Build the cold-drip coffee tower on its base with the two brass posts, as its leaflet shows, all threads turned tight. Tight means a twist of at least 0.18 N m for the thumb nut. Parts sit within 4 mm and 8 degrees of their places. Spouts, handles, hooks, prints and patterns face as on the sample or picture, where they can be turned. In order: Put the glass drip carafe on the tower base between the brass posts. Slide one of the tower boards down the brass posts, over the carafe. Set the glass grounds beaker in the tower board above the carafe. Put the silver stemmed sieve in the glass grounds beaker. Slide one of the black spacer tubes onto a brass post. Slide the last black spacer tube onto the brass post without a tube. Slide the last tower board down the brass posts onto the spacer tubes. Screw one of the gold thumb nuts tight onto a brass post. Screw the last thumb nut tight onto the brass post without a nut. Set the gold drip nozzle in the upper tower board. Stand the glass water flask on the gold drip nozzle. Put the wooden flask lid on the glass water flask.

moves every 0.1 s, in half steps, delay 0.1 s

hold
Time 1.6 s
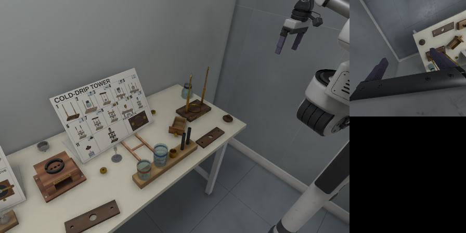C538 R626580476500600500416500446110e685549413

Re502510506
Re503524515
hold
hold
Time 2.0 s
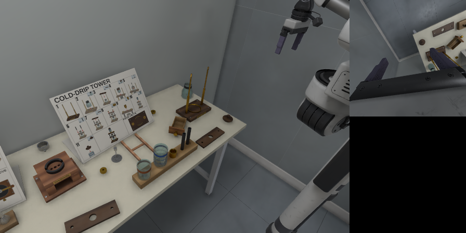C538 R626580476500600500416500446110e686552414

hold
B502499500
B512496500
B527492500
B541489500
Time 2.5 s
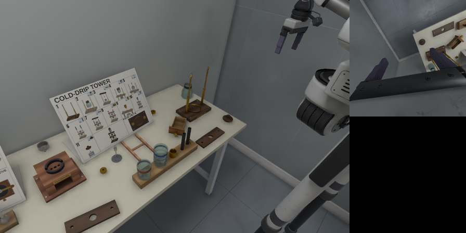C538 R626580477500600500416500446110e685552417

B549486500
B550486500
B544487500
B533491500
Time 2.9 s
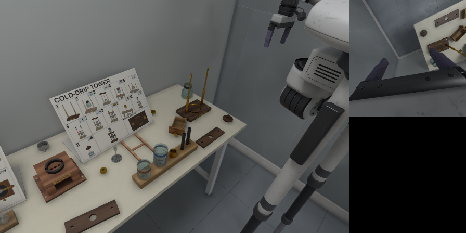C538 R619580497500600500416500446110e679552436

B517495500
hold
hold
hold
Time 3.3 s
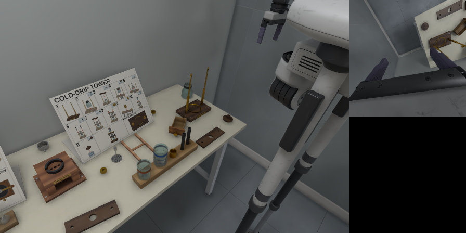C538 R616581507500600499416500446110e676552446

hold
hold
hold
R500500500
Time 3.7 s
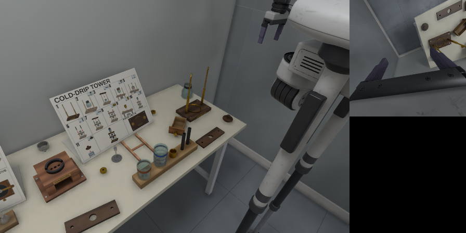C538 R617580506500600500416500446110e676552445

R490508507
R480518517500496500500
R465530527500490500500
R452540536500482500500
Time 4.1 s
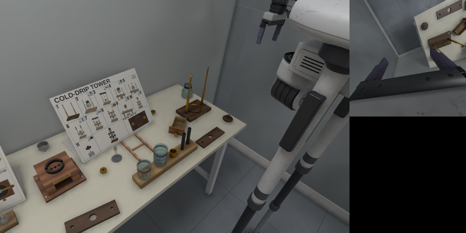C538 R614583508500600500417500444110e674554450

R436550545500474500500e465520559
R427558549500468500460e457522564
R423560547502464499460e453528565
R422562545503464500460e451532562
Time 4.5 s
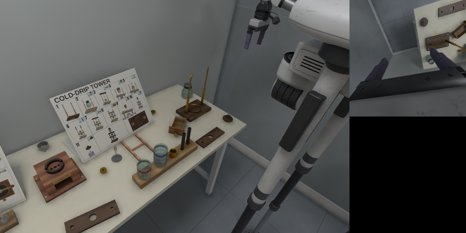C538 R602593517500600499428499430110e668557460

R421562544501464502500e447532560
R420562539500464500460e443532558
R418562536500464500473e439530553
R415562533501464502500
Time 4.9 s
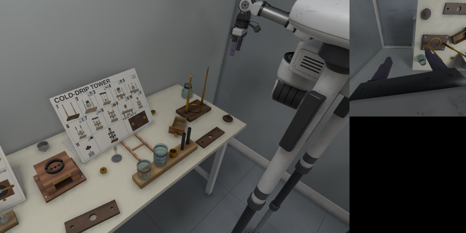C538 R584606526500600499450499413079e656564473

R416560530503464500500
R416562527503464500500
R416564523501464502500
R416566520501466502500e428528533
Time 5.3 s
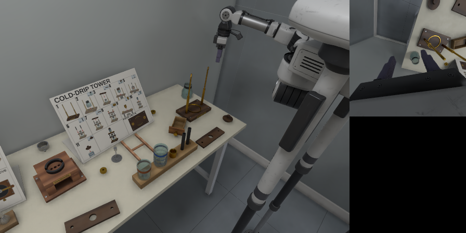C538 R563622533500600500479500402066e638574485

R417568517500466500500
R417568514502464499500
R419572510501464502500
R425574509501466502500
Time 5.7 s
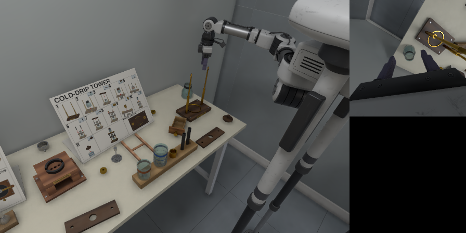C538 R545637536501600499506499400066e622582491

R440572505501472502500e446530511
R456564504501480502500
R475548503503488500500
R488534501
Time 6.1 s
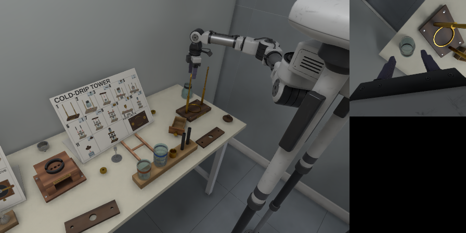C538 R534650537500600500524500403066e613587492

R496516501
hold
R500500500
hold
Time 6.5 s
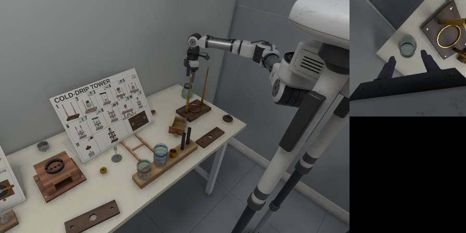C538 R532655537500600501526501403066e612589492

hold
R498508501
R496518501
R496532501
R497540502
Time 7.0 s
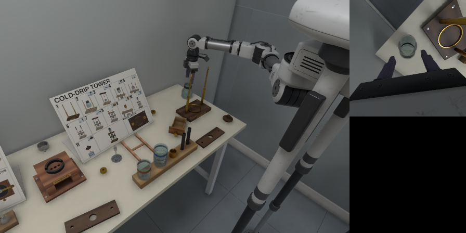C538 R532659537500600500526500403066e611592492

R498542501
R500538500498500501500
R500530500
R500520500e496504501
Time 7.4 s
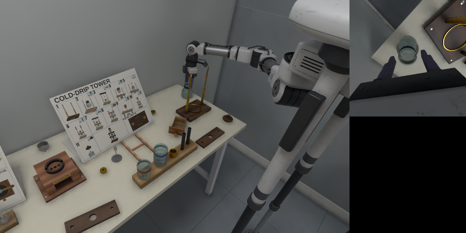C538 R531667537500600500526500403066e610596492

R500510500
hold
hold
R501500502500500500472
hold
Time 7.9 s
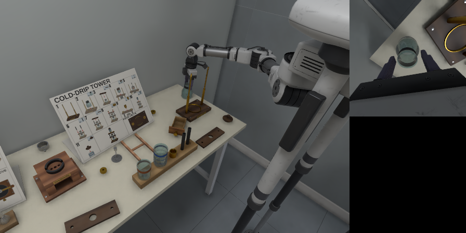C538 R531669537499600500526500403066e610596492

R500500500
hold
hold
hold
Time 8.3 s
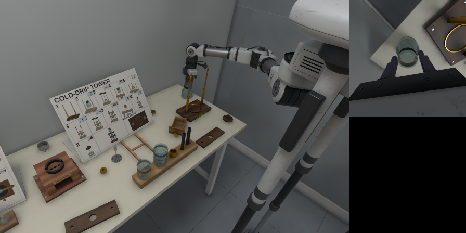C538 R531669537499600500526500403047e610596492

hold
hold
R500488500
R499474498
R494456485500498500500
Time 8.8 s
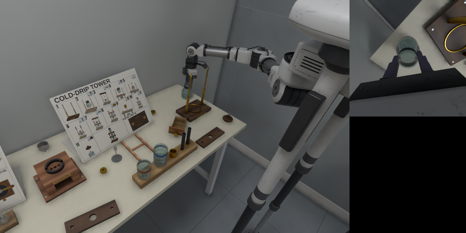C538 R531668537500600500526500403047e610596492

R488444469500494500500
R485440447499490498500e513466501
R483440427499488498500e519466499
R492446415500486500500e526470499
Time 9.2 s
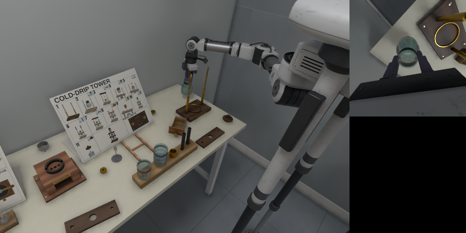C538 R529655528500600500531500405047e613589492

R505454411500488500500e537474496
R523466411497488500500e547484494
R536476416497488500500e552490490
R542500431497488500500e554502489
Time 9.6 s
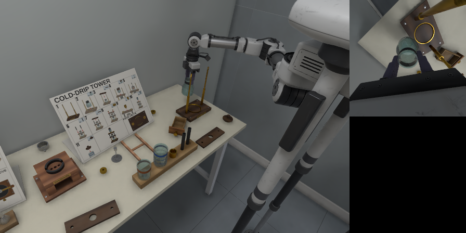C538 R531646509500600500540500408047e622584491

R542522448500490500500e547510491
R532544465500492500500e535518490
R521554481497494500500
R510546490497496500500
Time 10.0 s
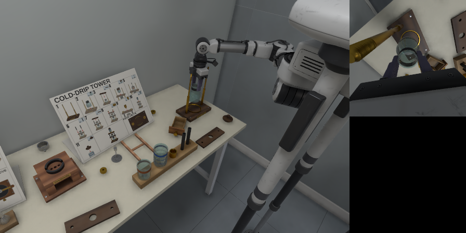C538 R539650500499600500545501411047e629586489

R505532497500498500500
R502516499
hold
hold
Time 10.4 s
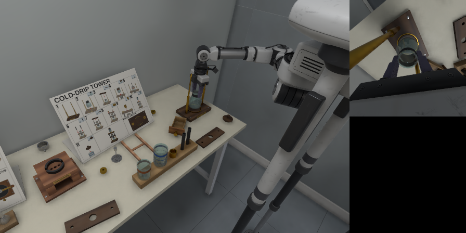C538 R540657498500600499547499412047e631591489

R500512500501498502500
R501524502
R501530502
R500526500
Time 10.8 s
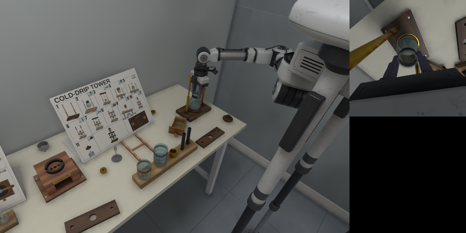C538 R540660499499600500548500412047e631592488

R499514498
R500504500
hold
hold
R500502500500498500514
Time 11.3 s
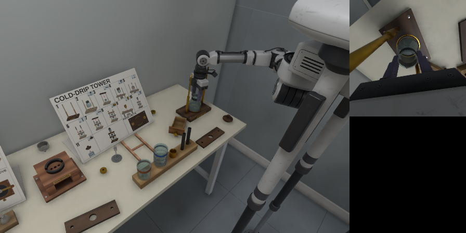C538 R540663499499600499548500412047e631594488

R500500500
hold
hold
hold
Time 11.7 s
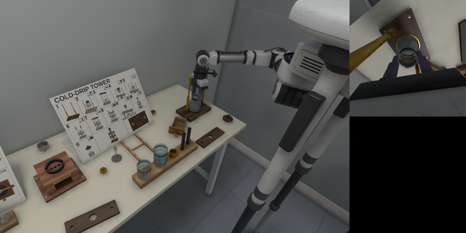C538 R540663499499600500549500413052e631594488

hold
hold
hold
R500488500
R500472500e503482500
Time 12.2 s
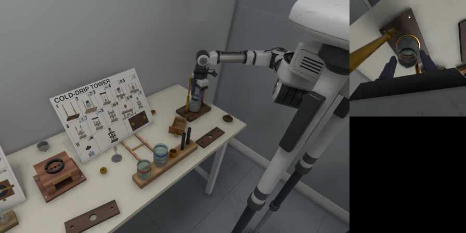C538 R540663499499600499549500413061e631594488

R500452500e501470502
R499434498e506464501
R499418498e504458502
R500406500
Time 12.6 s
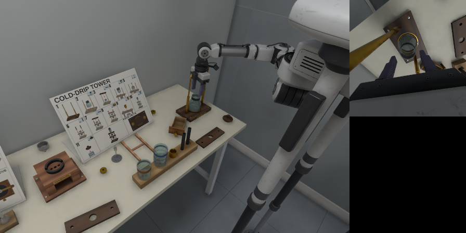C538 R540651498499600500549500413061e631589489

R499400498
R499400498e500446497
R499400498
R500402500
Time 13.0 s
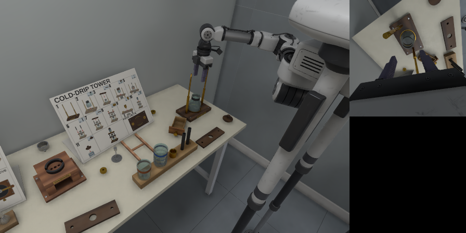C538 R540629499499600500549500413061e631578488

R500416500
R499432498e497464495
R499450498e497470495
R500468500e498480497
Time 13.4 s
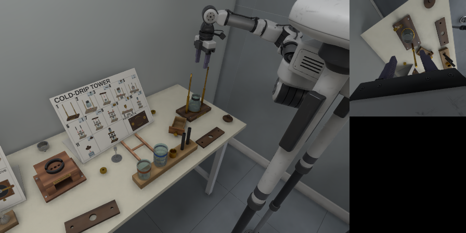C538 R540612499499600500549500413061e630569487

R500486500
R500496500
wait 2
B499501500
B498505500
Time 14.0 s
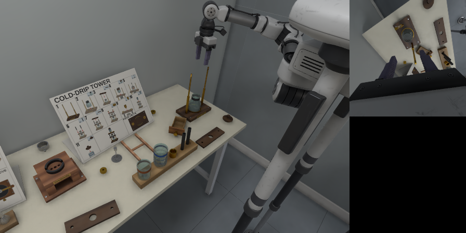C538 R540609498499600500549500413061e629566487

B496511500
B494517500
R499500498 B492522500
B491527500
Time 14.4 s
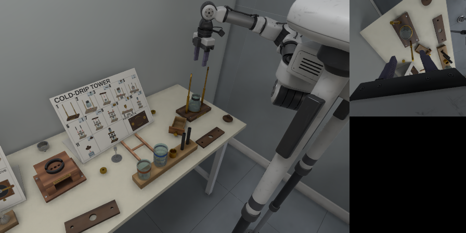C538 R536609493499600499549500413061e625566481

B490531500
B488535500
B487538500
B486540500
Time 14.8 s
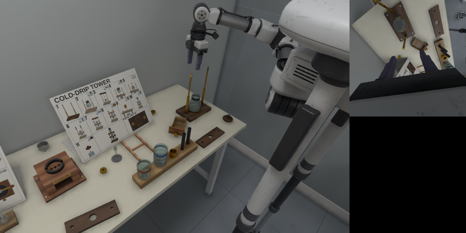C538 R526609480499600500549500413061e615566469

B486541500
B486541500
B486541500
B486541500
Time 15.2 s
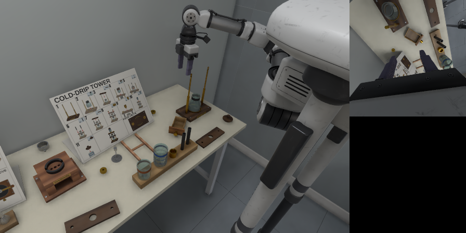C538 R514609465499600500549500413061e603566454

B486539500
B487536500
B488533500
B490530500
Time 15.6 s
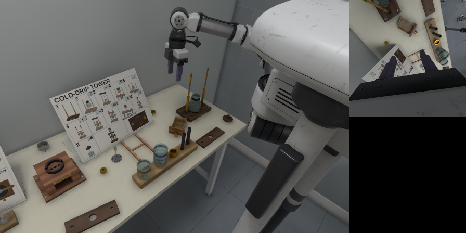C538 R505609453499600500549500413061e595566443

B492525500
B493520500
B495514500
B497509500
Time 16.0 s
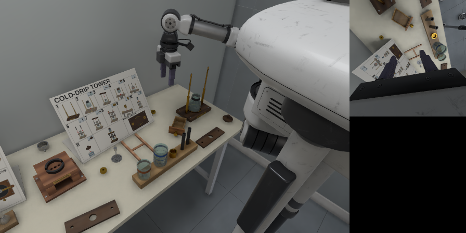C538 R498609445499600500549500413061e588566434

hold
hold
hold
hold
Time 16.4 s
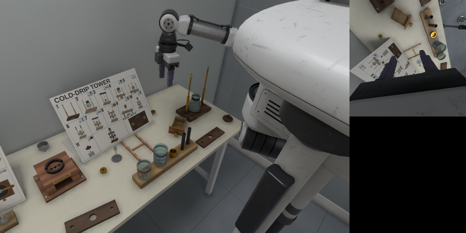C538 R497609444499600500549500413061e586566432

hold
R495506489500498500500
R487512478500496500500
R480518465500488500500
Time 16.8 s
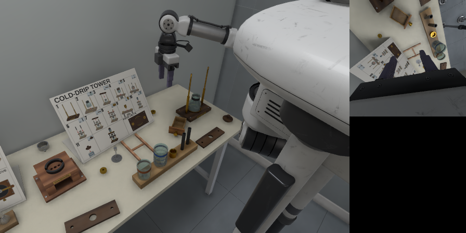C538 R496610442499600500549500413061e586566432

R474524457500478500500
R473524455500470500500
R477522457500466500500e477506506
R477522457500464500500
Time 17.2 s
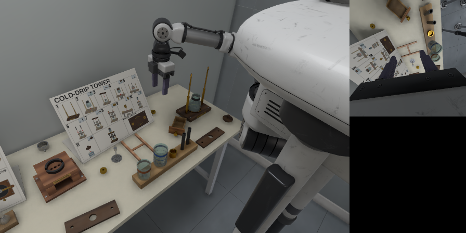C538 R491615433499600499564500423061e582569434

R477522457500464500500
R476524458500462500500
R476522458500462500514
R476522458500464500500
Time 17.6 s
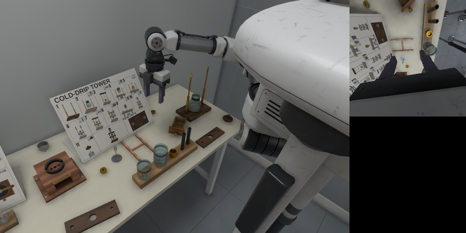C538 R486620424499600499583500444061e577572435

R476522458500464500500e470512506
R477522457500462500500e469508505
R477522457500462500500e466510504
R476522458500464500500e466512504
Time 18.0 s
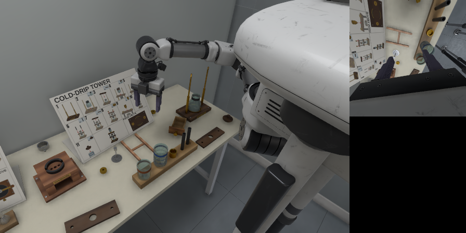C538 R481624414500600499595500470075e570575437

R474522457500464500500e466514504
R476524458500464500500e465512503
R476522458500464500500
R477522457501462502500
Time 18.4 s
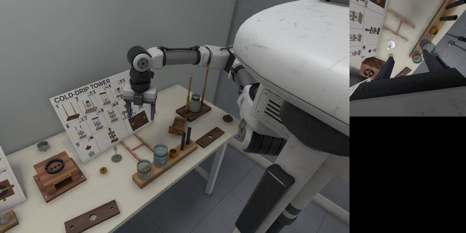C538 R476629405500600499600500497075e562577437

R477522457501462502500
R476522458500464500500
R476522458500464500500
R476522458500462500500e458510496
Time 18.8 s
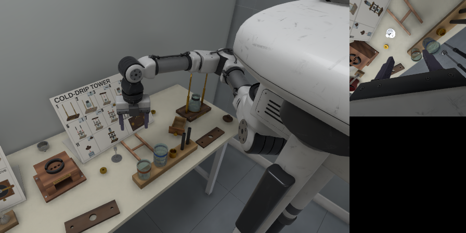C538 R470635394499600500596501528075e551581437

R477522457500462500500e459506494
R476522456500464500500
R474522457500464500500
R476522458500464500500
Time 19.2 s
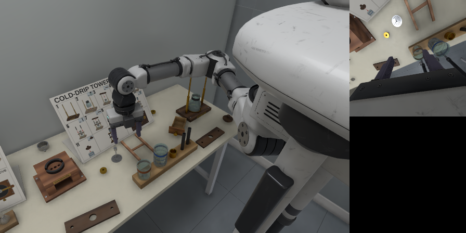C538 R465640385500600500584500554075e541583435

R476524458500464500500
R476522458500462500500
R476522458500462500500e458506488
R477524460501464502500
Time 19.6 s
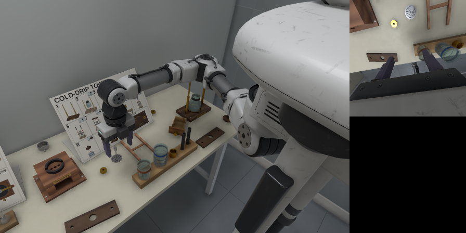C538 R460645376500600500565500576075e531586433

R477524457500464503500
R477524457498464501500
R476524458500462500500
R476524458500462500500
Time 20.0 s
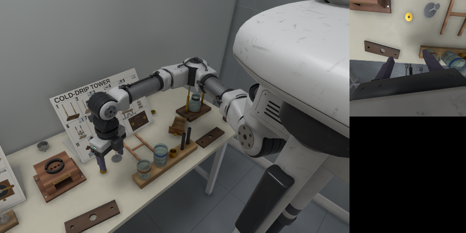C538 R455649368500600499545501589075e524588430

R476524458500464500500e457504477
R477526460500464500500
R477526460501464502500
R478526459501464502500
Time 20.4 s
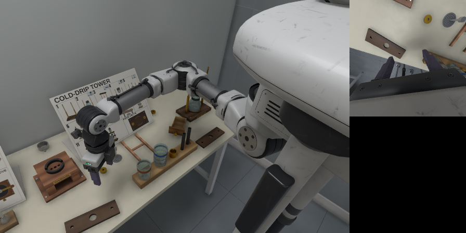C538 R450656357500600500515500599075e512591423

R477526460500462500500
R477528460500462500500
R478528462500464500500
R478530462500464500500e469510473
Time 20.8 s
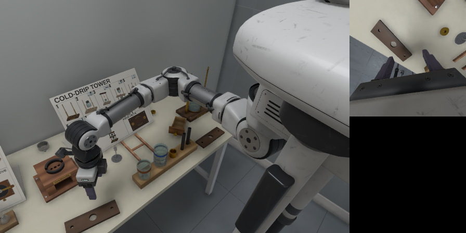C538 R445661350500600500490500599075e506593419

R478530462498462501500e466504470
R479532463500464503500e470510472
R480534465501466502500
R481540467500470500500
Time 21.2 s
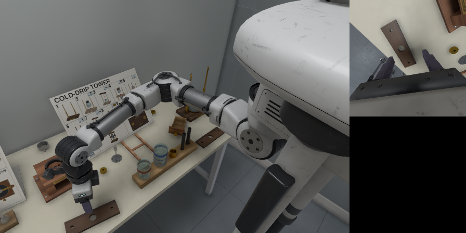C538 R441668342499600500463500593075e499595412

R484544470500476500500
R488538479500486500500
R492528489500494500500
R498516497
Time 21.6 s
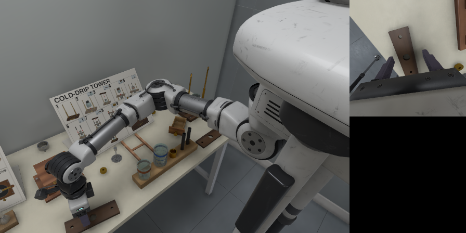C538 R438677336500600500449500586075e494601406

hold
hold
hold
R503506498498498501500
R508516494
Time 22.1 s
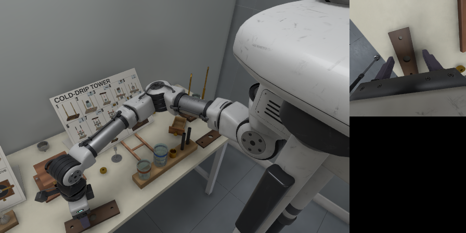C538 R438678336500600500449500586075e494602406

R510526493501498502500
R507532493501498502500e498510494
R504530495500498500500e499510496
R502520499500500500471e500510497
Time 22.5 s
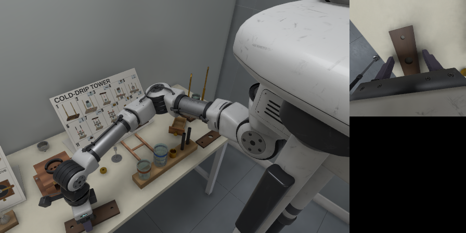C538 R440684334499600500447500585075e494604405

R500512500500500500500e499502498
hold
hold
hold
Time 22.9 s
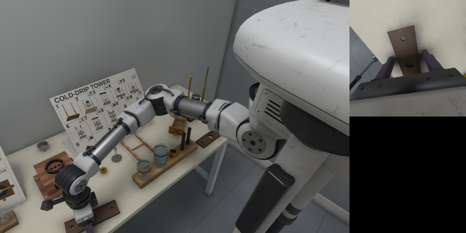C538 R440686334499600500447500585075e494604405

hold
hold
hold
hold
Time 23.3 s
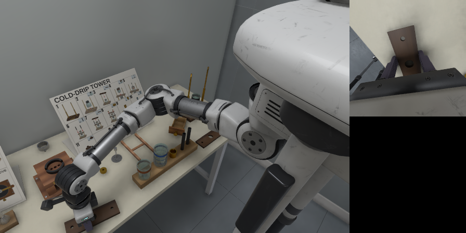C538 R440686334499600500447500585054e494604405

R500486500
R502470503
R508448511500504500500
R514432520500510500500
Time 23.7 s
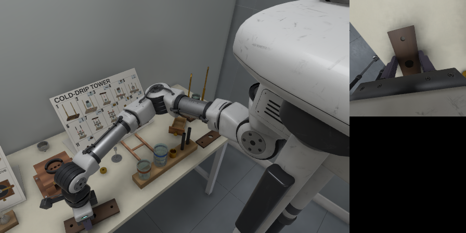C538 R440682335499600500447500585054e495602407

R522428538499522498500
R530430550499530498500
R536438558500536500500e550468550
R535446561502538499500e549466546
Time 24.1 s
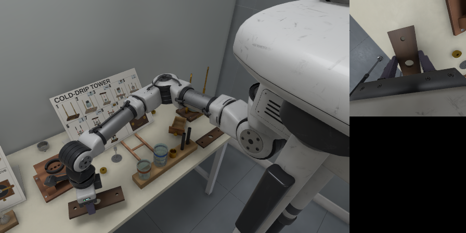C538 R445666344499600499464500593054e503595416

R537452562499536498500e556474544
R539456566499536498500e564476546
R540458567500538500500
R540462567502538499500
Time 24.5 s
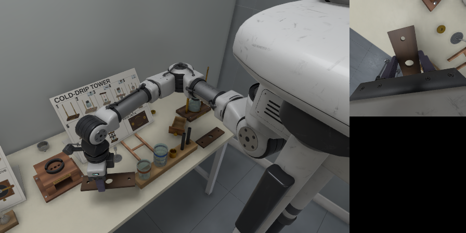C538 R453656358499600499491501600054e517589426

R538464568500536497500
R538464568499536498500
R541464569500538500500e575480530
R542466570500538500500
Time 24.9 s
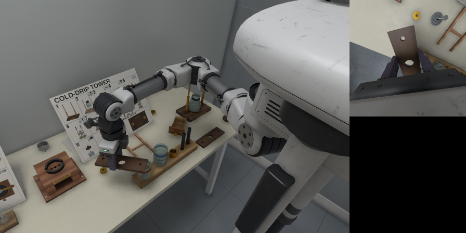C538 R462648373499600499520501598054e533586433

R541468569500536500500
R541470572499536498500e574480514
R541470572499536498500e577478512
R542472570500538500500e576484507
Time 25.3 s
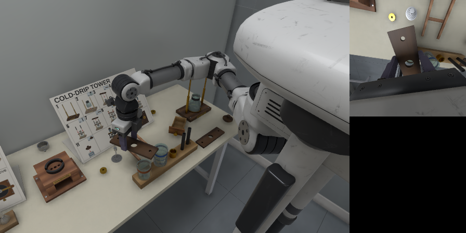C538 R469641386499600499543501590054e546583436

R542472570502538499500e571486504
R541472572502536499500e569482500
R541472572500536500500
R543474572500538500500
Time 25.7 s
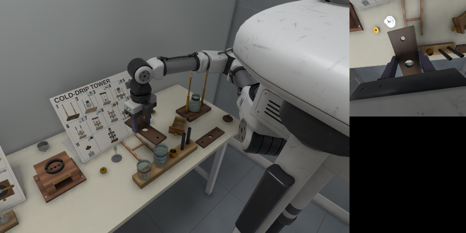C538 R479634404499600500569501572054e567579437

R543476572499538498500
R541474572499536498500e559484490
R541474572500536500500e555482488
R542474573500538500500e552486488
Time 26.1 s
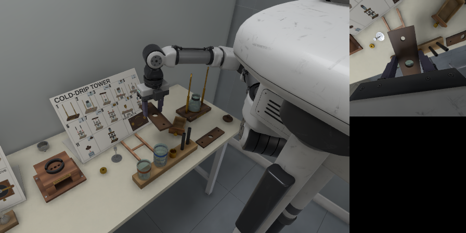C538 R487630418499600499585501553054e577577436

R543474572500538500500e547486487
R542476570500536500500
R541476572502536499500
R542474573502538499500
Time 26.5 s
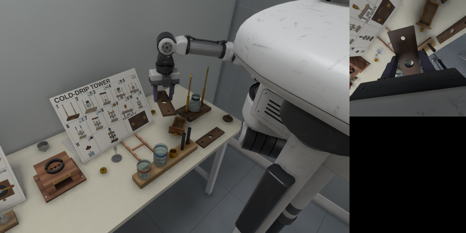C538 R497624434499600499596501527054e588575433

R542474573500538500500e528484488
R543476572500536500500e525480487
R543478572500536500500
R542478573500536500500
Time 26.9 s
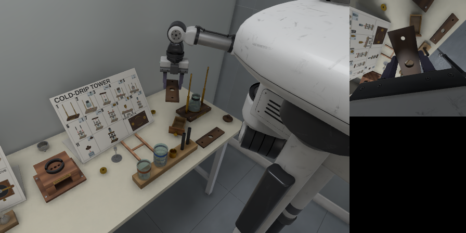C538 R507618452499600500600501495054e595571430

R542478573500538500500
R542478573500538500500e510486493
R542480573500536500500e504482495
R542482573500536500500e500486497
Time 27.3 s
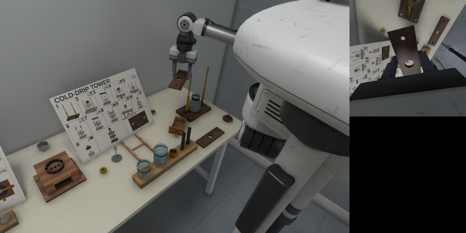C538 R515614466499600499596501471054e597570429

R542482573502538499500e496492501
R543482575502538499500e491490501
R544486577500536500500e488488501
R544490577500534500500
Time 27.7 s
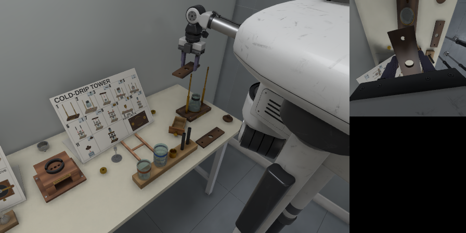C538 R525610485499600499582500442054e595567429

R542500573500526500500
R538510564502518499500
R526518543
R511520522
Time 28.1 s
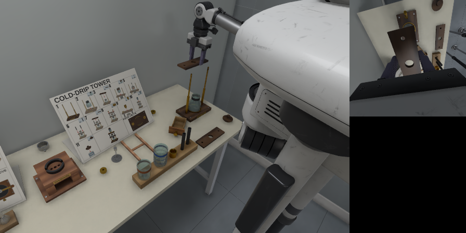C538 R533610498499600499570500429054e592567430

R503512508500500500500
R501504502
hold
hold
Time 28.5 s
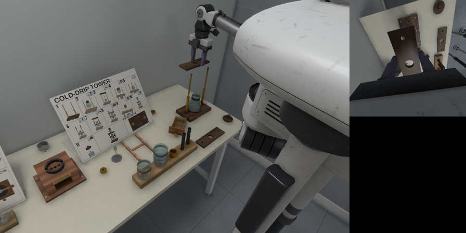C538 R535613501500600499570500428054e591569431

R508502501
R517508503
R528514505500500497500e515500494
R536518506502500496500e520500493
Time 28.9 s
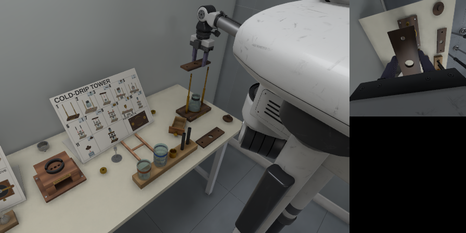C538 R537614501500600499570500428054e592570431

R531522505e518506495
R521524505500500497500
R510520503
R501514502
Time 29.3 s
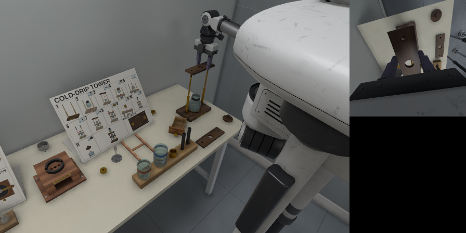C538 R543619503502600500570499428054e595571430

R499512498
R499510498
R500506500
hold
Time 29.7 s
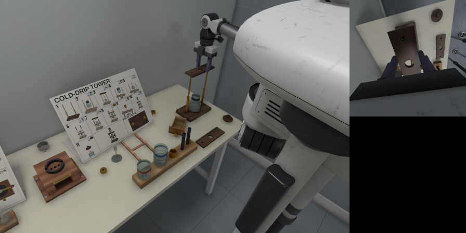C538 R543622503502600500570499428054e596572430

hold
R500512500
R500528500
R501544502
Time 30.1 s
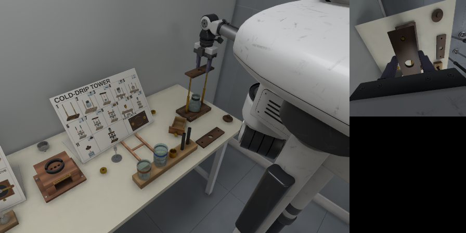C538 R543623503502600500570499428054e596573430

R501556502
R500564500e504528502
R500568500e506526498
R498566501
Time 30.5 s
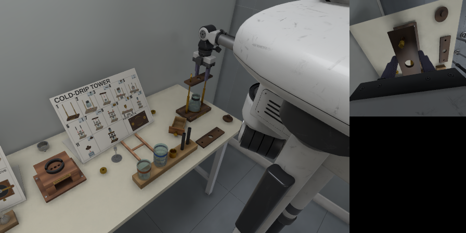C538 R543638503502600500570498428054e597580430

R500564503
R501558502
R501552502501500502500
R501538502
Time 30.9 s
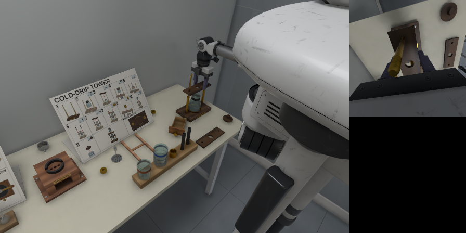C538 R543650502502600501570499428054e597587430

R501522502500500500513
R501510502
hold
hold
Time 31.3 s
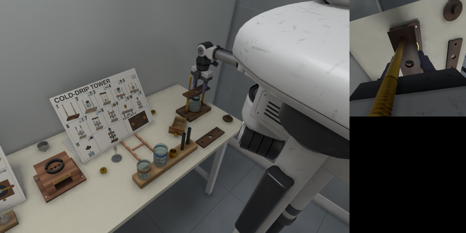C538 R543653502502600500570499428054e597589430

hold
hold
hold
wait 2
R500486500e500488500
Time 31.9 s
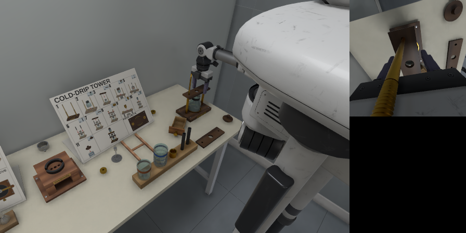C538 R543654503502600501570499428067e597589430

R496470498
R486452490
R473444480
R452444460e497470502
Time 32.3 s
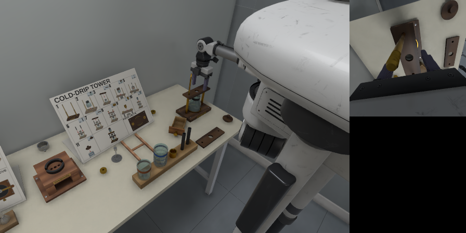C538 R540644501502600501570499428067e597584430

R432456442e496470501
R422470430498500501500e492482503
R421480426498500501509e486486505
R420490422
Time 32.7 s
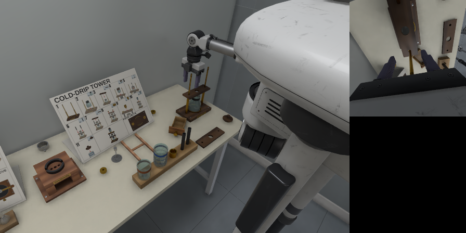C538 R527637488502600500570499428067e596580430

R422496418
R428498416498498501500e481498508
R433504412e483500507
R434506410e479498508
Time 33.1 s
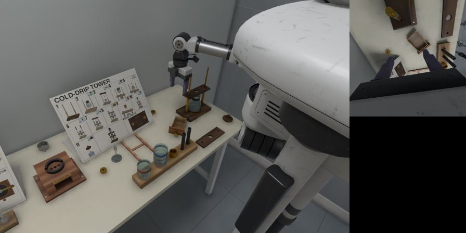C538 R511636470502600500570499429076e593579432

R437510407e473506510
R443508405498500501500e474502508
R449510404e474506508
R454512400e470506509
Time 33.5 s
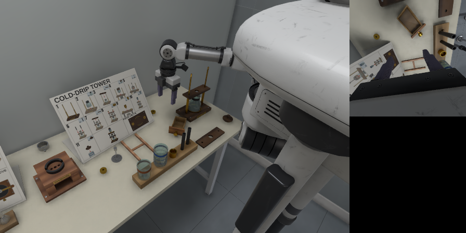C538 R498638450501600500570500429076e588579434

R457512398e470504509
R461514396e463504509
R465516395498500501500e460508509
R471516396e457510508
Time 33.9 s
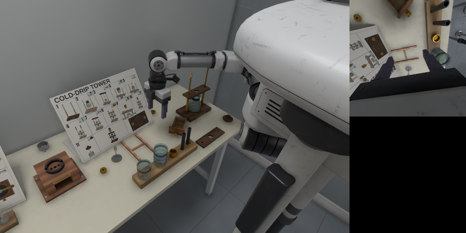C538 R489641427501600500570500429076e580580436

R475516395e454510508
R478520393498498501500e451510507
R483524392e442512504
R487528394e442510504
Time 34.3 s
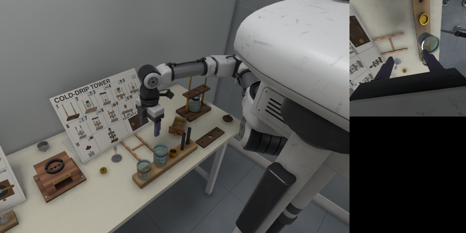C538 R484644404500600500571500429076e570582437

R491534396
R494536411498500501500
R498540431
R500536458
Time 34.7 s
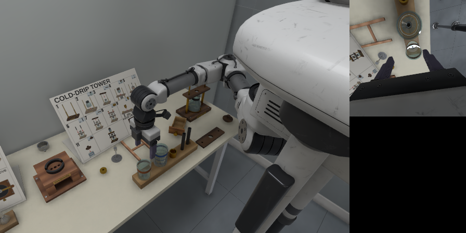C538 R482653381500600499571500429076e554587437

R499528481
R498516494
hold
hold
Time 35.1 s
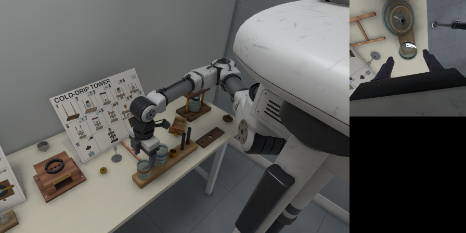C538 R482657379499600499571500429076e552590437

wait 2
R500514500
R499528498
R499540498
R500546500e495520496
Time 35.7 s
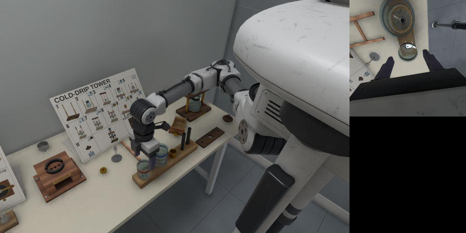C538 R482660378499600499571499429076e552592437

R500540500e496512498
R500528500500500500472
R500516500
hold
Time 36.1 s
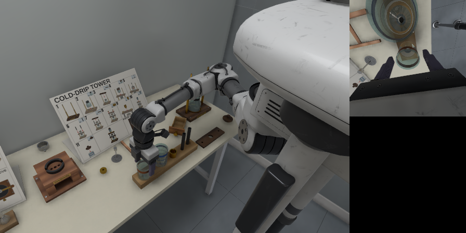C538 R482668378500600499571499429076e551595437

hold
R500500500
hold
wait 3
R500486500
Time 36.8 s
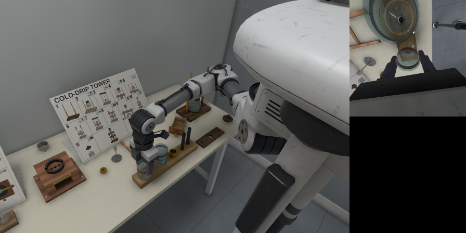C538 R482669378500600499571499429055e551596437

R500470500
R500454500
R503440500
R509422506
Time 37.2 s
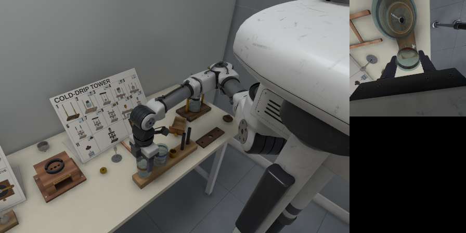C538 R482663378500600499571499429055e552593437

R518410512e529450506
R533408523
R547412535
R561424548
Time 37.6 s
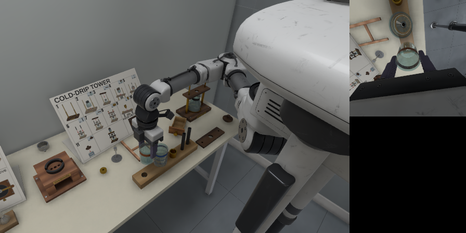C538 R486645381499600499571500429055e558583438

R566438556e610472489
R569452564e613480479
R572460571e614492471
R571466577e612500465
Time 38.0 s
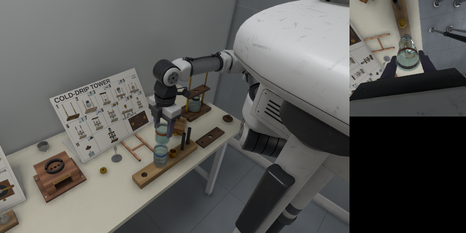C538 R500631393499600499571500429055e581577435

R568468579
R565468582
R562468584e577480456
R557468587e568460454
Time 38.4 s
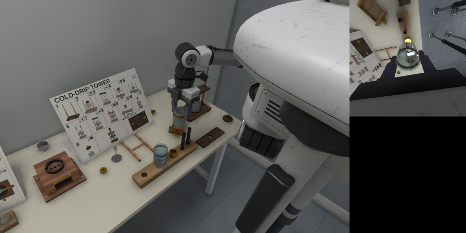C538 R515623411499600498571500429055e604579427

R552468588e550470463
R547468591e536484472
R544468594e523462474
R541466596e513462481
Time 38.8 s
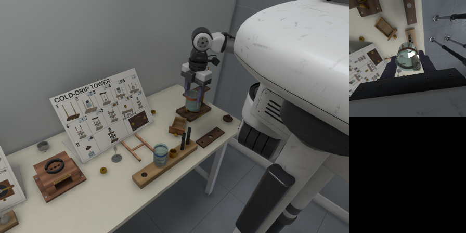C538 R527616433499600498571499429055e617570417

R535466598e503478493
R529468600500502500500e489488505
R524468600e480470507
R520468601e471456508
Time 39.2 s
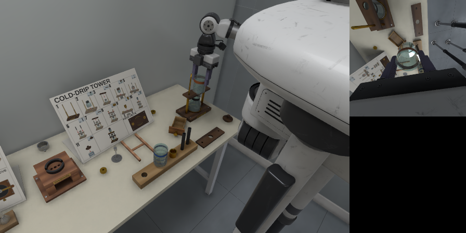C538 R534609452499600498570499429055e616567417

R517468603e464466515
R510480605
R506498606
R503526598
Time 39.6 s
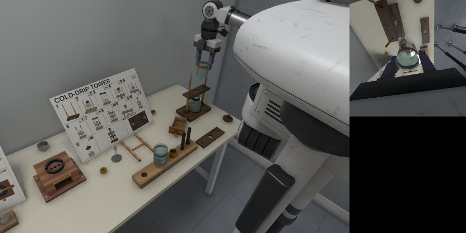C538 R538603477499600498570499429055e606562422

R500552583e459524529
R498576563
R498592546
R497594527
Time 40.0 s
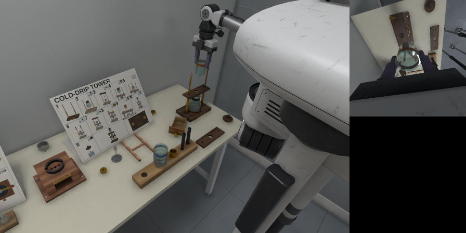C538 R539613492500600498570498428055e600566427

R498582514e501538504
R496558505
R496536501
R497518500
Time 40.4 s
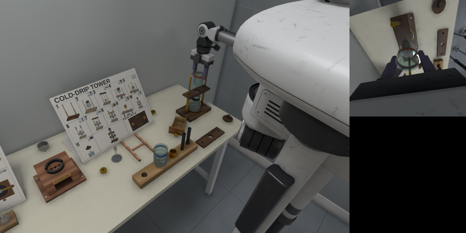C538 R539630496500600498570499429055e599575429

hold
hold
hold
R503502505
R505508511
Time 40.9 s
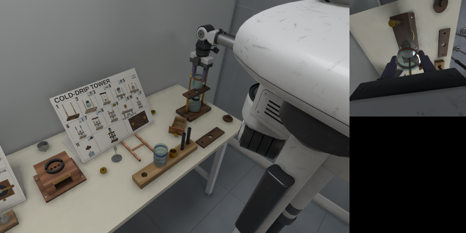C538 R538633496500600498570499429055e599577429

R505516514503500500500
R505520514
R506520508
R502518503
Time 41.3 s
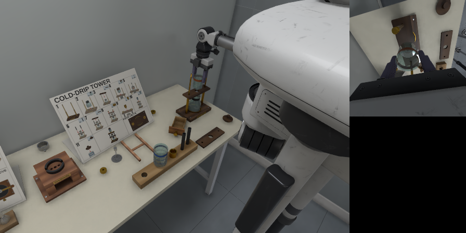C538 R540636499500600499570500429055e598579430

R500518500
R500520500
R500520500
R500516500e500500500
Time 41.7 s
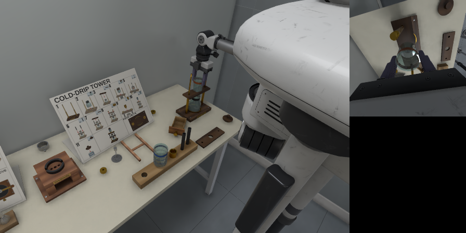C538 R540641499500600499570500429055e598582430

R500508500
hold
hold
R500500500500500500514
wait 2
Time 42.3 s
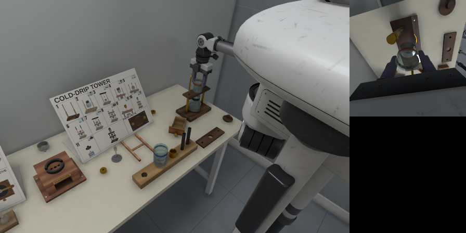C538 R540642499500600499570500429055e598581430

hold
hold
hold
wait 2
R500486500
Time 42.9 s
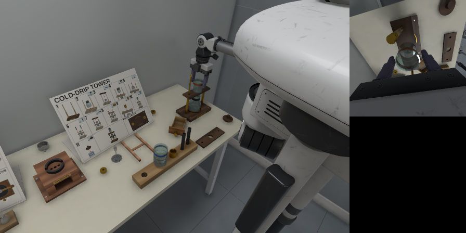C538 R540642499500600499570500429069e598581430

R500470500
R499458498
R494454492
R479462478
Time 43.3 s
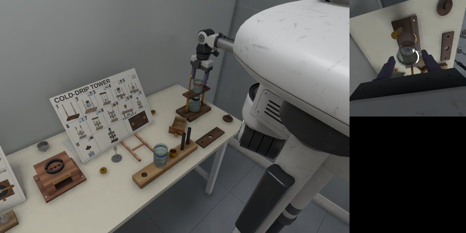C538 R540637499500600499570500429069e598579429

R462472460e502478496
R442488443e500482497
R430498429
R425506421
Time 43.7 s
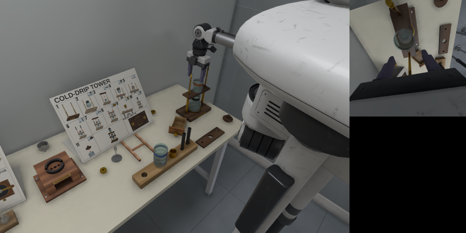C538 R532630491500600500570500429069e598574429

R424510419497500500464e487504506
R423514422e480502509
R423516422e475502510
R425518421e469506512
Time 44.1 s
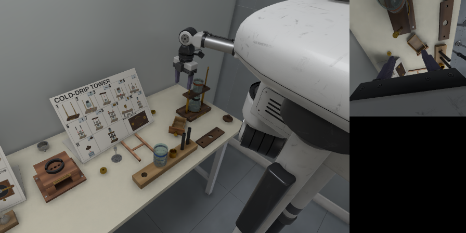C538 R514633472500600499570499429056e594575431

R426518423e465502513
R425520421e459506514
R425522421e450508516
R424522424e443510516
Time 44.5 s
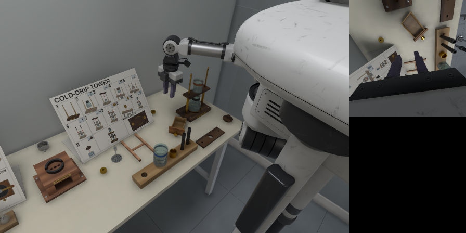C538 R499636456500600499570499429033e587576433

R424522424e442508514
R425524421e433510513
R425524421e429512511
R424526424e427510507
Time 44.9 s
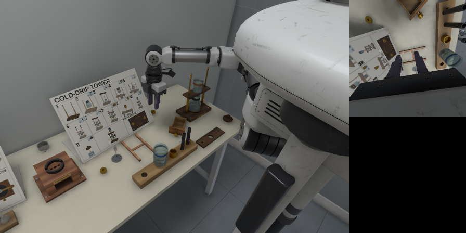C538 R483641439500600499570499429033e574578437

R425528425501498502500
R427530424
R427532424
R428538426e413516491
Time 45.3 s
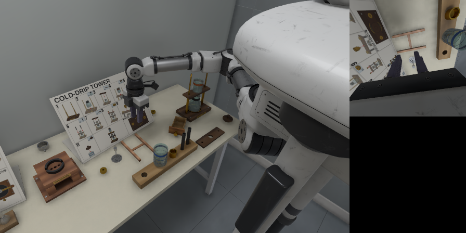C538 R465648420500600500571500429033e552582437

R430542429
R443544440
R456546455
R473542472498500501500
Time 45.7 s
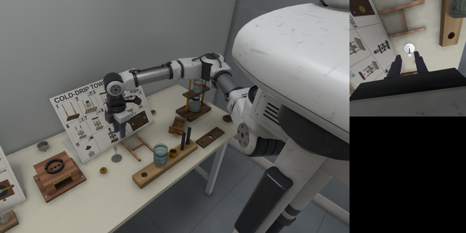C538 R453656407500600500571500429033e539586435

R486530488
R497516495
hold
hold
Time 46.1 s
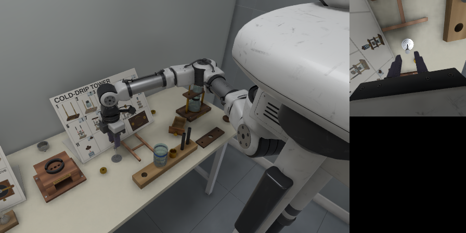C538 R449663403500600499571499429033e534590433

hold
hold
R500510500
R500520500
R500532500
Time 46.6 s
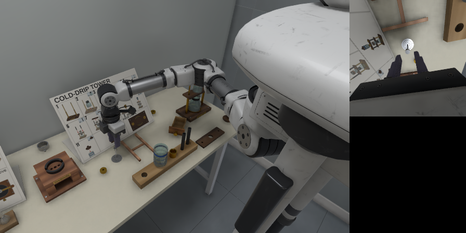C538 R449664403500600499571500429033e534591434

R500538500
R501532502
R500520500
R500510500
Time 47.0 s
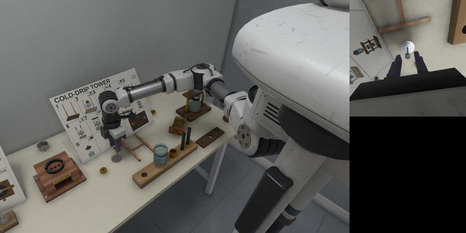C538 R449671403500600499571499429033e534595433

hold
hold
R500500500500500500474
hold
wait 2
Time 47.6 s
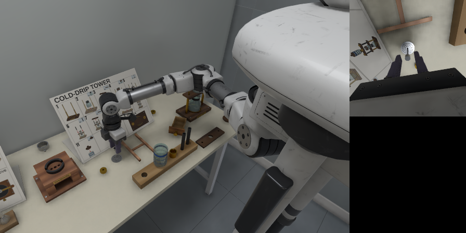C538 R449672403500600499571499429033e534596433

hold
hold
hold
hold
R500486500
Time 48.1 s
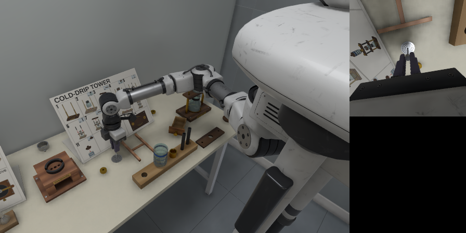C538 R449672403500600499571499429012e534596433

R502470503e505476504
R512450514
R524436524
R540426540
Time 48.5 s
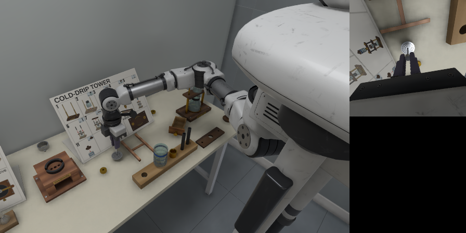C538 R450666404500600499571500429012e535592434

R551424552
R556428558e572456513
R560432561e569458508
R562434564e571464504
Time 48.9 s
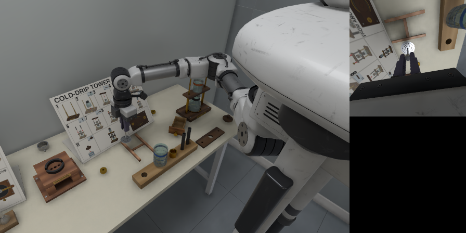C538 R462648417499600499571500429012e553581437

R563438566e573466500
R563438566
R563440566
R564442567
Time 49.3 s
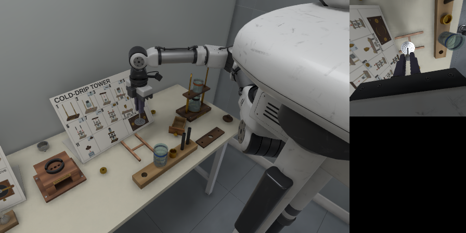C538 R474636429499600499571500429012e565576437

R566442569502502499500e558474489
R566442569e554470486
R564444567e547476487
R564446567e544480486
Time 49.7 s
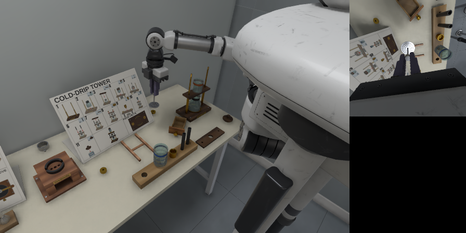C538 R488623444500600499570500429012e578571435

R566446569e543480484
R567446570e534480486
R567448570e530482486
R568452572e525482487
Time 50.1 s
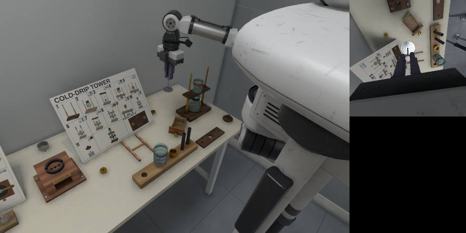C538 R502611459499600499570500429012e587567431

R569456574e521484488
R572462574e516488491
R573470576e513492494
R574484577e506496498
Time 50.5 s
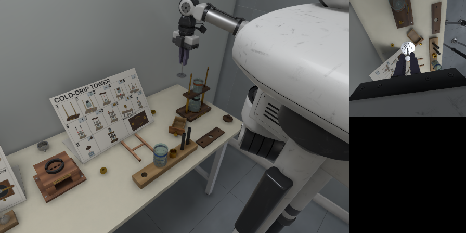C538 R517601476500600499570500429012e592563429

R571498577500502500500e503504500
R562522567e504512502
R551546555e507522503
R535564536502500499500e509532506
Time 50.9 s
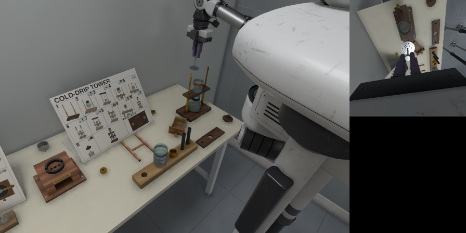C538 R532601492499600498569499428012e593564429

R519570521e511536505
R509556509e508526504
R502536503
R500516500
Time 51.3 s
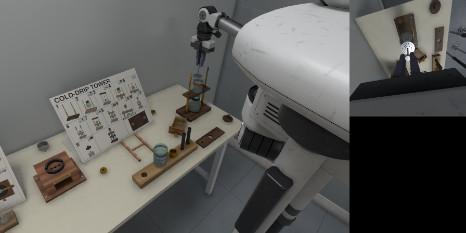C538 R538615497500600499569499428012e595571429

hold
hold
hold
R503504505
R509508509
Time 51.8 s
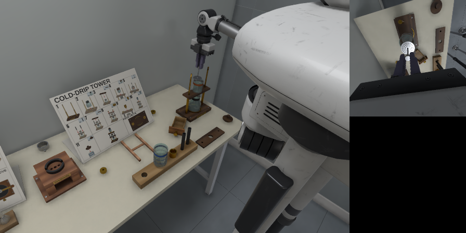C538 R538617497500600499569499428012e596572430

R511514509
R511518509
R506518505
R501516502
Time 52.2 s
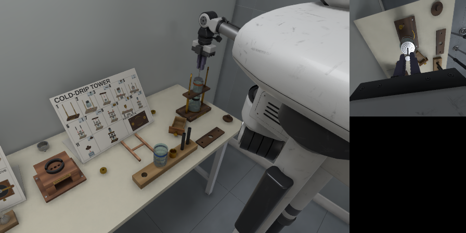C538 R540620499500600499569499428012e596574430

R500514500
R502510499
R500506500
R500502500
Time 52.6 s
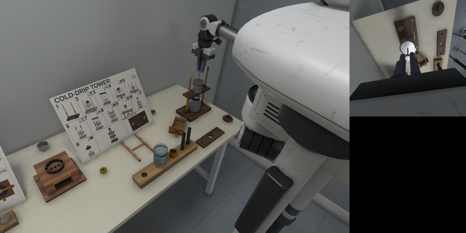C538 R540623499500600499569499428012e597576430

hold
hold
R500508500
R500520500
R500536500e504512499
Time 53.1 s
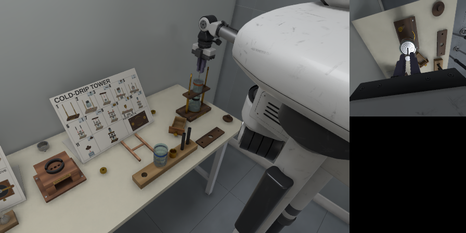C538 R540624499500600499569499428012e597576430

R500546500
R501544502
R501536502
R500524500
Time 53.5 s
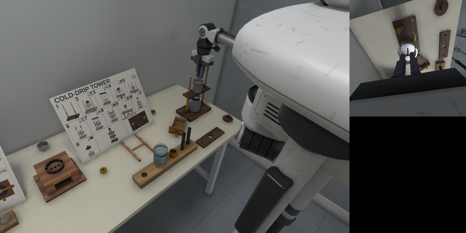C538 R540633499500600499569499428012e598581430

R500514500500500500510
R500506500500500500507
hold
hold
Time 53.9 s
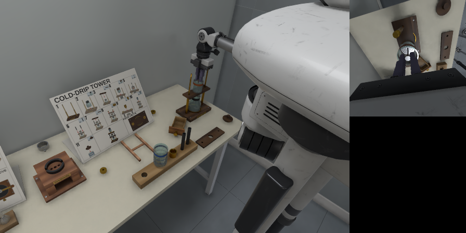C538 R540636499500600499569499428020e598582430

R500500500
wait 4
R500488500
R500472497
R501462487
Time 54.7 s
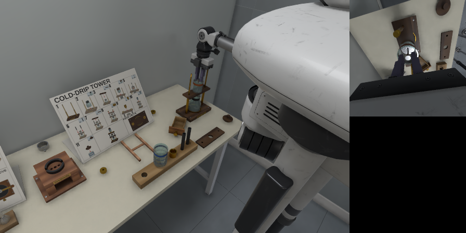C538 R540634499500600499569499428019e598582430

R502460474e516476491
R503468449e538476478
R504480422500500500516
R502494403
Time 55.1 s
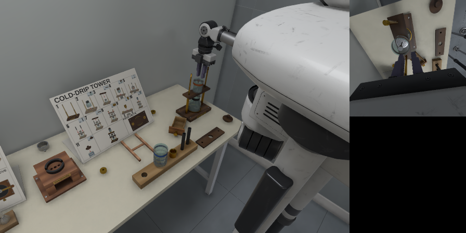C538 R540627491500600499569500428019e602577427

R497502395e555504466
R493508393497498500500e547498467
R488512393
R481516393
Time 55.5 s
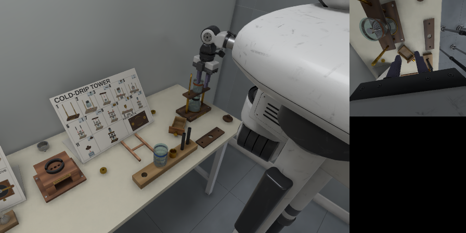C538 R540627469500600500570500429035e614577420

R477518394
R472520398e516508488
R467522398e507504495
R462526402e493504505
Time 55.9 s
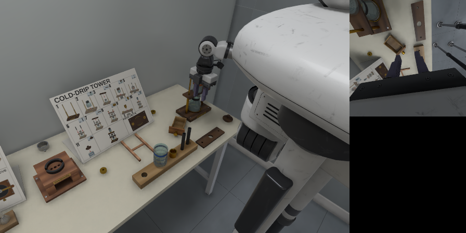C538 R534631443500600499570500429035e620579415

R459530404
R457536408499498498500
R457542415
R460548433
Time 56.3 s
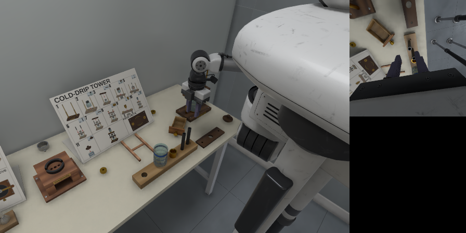C538 R526638425501600499571499429035e617581418

R470550450e473516521
R482542471e485516513
R494530487e492518506
R498516497e497512502
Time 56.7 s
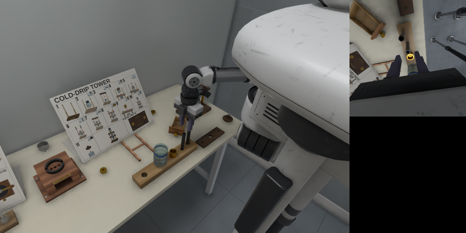C538 R520647416500600499571499429035e611584423

Re500502500
hold
hold
hold
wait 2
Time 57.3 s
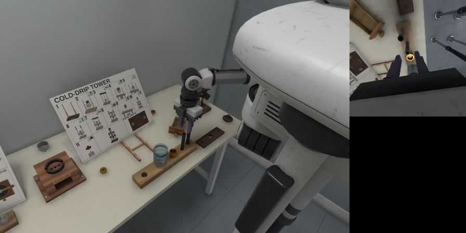C538 R520648416500600499571499429035e611586423

R501500502
hold
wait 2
R497508500
R497520500
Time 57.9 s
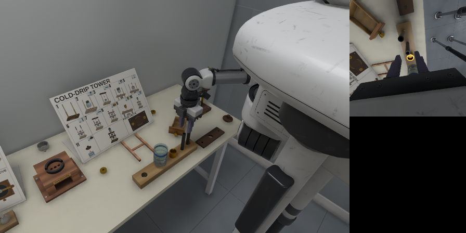C538 R520648416500600499571499429035e611586423

R497532500
R498540501
R498542501
R500538500
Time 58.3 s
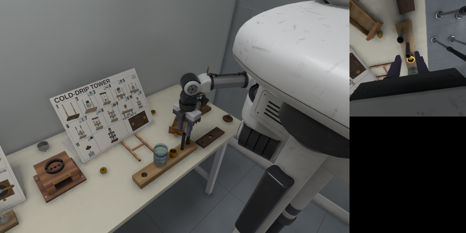C538 R520656416500600499571499429035e610591423

R500530500
R500520500500500500473
R500512500
hold
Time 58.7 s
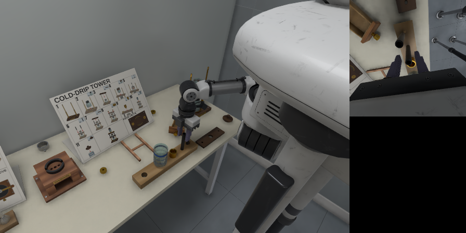C538 R520662416500600499571499429035e610593423

hold
hold
hold
R500500500
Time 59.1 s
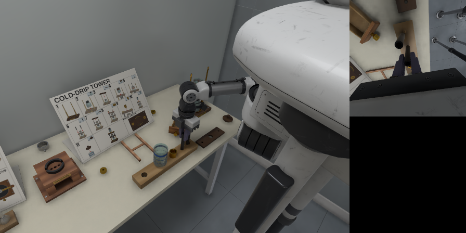C538 R520662416500600499571499429015e610593423

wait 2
R500486500
R500470500e506478501
R500454500
R500440500
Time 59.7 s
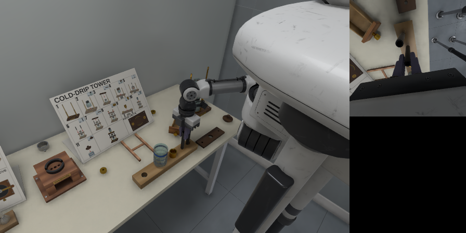C538 R520659416500600499571499429015e610591423

R501420502
R503406508
R505398514e505448494
R508396521e506446491
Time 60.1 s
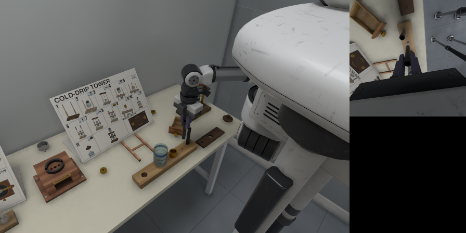C538 R520642417500600499571499429015e611583423

R510398532e505448489
R514402544e506456488
R518408556e509466489
R522418565e509448481
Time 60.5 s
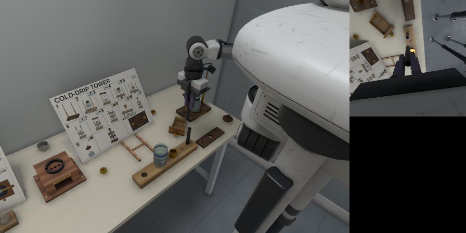C538 R522620424500600499571499429015e612572420

R525430578e508438477
R528440585e504458485
R531454593500502500500e498484497
R532466597e493498505
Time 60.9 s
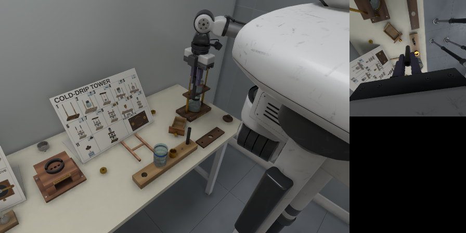C538 R528604440500600498571498429015e613562417

R534478601e489500508
R535486602e485500510
R534490603e480502514
R534492603e474502518
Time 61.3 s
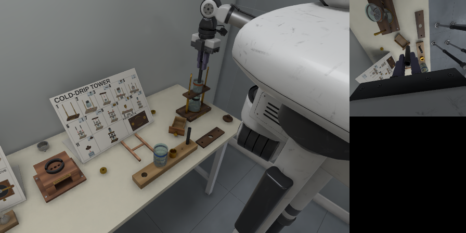C538 R536599465500600498570498429015e610562419

R535494605e468500520
R535496605e462500522
R534496603e454500525
R533498602503502500500e448500527
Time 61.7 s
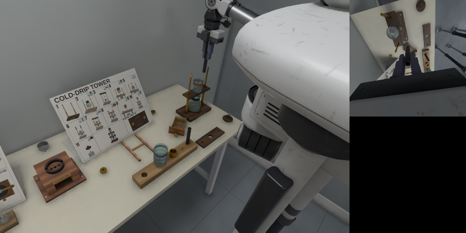C538 R543597484500600497570498429015e604562423

R530502591
R524506576
R517510552
R510512532
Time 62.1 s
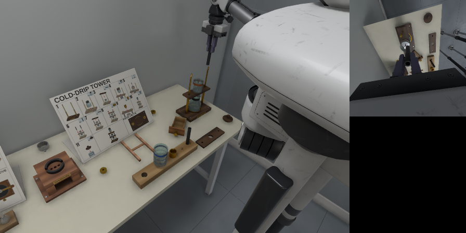C538 R549597504500600498569498428015e592562429

R504510517
hold
hold
hold
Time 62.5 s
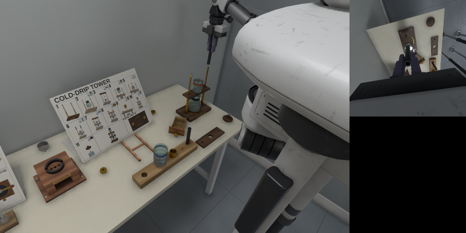C538 R550599508500600499569499428015e589563430

R505504507
R506510513
R506518515
R505522514502500499500
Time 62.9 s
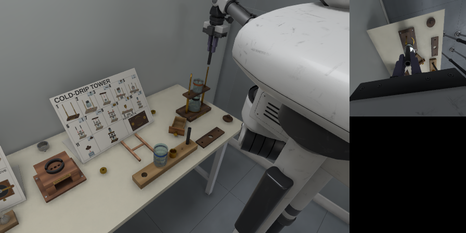C538 R551600509500600498569499428015e588564431

R503520508
R501516502
R501512502
R501510502
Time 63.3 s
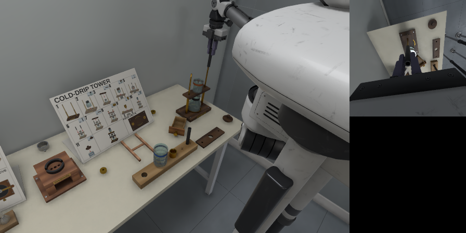C538 R552604511501600499569499428015e588566431

R500506500
hold
R500500500
hold
R500502500
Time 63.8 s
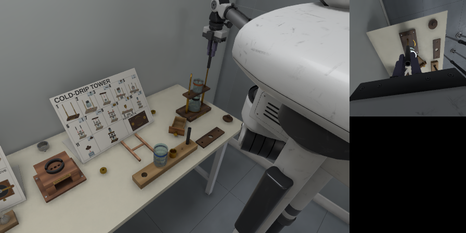C538 R552606511501600499569499428015e588567431

R500512500
R500524500e507508500
R500540500e513514498
R500552500e516522498
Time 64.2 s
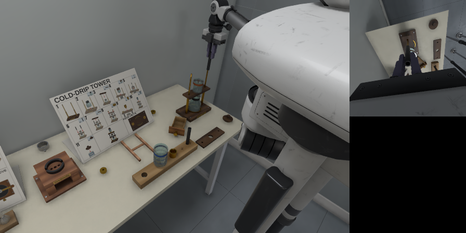C538 R552611511501600499569499428015e590569431

R501562502e514530500
R501564502e513532501
R501564502e513532498
R501560502
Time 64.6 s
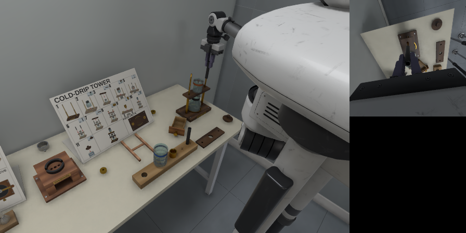C538 R552624511501600499570499428015e593575431

R501554502
R501544502
R501530502
R501518502500500500514
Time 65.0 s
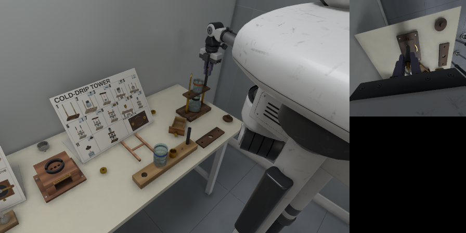C538 R552634511501600499570499428015e594581431

R501510502
hold
hold
hold
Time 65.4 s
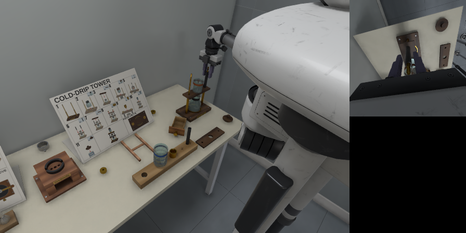C538 R552635511501600499570499428029e594582431

R500500500
hold
hold
hold
hold
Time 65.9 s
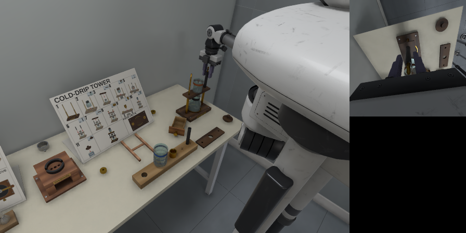C538 R552635511501600499570499428029e594582431

hold
R500486500
R500470500
R499452498
R498442494e499466496
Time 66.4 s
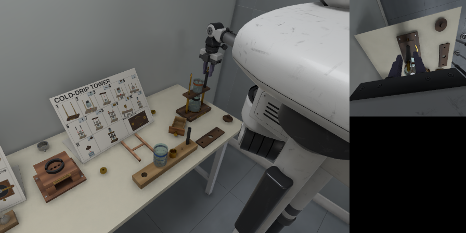C538 R552632511501600499570499428029e594580431

R492444479e514466488
R488456459e528476485
R480472433e547486477
R475488412500500500507e558494471
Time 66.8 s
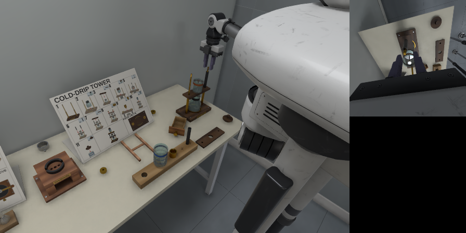C538 R550621507501600499570499428029e596574430

R471502400e559500469
R469512397
R469520397497498500500
R469524400
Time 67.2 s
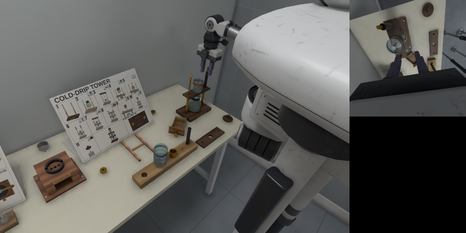C538 R544621483501600500570500428036e611574422

R469528400e531512481
R469528400e525506483
R469530400e521510485
R469534400e515512490
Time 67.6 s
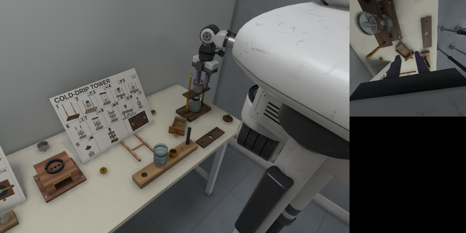C538 R538625464501600500570499429036e616576419

R470538401
R471540403
R470546406
R472552412
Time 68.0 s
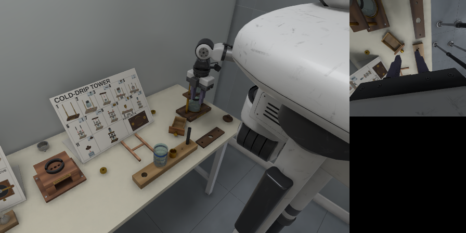C538 R532633443501600500570499429036e618579417

R478554430e495518506
R483552448
R491544470
R496532488
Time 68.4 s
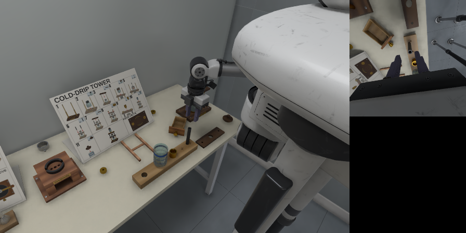C538 R527644427500600499570499429036e617584418

R500516497
R500504500
hold
hold
R500510500
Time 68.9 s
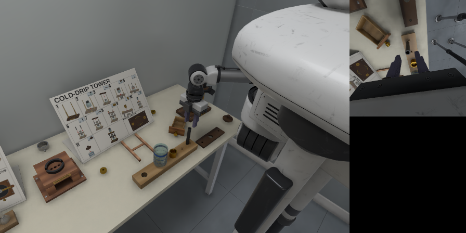C538 R526648425500600499570499429036e617586418

R500520500
R500530500e497510500
R499538498e498510501
R500542500
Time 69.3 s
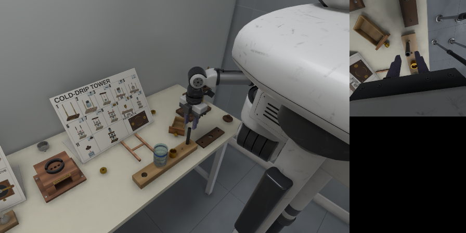C538 R526652425500600499570499429036e617588419

R500538500
R500528500
R500520500
hold
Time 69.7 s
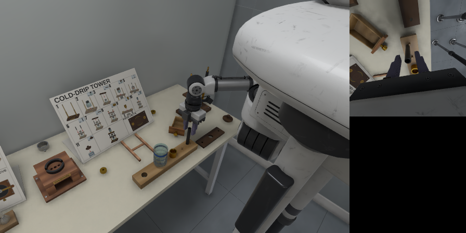C538 R526661425500600499570499429036e616592419

R500502500
R500500500500498500473
hold
R500502500
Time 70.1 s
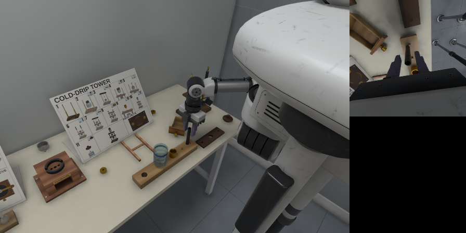C538 R526662425500600499571499429036e616592419

hold
hold
hold
hold
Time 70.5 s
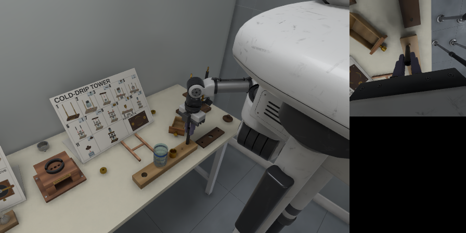C538 R526662425500600499571499430015e616592419

hold
R500500500500502500494
hold
R500500500500500500500
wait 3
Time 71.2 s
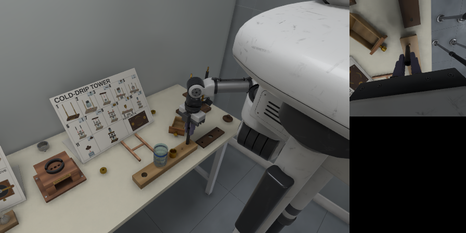C538 R526662425500600499571499429015e616592419

hold
R500486500
R500470500
R500454503
R500442507
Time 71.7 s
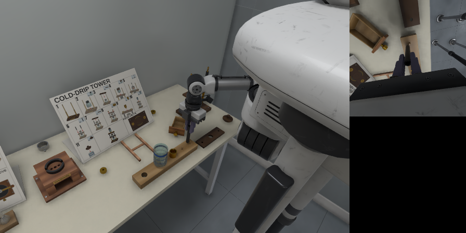C538 R526658425500600499571499429015e616591419

R500430524
R502420545
R501418560e495454503
R502420569e487456506
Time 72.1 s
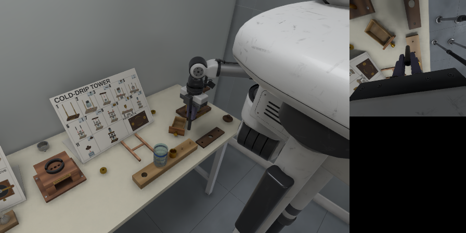C538 R527639434500600499570499429015e616581419

R501424575e486460508
R501428578e484466509
R503428581e478464511
R503430581
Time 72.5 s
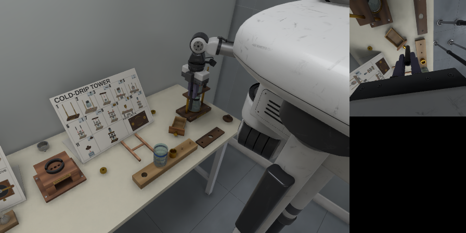C538 R527625449500600498570499429015e613575420

R503432581
R502432582
R503434584501502502500e462466515
R503436581
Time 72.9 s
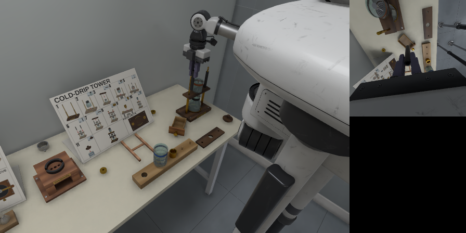C538 R527610467500600498570498429015e606569424

R503444574
R503458564
R502476545
R501492529
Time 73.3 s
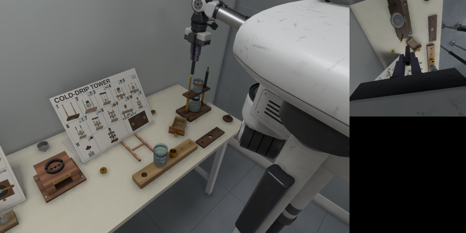C538 R528599483500600498570499428015e596563428

R500498514
hold
hold
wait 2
R500506507
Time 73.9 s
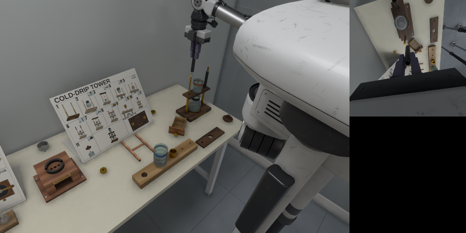C538 R528599485500600499570499428015e595563428

R500510514
R500516517502500499500
R499520516e495504503
R499518508e498502501
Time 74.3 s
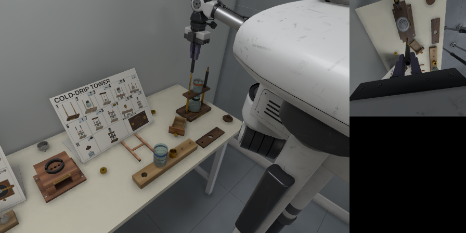C538 R528602487501600499570499428015e594564429

R500514503
R500512500
R500512500
hold
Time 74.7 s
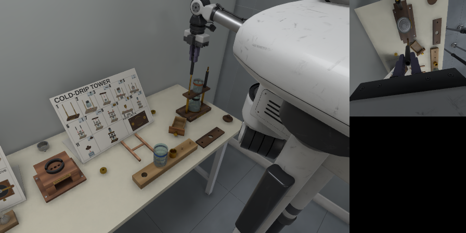C538 R528605488501600500570499428015e594565429

hold
hold
R502510499
R502524499
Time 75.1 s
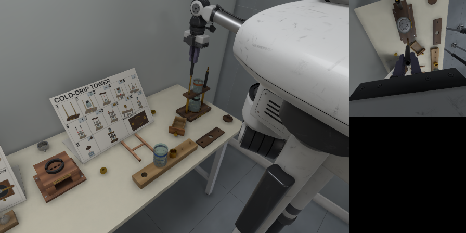C538 R528605488501600500570499428015e594565429

R501542502
R498554501
R500562500e510524500
R500564500
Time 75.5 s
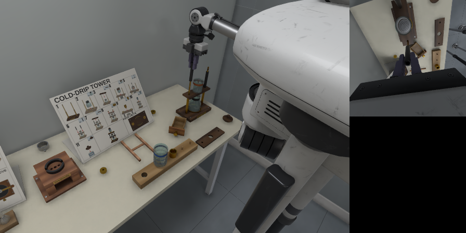C538 R528615488501600500570499428015e595570430

R501562502
R501562502
R501554502
R501544502
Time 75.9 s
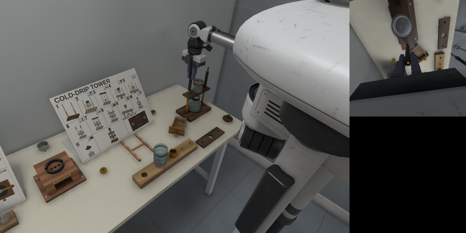C538 R528630488501600500570499429015e597578430

R501528502e502506499
R501518502500500500514
R501508502
hold
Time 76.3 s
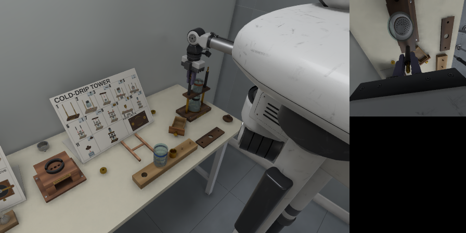C538 R528635488501600499570499429015e597580430

hold
hold
R500500500
hold
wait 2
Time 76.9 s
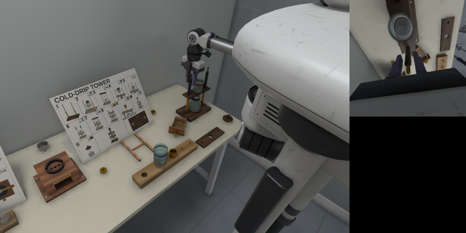C538 R528635488501600500570499429029e597580430

R500486500
R500468500
R500450500
R500440497
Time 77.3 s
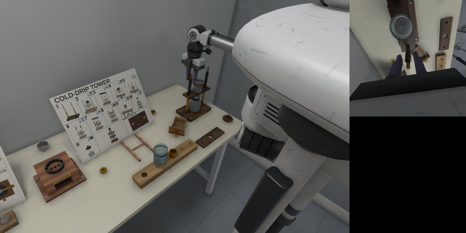C538 R528630488501600500570499429029e597578430

R508442490e505468494
R515454480e518470487
R527482466e535486480
R537512455499502498540
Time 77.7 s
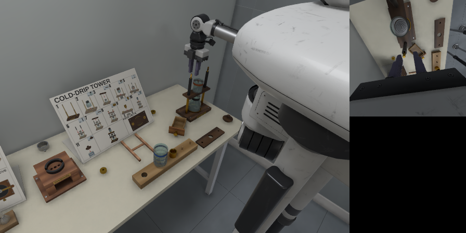C538 R531619484501600500570500429029e601572427

R545542446499502498540
R549562441500500500540
R552574439498500501540e567538460
R549578441498500501540e564534455
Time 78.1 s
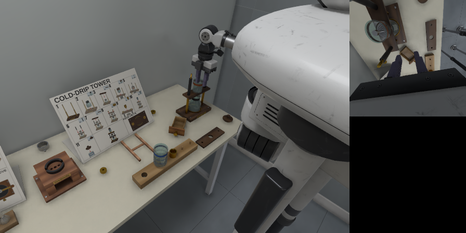C538 R540629473501600500569499428040e612576421

R547582442500500500527e557538455
R547584445499502498500
R545584446
R543588450e544544452
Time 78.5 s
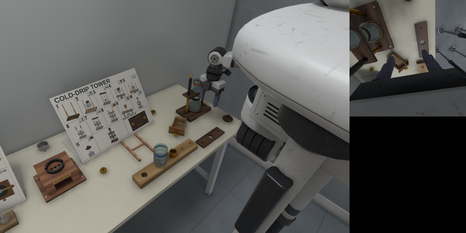C538 R552649459501600499569499427074e627588409

R540592452e537540455
R536592457e528538460
R527586469
R519574479
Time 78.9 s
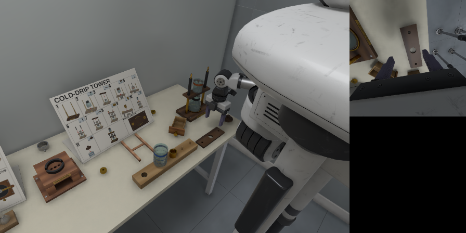C538 R559667451501600499569499427074e633594402

R511554488
R504536495
R502518499
hold
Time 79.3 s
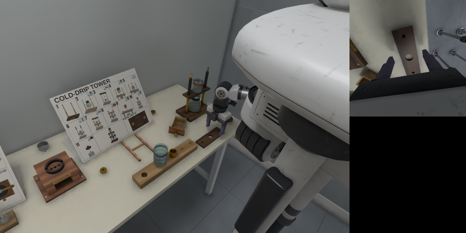C538 R561677448501600499569499428074e634601398

hold
hold
R497508500
R497516500
R499526498
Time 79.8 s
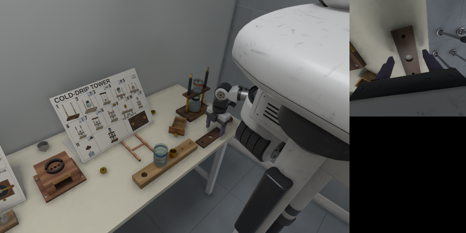C538 R560679448501600499569499428074e634602398

R500532500500498500500
R500528500e496506501
R500518500
R502510499
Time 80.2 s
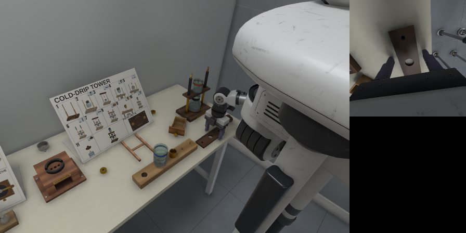C538 R560685448501600499570499428074e633604399

hold
hold
R500498500500500500471
R500500500
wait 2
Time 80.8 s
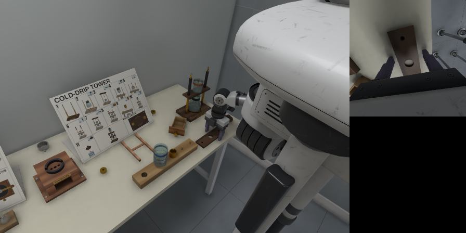C538 R561685448501600499570499428074e633604398

hold
hold
hold
hold
R500488500
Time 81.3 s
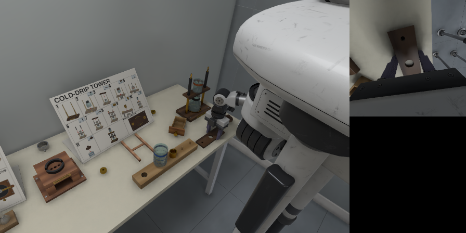C538 R561686448501600499570499428054e633604398

R500472500
R498450501
R498432501
R498414504
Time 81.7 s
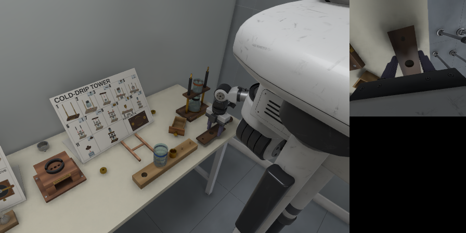C538 R560675448501600499570499428054e634600398

R495402506
R491398511e500448510
R490398517e494444516
R489400522e489448520
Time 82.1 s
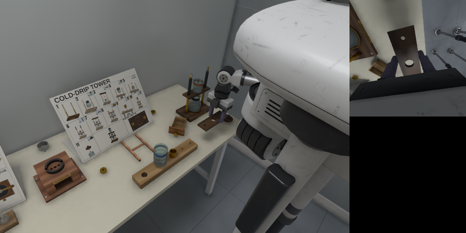C538 R559656450501600499569499428054e635592399

R485402528
R480404538e475450530
R478412545e467454536
R472416554e458458542
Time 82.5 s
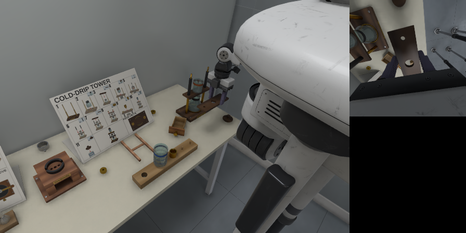C538 R555633459501600499569499428054e629578407

R468426562e454460542
R465436571e445464546
R462446581e435472551
R458454586e428476551
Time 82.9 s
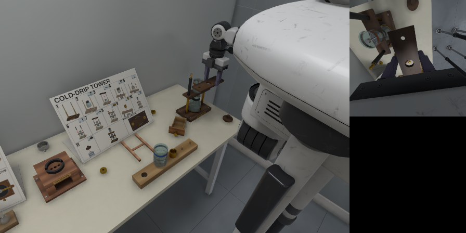C538 R549620472501600498569498428054e620572414

R458460586e424482549
R458466586e419488548
R459472585503498500500e418484540
R465486576
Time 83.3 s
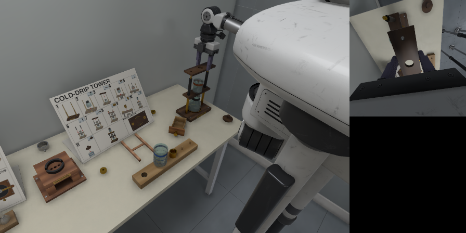C538 R538611492501600498570498428054e599567427

R472498561
R483512539
R492520520
R499514508
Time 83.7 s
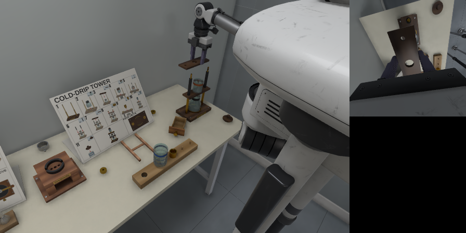C538 R534612502501600499570499429054e589568432

hold
hold
hold
R510504500
R520508501
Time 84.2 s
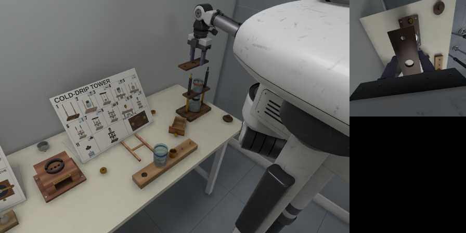C538 R534613502501600499570499429054e589568432

R531514503500502500500
R539518504
R534522503e525504490
R521522502e517504493
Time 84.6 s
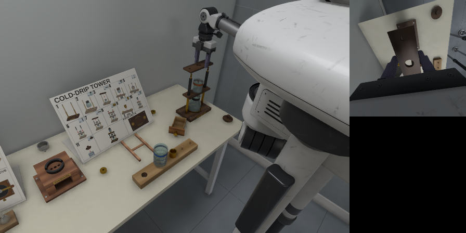C538 R542617503501600499569499428054e594570430

R510520500
R503516500
R500512500502500499500
R500510500
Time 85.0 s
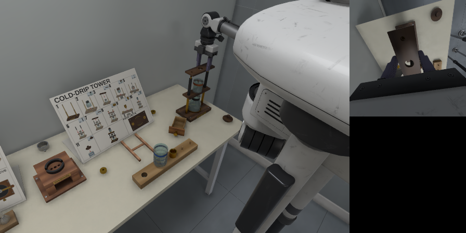C538 R543621503501600500569499428054e596572430

R500506500
hold
hold
R500512500
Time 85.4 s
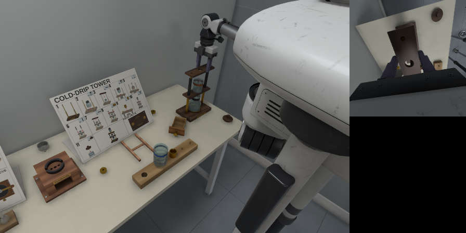C538 R543621503502600500569499428054e596572430

R500524500
R500526500
R500518500500500500513
R500510500
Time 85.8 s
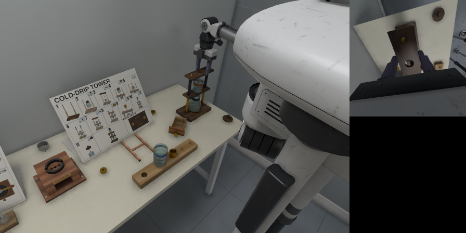C538 R543626503502600500569499428054e596574430

R500504500
hold
hold
hold
R500486500
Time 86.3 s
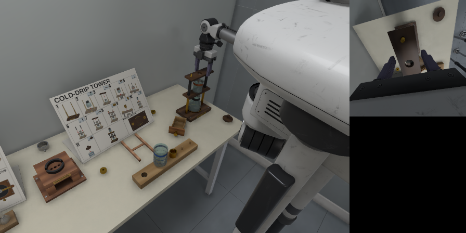C538 R543627503502600500569499428067e596575430

R499470498
R490456490
R478454476e499470496
R459464453e505474494
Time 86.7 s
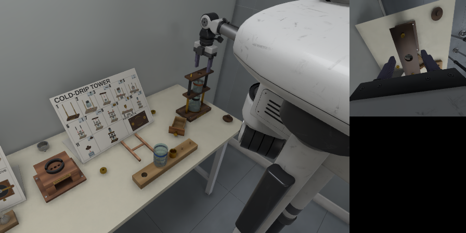C538 R542620501501600500569499428067e596573430

R442480435e507488495
R431498424e505496497
R428510419498500501479e502500499
R428518419e495504503
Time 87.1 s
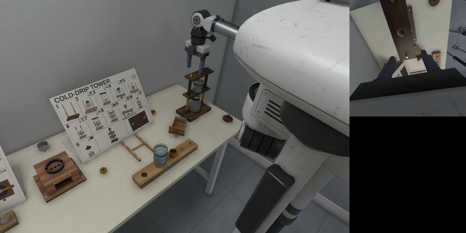C538 R527617484502600500569499428067e597569429

R428522419e487504506
R428528419e484512509
R428530419e476512512
R427532421e470510514
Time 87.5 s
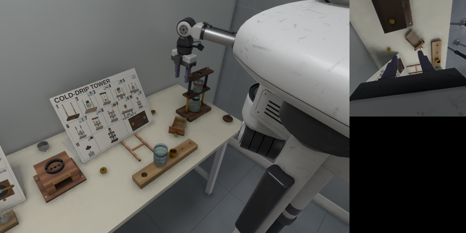C538 R513622469501600500569499428046e595570430

R430534422e464512515
R427536421498498501500e460514516
R429536423e453512516
R430536422e445516516
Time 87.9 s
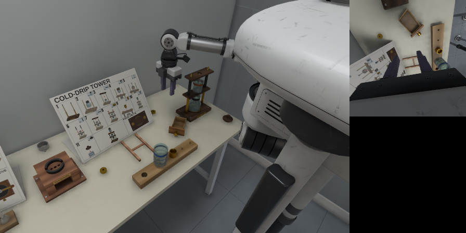C538 R498629451501600500570499429046e588573433

R430538422e440516515
R430540422e439516514
R430538422e435516512
R431538424e431518510
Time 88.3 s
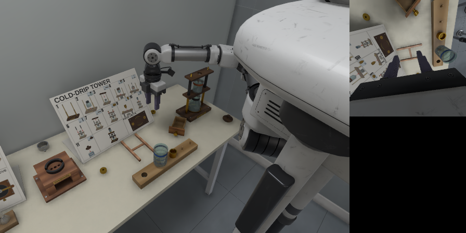C538 R483637434501600500570499429046e575576436

R429540423498500501500e421520506
R430542425e421518502
R431542424
R431544424
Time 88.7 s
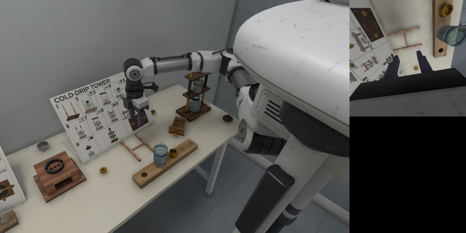C538 R466648415501600499570499429046e553581437

R433546425
R434550427e416526486
R434552427500498503500
R436558430
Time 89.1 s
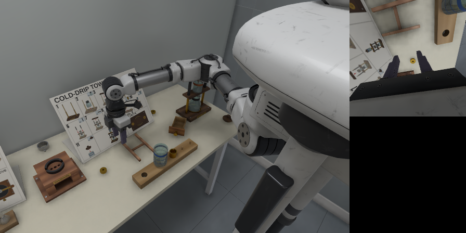C538 R453657400501600499570499429046e539586435

R440562435e425538470
R450562447e438534471
R464560459e453530475
R479550478
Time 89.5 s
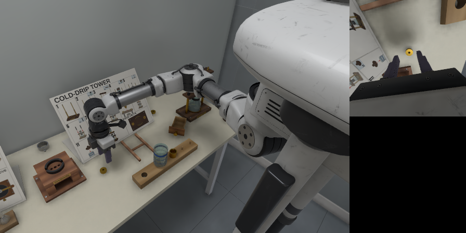C538 R441672386500600499571499429046e520595427

R491532491
R498516497
hold
hold
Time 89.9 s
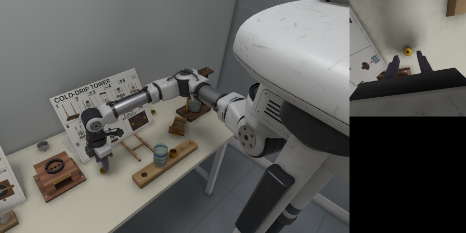C538 R440677385500600499571499429046e519598426

hold
R500508500
R500520500
R499532498
R498538501
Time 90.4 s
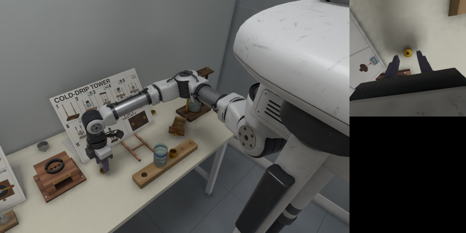C538 R440680385500600499571499429046e519600426

R498532501
R500520500
R500510500
hold
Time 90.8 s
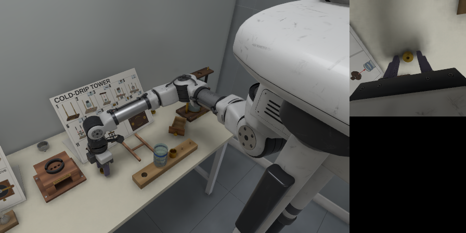C538 R439685385500600499571499429046e518603425

R500500500
R500500500500500500474
hold
hold
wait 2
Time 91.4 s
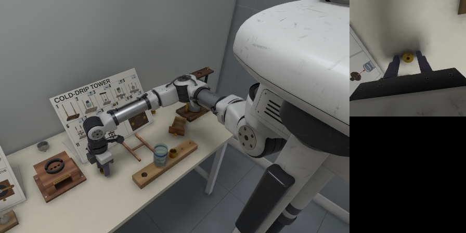C538 R439686385500600499571499429038e518603425

hold
hold
hold
R502488499e500486503
R504472502
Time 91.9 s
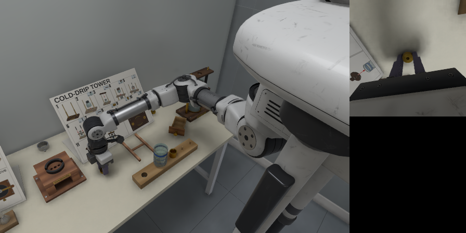C538 R440685385500600499571499429026e518602425

R516456513
R534448525500498500500
R553442541500494500500
R566440552499492498500e577458536
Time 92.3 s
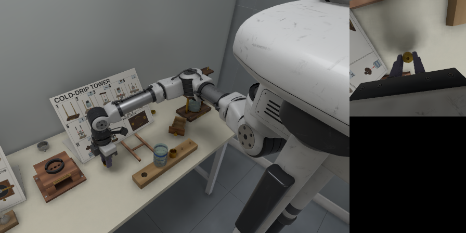C538 R445676389499600499572500430026e523598428

R570440558499490498500e582454533
R574444560500488500500e587462527
R575448562500488500500e591462522
R574448563499488498500
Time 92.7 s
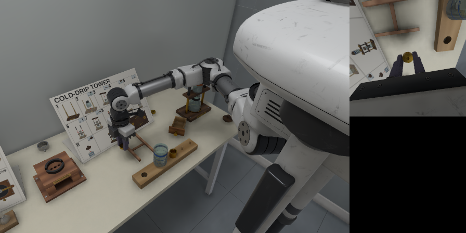C538 R460663402499600499577500436026e541590435

R573448566500490497500
R573450566502490499500
R573452566500488500500e591466497
R572452567500488500500e590466493
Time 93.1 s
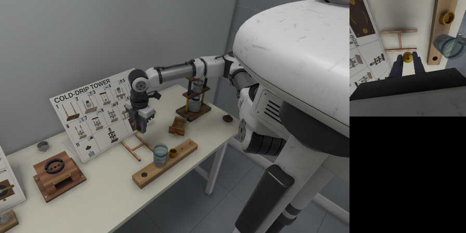C538 R478650418500600499583500444026e567581437

R571452570499490498500e582472488
R570452571500490497500e576478486
R570454571502488499500e571480482
R569452574500488500500e568478479
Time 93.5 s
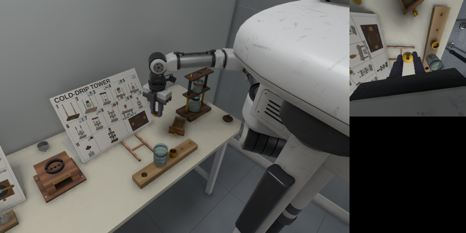C538 R491641431500600499587499450026e580577435

R568452572500490500500e563480478
R568454572500490500500e555484478
R567454575502488499500e547486479
R566454576502488499500e538486481
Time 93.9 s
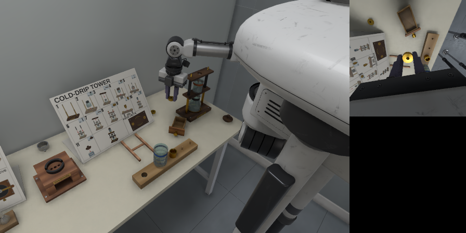C538 R506631448500600499590500457026e594572431

R564456577500490500500e532486483
R563456578500490500500e526484484
R563458578500488500500e516484488
R564460580502488499500e511488492
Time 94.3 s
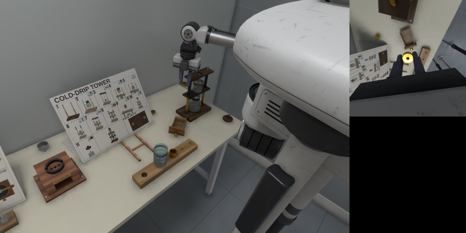C538 R522620467500600498594500466026e602569426

R563460583502488499500e507492495
R562462584500488500500e497492500
R562468584500490500500e491490501
R560472585502490499500e483488504
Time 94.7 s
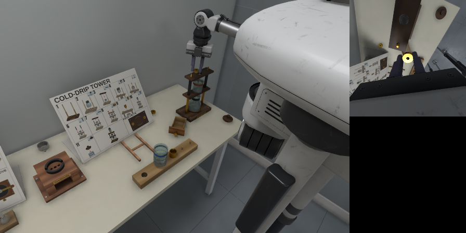C538 R534613483500600498596500474026e603567426

R559478588502488499500e475494510
R555486586503490500500e468500517
R546506573503492500500e472504515
R536522558
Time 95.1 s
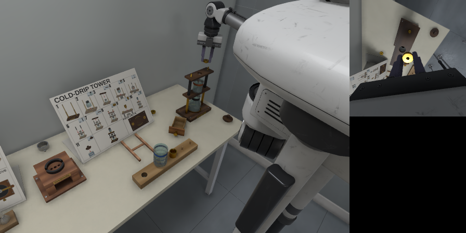C538 R546609502500600499598500481026e598566428

R520528535502498499500
R508528514
R502518503
hold
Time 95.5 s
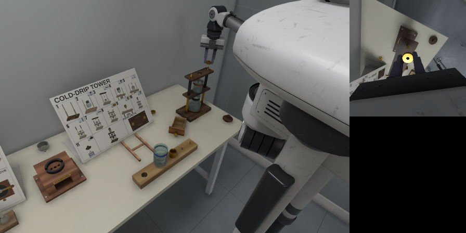C538 R550615508500600499599500483026e594569430

hold
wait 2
R502504506
R504510512
R506516515499500498500
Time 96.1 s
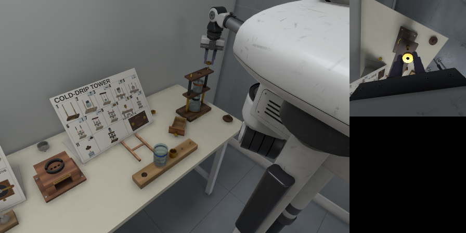C538 R551616509500600499598500483026e594570430

R506518513
R502518506
R501516502
R500514500
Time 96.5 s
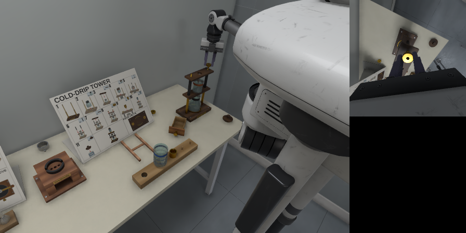C538 R551620511501600499599499483026e592572431

R501512502
R500512500
R500512500
hold
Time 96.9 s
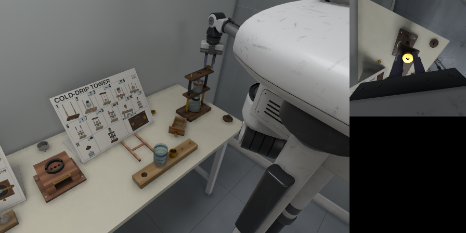C538 R552622511501600499598499483026e593573431

hold
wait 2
R500502500500544500500e500496500
R500502500500588500500
R500502500500604500500e502498499
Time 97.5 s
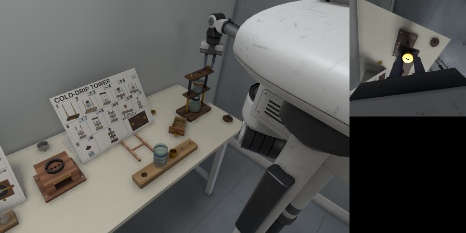C538 R552623511501600499595499470026e593573431

R500502500500604500500
R500502500500604500500e502494499
R498502501500606500500
R498502501499606498500
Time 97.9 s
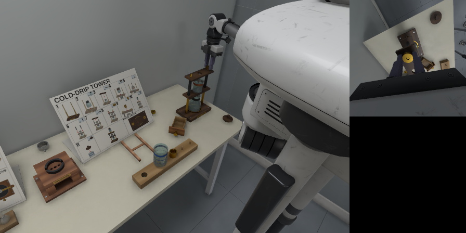C538 R552623511500600499538499407026e593572431

R498502501499604498500e496498501
R500502503500604500500
R500502503500600500500e500494497
R500502503500576500500
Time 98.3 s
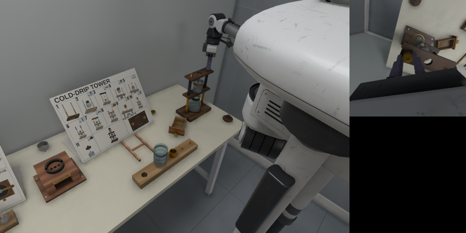C538 R552623510500600499461499408026e593572431

R500502503500550500500
R500502503500538500500
R500502503500536500500
R500502503502534499500
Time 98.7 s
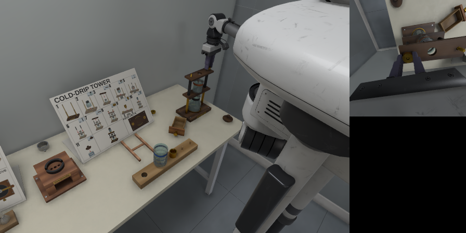C538 R552623510500600498429499430026e593572431

R500502503502538499500e498494501
R500502503500564500500
R500502503502590499500e498494501
R500502503502602499500
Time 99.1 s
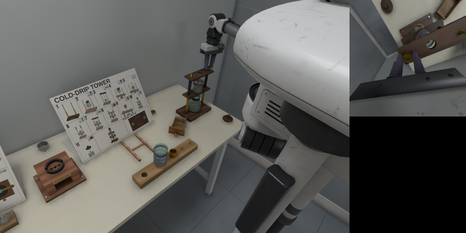C538 R552623510500600498407500464026e593571431

R501502504500606500500e499494498
R501502504499606498500
R501502504500604497500
R501502504500604497500e499492496
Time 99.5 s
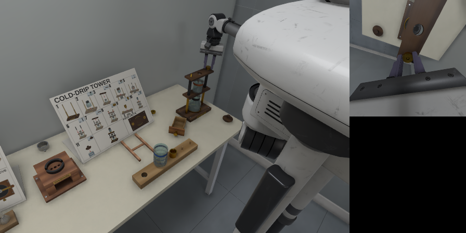C538 R552623510500600498409501540026e593570431

R501502504502606499500
R502502503500606497500
R502502503499606498500e496494501
R502502503500606500500
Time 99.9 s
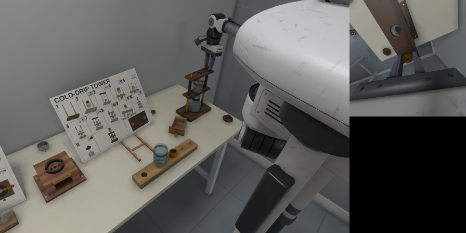C538 R551623510500600499464501593026e592569430

R501502502502606499500e498490501
R501502502499604498500
R501502502499598498510e496492498
R501502502502562499507
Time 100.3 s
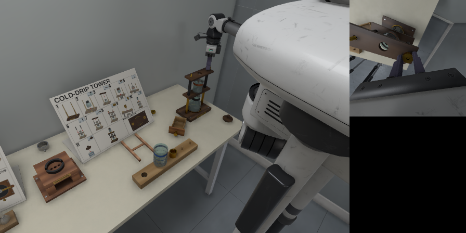C538 R551623511500600498532501595026e592568430

R501502502500522500500
hold
hold
R500500500502500499500
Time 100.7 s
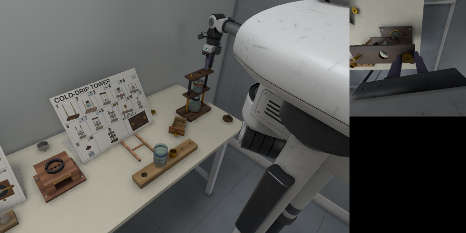C538 R552623511500600498557501582033e592567430

hold
hold
hold
R500500500500454500500
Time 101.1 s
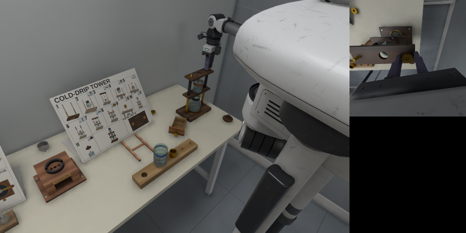C538 R552623511501600499557500582033e592567430

R500500500498408501500e498506501
R500500500498390501500
R500498500500388500500
R500500500500388500500e502504499
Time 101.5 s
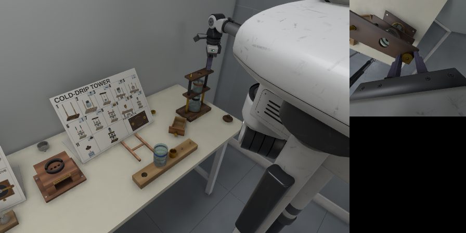C538 R552623511500600499485501599033e592569431

R500500500500390500500
R500500500500390500500
R500502500500388500500e502502499
R500500500500388500500
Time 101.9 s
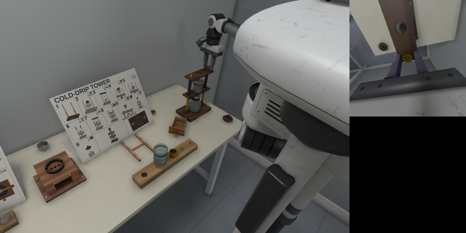C538 R552623511501600499423502564033e592570431

R500498500500388500500
R500500500498390501500e498506501
R500500500498390501500
R500500500500388500500e502502499
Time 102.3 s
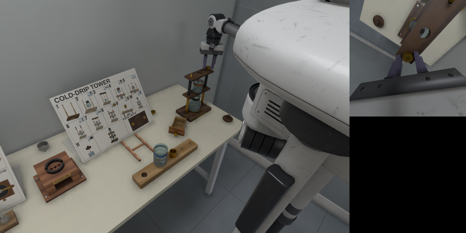C538 R552623511501600499401501486033e592571431

R500500500501388502500
R500500500500388500500
R500500500500388500500e498502501
R500500500500390500500
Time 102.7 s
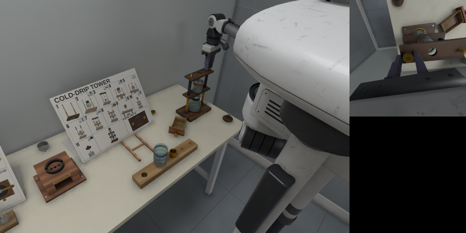C538 R552623511501600499445499417033e593572431

R502498499500390500500e502498499
R500500500498388501500
R500500500500388500500
R498502501500390500500e498504501
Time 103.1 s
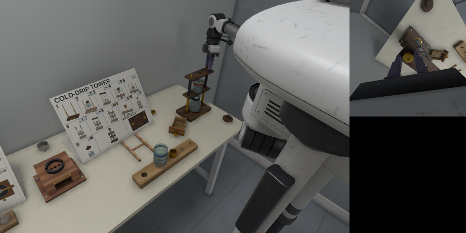C538 R552623511501600498525498403033e592572431

R500500500500390500500
R500498500501388502500e503502500
R500500500500388503500
R500500500500388500500e500500500
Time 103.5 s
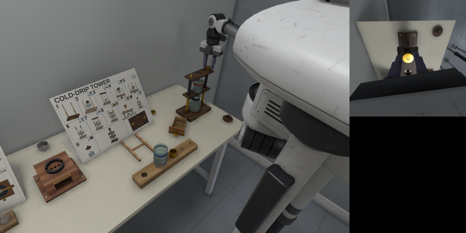C538 R552623511500600499589499454033e593573431

R500502500500396500489
R500500500500436500500
R500500500
hold
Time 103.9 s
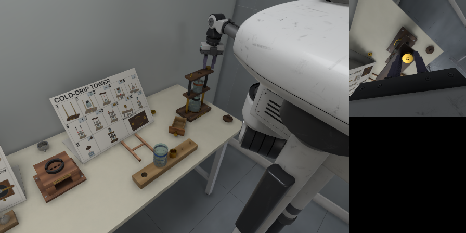C538 R552623511501600499599499512029e593574431

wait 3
R500500500500500500495
hold
hold
R500500500500546500500e502494496
R500500500500592500500
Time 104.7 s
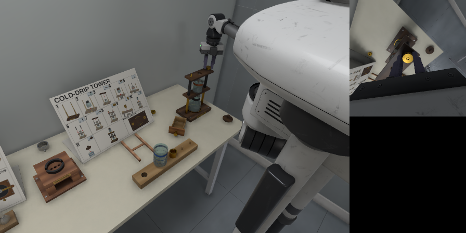C538 R552623511501600499600499507026e593574431

R500500500500610500500
R500500500500612500500e502496499
R500500500500610500500
R500500500499610498500
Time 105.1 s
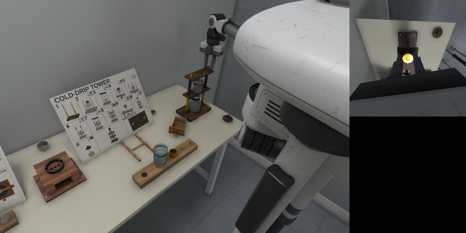C538 R552623511500600499580499440026e593573431

R498500501499612498500e496496501
R498500501499612498500
R498500501500610500500e498494501
R498500501500610500500
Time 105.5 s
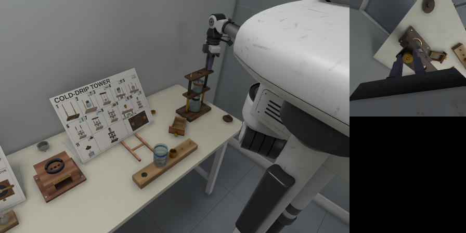C538 R552623511500600499509498400026e593573431

R500500503500612500500e497492502
R500500503500612500500
R498500504500610497500
R498500504500610497500e494490499
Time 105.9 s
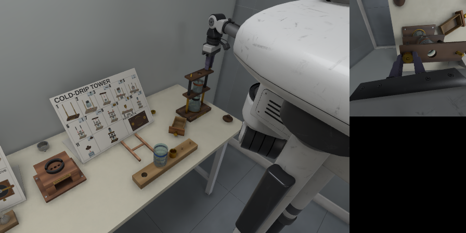C538 R552623510500600499432499426026e593572431

R498500504502612499500
R501500504502612499500
R501500504502610499500e498494501
R501500504502610499500
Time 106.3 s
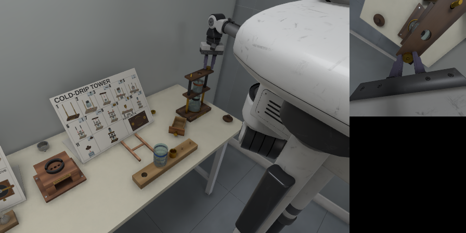C538 R552623510500600498401500511026e593571431

R501500504500612497500e496488498
R501500504500612497500
R501500504500612497500
R502500503500612497500e497492500
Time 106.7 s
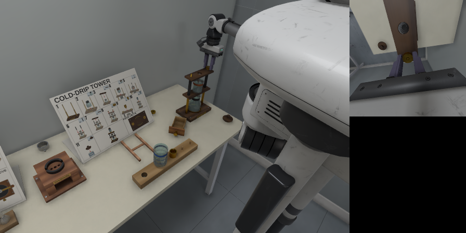C538 R551623510500600498441501581026e593570431

R502500503500610497500
R502500503500610497500
R502500503502612499500e499490498
R501500502500604500510
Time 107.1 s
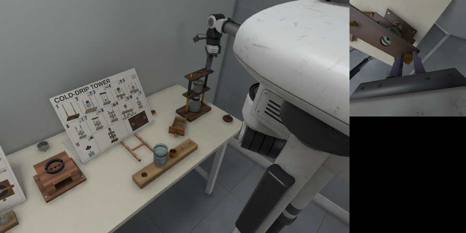C538 R551623511500600498520501598026e592568430

R501500502500566500507
R501500502502524499500
hold
R501500502500500500500
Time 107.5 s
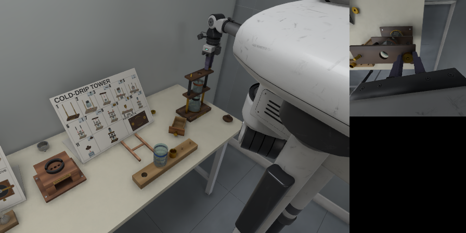C538 R551623511500600499557501582030e592567430

hold
R500500500
hold
hold
R500500500500454500500
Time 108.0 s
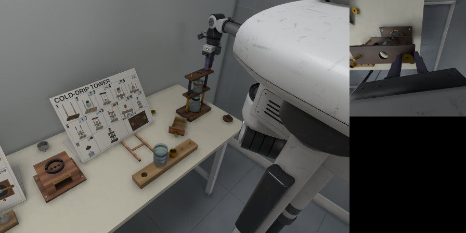C538 R552623511500600499557501582033e592567430

R500500500500408500500e500502500
R500500500500390500500
R499498498500388500500
R499500498500388500500e503504498
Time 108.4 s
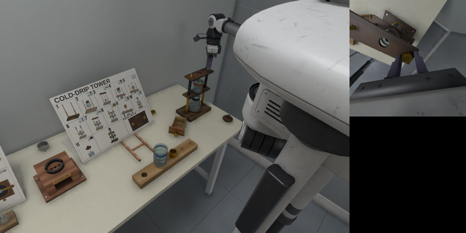C538 R552623511500600499495501600033e592568430

R500502500500390500500
R500500500500390500500
R500500500498388501500e498504501
R500500500498388501500
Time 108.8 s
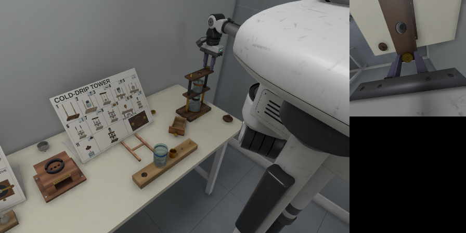C538 R552623511501600499416501555033e593570431

R500500500500390500500
R500502500500390500500e502504499
R500500500500388500500
R500498500500388500500e500502500
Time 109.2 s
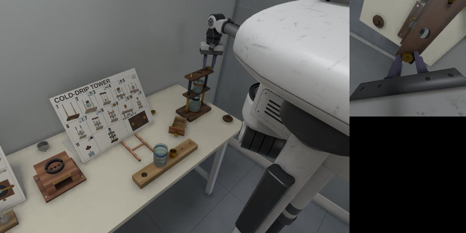C538 R552623511501600499401501485033e593571431

R502500499500388500500
R500500500498390501500e499500498
R500502500498390501500
R500500500501388502500
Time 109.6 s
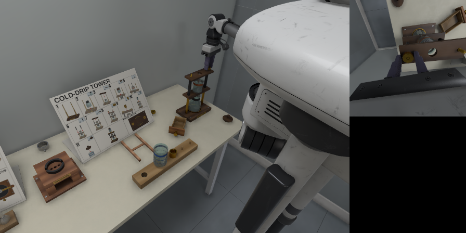C538 R552623511501600498453499411033e592572431

R500500500501388502500e503504500
R500500500500388500500
R500500500500388500500e498500501
R500500500500390500500
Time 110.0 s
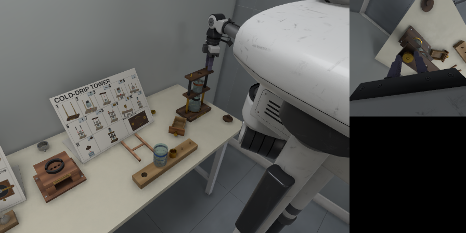C538 R552623511501600499525498403033e593573431

R500498500500390500500
R500500500500388500500e500502500
R500502500501388502500
R500500500501390502500e503502500
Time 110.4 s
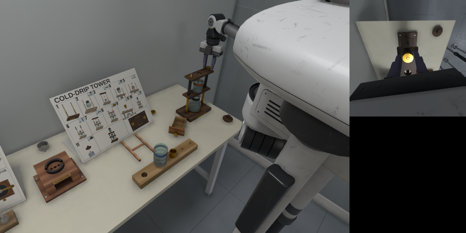C538 R552623511501600499593499463033e593574431

R500500500500398500488
R500500500500436500500
hold
hold
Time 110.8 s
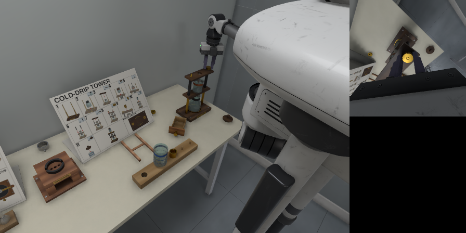C538 R552623511501600499599500511027e593574431

R500500500500500500500
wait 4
R500500500500546500500e498494501
R500500500500592500500
R500500500500610500500e500494500
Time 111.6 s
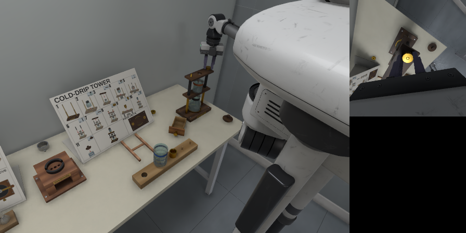C538 R552623511500600499598499478026e593574431

R500500500500610500500
R500500500500610500500
R500500500499612498500e497494500
R500500500499612498500
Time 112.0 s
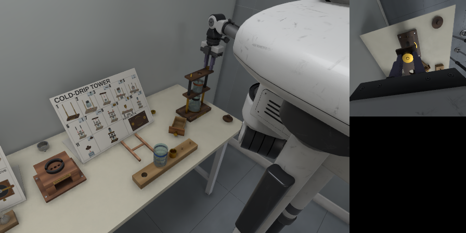C538 R552623511500600499558499419026e593574431

R500500500500610500500
R500500500500610500500e498492501
R500500500499612498500
R500500500499612498500
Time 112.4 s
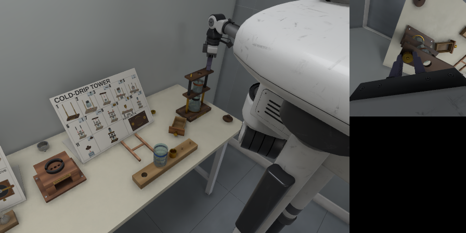C538 R552624511501600499469499405026e593572431

R498500501500610500500e497496502
R498500501500610500500
R498500501500612500500e499492498
R500500500500612500500
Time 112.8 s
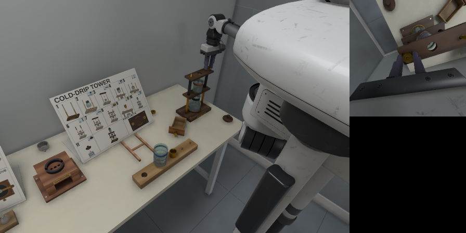C538 R552624510501600499413500450026e593572431

R500500500500610500500
R500500500499610498500e497494500
R498500501499610498500
R498500501500612500500e499492498
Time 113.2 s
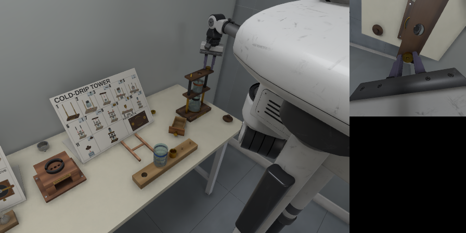C538 R552624510500600499408501540026e593570431

R500500500499612498500
R500500500499610498500
R500500500499610498500e497492500
R500500500499612498500
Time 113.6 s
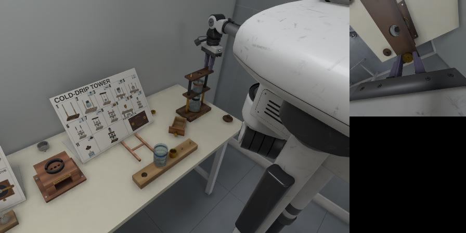C538 R552624511500600499459501591026e593570431

R500500500499612498500e498490497
R500500500499610498500
R500500500499602498510
R500500500500566500506
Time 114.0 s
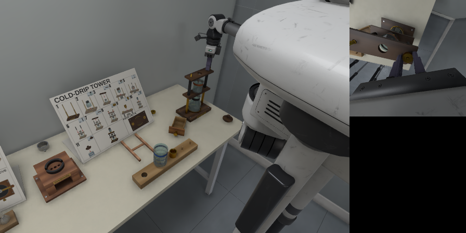C538 R552624511500600499547501588026e593568430

R500500500500526500500
hold
hold
hold
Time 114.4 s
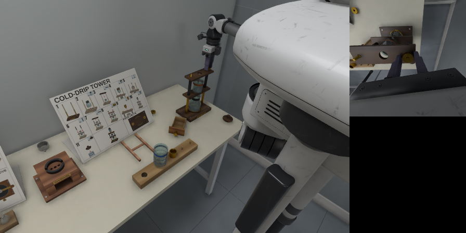C538 R552624511500600499557501582032e593568430

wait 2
R500500500500454500500e497496502
R500500500500406500500
R500500500500390500500e502504499
R500500500500390500500
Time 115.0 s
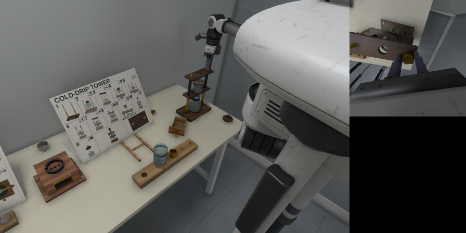C538 R552624511501600499526501597032e592568430

R500500500500388500500
R500502500498388501500e498506501
R500500500498388501500
R500498500500388500500
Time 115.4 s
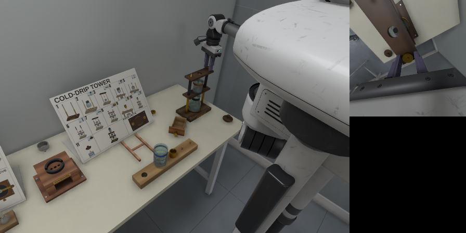C538 R552624511501600498446502584032e593570431

R500500500501390502500e503504500
R500500500501390502500
R500500500500388500500e500502500
R500502500500388500500
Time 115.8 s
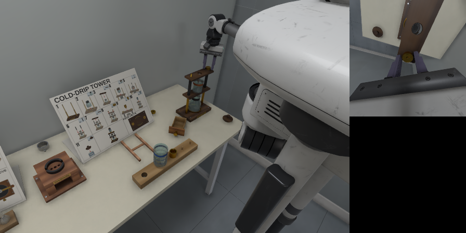C538 R552624511500600499401500516032e593571431

R500500500500388500500e498502501
R500500500500390500500
R500500500500390500500
R500502500500388500500e502502499
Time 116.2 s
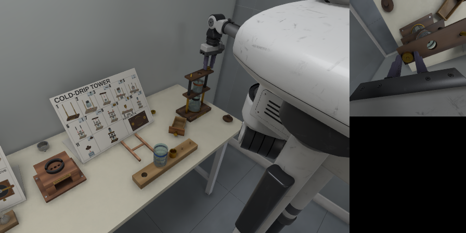C538 R552624511500600499422500437032e593572431

R500500500500388500500
R500498500500390500500
R500500500500390500500e500502500
R500500500500388500500
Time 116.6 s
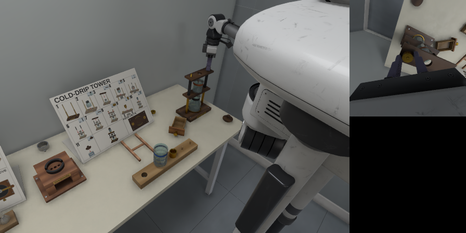C538 R552624511501600499494499400032e593573431

R500500500500388500500e500500500
R500500500498388501500
R500500500498388501500
R500500500501390502500e503502500
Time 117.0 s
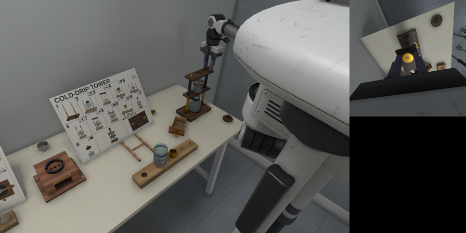C538 R552624511501600498571498429032e593573431

R500500500501390502500
R500500500500396500489e498500501
R500502500500436500500
R500500500500478500500
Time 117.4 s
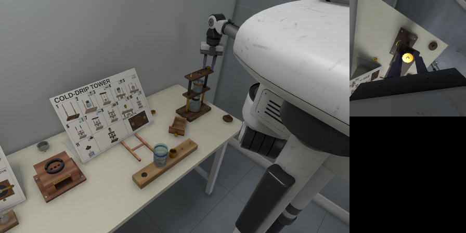C538 R552624511501600498600499503032e593574431

hold
hold
hold
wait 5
R499500498500546500500
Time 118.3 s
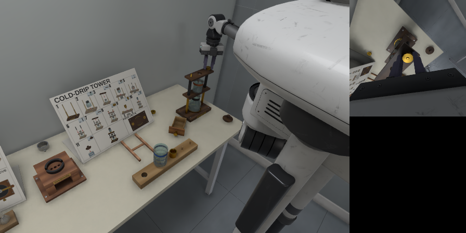C538 R552624511501600499599499512027e593574431

R499500498500592500500e502496499
R499500498500610500500
R499500498500612500500
R499500498499612498500e497494500
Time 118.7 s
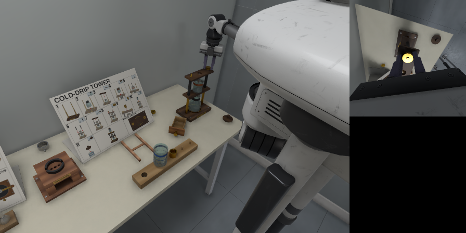C538 R552624511500600499591499459027e593574431

R499500498499610498500
R499500498500610500500
R499500498499612498500e499494498
R499500498499612498500
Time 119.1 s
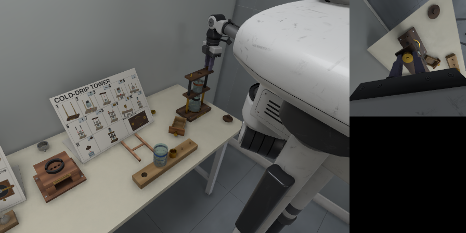C538 R552624511500600499521499402027e593573431

R499500498500610500500
R499500498500610500500e500494500
R499500498500612500500
R499500498500612500500e500494500
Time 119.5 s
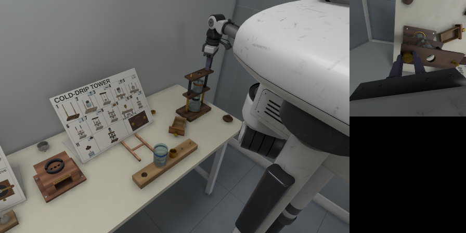C538 R552624511500600499441500419027e593572431

R499500498499610498500
R499500498499610498500e497494500
R499500498500612500500
R499500498500612500500e498492501
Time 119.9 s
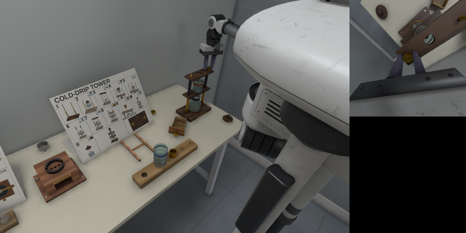C538 R552624510500600499402500479027e593571431

R499500498499612498500
R499500498499610498500
R499500498499610498500e497492500
R499500498499612498500
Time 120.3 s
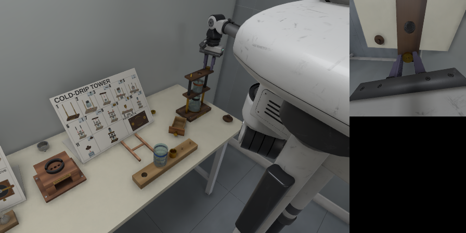C538 R552624511500600499419501558027e593571431

R499500498499612498500
R499500498499610498500e498492497
R499500498499610498500
R499500498500612500500e499490498
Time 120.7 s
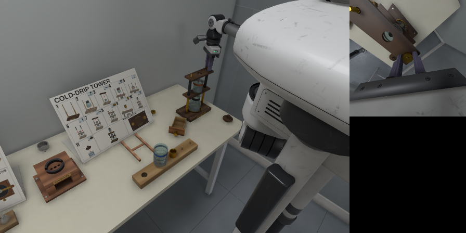C538 R552624511501600499499501600027e593569430

R499500498500604500500
R499500498500564500500
R499500498500522500500
hold
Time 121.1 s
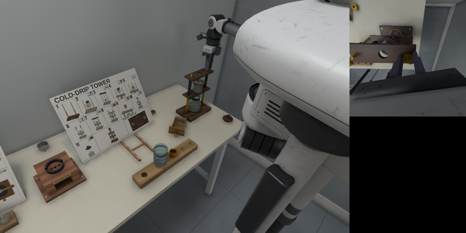C538 R552624511501600499555500584027e593568430

hold
R499500498498500501510
R499500498498502501506
hold
hold
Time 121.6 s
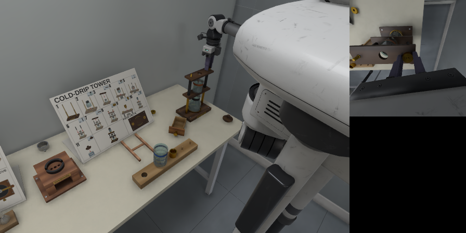C538 R552624511500600499557501582027e593568430

R500500500500498500500
hold
hold
hold
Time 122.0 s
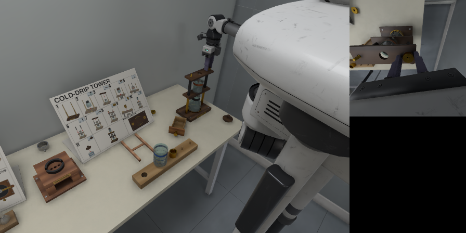C538 R551624510500600499557501582033e593568430

R500500500500456500500
R500500500500412500500e500502500
R500500500500398500500
R500498500500396500500
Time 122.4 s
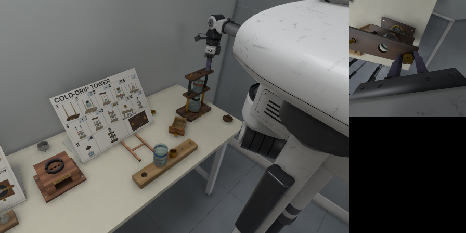C538 R552624510501600499518501598033e593568430

R500500500500396500500e502502499
R500502500500396500500
R500500500498396501500
R500500500498396501500e498506501
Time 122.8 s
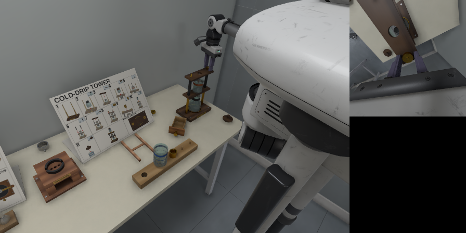C538 R551624510501600499436501577033e593570431

R501500502500396500500
R500498500500396500500
R500500500500396500500e502502499
R500500500500394500500
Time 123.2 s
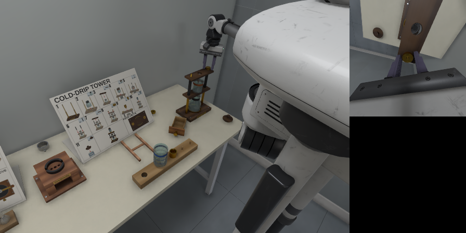C538 R551624510501600499402501519033e593571431

R500500500500396500500
R500500500498396501500e498506501
R500500500498396501500
R500500500501402502489e501500502
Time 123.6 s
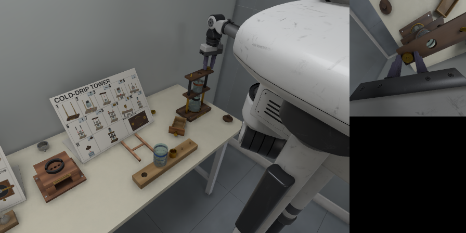C538 R552624511501600498417500444033e593572431

R500500500501440502500
R501500502500480500500
hold
hold
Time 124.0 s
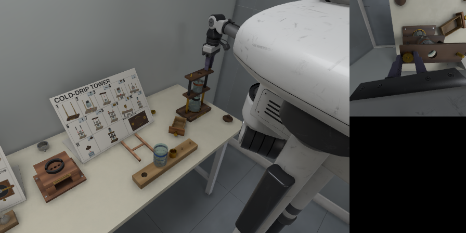C538 R552624511500600498443499418027e593572431

R500500500
hold
R500500500500500500494
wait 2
R500500500502544499500
R500500500502588499500e502492499
R500500500499602498500
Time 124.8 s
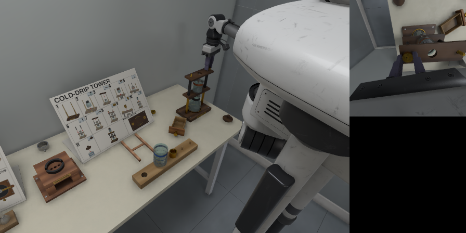C538 R552624511500600499426499433026e593572431

R500500500499602498500
R500500500500604497500e500494497
R500500500500604497500
R500500500500604497500
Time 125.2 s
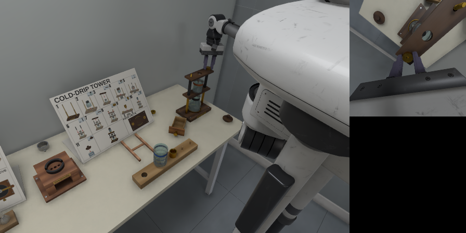C538 R552624511500600498400500494026e593571431

R500500500499604498500e497492500
R500500500499604498500
R500500500499604498500
R500500500499604498500e496492501
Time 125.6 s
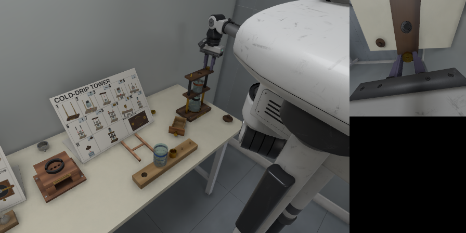C538 R552624511500600499425501566026e593570431

R500500500499606498500
R500500500499606498500
R498500501499604498500e494492499
R498500501499604498500
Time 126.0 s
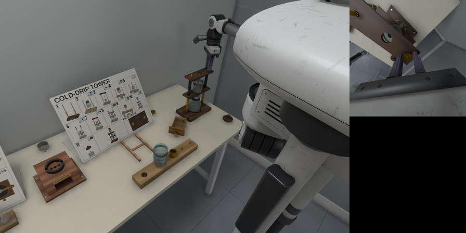C538 R552624511500600499494501600026e593569430

R498500501499596498500
R498500501500560500500
R498500501500522500500
hold
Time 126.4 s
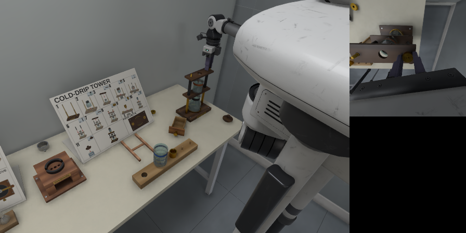C538 R552624511501600499555501583026e592568430

hold
R498500501500500500510
R498500501501500502506
Re502492499
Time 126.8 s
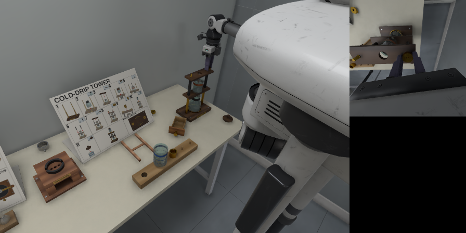C538 R552624511501600499557501582026e592568430

R500500500500500500500
hold
hold
hold
hold
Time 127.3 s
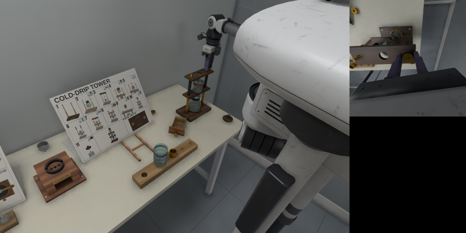C538 R551624511501600499557501582032e592567430

R500500500500452500500
R500500500500406500500
R500500500500390500500e502504499
R500500500500390500500
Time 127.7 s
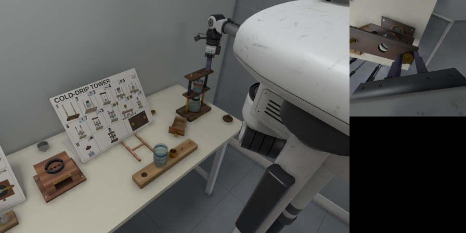C538 R552624511501600499516501599032e593569430

R500500500498390501500
R500502500498388501500e500506500
R500502500500388500500
R500498500500388500500
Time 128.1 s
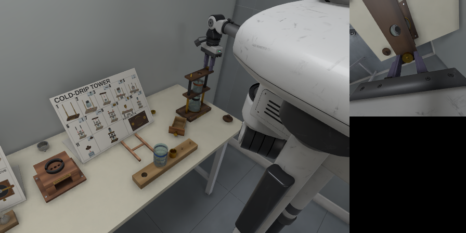C538 R552624511501600499438502578032e593570431

R500500500500390500500e502502499
R500500500501390502500
R500500500498388501500
R500500500498388501500e497504502
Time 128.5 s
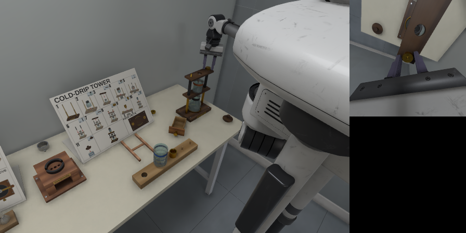C538 R552624511500600499400500496032e593572431

R500502500500388500500
R500500500500388500500
R500500500500390500500e498502501
R500500500501390502500
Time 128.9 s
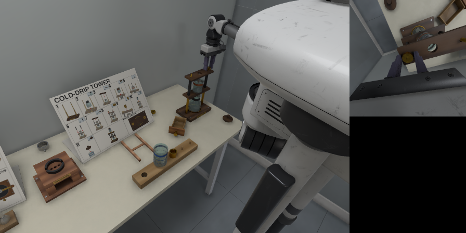C538 R551624511501600498429499430032e593573431

R500500500500388500500e500502500
R500500500500388500500
R500500500500390500500e500500500
R500500500500390500500
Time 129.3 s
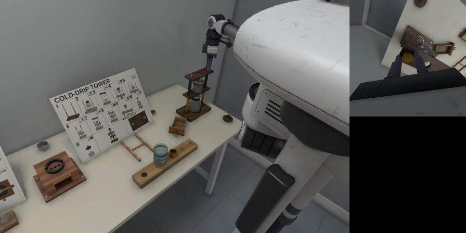C538 R552624511501600499514499401032e593573431

R500498500500388500500
R500500500498388501500e500502497
R500502500498388501500
R500500500501388502500e501500502
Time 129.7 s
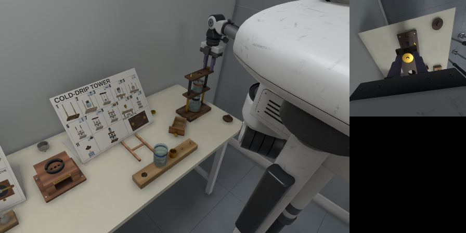C538 R552624511501600498583498445032e593574431

R500500500501390502500
R503500500500398500489
R500500500500436500500
hold
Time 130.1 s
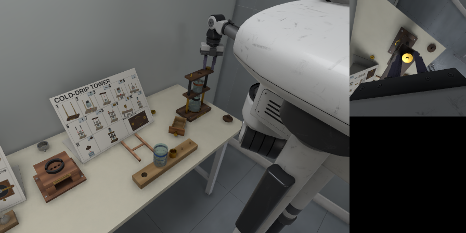C538 R552624511501600498600499507032e593575431

R500500500
R500500500500500500500
hold
hold
R500500500500500500494
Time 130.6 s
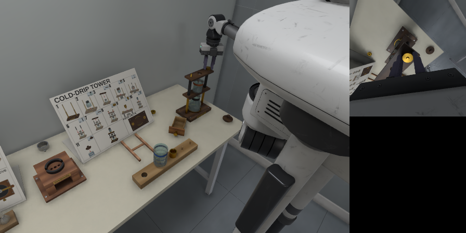C538 R552624511501600499599500511027e593575431

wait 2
R500500500500546500500e498492501
R500500500500592500500
R500500500500610500500e500494500
R500500500500612500500
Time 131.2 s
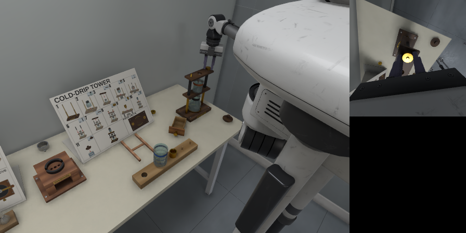C538 R552624511500600499591499458026e593574431

R500500500499610498500
R500500500499610498500e497494500
R500500500499612498500
R500500500499612498500
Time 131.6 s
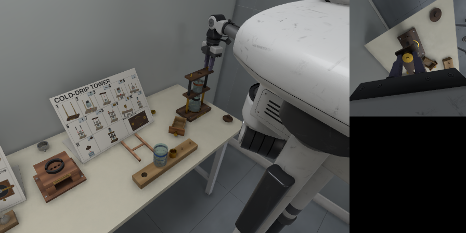C538 R552624511500600499540499408027e593574431

R500500500499610498500e497494500
R500500500499610498500
R500500500499610498500
R500500500499612498500e497494500
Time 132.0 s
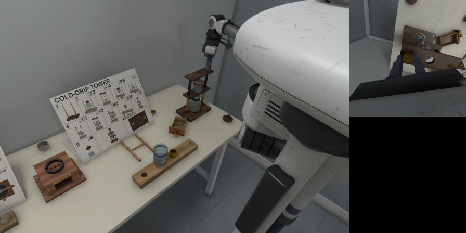C538 R552624511501600499459499409027e593573431

R500500500500612500500
R500502500500610500500e500496500
R500502500500610500500
R500502500500612500500e498492501
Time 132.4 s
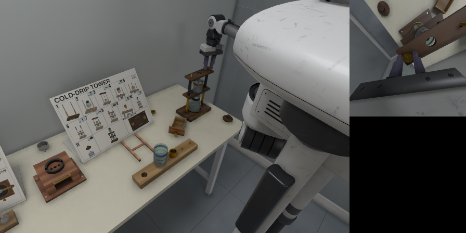C538 R552624511500600499402500479026e593572431

R500502500500612500500
R500502500499610498500
R500502500499610498500e497494500
R500502500499610498500
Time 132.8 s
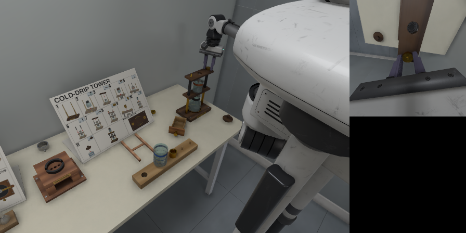C538 R552624511500600499419501558027e593571431

R500502500499612498500e497492500
R500502500499612498500
R500502500499610498500
R500502500499606498500e496492501
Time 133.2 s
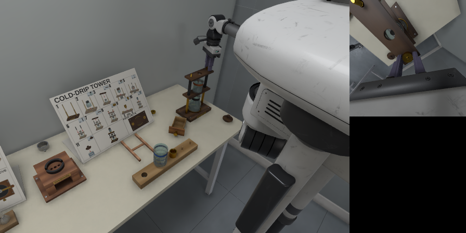C538 R552624511500600499479501598027e593570430

R500502500499580498500
R500500500499552498500
R500500500500540500500
R500500500500538500500
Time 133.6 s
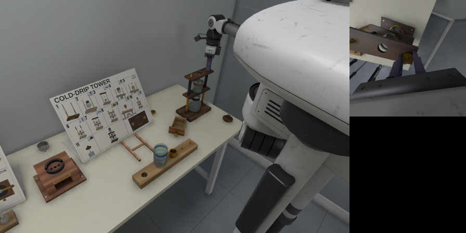C538 R552624511501600499535501594027e593569430

R500500500500488500500
hold
hold
hold
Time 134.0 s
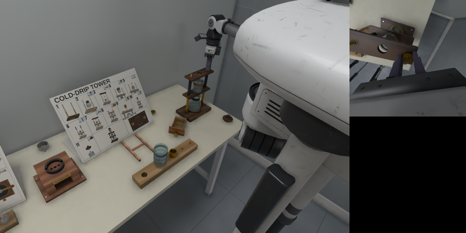C538 R552624511501600499530501595026e593569430

hold
R500500500500500500510
R500500500500502500506
hold
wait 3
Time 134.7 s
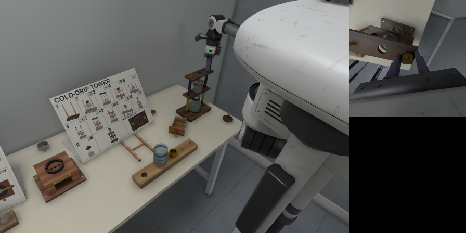C538 R552624511501600499531501595036e593569430

hold
hold
R500500500500456500500e498496501
R500500500500412500500
R500500500500396500500
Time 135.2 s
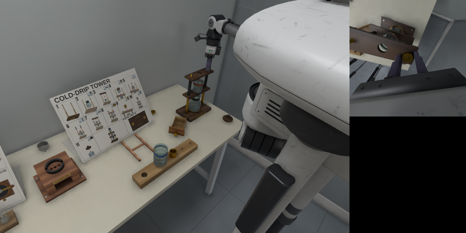C538 R552624511501600499509501600033e593569430

R500500500500396500500e500502500
R500500500500396500500
R500498500500396500500
R500500500500396500500e500506503
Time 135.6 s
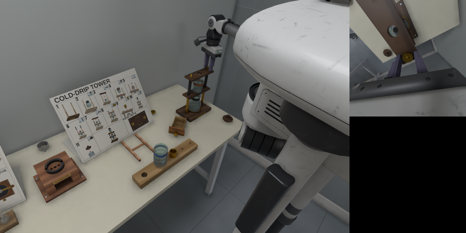C538 R552624510501600499436501577033e593571431

R498500501500404500489
R500500500500440500500
hold
hold
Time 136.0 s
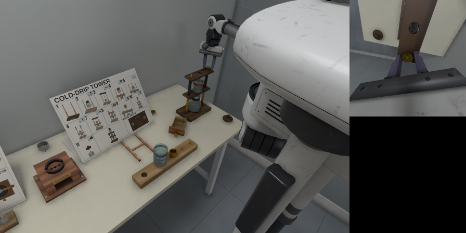C538 R551624511501600499405501533032e593571431

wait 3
R498500501500500500494
hold
hold
R500500500500516500490
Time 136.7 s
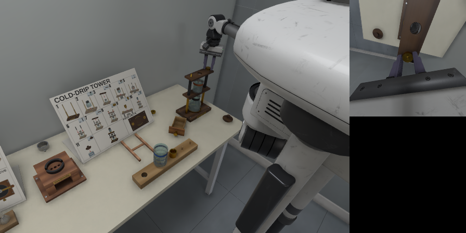C538 R552624511501600499405501532027e593572431

R500500500500530500500
R498500501500522500500e497494500
R498500501500510500500
hold
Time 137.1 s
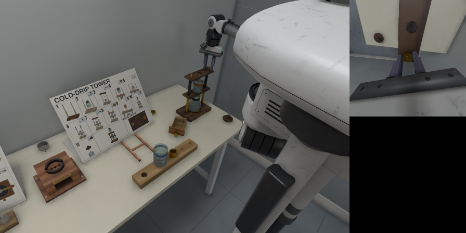C538 R552624511501600499411501545026e593571431

hold
R498500501500516500500
R498500501500530500500
R498500501500524500500
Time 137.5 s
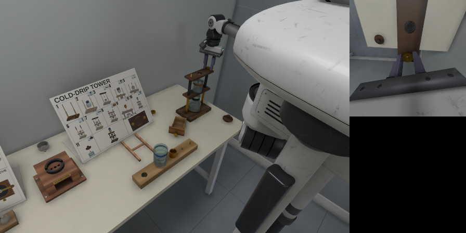C538 R552624511501600499416501554026e593571431

hold
R498500501500504500500
hold
R498500501500502500510
R498500501500502500509
hold
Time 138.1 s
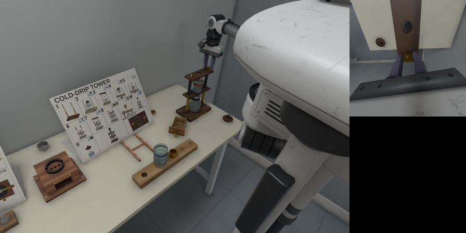C538 R552624511501600499418501558026e593571431

hold
hold
hold
hold
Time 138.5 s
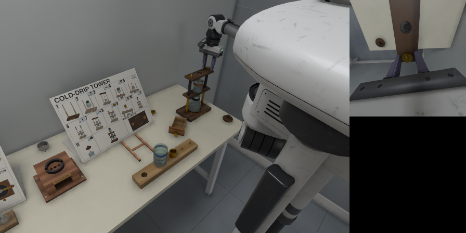C538 R551624511501600499419501558035e593571431

hold
R502486499
R499468498
R496452498500494500500
R493442497500486500500e487468499
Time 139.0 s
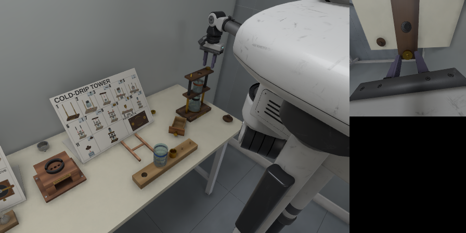C538 R551618511501600499418501557035e592568431

R488444496502476499500e486468500
R481452494502468499500e486476500
R473462492502464499500e486482500
R466468490502464499500e486482500
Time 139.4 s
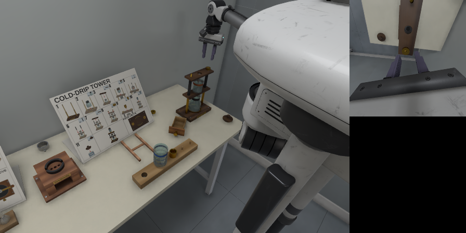C538 R548608510501600500409501541035e590564430

R459478487502462499500
R455486488503462500511
R452492487501462502500
R452498487500462500500
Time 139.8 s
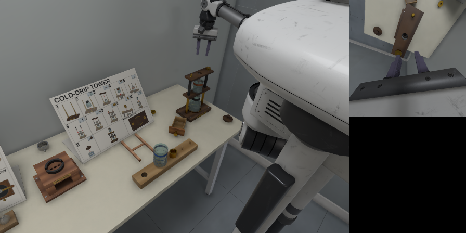C538 R538603507501600502400500510035e586561431

R454504486502462499500
R454508486503462500500e491498501
R452510487501464502500
R452512487501464502500
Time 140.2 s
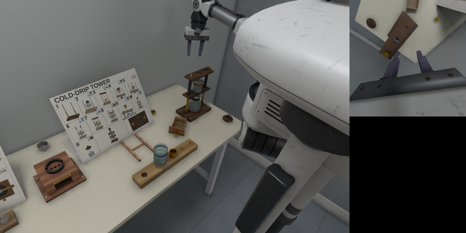C538 R529605504500600503401500484046e584562431

R455514488503462500500
R455516488503462500500
R455516488501462502500
R455518488501462502500
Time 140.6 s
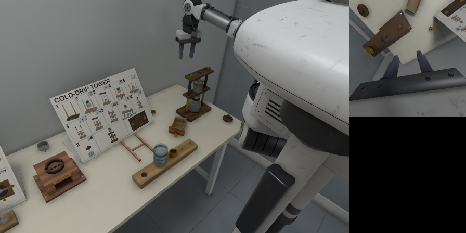C538 R518608501498600504410500457046e581564433

R456520487501462502500e486508505
R456520487501462502500
R458522488502464503500
R458526488502464503500
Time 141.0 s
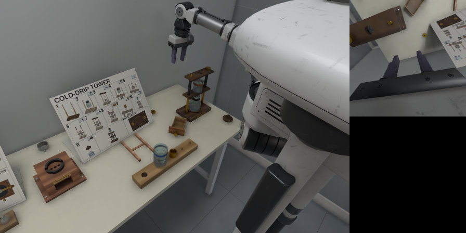C538 R509612498496600504426499433046e577566434

R460528489501462502500
R460530489501462502500
R463532489501462502500e483516504
R466534490501462502500e483514504
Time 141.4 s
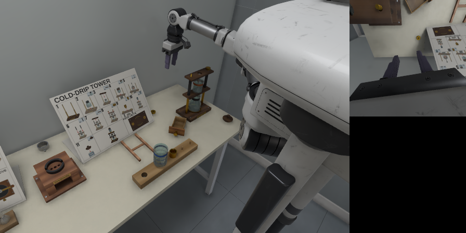C538 R500618496493600503448499415046e574571436

R469536490501464502500
R470538492501464504500
R471540491500462503500
R474540494501462502500
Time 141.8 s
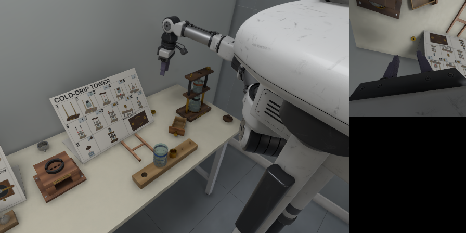C538 R492628493490599501478498403046e570577437

R475544493501462502500
R478544493500462503500e488522501
R481546494500464503500
R482544495500464503500
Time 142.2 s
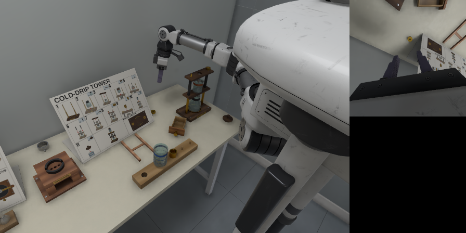C538 R488637492488599498506498400046e566582438

R484546494500462503500
R485546493500462503500
R488548494500464503500
R488548496501464502500e484524499
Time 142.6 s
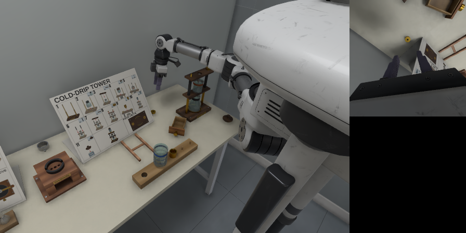C538 R485646490488599494531498405046e564587438

R490548497500462503500e486518498
R493548497500462503500
R493548497500462503500
R492548496500462503500
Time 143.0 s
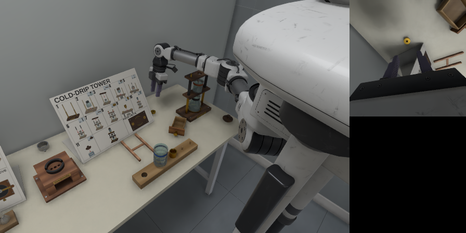C538 R483657490488599490557498418046e560592438

R496550498500462503500
R496550498498464501500
R496552498498468501500
R499552498500474500500
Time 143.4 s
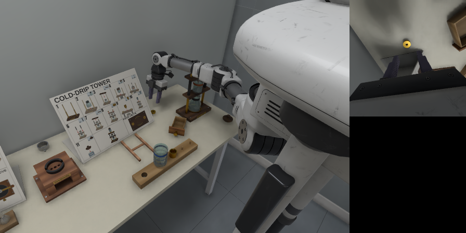C538 R482668489490598485577498436046e555598437

R500546500501484502500
R498532501501492502500e490510497
R500518500
hold
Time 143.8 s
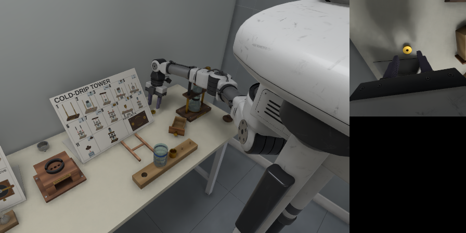C538 R481676489491598484584499445046e551603435

hold
hold
R500508500
R499520498
R498534497
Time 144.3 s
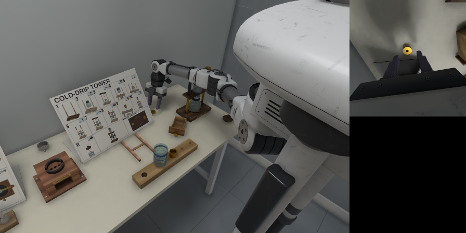C538 R482677489491598484584499445046e551603435

R499538498
R500532500
R500522500500500500474
R500512500
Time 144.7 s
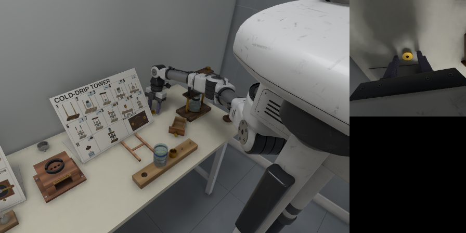C538 R481685488491598484584499445046e548608434

hold
hold
R500500500
hold
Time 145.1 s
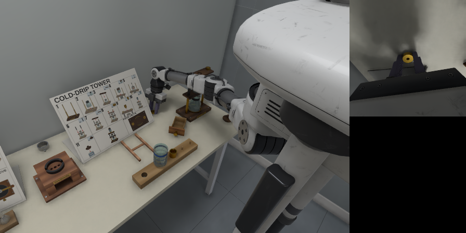C538 R481686488491598484584499445026e548608434

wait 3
R500488500
R500472500
R502448499500498500500e520468508
R505428497500496500500
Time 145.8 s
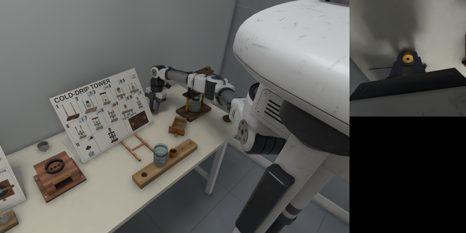C538 R481683488491598484584499445026e549607434

R511412492500494500500
R516404488498494501500
R526400484497494500500
R532402480499492498500e548450505
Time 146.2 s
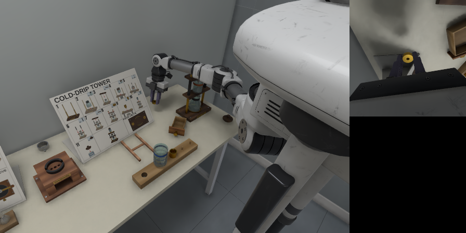C538 R484663487491598484586499449026e559596437

R540406477500492500500e558448503
R550410477500492500500e562452501
R559416480497492500500
R565418484497492500500
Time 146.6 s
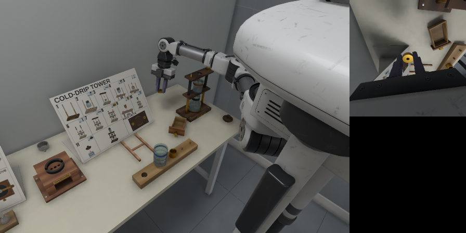C538 R494643482492598484589499454026e573586437

R571422489500492500500
R575426499500492500500e558464486
R577432509497492500500e547464487
R576436517499494498500e537462486
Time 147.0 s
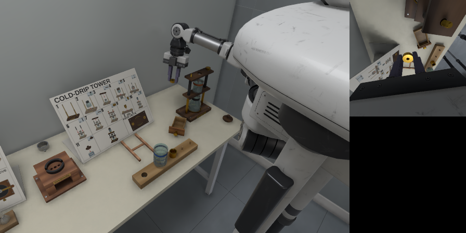C538 R507627481493598483591500458026e583580435

R568450523500494500500
R554460525
R538478520500498500500
R524492513
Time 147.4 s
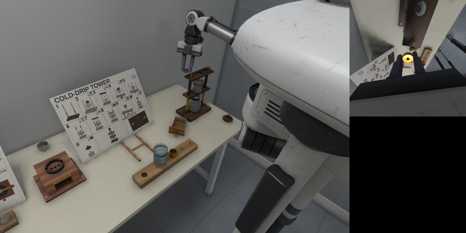C538 R522616485493598483593500462026e589574432

R510500508
hold
R500500500
R500500500
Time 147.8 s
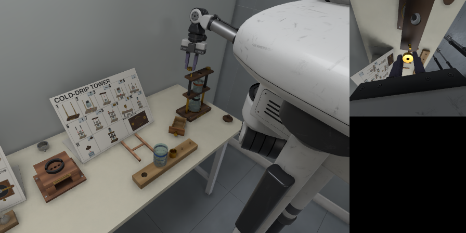C538 R525615487494598483593499463026e590574432

R501500502
R507504503
R511510502
R514514502
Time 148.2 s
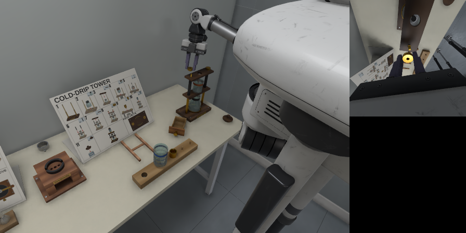C538 R526616487494598483593499462026e591575432

R512518504
R507518503
R503516500499500498500e503500498
R500514500
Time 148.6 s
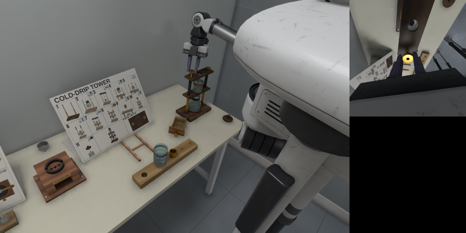C538 R528619488494598483593499463026e592576432

R500512500
R500514500
R500512500
R500506500
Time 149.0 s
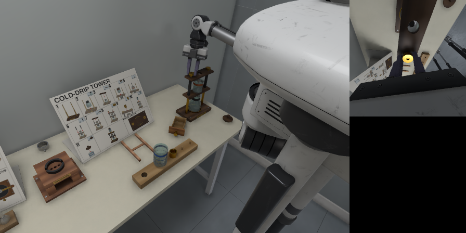C538 R528622488494598482593499463026e592577432

hold
hold
R500502500500500500511
hold
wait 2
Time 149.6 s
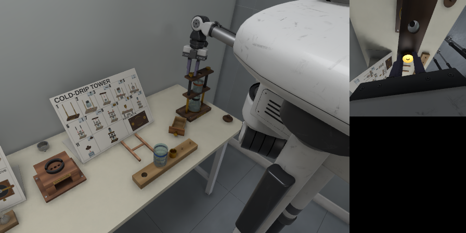C538 R528623488494598482593499463026e592577432

hold
hold
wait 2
R500500500504500499500
R500500500506500498500
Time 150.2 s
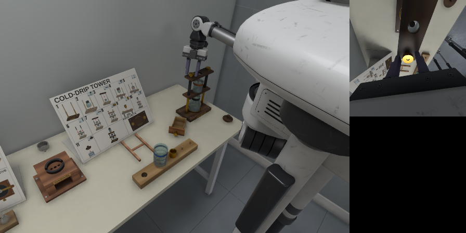C538 R528623488494598483593499463037e593577432

R500498500509500496500
R500500500514500495500
R500500500515500494500
R500498500514500492500
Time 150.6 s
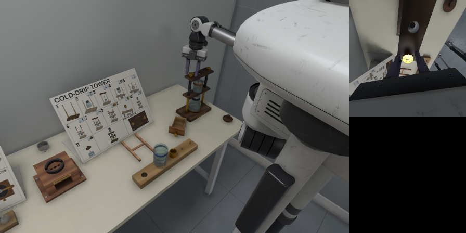C538 R528623488498600492593499463037e595576431

R500498500511500495500
R500500500508500497484
hold
hold
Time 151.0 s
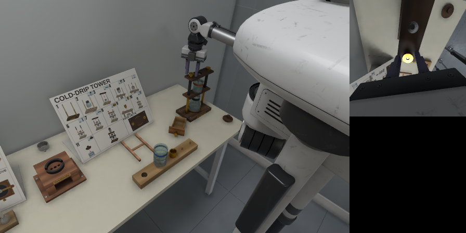C538 R528622488501600499593499463037e596575430

hold
hold
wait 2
R500502500500544500500e500494500
R500502500500590500500
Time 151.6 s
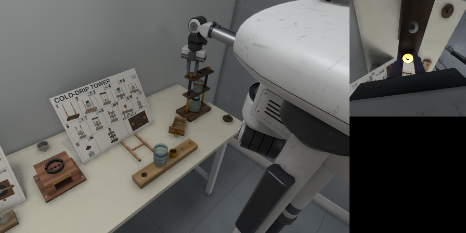C538 R528623488501600499591499459026e596575430

R500502500500608500500e502492499
R500502500499610498500
R500502500499610498500e499490498
R498502501500610500500
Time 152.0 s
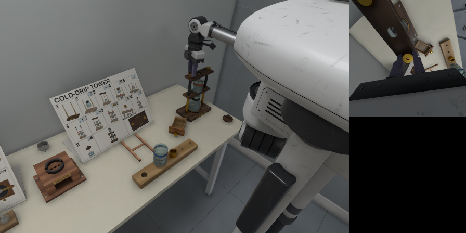C538 R528623488500600499524499403026e597573430

R498502501499610498500e497492500
R498502501499610498500
R498502501502610499500e500486497
R498502504502610499500
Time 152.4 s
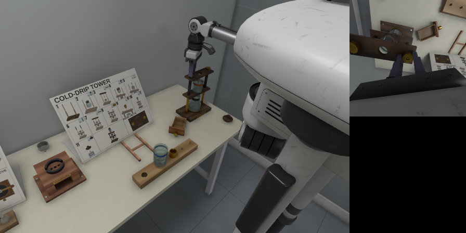C538 R528623487501600498453499412026e596572429

R498502504502610499500
R498502504502610499500e499488498
R498502504502610499500
R501502504502610499500e499488498
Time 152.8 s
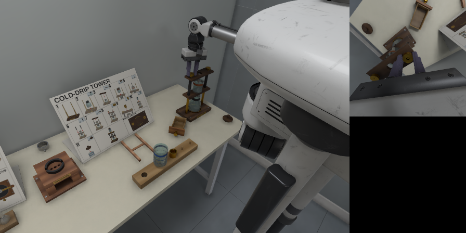C538 R528623487500600498401500484026e596569429

R501502504502610499500
R501502504500610497500e496484498
R501502504500610497500
R501502504500610497500e496484498
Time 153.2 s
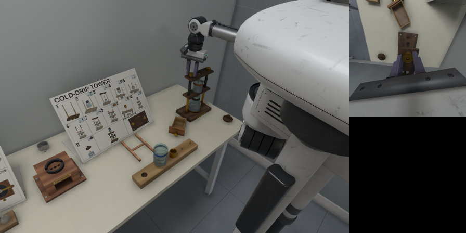C538 R528623487500600498421501562026e596566428

R501502504500610497500
R502502503500610497500e495480496
R502502503499610498500
R502502503499602498510e495482496
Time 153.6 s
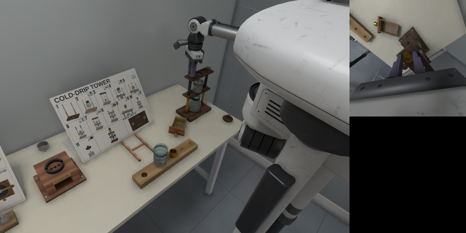C538 R528623488500600499482501598026e596563428

R502502503500564497507
R503502500502524499500
hold
hold
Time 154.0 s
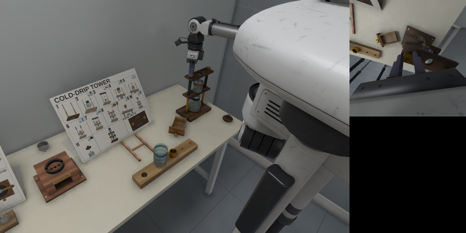C538 R528623488500600499521501598033e595561427

hold
hold
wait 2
R498498501500454500500
R498498501498408501500e501516504
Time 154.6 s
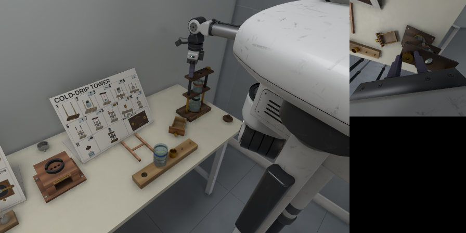C538 R528623488500600499521501598033e595561427

R500500500498390501500
R501500502500388500500e502516503
R500502500500388500500
R500500500500390500500e501510502
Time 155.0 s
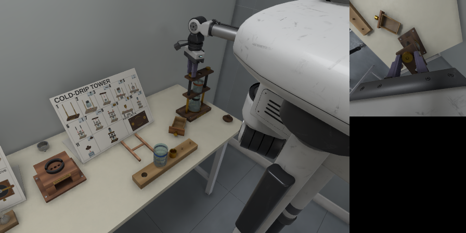C538 R528623488500600499448501585033e596565428

R500500500500390500500
R500500500500388500500e501512502
R500500500498388501500
R500500500498390501500e501510502
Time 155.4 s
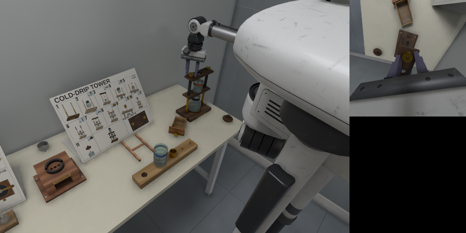C538 R528623488501600499402501519033e596568429

R500500500500390500500
R500500500501388502500e501508502
R500500500500388500500
R500500500500388500500e498506501
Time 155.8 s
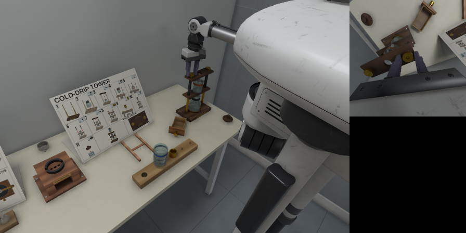C538 R528623488500600499420500440033e596570429

R500500500498388501500
R500500500500390500500e500512503
R500500500501390502500e501506502
R500500500500388500500
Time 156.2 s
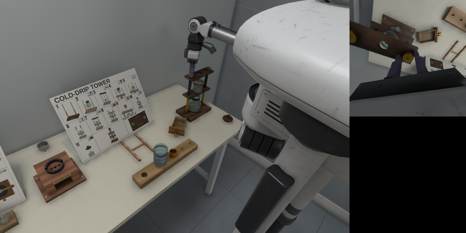C538 R528623488501600499502499400033e596573430

R500500500500388500500e500506500
R499500498498388501500
R500500500500390500500e500504500
R500500500501390502500
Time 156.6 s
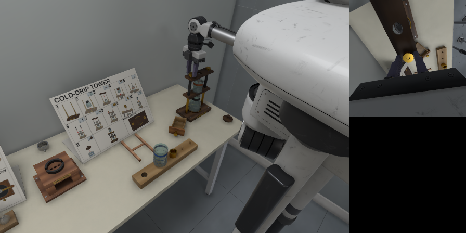C538 R528623488501600498568498427033e596574430

R500498500501388502500e501506502
R500500500500388500500
R500500500500388500500e500502500
R500502500498396501488
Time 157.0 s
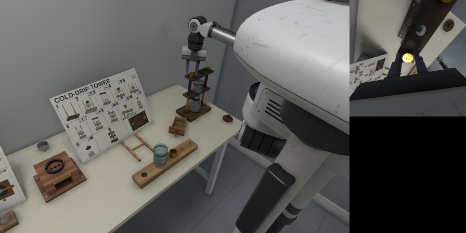C538 R528622488501600499600499502033e596575430

R500500500500436500500
hold
hold
hold
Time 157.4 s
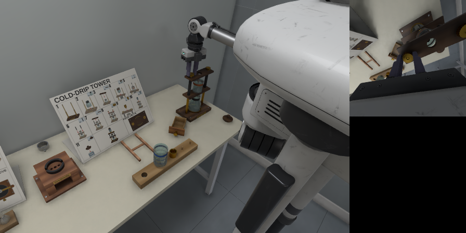C538 R528623488501600499587500549026e596576430

hold
hold
R500500500500546500500e498496501
R500500500500592500500
R500500500500610500500e498494501
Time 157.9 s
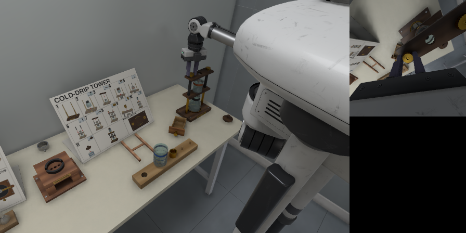C538 R528623488500600499598500517026e596576430

R500500500499612498500
R500500500499612498500e500486497
R498500501499610498500
R498500501500610497500
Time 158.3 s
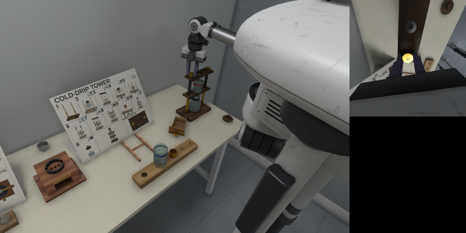C538 R528623488500600499585499447026e596575430

R498500501500612497500e497492500
R498500501500612500500
R498500501500610500500e500488497
R498500501500610500500
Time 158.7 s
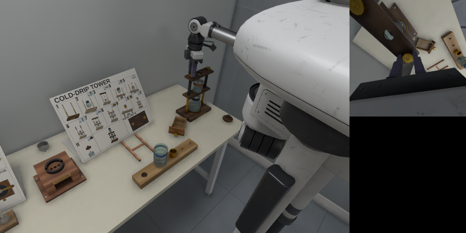C538 R528623488500600499518499402026e596573430

R497500502500612500500
R497500502499612498500e497490500
R497500502500610500500
R497500502502610499500e499488498
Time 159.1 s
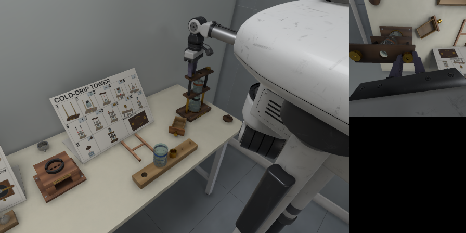C538 R528623487501600498439499421026e596571429

R497500502502612499500
R498500504502612499500e498484497
R498500504502610499500
R498500504502610499500
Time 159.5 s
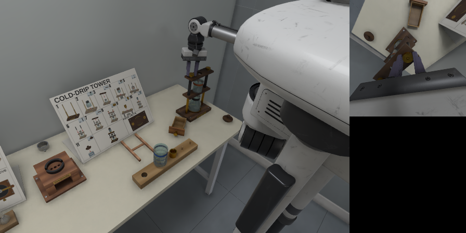C538 R528623487500600498400500502026e596568429

R498500504502612499500e497486500
R500500503500612497500
R500500503500612497500e496484498
R500500503500610497500e495480496
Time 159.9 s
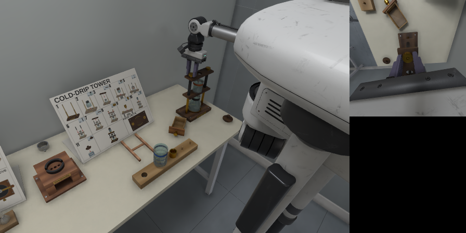C538 R528623487500600498427501569026e596567429

R500500503502610499500
R500500503500612500500e496484498
R500500503500604500510
R498500501500566497506
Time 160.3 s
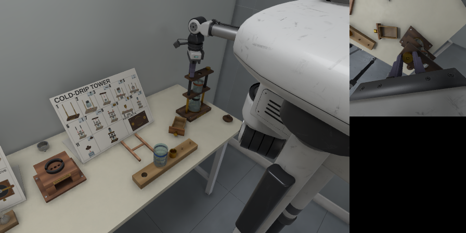C538 R528623488500600499501501600026e596563428

R498500501499524498500
R498500501500504500500
hold
hold
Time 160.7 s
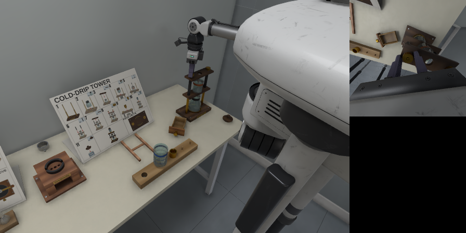C538 R527623488501600499521501598032e595562428

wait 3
R500500500500454500500e502502499
R500500500500408500500
R500500500500390500500e504514502
R503500500498388501500
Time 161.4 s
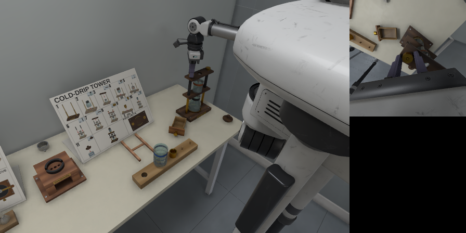C538 R527623488501600499477501597032e595564428

R502500499498388501500e504516502
R500500500501390502500
R500500500500390500500e501510502
R500500500500388500500
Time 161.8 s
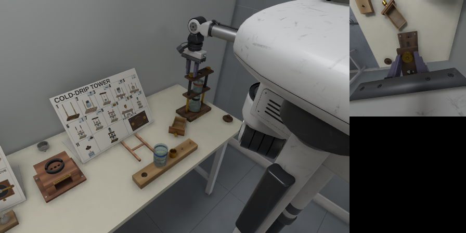C538 R528623488500600499418501557032e596567429

R500500500500388500500e500510503
R500500500498388501500
R500500500498388501500e498512504
R500500500500390500500
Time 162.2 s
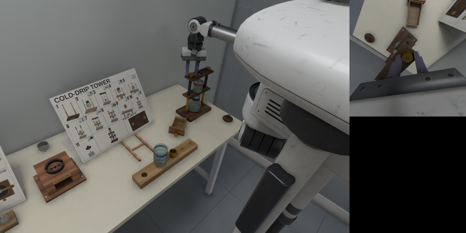C538 R528623488501600499403500477032e596570429

R500500500500390500500e500506500
R500502500500388500500
R500500500501388502500e501508502
R500500500500388503500
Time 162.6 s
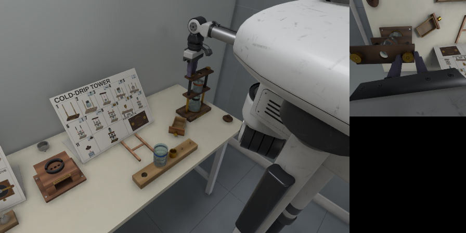C538 R528623488501600499452499412032e596572430

R500500500500390500500e498504501
R500502500500390500500
R500500500500388500500e500502500
R500500500500388500500
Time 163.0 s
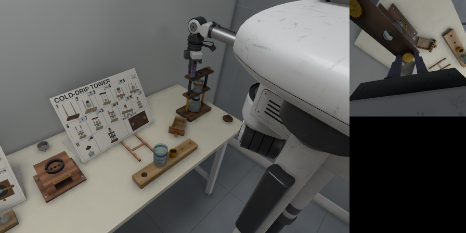C538 R528623488501600499532499405032e596574430

R500498500500388500500
R500500500498390501500e502504499
R500500500500390503500
R500500500501388502500
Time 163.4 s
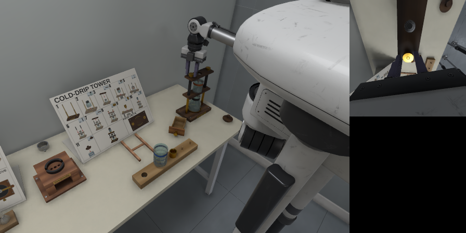C538 R528623488501600498596499470032e596575430

R500500500500388500500e498504501
R500500500500396500489
R500500500500436500500
hold
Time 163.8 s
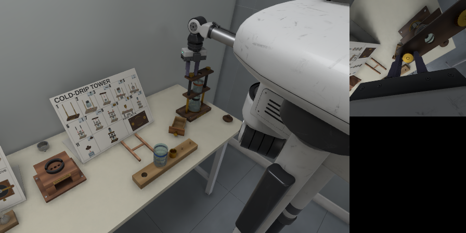C538 R528623488501600499591500540032e596576430

hold
hold
hold
hold
R500500500500546500500e500494500
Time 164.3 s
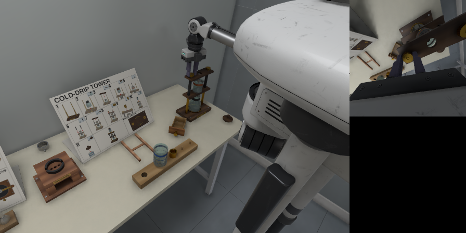C538 R528623488501600499587500549026e596577430

R500500500500592500500
R500500500500610500500e500494500
R498500501500610500500
R498500501502610499500e500488497
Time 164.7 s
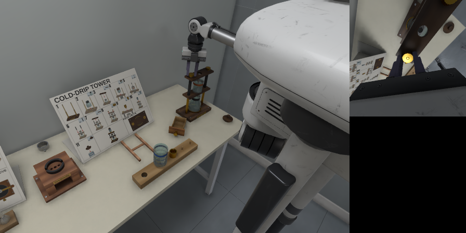C538 R528623488500600498597499476026e596576430

R498500501500612497500
R498500501499612498500
R498500501500610500500e500492500
R498500501500610500500
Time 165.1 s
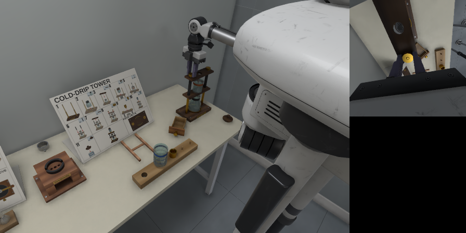C538 R528623488500600499547499412026e596574430

R498500501499612498500e497488500
R498500501500612497500
R498500501502610499500e499488498
R498500501500610500500
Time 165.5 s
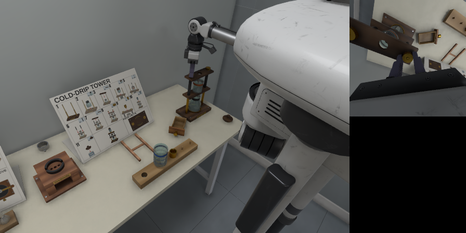C538 R528623488501600499476499403026e596572430

R497500502500612500500e497490500
R497500502502612499500
R497500502502610499500e499490498
R498500501502610499500
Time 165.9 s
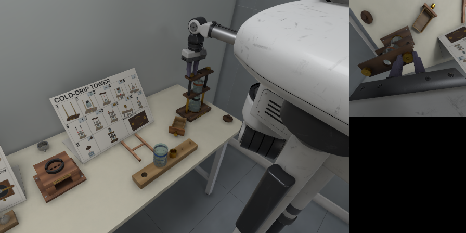C538 R528623487500600498412500452026e596571429

R500500503502612499500e499486498
R500500503502612499500
R500500503500610497500e496484498
R500500503500610497500
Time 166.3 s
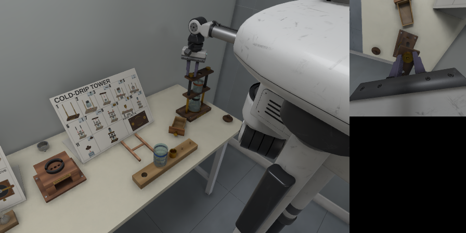C538 R528623487500600498410501543027e596568429

R498500501500612497500e496484498
R498500501500612497500
R500500503499610498500e495480496
R498500501500610500500
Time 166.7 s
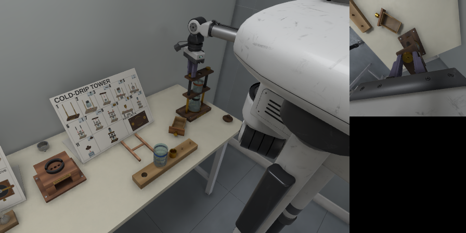C538 R528623488501600499461501592026e596566428

R498500501502604499510
R498500501500566500506
R498500501500524500500
hold
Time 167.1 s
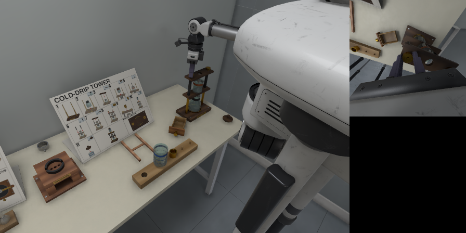C538 R528623488500600499521501598030e595563428

hold
hold
R500500500500500500500
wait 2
R501500502500454500500e500500500
R501500502500406500500
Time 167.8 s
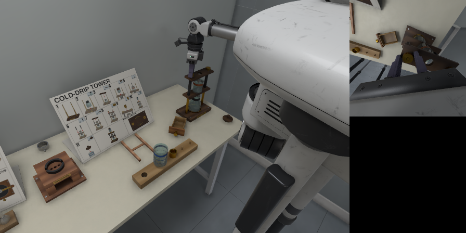C538 R527623488500600499521501598032e595563428

R500500500500390500500e502514503
R500500497498390501500
R502500499500388500500e503510500
R500500500500388500500
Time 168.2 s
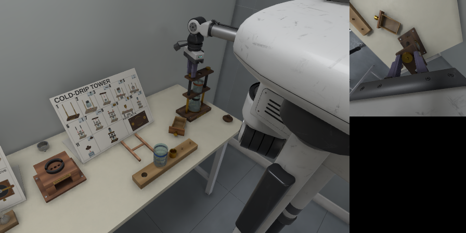C538 R528623488500600499440501580032e596566429

R500500500500390500500
R500500500498390501500e501510502
R500500500498388501500
R500500500500388500500e501510502
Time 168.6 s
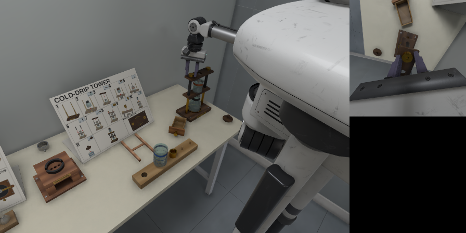C538 R528623488501600499400501509032e596569429

R500502500500388500500
R500500500500388500500e500510503
R500500500498390501500
R500500500498390501500e500506500
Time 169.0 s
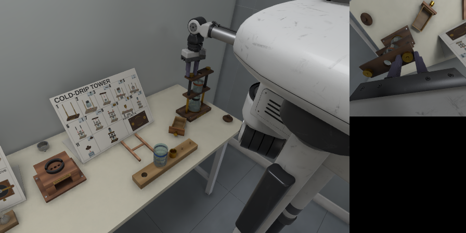C538 R528623488501600499421500439032e596571429

R500500500501388502500
R500498500501388502500e501508502
R500500500500390500500
R500502500500390500500e498504501
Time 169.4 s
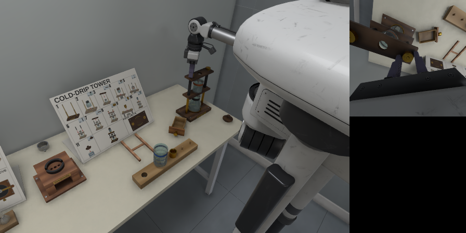C538 R528623488500600499492499400032e596573430

R500502500500388500500
R501498502500388500500e500504500
R500500500498388501500
R500500500498388501500e500504500
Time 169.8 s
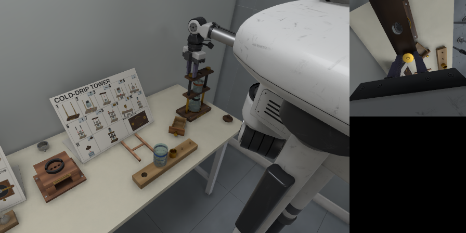C538 R528623488501600499576498435032e596575430

R500500500501390502500
R500500500501390502500e503502498
R500500500500388500500
R500500500500396500489
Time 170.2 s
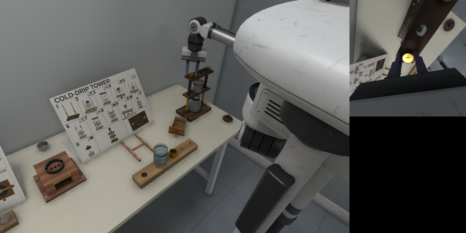C538 R528623488500600499600500502032e596576430

R500500500500436500500e500500500
hold
hold
hold
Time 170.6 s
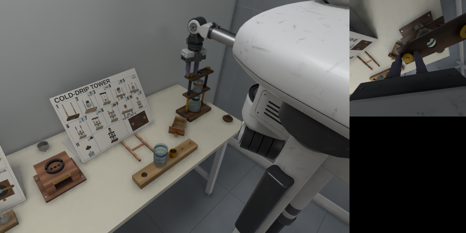C538 R528623488501600499587500549027e596576430

hold
R500500500500500500494
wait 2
R500500500500546500500
R500500500500592500500e502496499
R500500500500610500500
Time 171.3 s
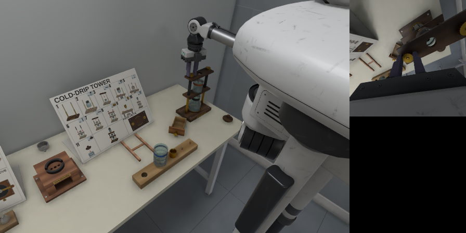C538 R528623488501600499596500527026e596576430

R500500500500610500500e502492499
R500500500500610500500
R500500500500612500500
R498500501499612498500e499492498
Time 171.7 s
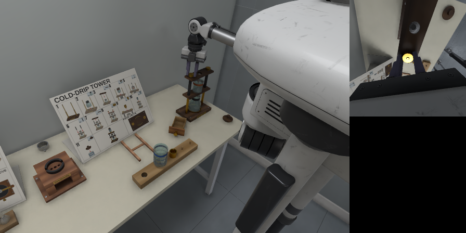C538 R528623488500600499585499447026e596575430

R497500500499610498500
R498500501500610497500e497490500
R498500501499606498500
R498500501500582500500
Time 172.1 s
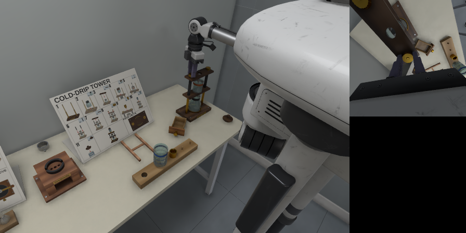C538 R528623488501600499528499404027e596574430

R497500502500554500500e497490500
R497500502500538500500
R497500502500536500500
R497500502500536500500
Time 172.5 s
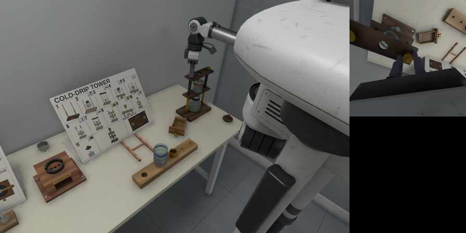C538 R528623488501600498478499403026e596572430

R497500502500542500500
R497500502500568500500e499492498
R497500502502594499500
R497500502502608499500
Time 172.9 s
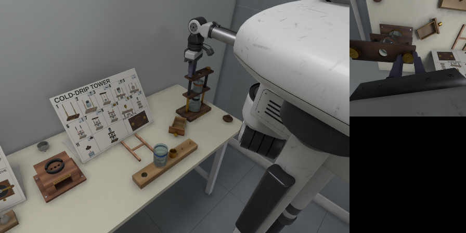C538 R528623487501600498438499421026e596571429

R497500502502610499500e500486497
R498500504502610499500
R498500504502612499500
R498500504502612499500e499488498
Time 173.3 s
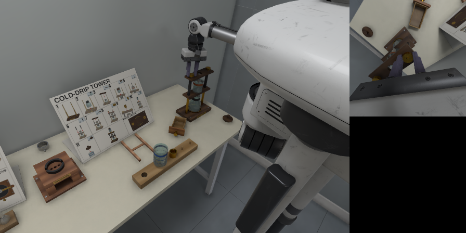C538 R528623487500600498400500492026e596570429

R498500504500610497500
R500500503500610497500e496482498
R500500503500612497500
R500500503500612497500e496484498
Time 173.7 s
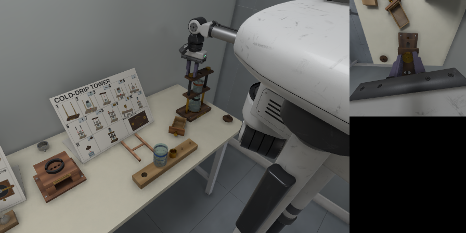C538 R528623487500600498427501568027e596567429

R500500503500610497500
R500500503500610497500e495480496
R500500503500604497510
R500500503500566500506
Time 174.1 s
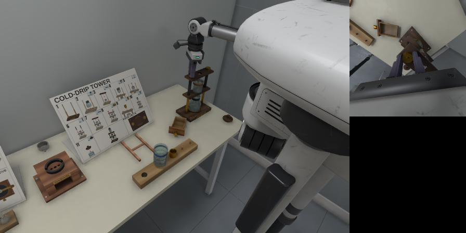C538 R528623488500600499491501600026e596564428

R498500501500526500500
hold
hold
hold
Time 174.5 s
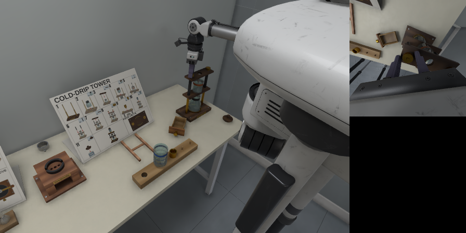C538 R527624488500600499522501598033e595563428

hold
hold
R500500500500452500500e500500500
R502500499500406500500
R500500500500390500500
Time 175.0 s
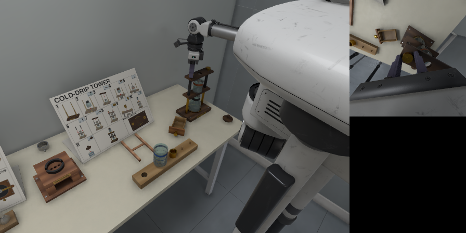C538 R528623488501600499487501599032e595564428

R501500502500390500500e502516503
R500500500498390501500e501510502
R502500499498388501500
R500500500501388502500e501510502
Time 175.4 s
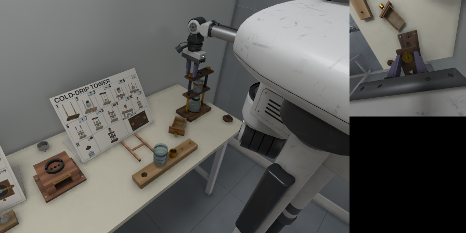C538 R528623488501600498424502565032e596567429

R500500500501388502500
R500500500500388500500e500510503
R500500500500390500500
R500500500500390500500e498510504
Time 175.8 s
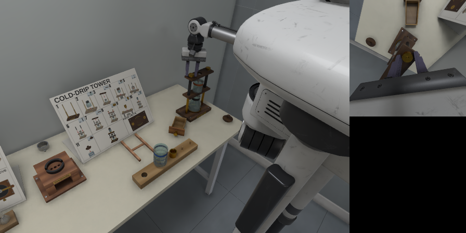C538 R528623488500600499401500487032e596570429

R500500500498388501500
R500500500500388500500e500504500
R500500500500390500500
R500498500500390500500e502504499
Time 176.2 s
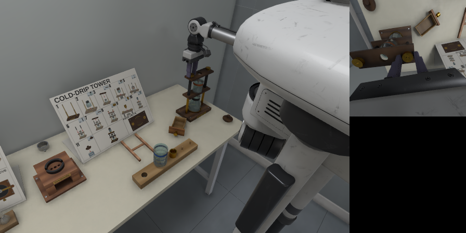C538 R528623488501600499452499413032e596572430

R500500500500388500500
R500500500500388500500e500506500
R500502500498388501500
R500500500498388501500e500506500
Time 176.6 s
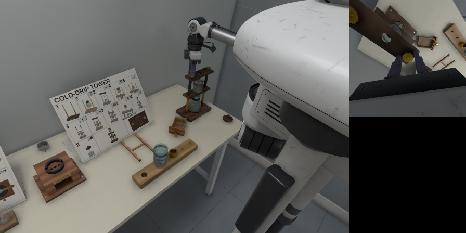C538 R528623488501600499533498406032e596574430

R500500500501390502500
R500500500501390502500e501506502
R500500500500388500500
R500500500500388500500e500502500
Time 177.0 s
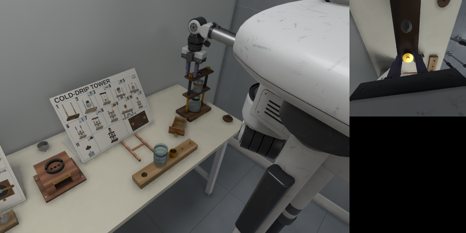C538 R528623488500600499587499452032e596575430

R500502500500388500500
R500498500500390500500e500504500
R500500500498398501489
R500500500498436501500
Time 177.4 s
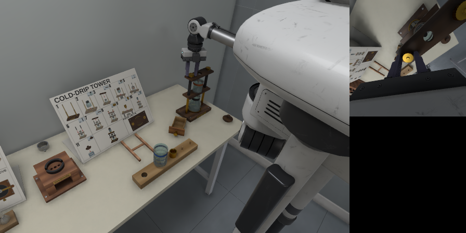C538 R528623488501600499592500540032e596577430

hold
hold
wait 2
R500500500500500500494
hold
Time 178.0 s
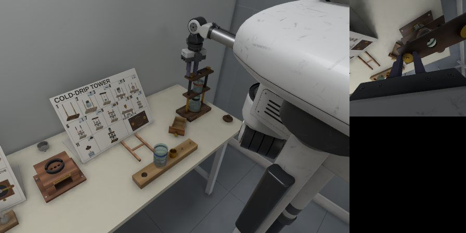C538 R528623488501600498587500549026e596577430

hold
R500500500502546499500e502494499
R500500500502592499500e502492499
R500500500502610499500e500492500
R500500500502610499500
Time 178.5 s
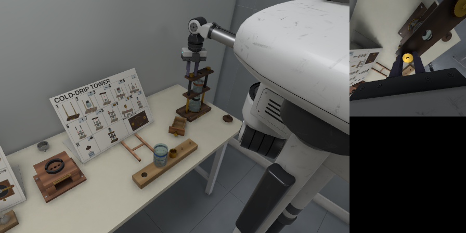C538 R528623488500600498600500496026e596576430

R500500500500610497500e499488498
R500500500499610498500
R500500500499612498500
R500500500499612498500e498494501
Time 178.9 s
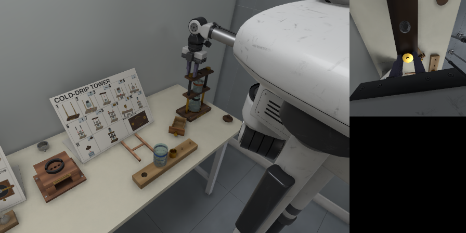C538 R528623488500600499565499424026e597575430

R498500501499612498500
R498500501499610498500e494488502
R498500501499610498500
R498500501499612498500e496490501
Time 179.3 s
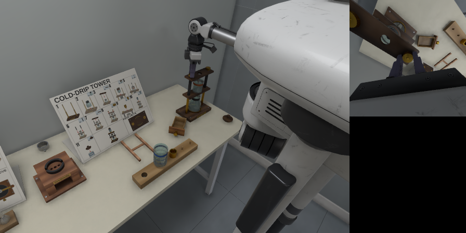C538 R528623488500600499497499400026e597574430

R498500501499612498500
R498500501500610500500e497488500
R498500501500610500500
R498500501500612500500e499488498
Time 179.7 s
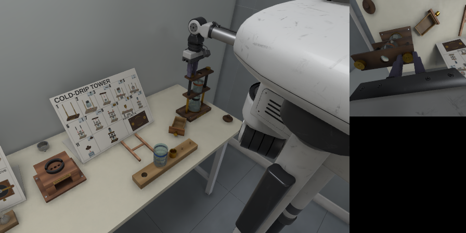C538 R528623487501600498424499435026e596572429

R500500503502612499500
R500500503502612499500e497486500
R500500503502612499500
R500500503500610497500e496484498
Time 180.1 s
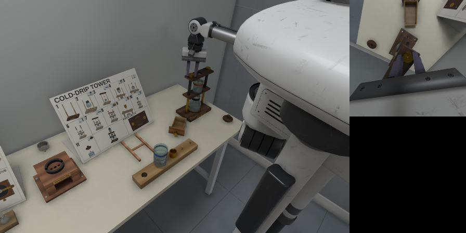C538 R528624487500600499403500523026e597569429

R500500503500610497500
R500500503500612497500e496484498
R500500503500612497500
R500500503500612497500e496484498
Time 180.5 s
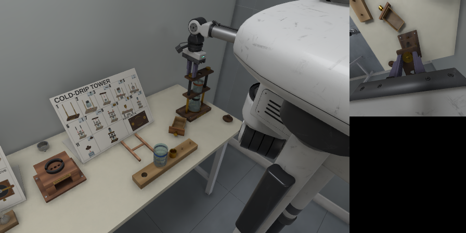C538 R528624487500600499443501582026e596567429

R500500503499610498500
R501500502500602500510e496482498
R501500502500566500506
R500500500499526498500
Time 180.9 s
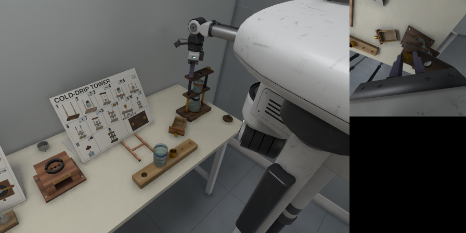C538 R528624488500600499516501599026e596564428

hold
R500500500
hold
hold
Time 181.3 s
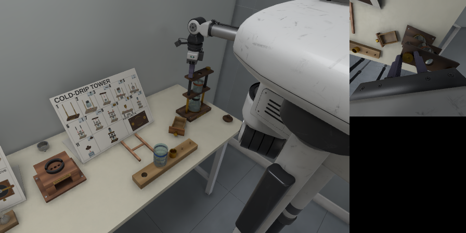C538 R528624488501600498521502598032e595563428

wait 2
R500500500501456502500
R500500500501412502500e504512502
R500500500500398500500
R500500500500396500500e500512503
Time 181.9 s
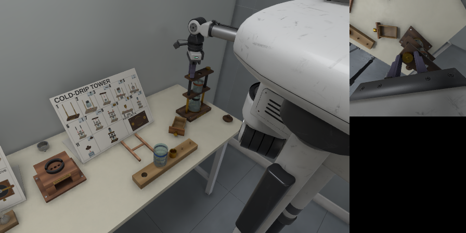C538 R528624488501600499470501595032e596565428

R500500500498396501500
R500500500498396501500e501512502
R500500500500396500500
R500500500501396502500e503508500
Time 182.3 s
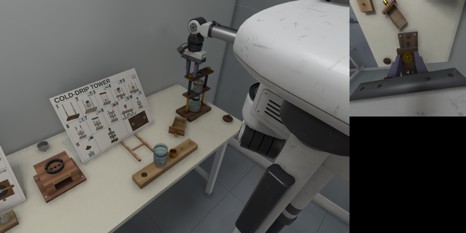C538 R528624488501600499412501547032e596568429

R500500500500396500500
R501500502500396500500
R500500500500396500500e501512502
R500500500500396500500
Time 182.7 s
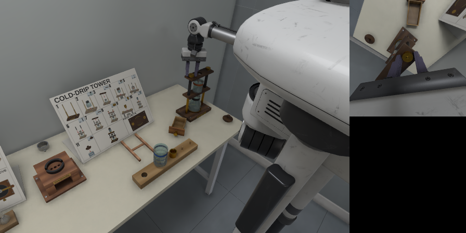C538 R528624488501600499404500471032e596571429

R500500500500394500500e502504499
R500502500498394501500
R500500500498396501500e502504499
R500500500500396500500
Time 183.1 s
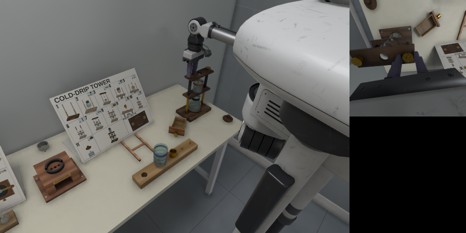C538 R528624488500600498454499411032e596572430

R500498500500396500500
R500500500500396500500e500506500
R500502500501396502500
R500500500501396502500e500506503
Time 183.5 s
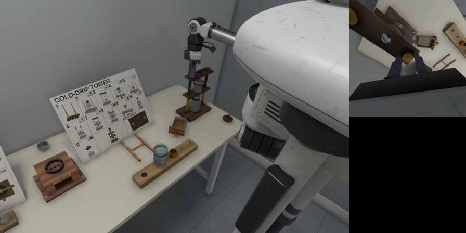C538 R528624488500600499530499405032e596574430

R500500500500396500500
R500500500500396500500e500500500
R500500500498396501500
R500500500500402500489
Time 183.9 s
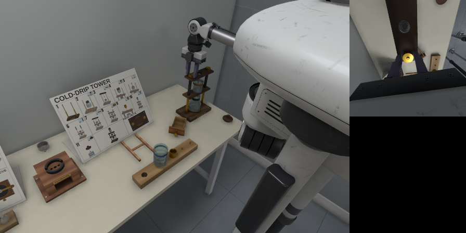C538 R528624488501600498588499453032e596575430

R500500500500440500500
R500500500500480500500
hold
hold
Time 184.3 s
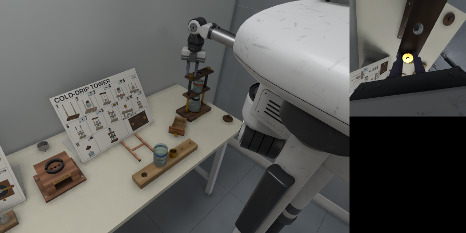C538 R528624488501600499598499479026e596577430

R500500500500500500495
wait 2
R500500500500548500500e500492500
R500500500500594500500
R500500500500610500500e500492500
R500500500502610499500
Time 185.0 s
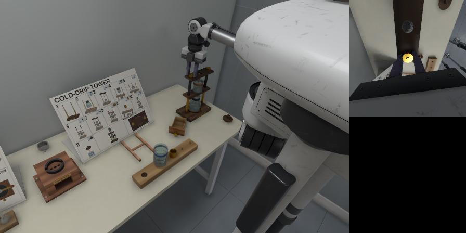C538 R528624488500600498572499431026e596575430

R498500501502610499500e500488497
R498500501500612500500
R498500501500612500500e499490498
R498500501499606498500
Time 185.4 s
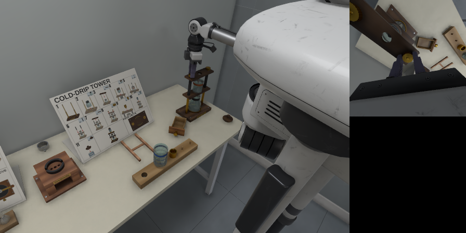C538 R528624488500600499497499400026e597573430

R498500501500580500500
R498500501500552500500
R498500501500540500500
R498500501500538500500e498494501
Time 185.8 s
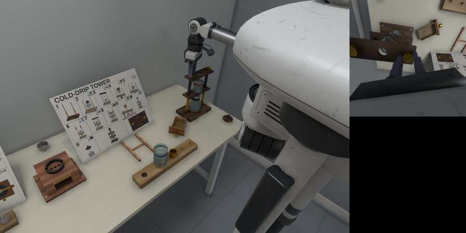C538 R528624487501600499451499413026e596573430

R498500501500536500500
R498500501500542500500
R498500501500568500500e499490498
R498500501500594500500
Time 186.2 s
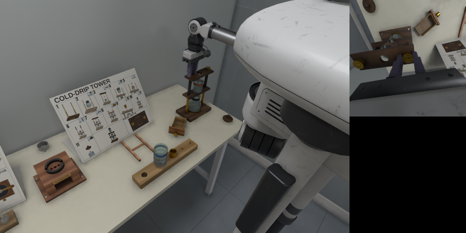C538 R528624487501600498428499430026e596573430

R500500503502608499500
R500500503502612499500e499486498
R500500503502612499500
R500500503500610497500e496484498
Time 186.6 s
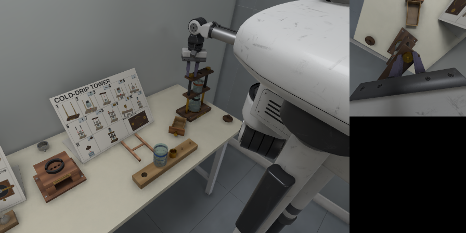C538 R528624487500600498400500503026e597570429

R500500503500610497500
R500500503500606497500
R500500503502582499500e499488498
R500500503502554499500
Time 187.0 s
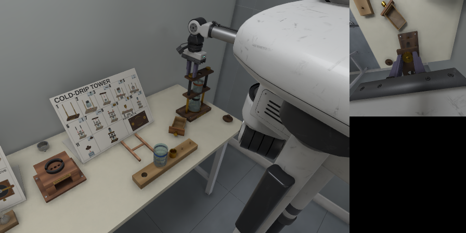C538 R528624488500600499436501577027e596568429

R500500500500484500500
hold
hold
hold
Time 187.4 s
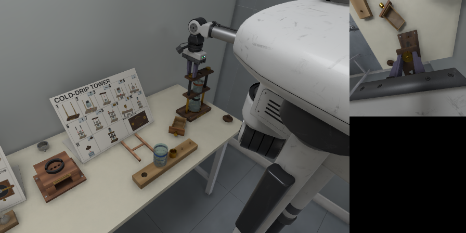C538 R528624488501600499431501572026e596568429

hold
R499500498498516501490
R499500498498530501500
R499500498500524500500
hold
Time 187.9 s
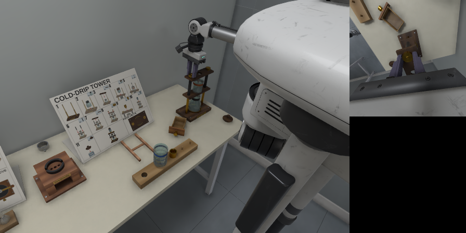C538 R528624488500600498441501580026e596568429

hold
hold
hold
R499500498499516498500
R499500498499532498500
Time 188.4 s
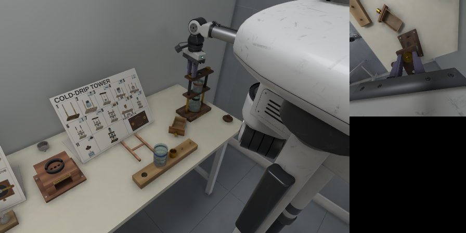C538 R528624488500600499443501582025e596568429

R500500500500538500500e497492500
R500500500500536500500
R500500500500524500500
hold
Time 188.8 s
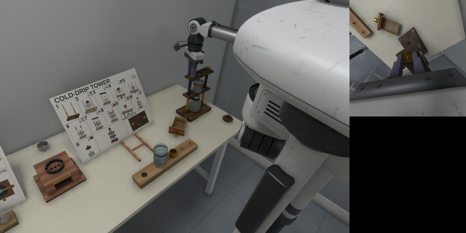C538 R528624488500600498466502594025e596567429

hold
R500500500500502500511
hold
hold
hold
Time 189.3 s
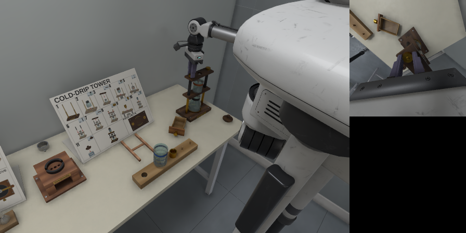C538 R528624488500600499467502594028e596567429

hold
hold
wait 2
R500486500
R499474498
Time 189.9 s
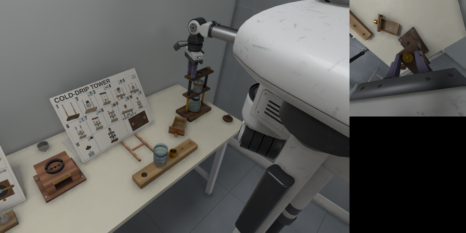C538 R528624487501600498467502594036e596567429

R499468491
R495470479500498500500
R490482458500494500500e515484490
R486500439500488500517e524488486
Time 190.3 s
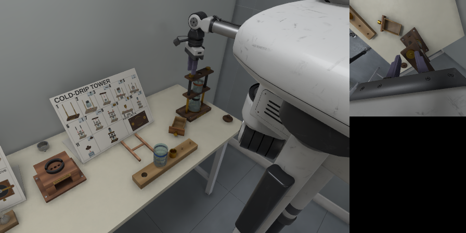C538 R527617484500600499466501594036e596564428

R482520419500484500500e527496486
R480532409498480501500
R479538407498478501500
R479544407500480500500
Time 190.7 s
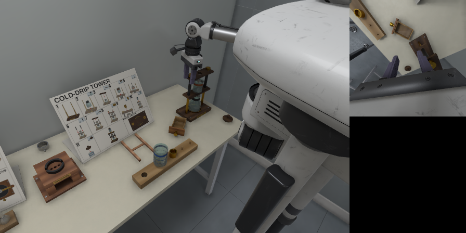C538 R522623464500600499452501588053e604564424

R479546407499480498500
R480548409497478500500e509512499
R478548410498478501500
R479550412498480501500
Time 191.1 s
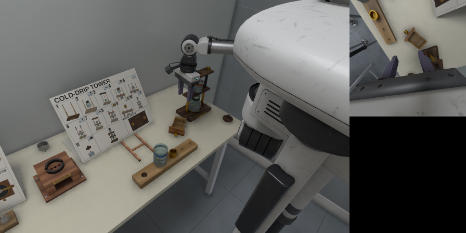C538 R518633444500600499439501579053e606567424

R479552412498480501500
R479552412500480500500
R481554413500480500500e480518514
R480558416498478501500
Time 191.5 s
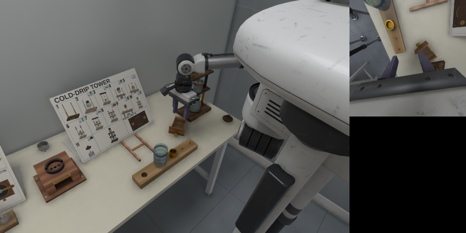C538 R514643427500600499429501570053e605571425

R481564421498478501500
R483566427500480500500
R486564442500484500500
R491558460500488500500e473528514
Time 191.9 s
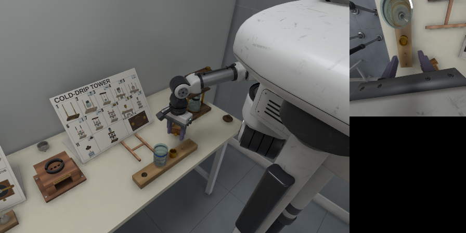C538 R510658408500600499418501557053e596580430

R496546476
R498530490500498500500
R499514498
hold
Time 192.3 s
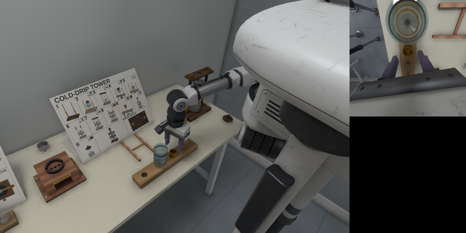C538 R509665405500600499416501555053e593583432

hold
R500500500
R500502500
R500512500
R501526502
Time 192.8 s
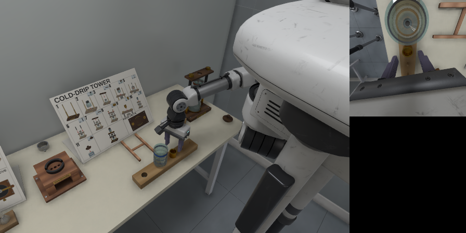C538 R509666405500600499416501555053e593584432

R502538499
R502544499
R500538500
R498526501e497510502
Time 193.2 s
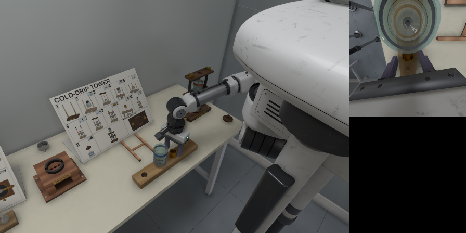C538 R510674405500600499416501555053e593589432

R500512500
hold
R500500500
R500502500500500500472
hold
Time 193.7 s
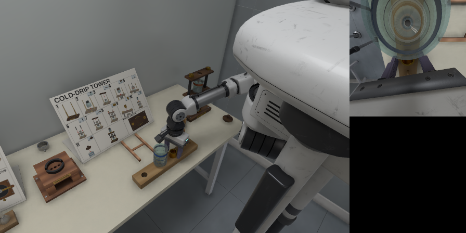C538 R510677405500600499416501555053e592590432

hold
hold
hold
hold
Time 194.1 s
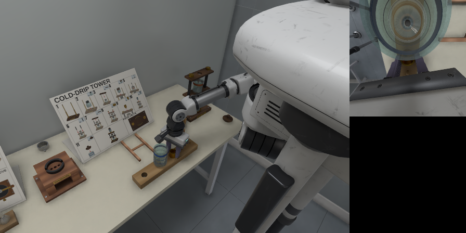C538 R510677405500600499416501555032e592590432

hold
R500500500500500500492
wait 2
R500488500
R500472500
R500456500
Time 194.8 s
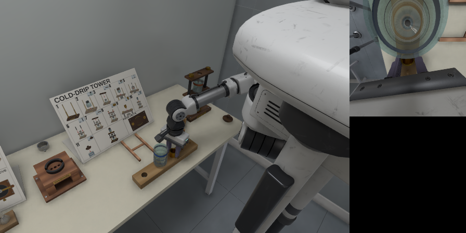C538 R509674405500600499416501555032e592589432

R501444502
R507432510
R515422518e531448485
R525418536e547440477
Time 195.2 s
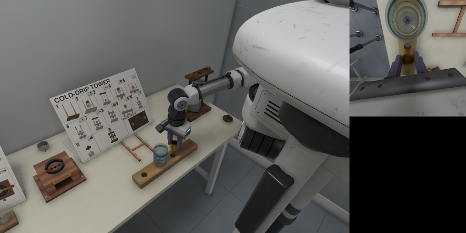C538 R511660407500600499416501555032e597580430

R534420552e556446468
R539426563e558458464
R541430569e552464463
R540436574e545470466
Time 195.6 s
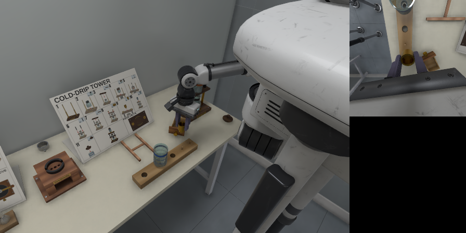C538 R519643421500600499416501555032e609570423

R540440577e535476470
R539444580e529482475
R536446582e519484482
R534448586e511484488
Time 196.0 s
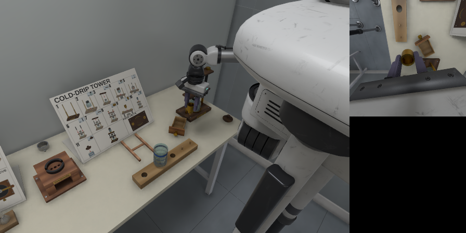C538 R527633436500600498416501555032e615567418

R532450587e503484493
R531452589e497490500
R527452591e487488506
R523452592e479488512
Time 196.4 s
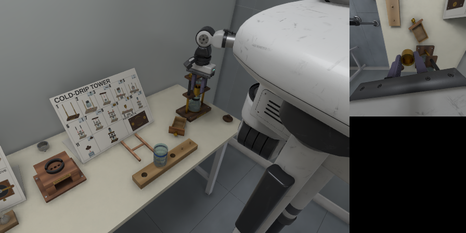C538 R534621458500600498416501555032e615564417

R520454594e473488517
R518458595e465486520
R516460596
R510466598
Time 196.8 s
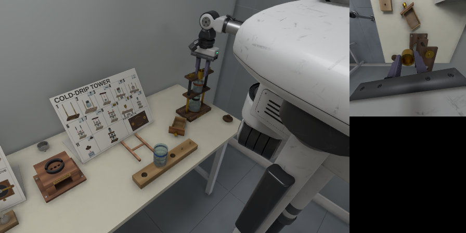C538 R538612476501600498416501555032e610562420

R508476597
R506492584
R503508564501500502500
R500518539e476508512
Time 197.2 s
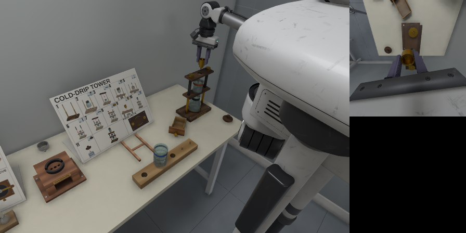C538 R540609497500600498416501555032e596563428

R498522518
R499514506
hold
hold
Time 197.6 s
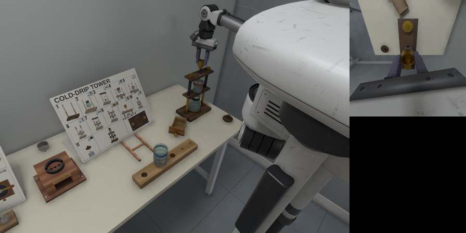C538 R540612499500600498416501555032e595564428

hold
R500504500
R500508503
R501514504
R501516502
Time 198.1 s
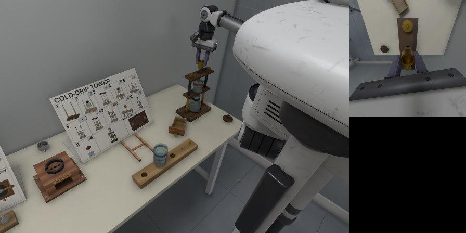C538 R540614499500600498416501555032e595565429

R501518502
R500518500
R500518500
R500516500
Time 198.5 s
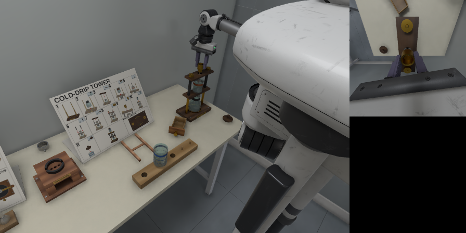C538 R540619500500600498416501555032e595568429

R500516500
R500516500
R500516500
R500514500
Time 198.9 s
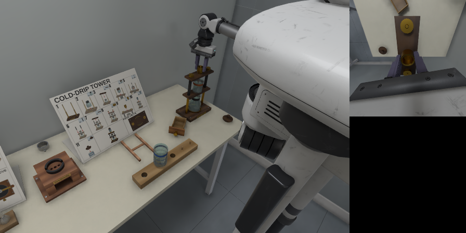C538 R540622500500600498416501555032e596569429

R500506500
hold
R500500500
hold
R500500500500502500514
hold
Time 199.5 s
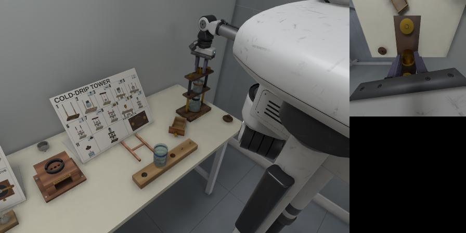C538 R540623500500600499417501555032e596570429

hold
hold
hold
hold
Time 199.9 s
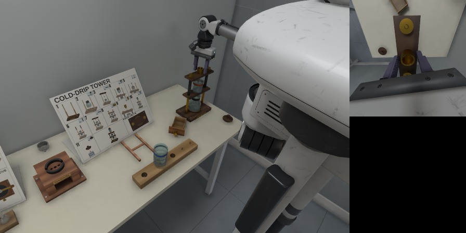C538 R540623500500600498417501556046e596570429

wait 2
R500486500e497486500
R500472500
R499460496
R496458488500498500500
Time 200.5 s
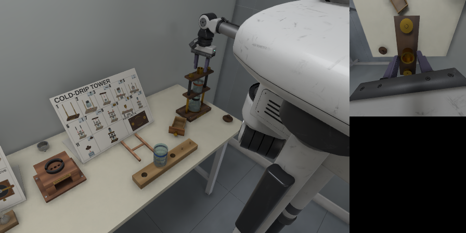C538 R540619500500600499417501556046e596567429

R488466469499496498500
R478480447499496498500
R469494424500494500500e531484481
R463504409500490500532e534486479
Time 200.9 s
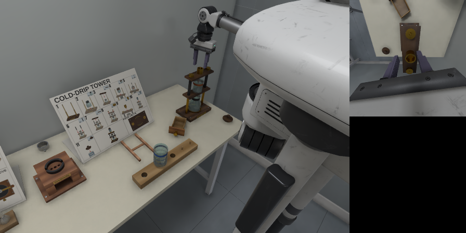C538 R537613493501600498416501554046e598565427

R461512403500488500500e530496484
R460518401498488501500e525500487
R460522401498490501500e518500490
R461524403497490500500e513504494
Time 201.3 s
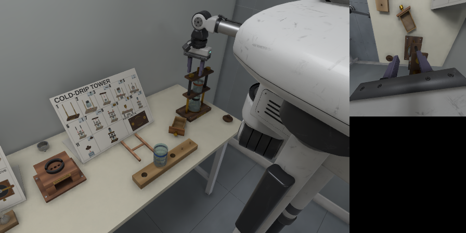C538 R528616470501600499411501546059e605562423

R461526403497488500500e506504498
R459526404498488501500e503506500
R459526404500488500500e493504505
R460528406500488500500e489504508
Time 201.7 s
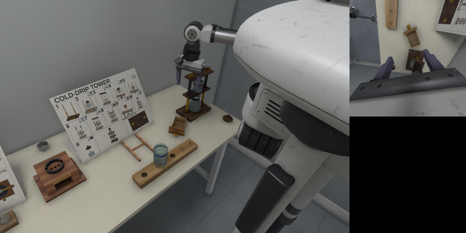C538 R520620451501600499408501539078e606563423

R460530406498490501500e481502511
R460530406498490501500
R460530406500488500500
R460532406500488500500
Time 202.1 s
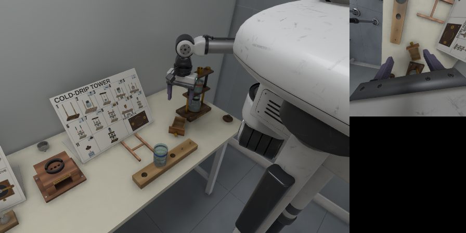C538 R511627428501600499405501530078e600564426

R462536407498488501500
R463540409498488501500e443504523
R462544412498490501500e431506524
R465548415500490500500
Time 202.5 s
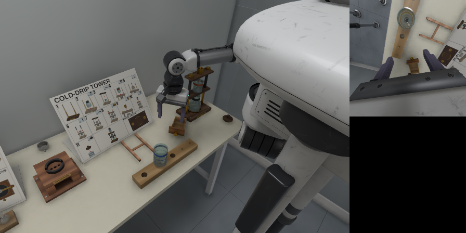C538 R503635407501600499402501522078e587565431

R470552430500492500500
R479550449498494501500
R489540471498496501500
R495530486
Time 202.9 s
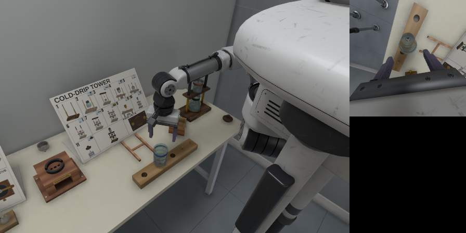C538 R497645394501600499401501517078e577569435

R497516495
hold
hold
hold
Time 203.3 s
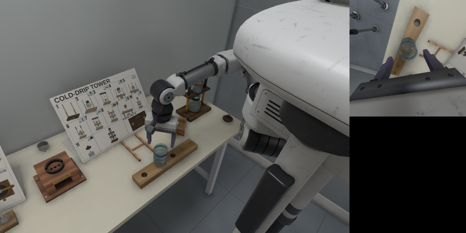C538 R496649392500600499401501516078e575572436

R501510502
R500522503
R498534501
R500540500e492516503
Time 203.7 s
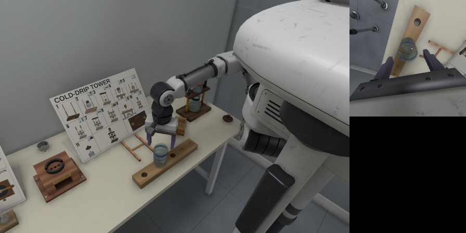C538 R496653393500600499401501516078e574574436

R500542500e490516502
R498540501
R498532501
R501522502
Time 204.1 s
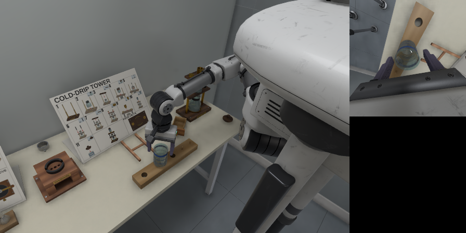C538 R496661393500600498401501516078e573577437

R502512499
hold
R500500500
R500500500500500500466
hold
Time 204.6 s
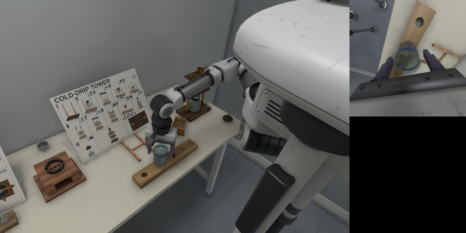C538 R496663393500600499401501516078e572579437

R500502500
hold
hold
hold
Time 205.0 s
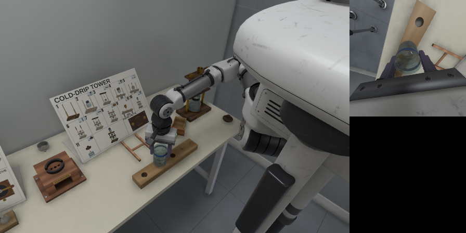C538 R496664393500600499401501516057e572580437

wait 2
R500486500
R500472500
R501458502
R505450507e515466494
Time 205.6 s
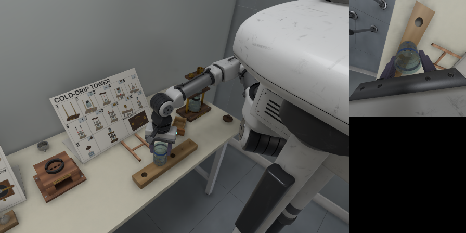C538 R496660393500600499401501516057e573577436

R518442522e538458488
R532438539
R541438554
R548440564
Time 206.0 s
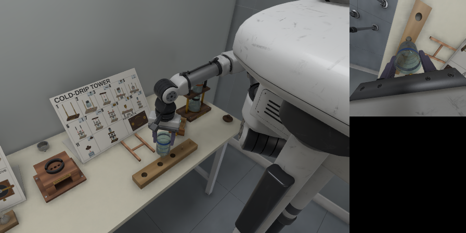C538 R500648397500600499401500516057e581570434

R550442570
R549444573e576474461
R549446576
R547446577
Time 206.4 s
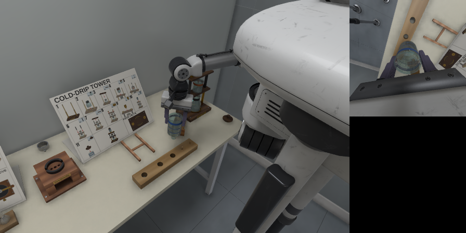C538 R512634415500600498401500516057e603564424

R545448578
R544450579
R542450583e525484477
R540450584
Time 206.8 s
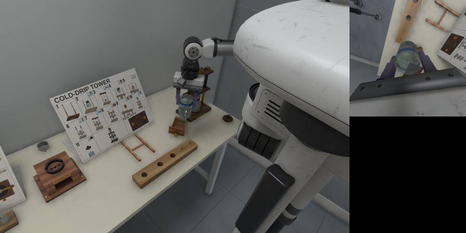C538 R521623432500600498401500516057e612562418

R537450584
R537452584
R535452585e496486498
R532454587502502499500e490484502
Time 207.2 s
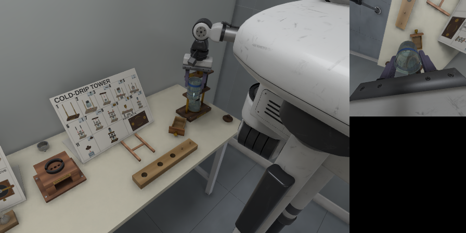C538 R530612451500600498401500516057e613560417

R531454589e481486508
R529454590e476488512
R527454591e468490517
R525456590e462488519
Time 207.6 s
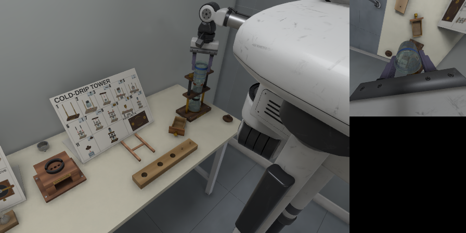C538 R536602470500600498401501517057e608558419

R521460593e455488522
R520464591e447490525
R516474582e448496524
R511486568e452498522
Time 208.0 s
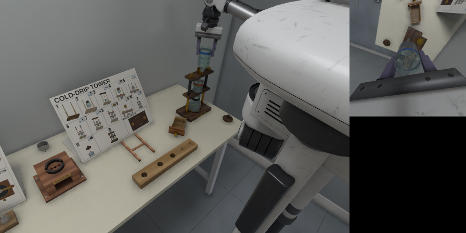C538 R541594490501600498401501517057e597556425

R508498546
R504508527
R501508512
R500504503
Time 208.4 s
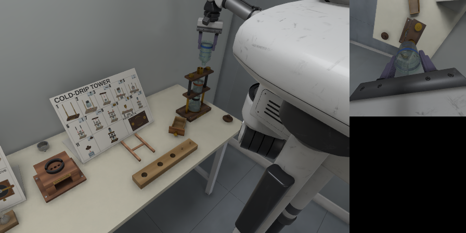C538 R543594499501600499401501517057e592556427

hold
hold
R494504502498500501500
R488508504
R485514503
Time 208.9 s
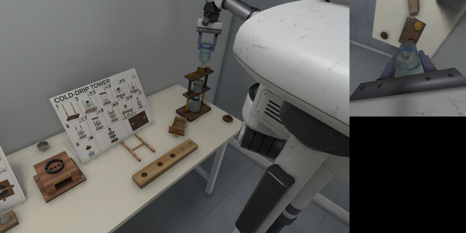C538 R542595499500600498401501517057e591557428

R486518505
R492520503
R498518501
R500516500
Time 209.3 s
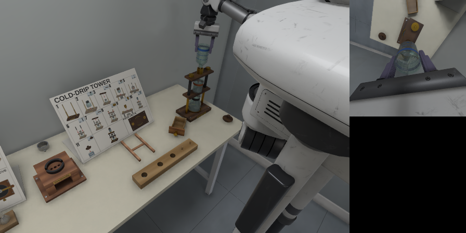C538 R540599500501600498401501517057e591559429

R500516500498500501500
R500518500
R498518501
hold
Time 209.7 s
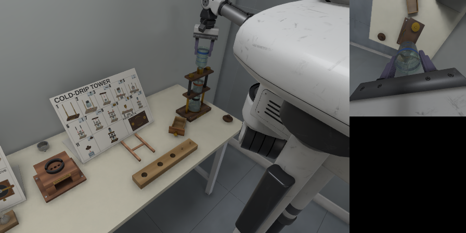C538 R540602500500600498401501517057e591561429

hold
hold
R500506500
R500510500500500500500
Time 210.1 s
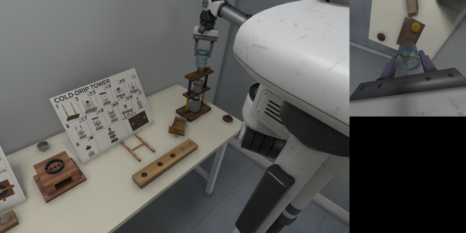C538 R540603500500600497401501517057e591561429

R500512500
R500516500
hold
hold
R501510502
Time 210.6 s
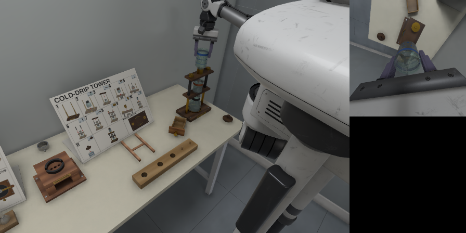C538 R540603500501600498401501517057e592562429

R500506500497500500514e497496500
R500504500
R500504500
hold
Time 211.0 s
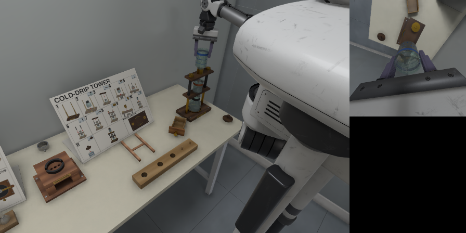C538 R540603500501600498401501517057e591561429

hold
hold
hold
hold
R500486500
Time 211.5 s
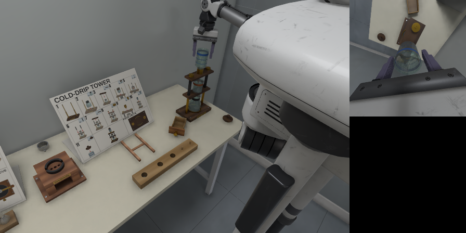C538 R540604500501600497401501517071e591561429

R500470500
R500452500
R500442497
R504450485
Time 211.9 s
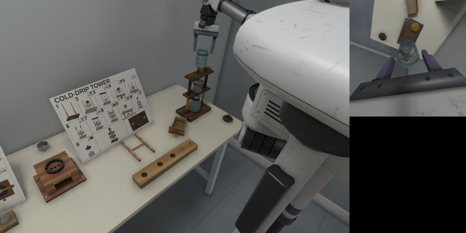C538 R540596500501600497401501517071e590559429

R509468471e523478484
R518496453e552490476
R527522437500500500469e575502467
R536548430e587516461
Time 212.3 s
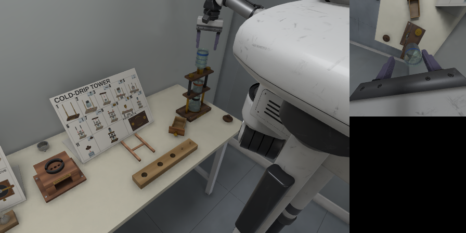C538 R542591492501600498401501517071e594555425

R543566433e588524458
R550578443500500500500
R555586454
R557588467
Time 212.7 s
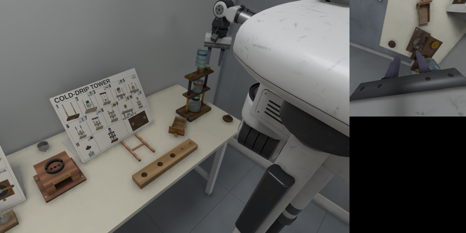C538 R554608477501600498401501517040e617562415

R561590479e553544465
R563590492e544542469
R564590501e536546475
R561590511e528548480
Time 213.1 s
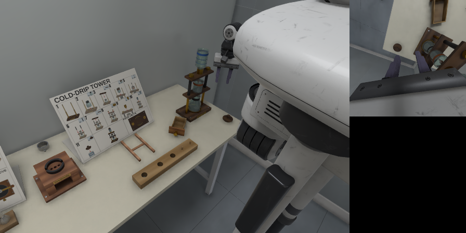C538 R567628475501600498401501517040e627572408

R560590516e523546481
R558590523e517546486
R553592526502500499500e508546494
R546596527502498499500e503548500
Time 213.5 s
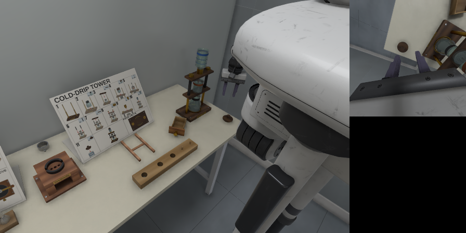C538 R578645479500600498401501516040e630580405

R540596526e498552501
R528588519e495548503
R518578512e493538505
R509556506e497528500
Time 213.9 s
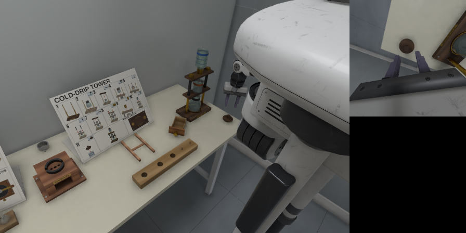C538 R586665483501600498401501515040e630591406

R502534503e499514498
R501518502e500508497
hold
hold
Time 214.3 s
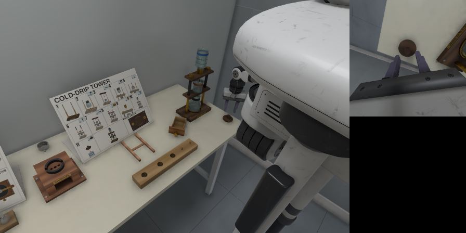C538 R586672484501600498401501515040e629595406

R500498500
R500500500
R500510500
R499520498
R499532498
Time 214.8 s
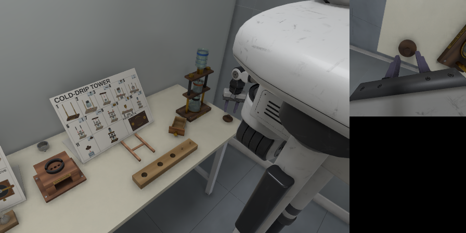C538 R586674484501600498401501515040e629596406

R499538498
R500532500
R500522500500500500471
R500512500
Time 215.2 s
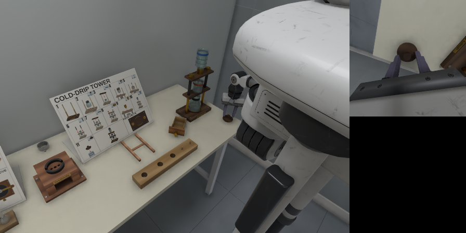C538 R586680484501600498401501515040e628600406

hold
R500500500
hold
hold
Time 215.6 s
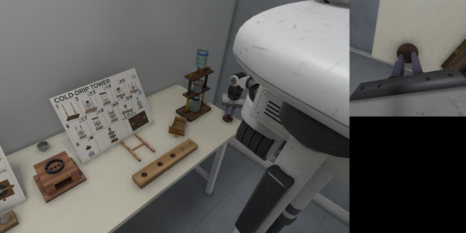C538 R586682483501600498401501515019e628601407

hold
R500500500
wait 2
R500486500
R500470500e507478495
R500448500e508466497
R499430498e509460496
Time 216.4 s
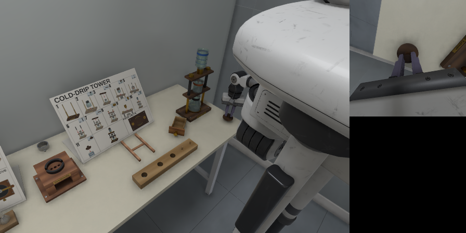C538 R586677483501600499401501515018e629597406

R497412500e508458497
R497400500e508450494
R494394499e506446498
R493394500e500448500
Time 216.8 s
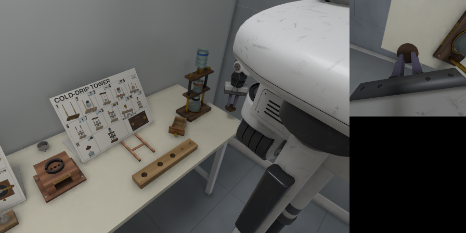C538 R586660484501600499401501516018e630589406

R490394502e495448503
R488394504e492446503
R486394505e487446506
R485394506e482448510
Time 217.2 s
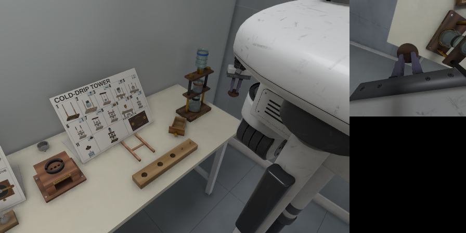C538 R584634484501600499401501516018e629574406

R480396507e480448509
R476398507e475450513
R471398511e469450515
R465402513e461450520
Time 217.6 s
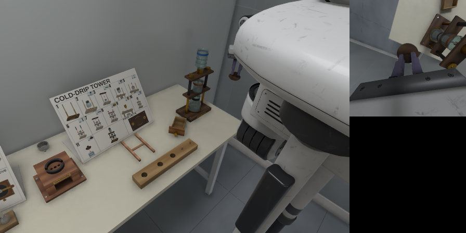C538 R580614485501600498401501516018e625566408

R454408515e452454526
R443414520e443460533
R428430526e433466537
R417444532e423472540
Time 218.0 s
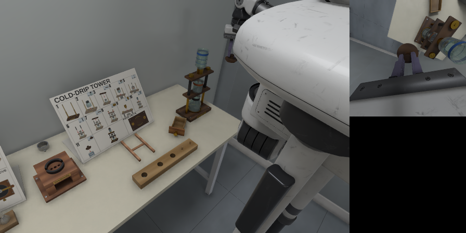C538 R571593489501600498401501516018e615556414

R413456532e419478538
R413466532501500502500e416484537
R425480529
R440496523
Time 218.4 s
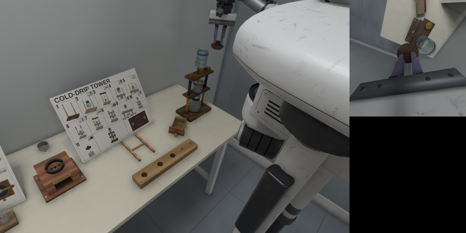C538 R550582497500600498401501516018e593551424

R463510514
R480518507
hold
R498504501
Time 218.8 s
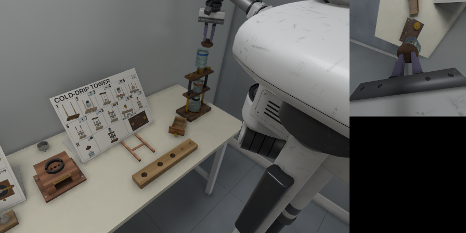C538 R543584499501600498401501516018e589552427

hold
hold
R497504502
R491510504497500500500
R487516506
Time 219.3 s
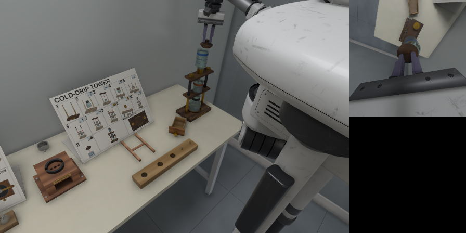C538 R542585500500600498401501516018e587553427

R487520506
R492518503
R496516501
R500514500
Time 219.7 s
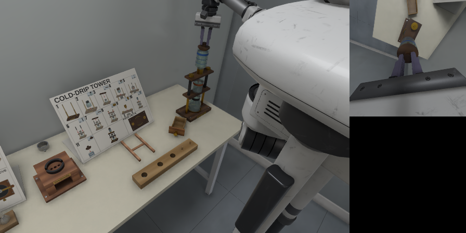C538 R540589500501600497401501516018e586554428

R500514500
hold
hold
R500502500498500501514
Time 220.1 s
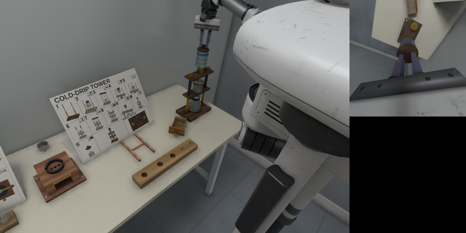C538 R540591500501600498401501516018e587556428

hold
R500500500
hold
hold
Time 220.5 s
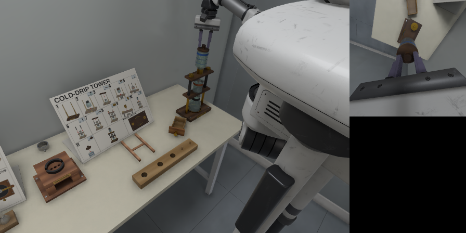C538 R540591500500600497401501516032e587556429

hold
R500488500
R500478500e492482496
R501466494
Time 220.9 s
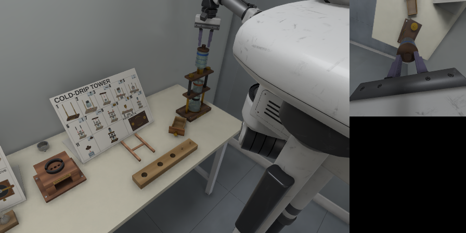C538 R540590501500600497401501516032e587555429

R501462484500500500540
R503464463500500500540
R509470443500500500540
R511476426500500500540
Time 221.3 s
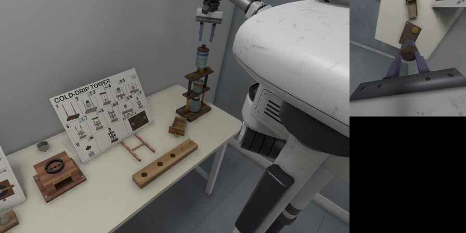C538 R541581493500600497401501516052e591550425

R512482416500500500533e566480461
R510490424e557482462
R509494437
R505498455
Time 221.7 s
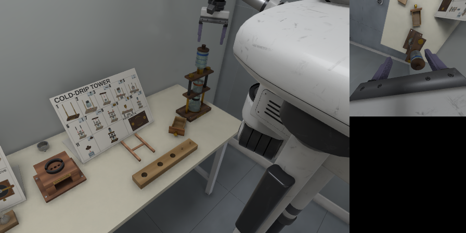C538 R543578479500600498401501516085e602547419

R504500470
R502500486
R500500497499500498500
hold
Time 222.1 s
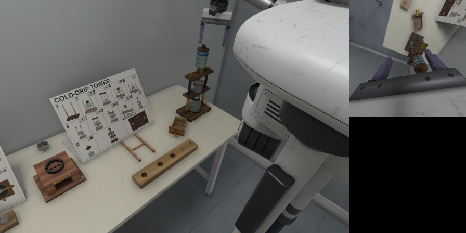C538 R544578473500600497401500516085e606547415

hold
hold
hold
hold
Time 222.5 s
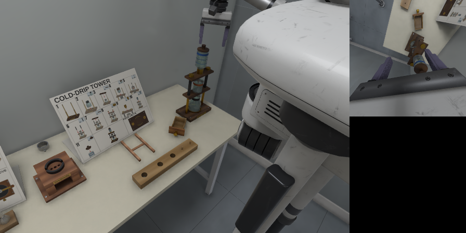C538 R543578473501600497401501516085e606547416

hold
hold
hold
hold
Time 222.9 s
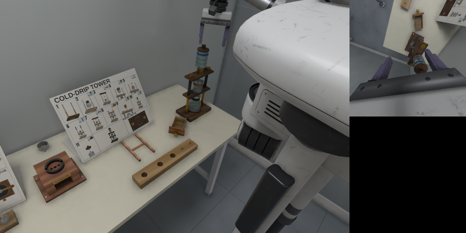C538 R543578473501600497401501516085e606547416

done
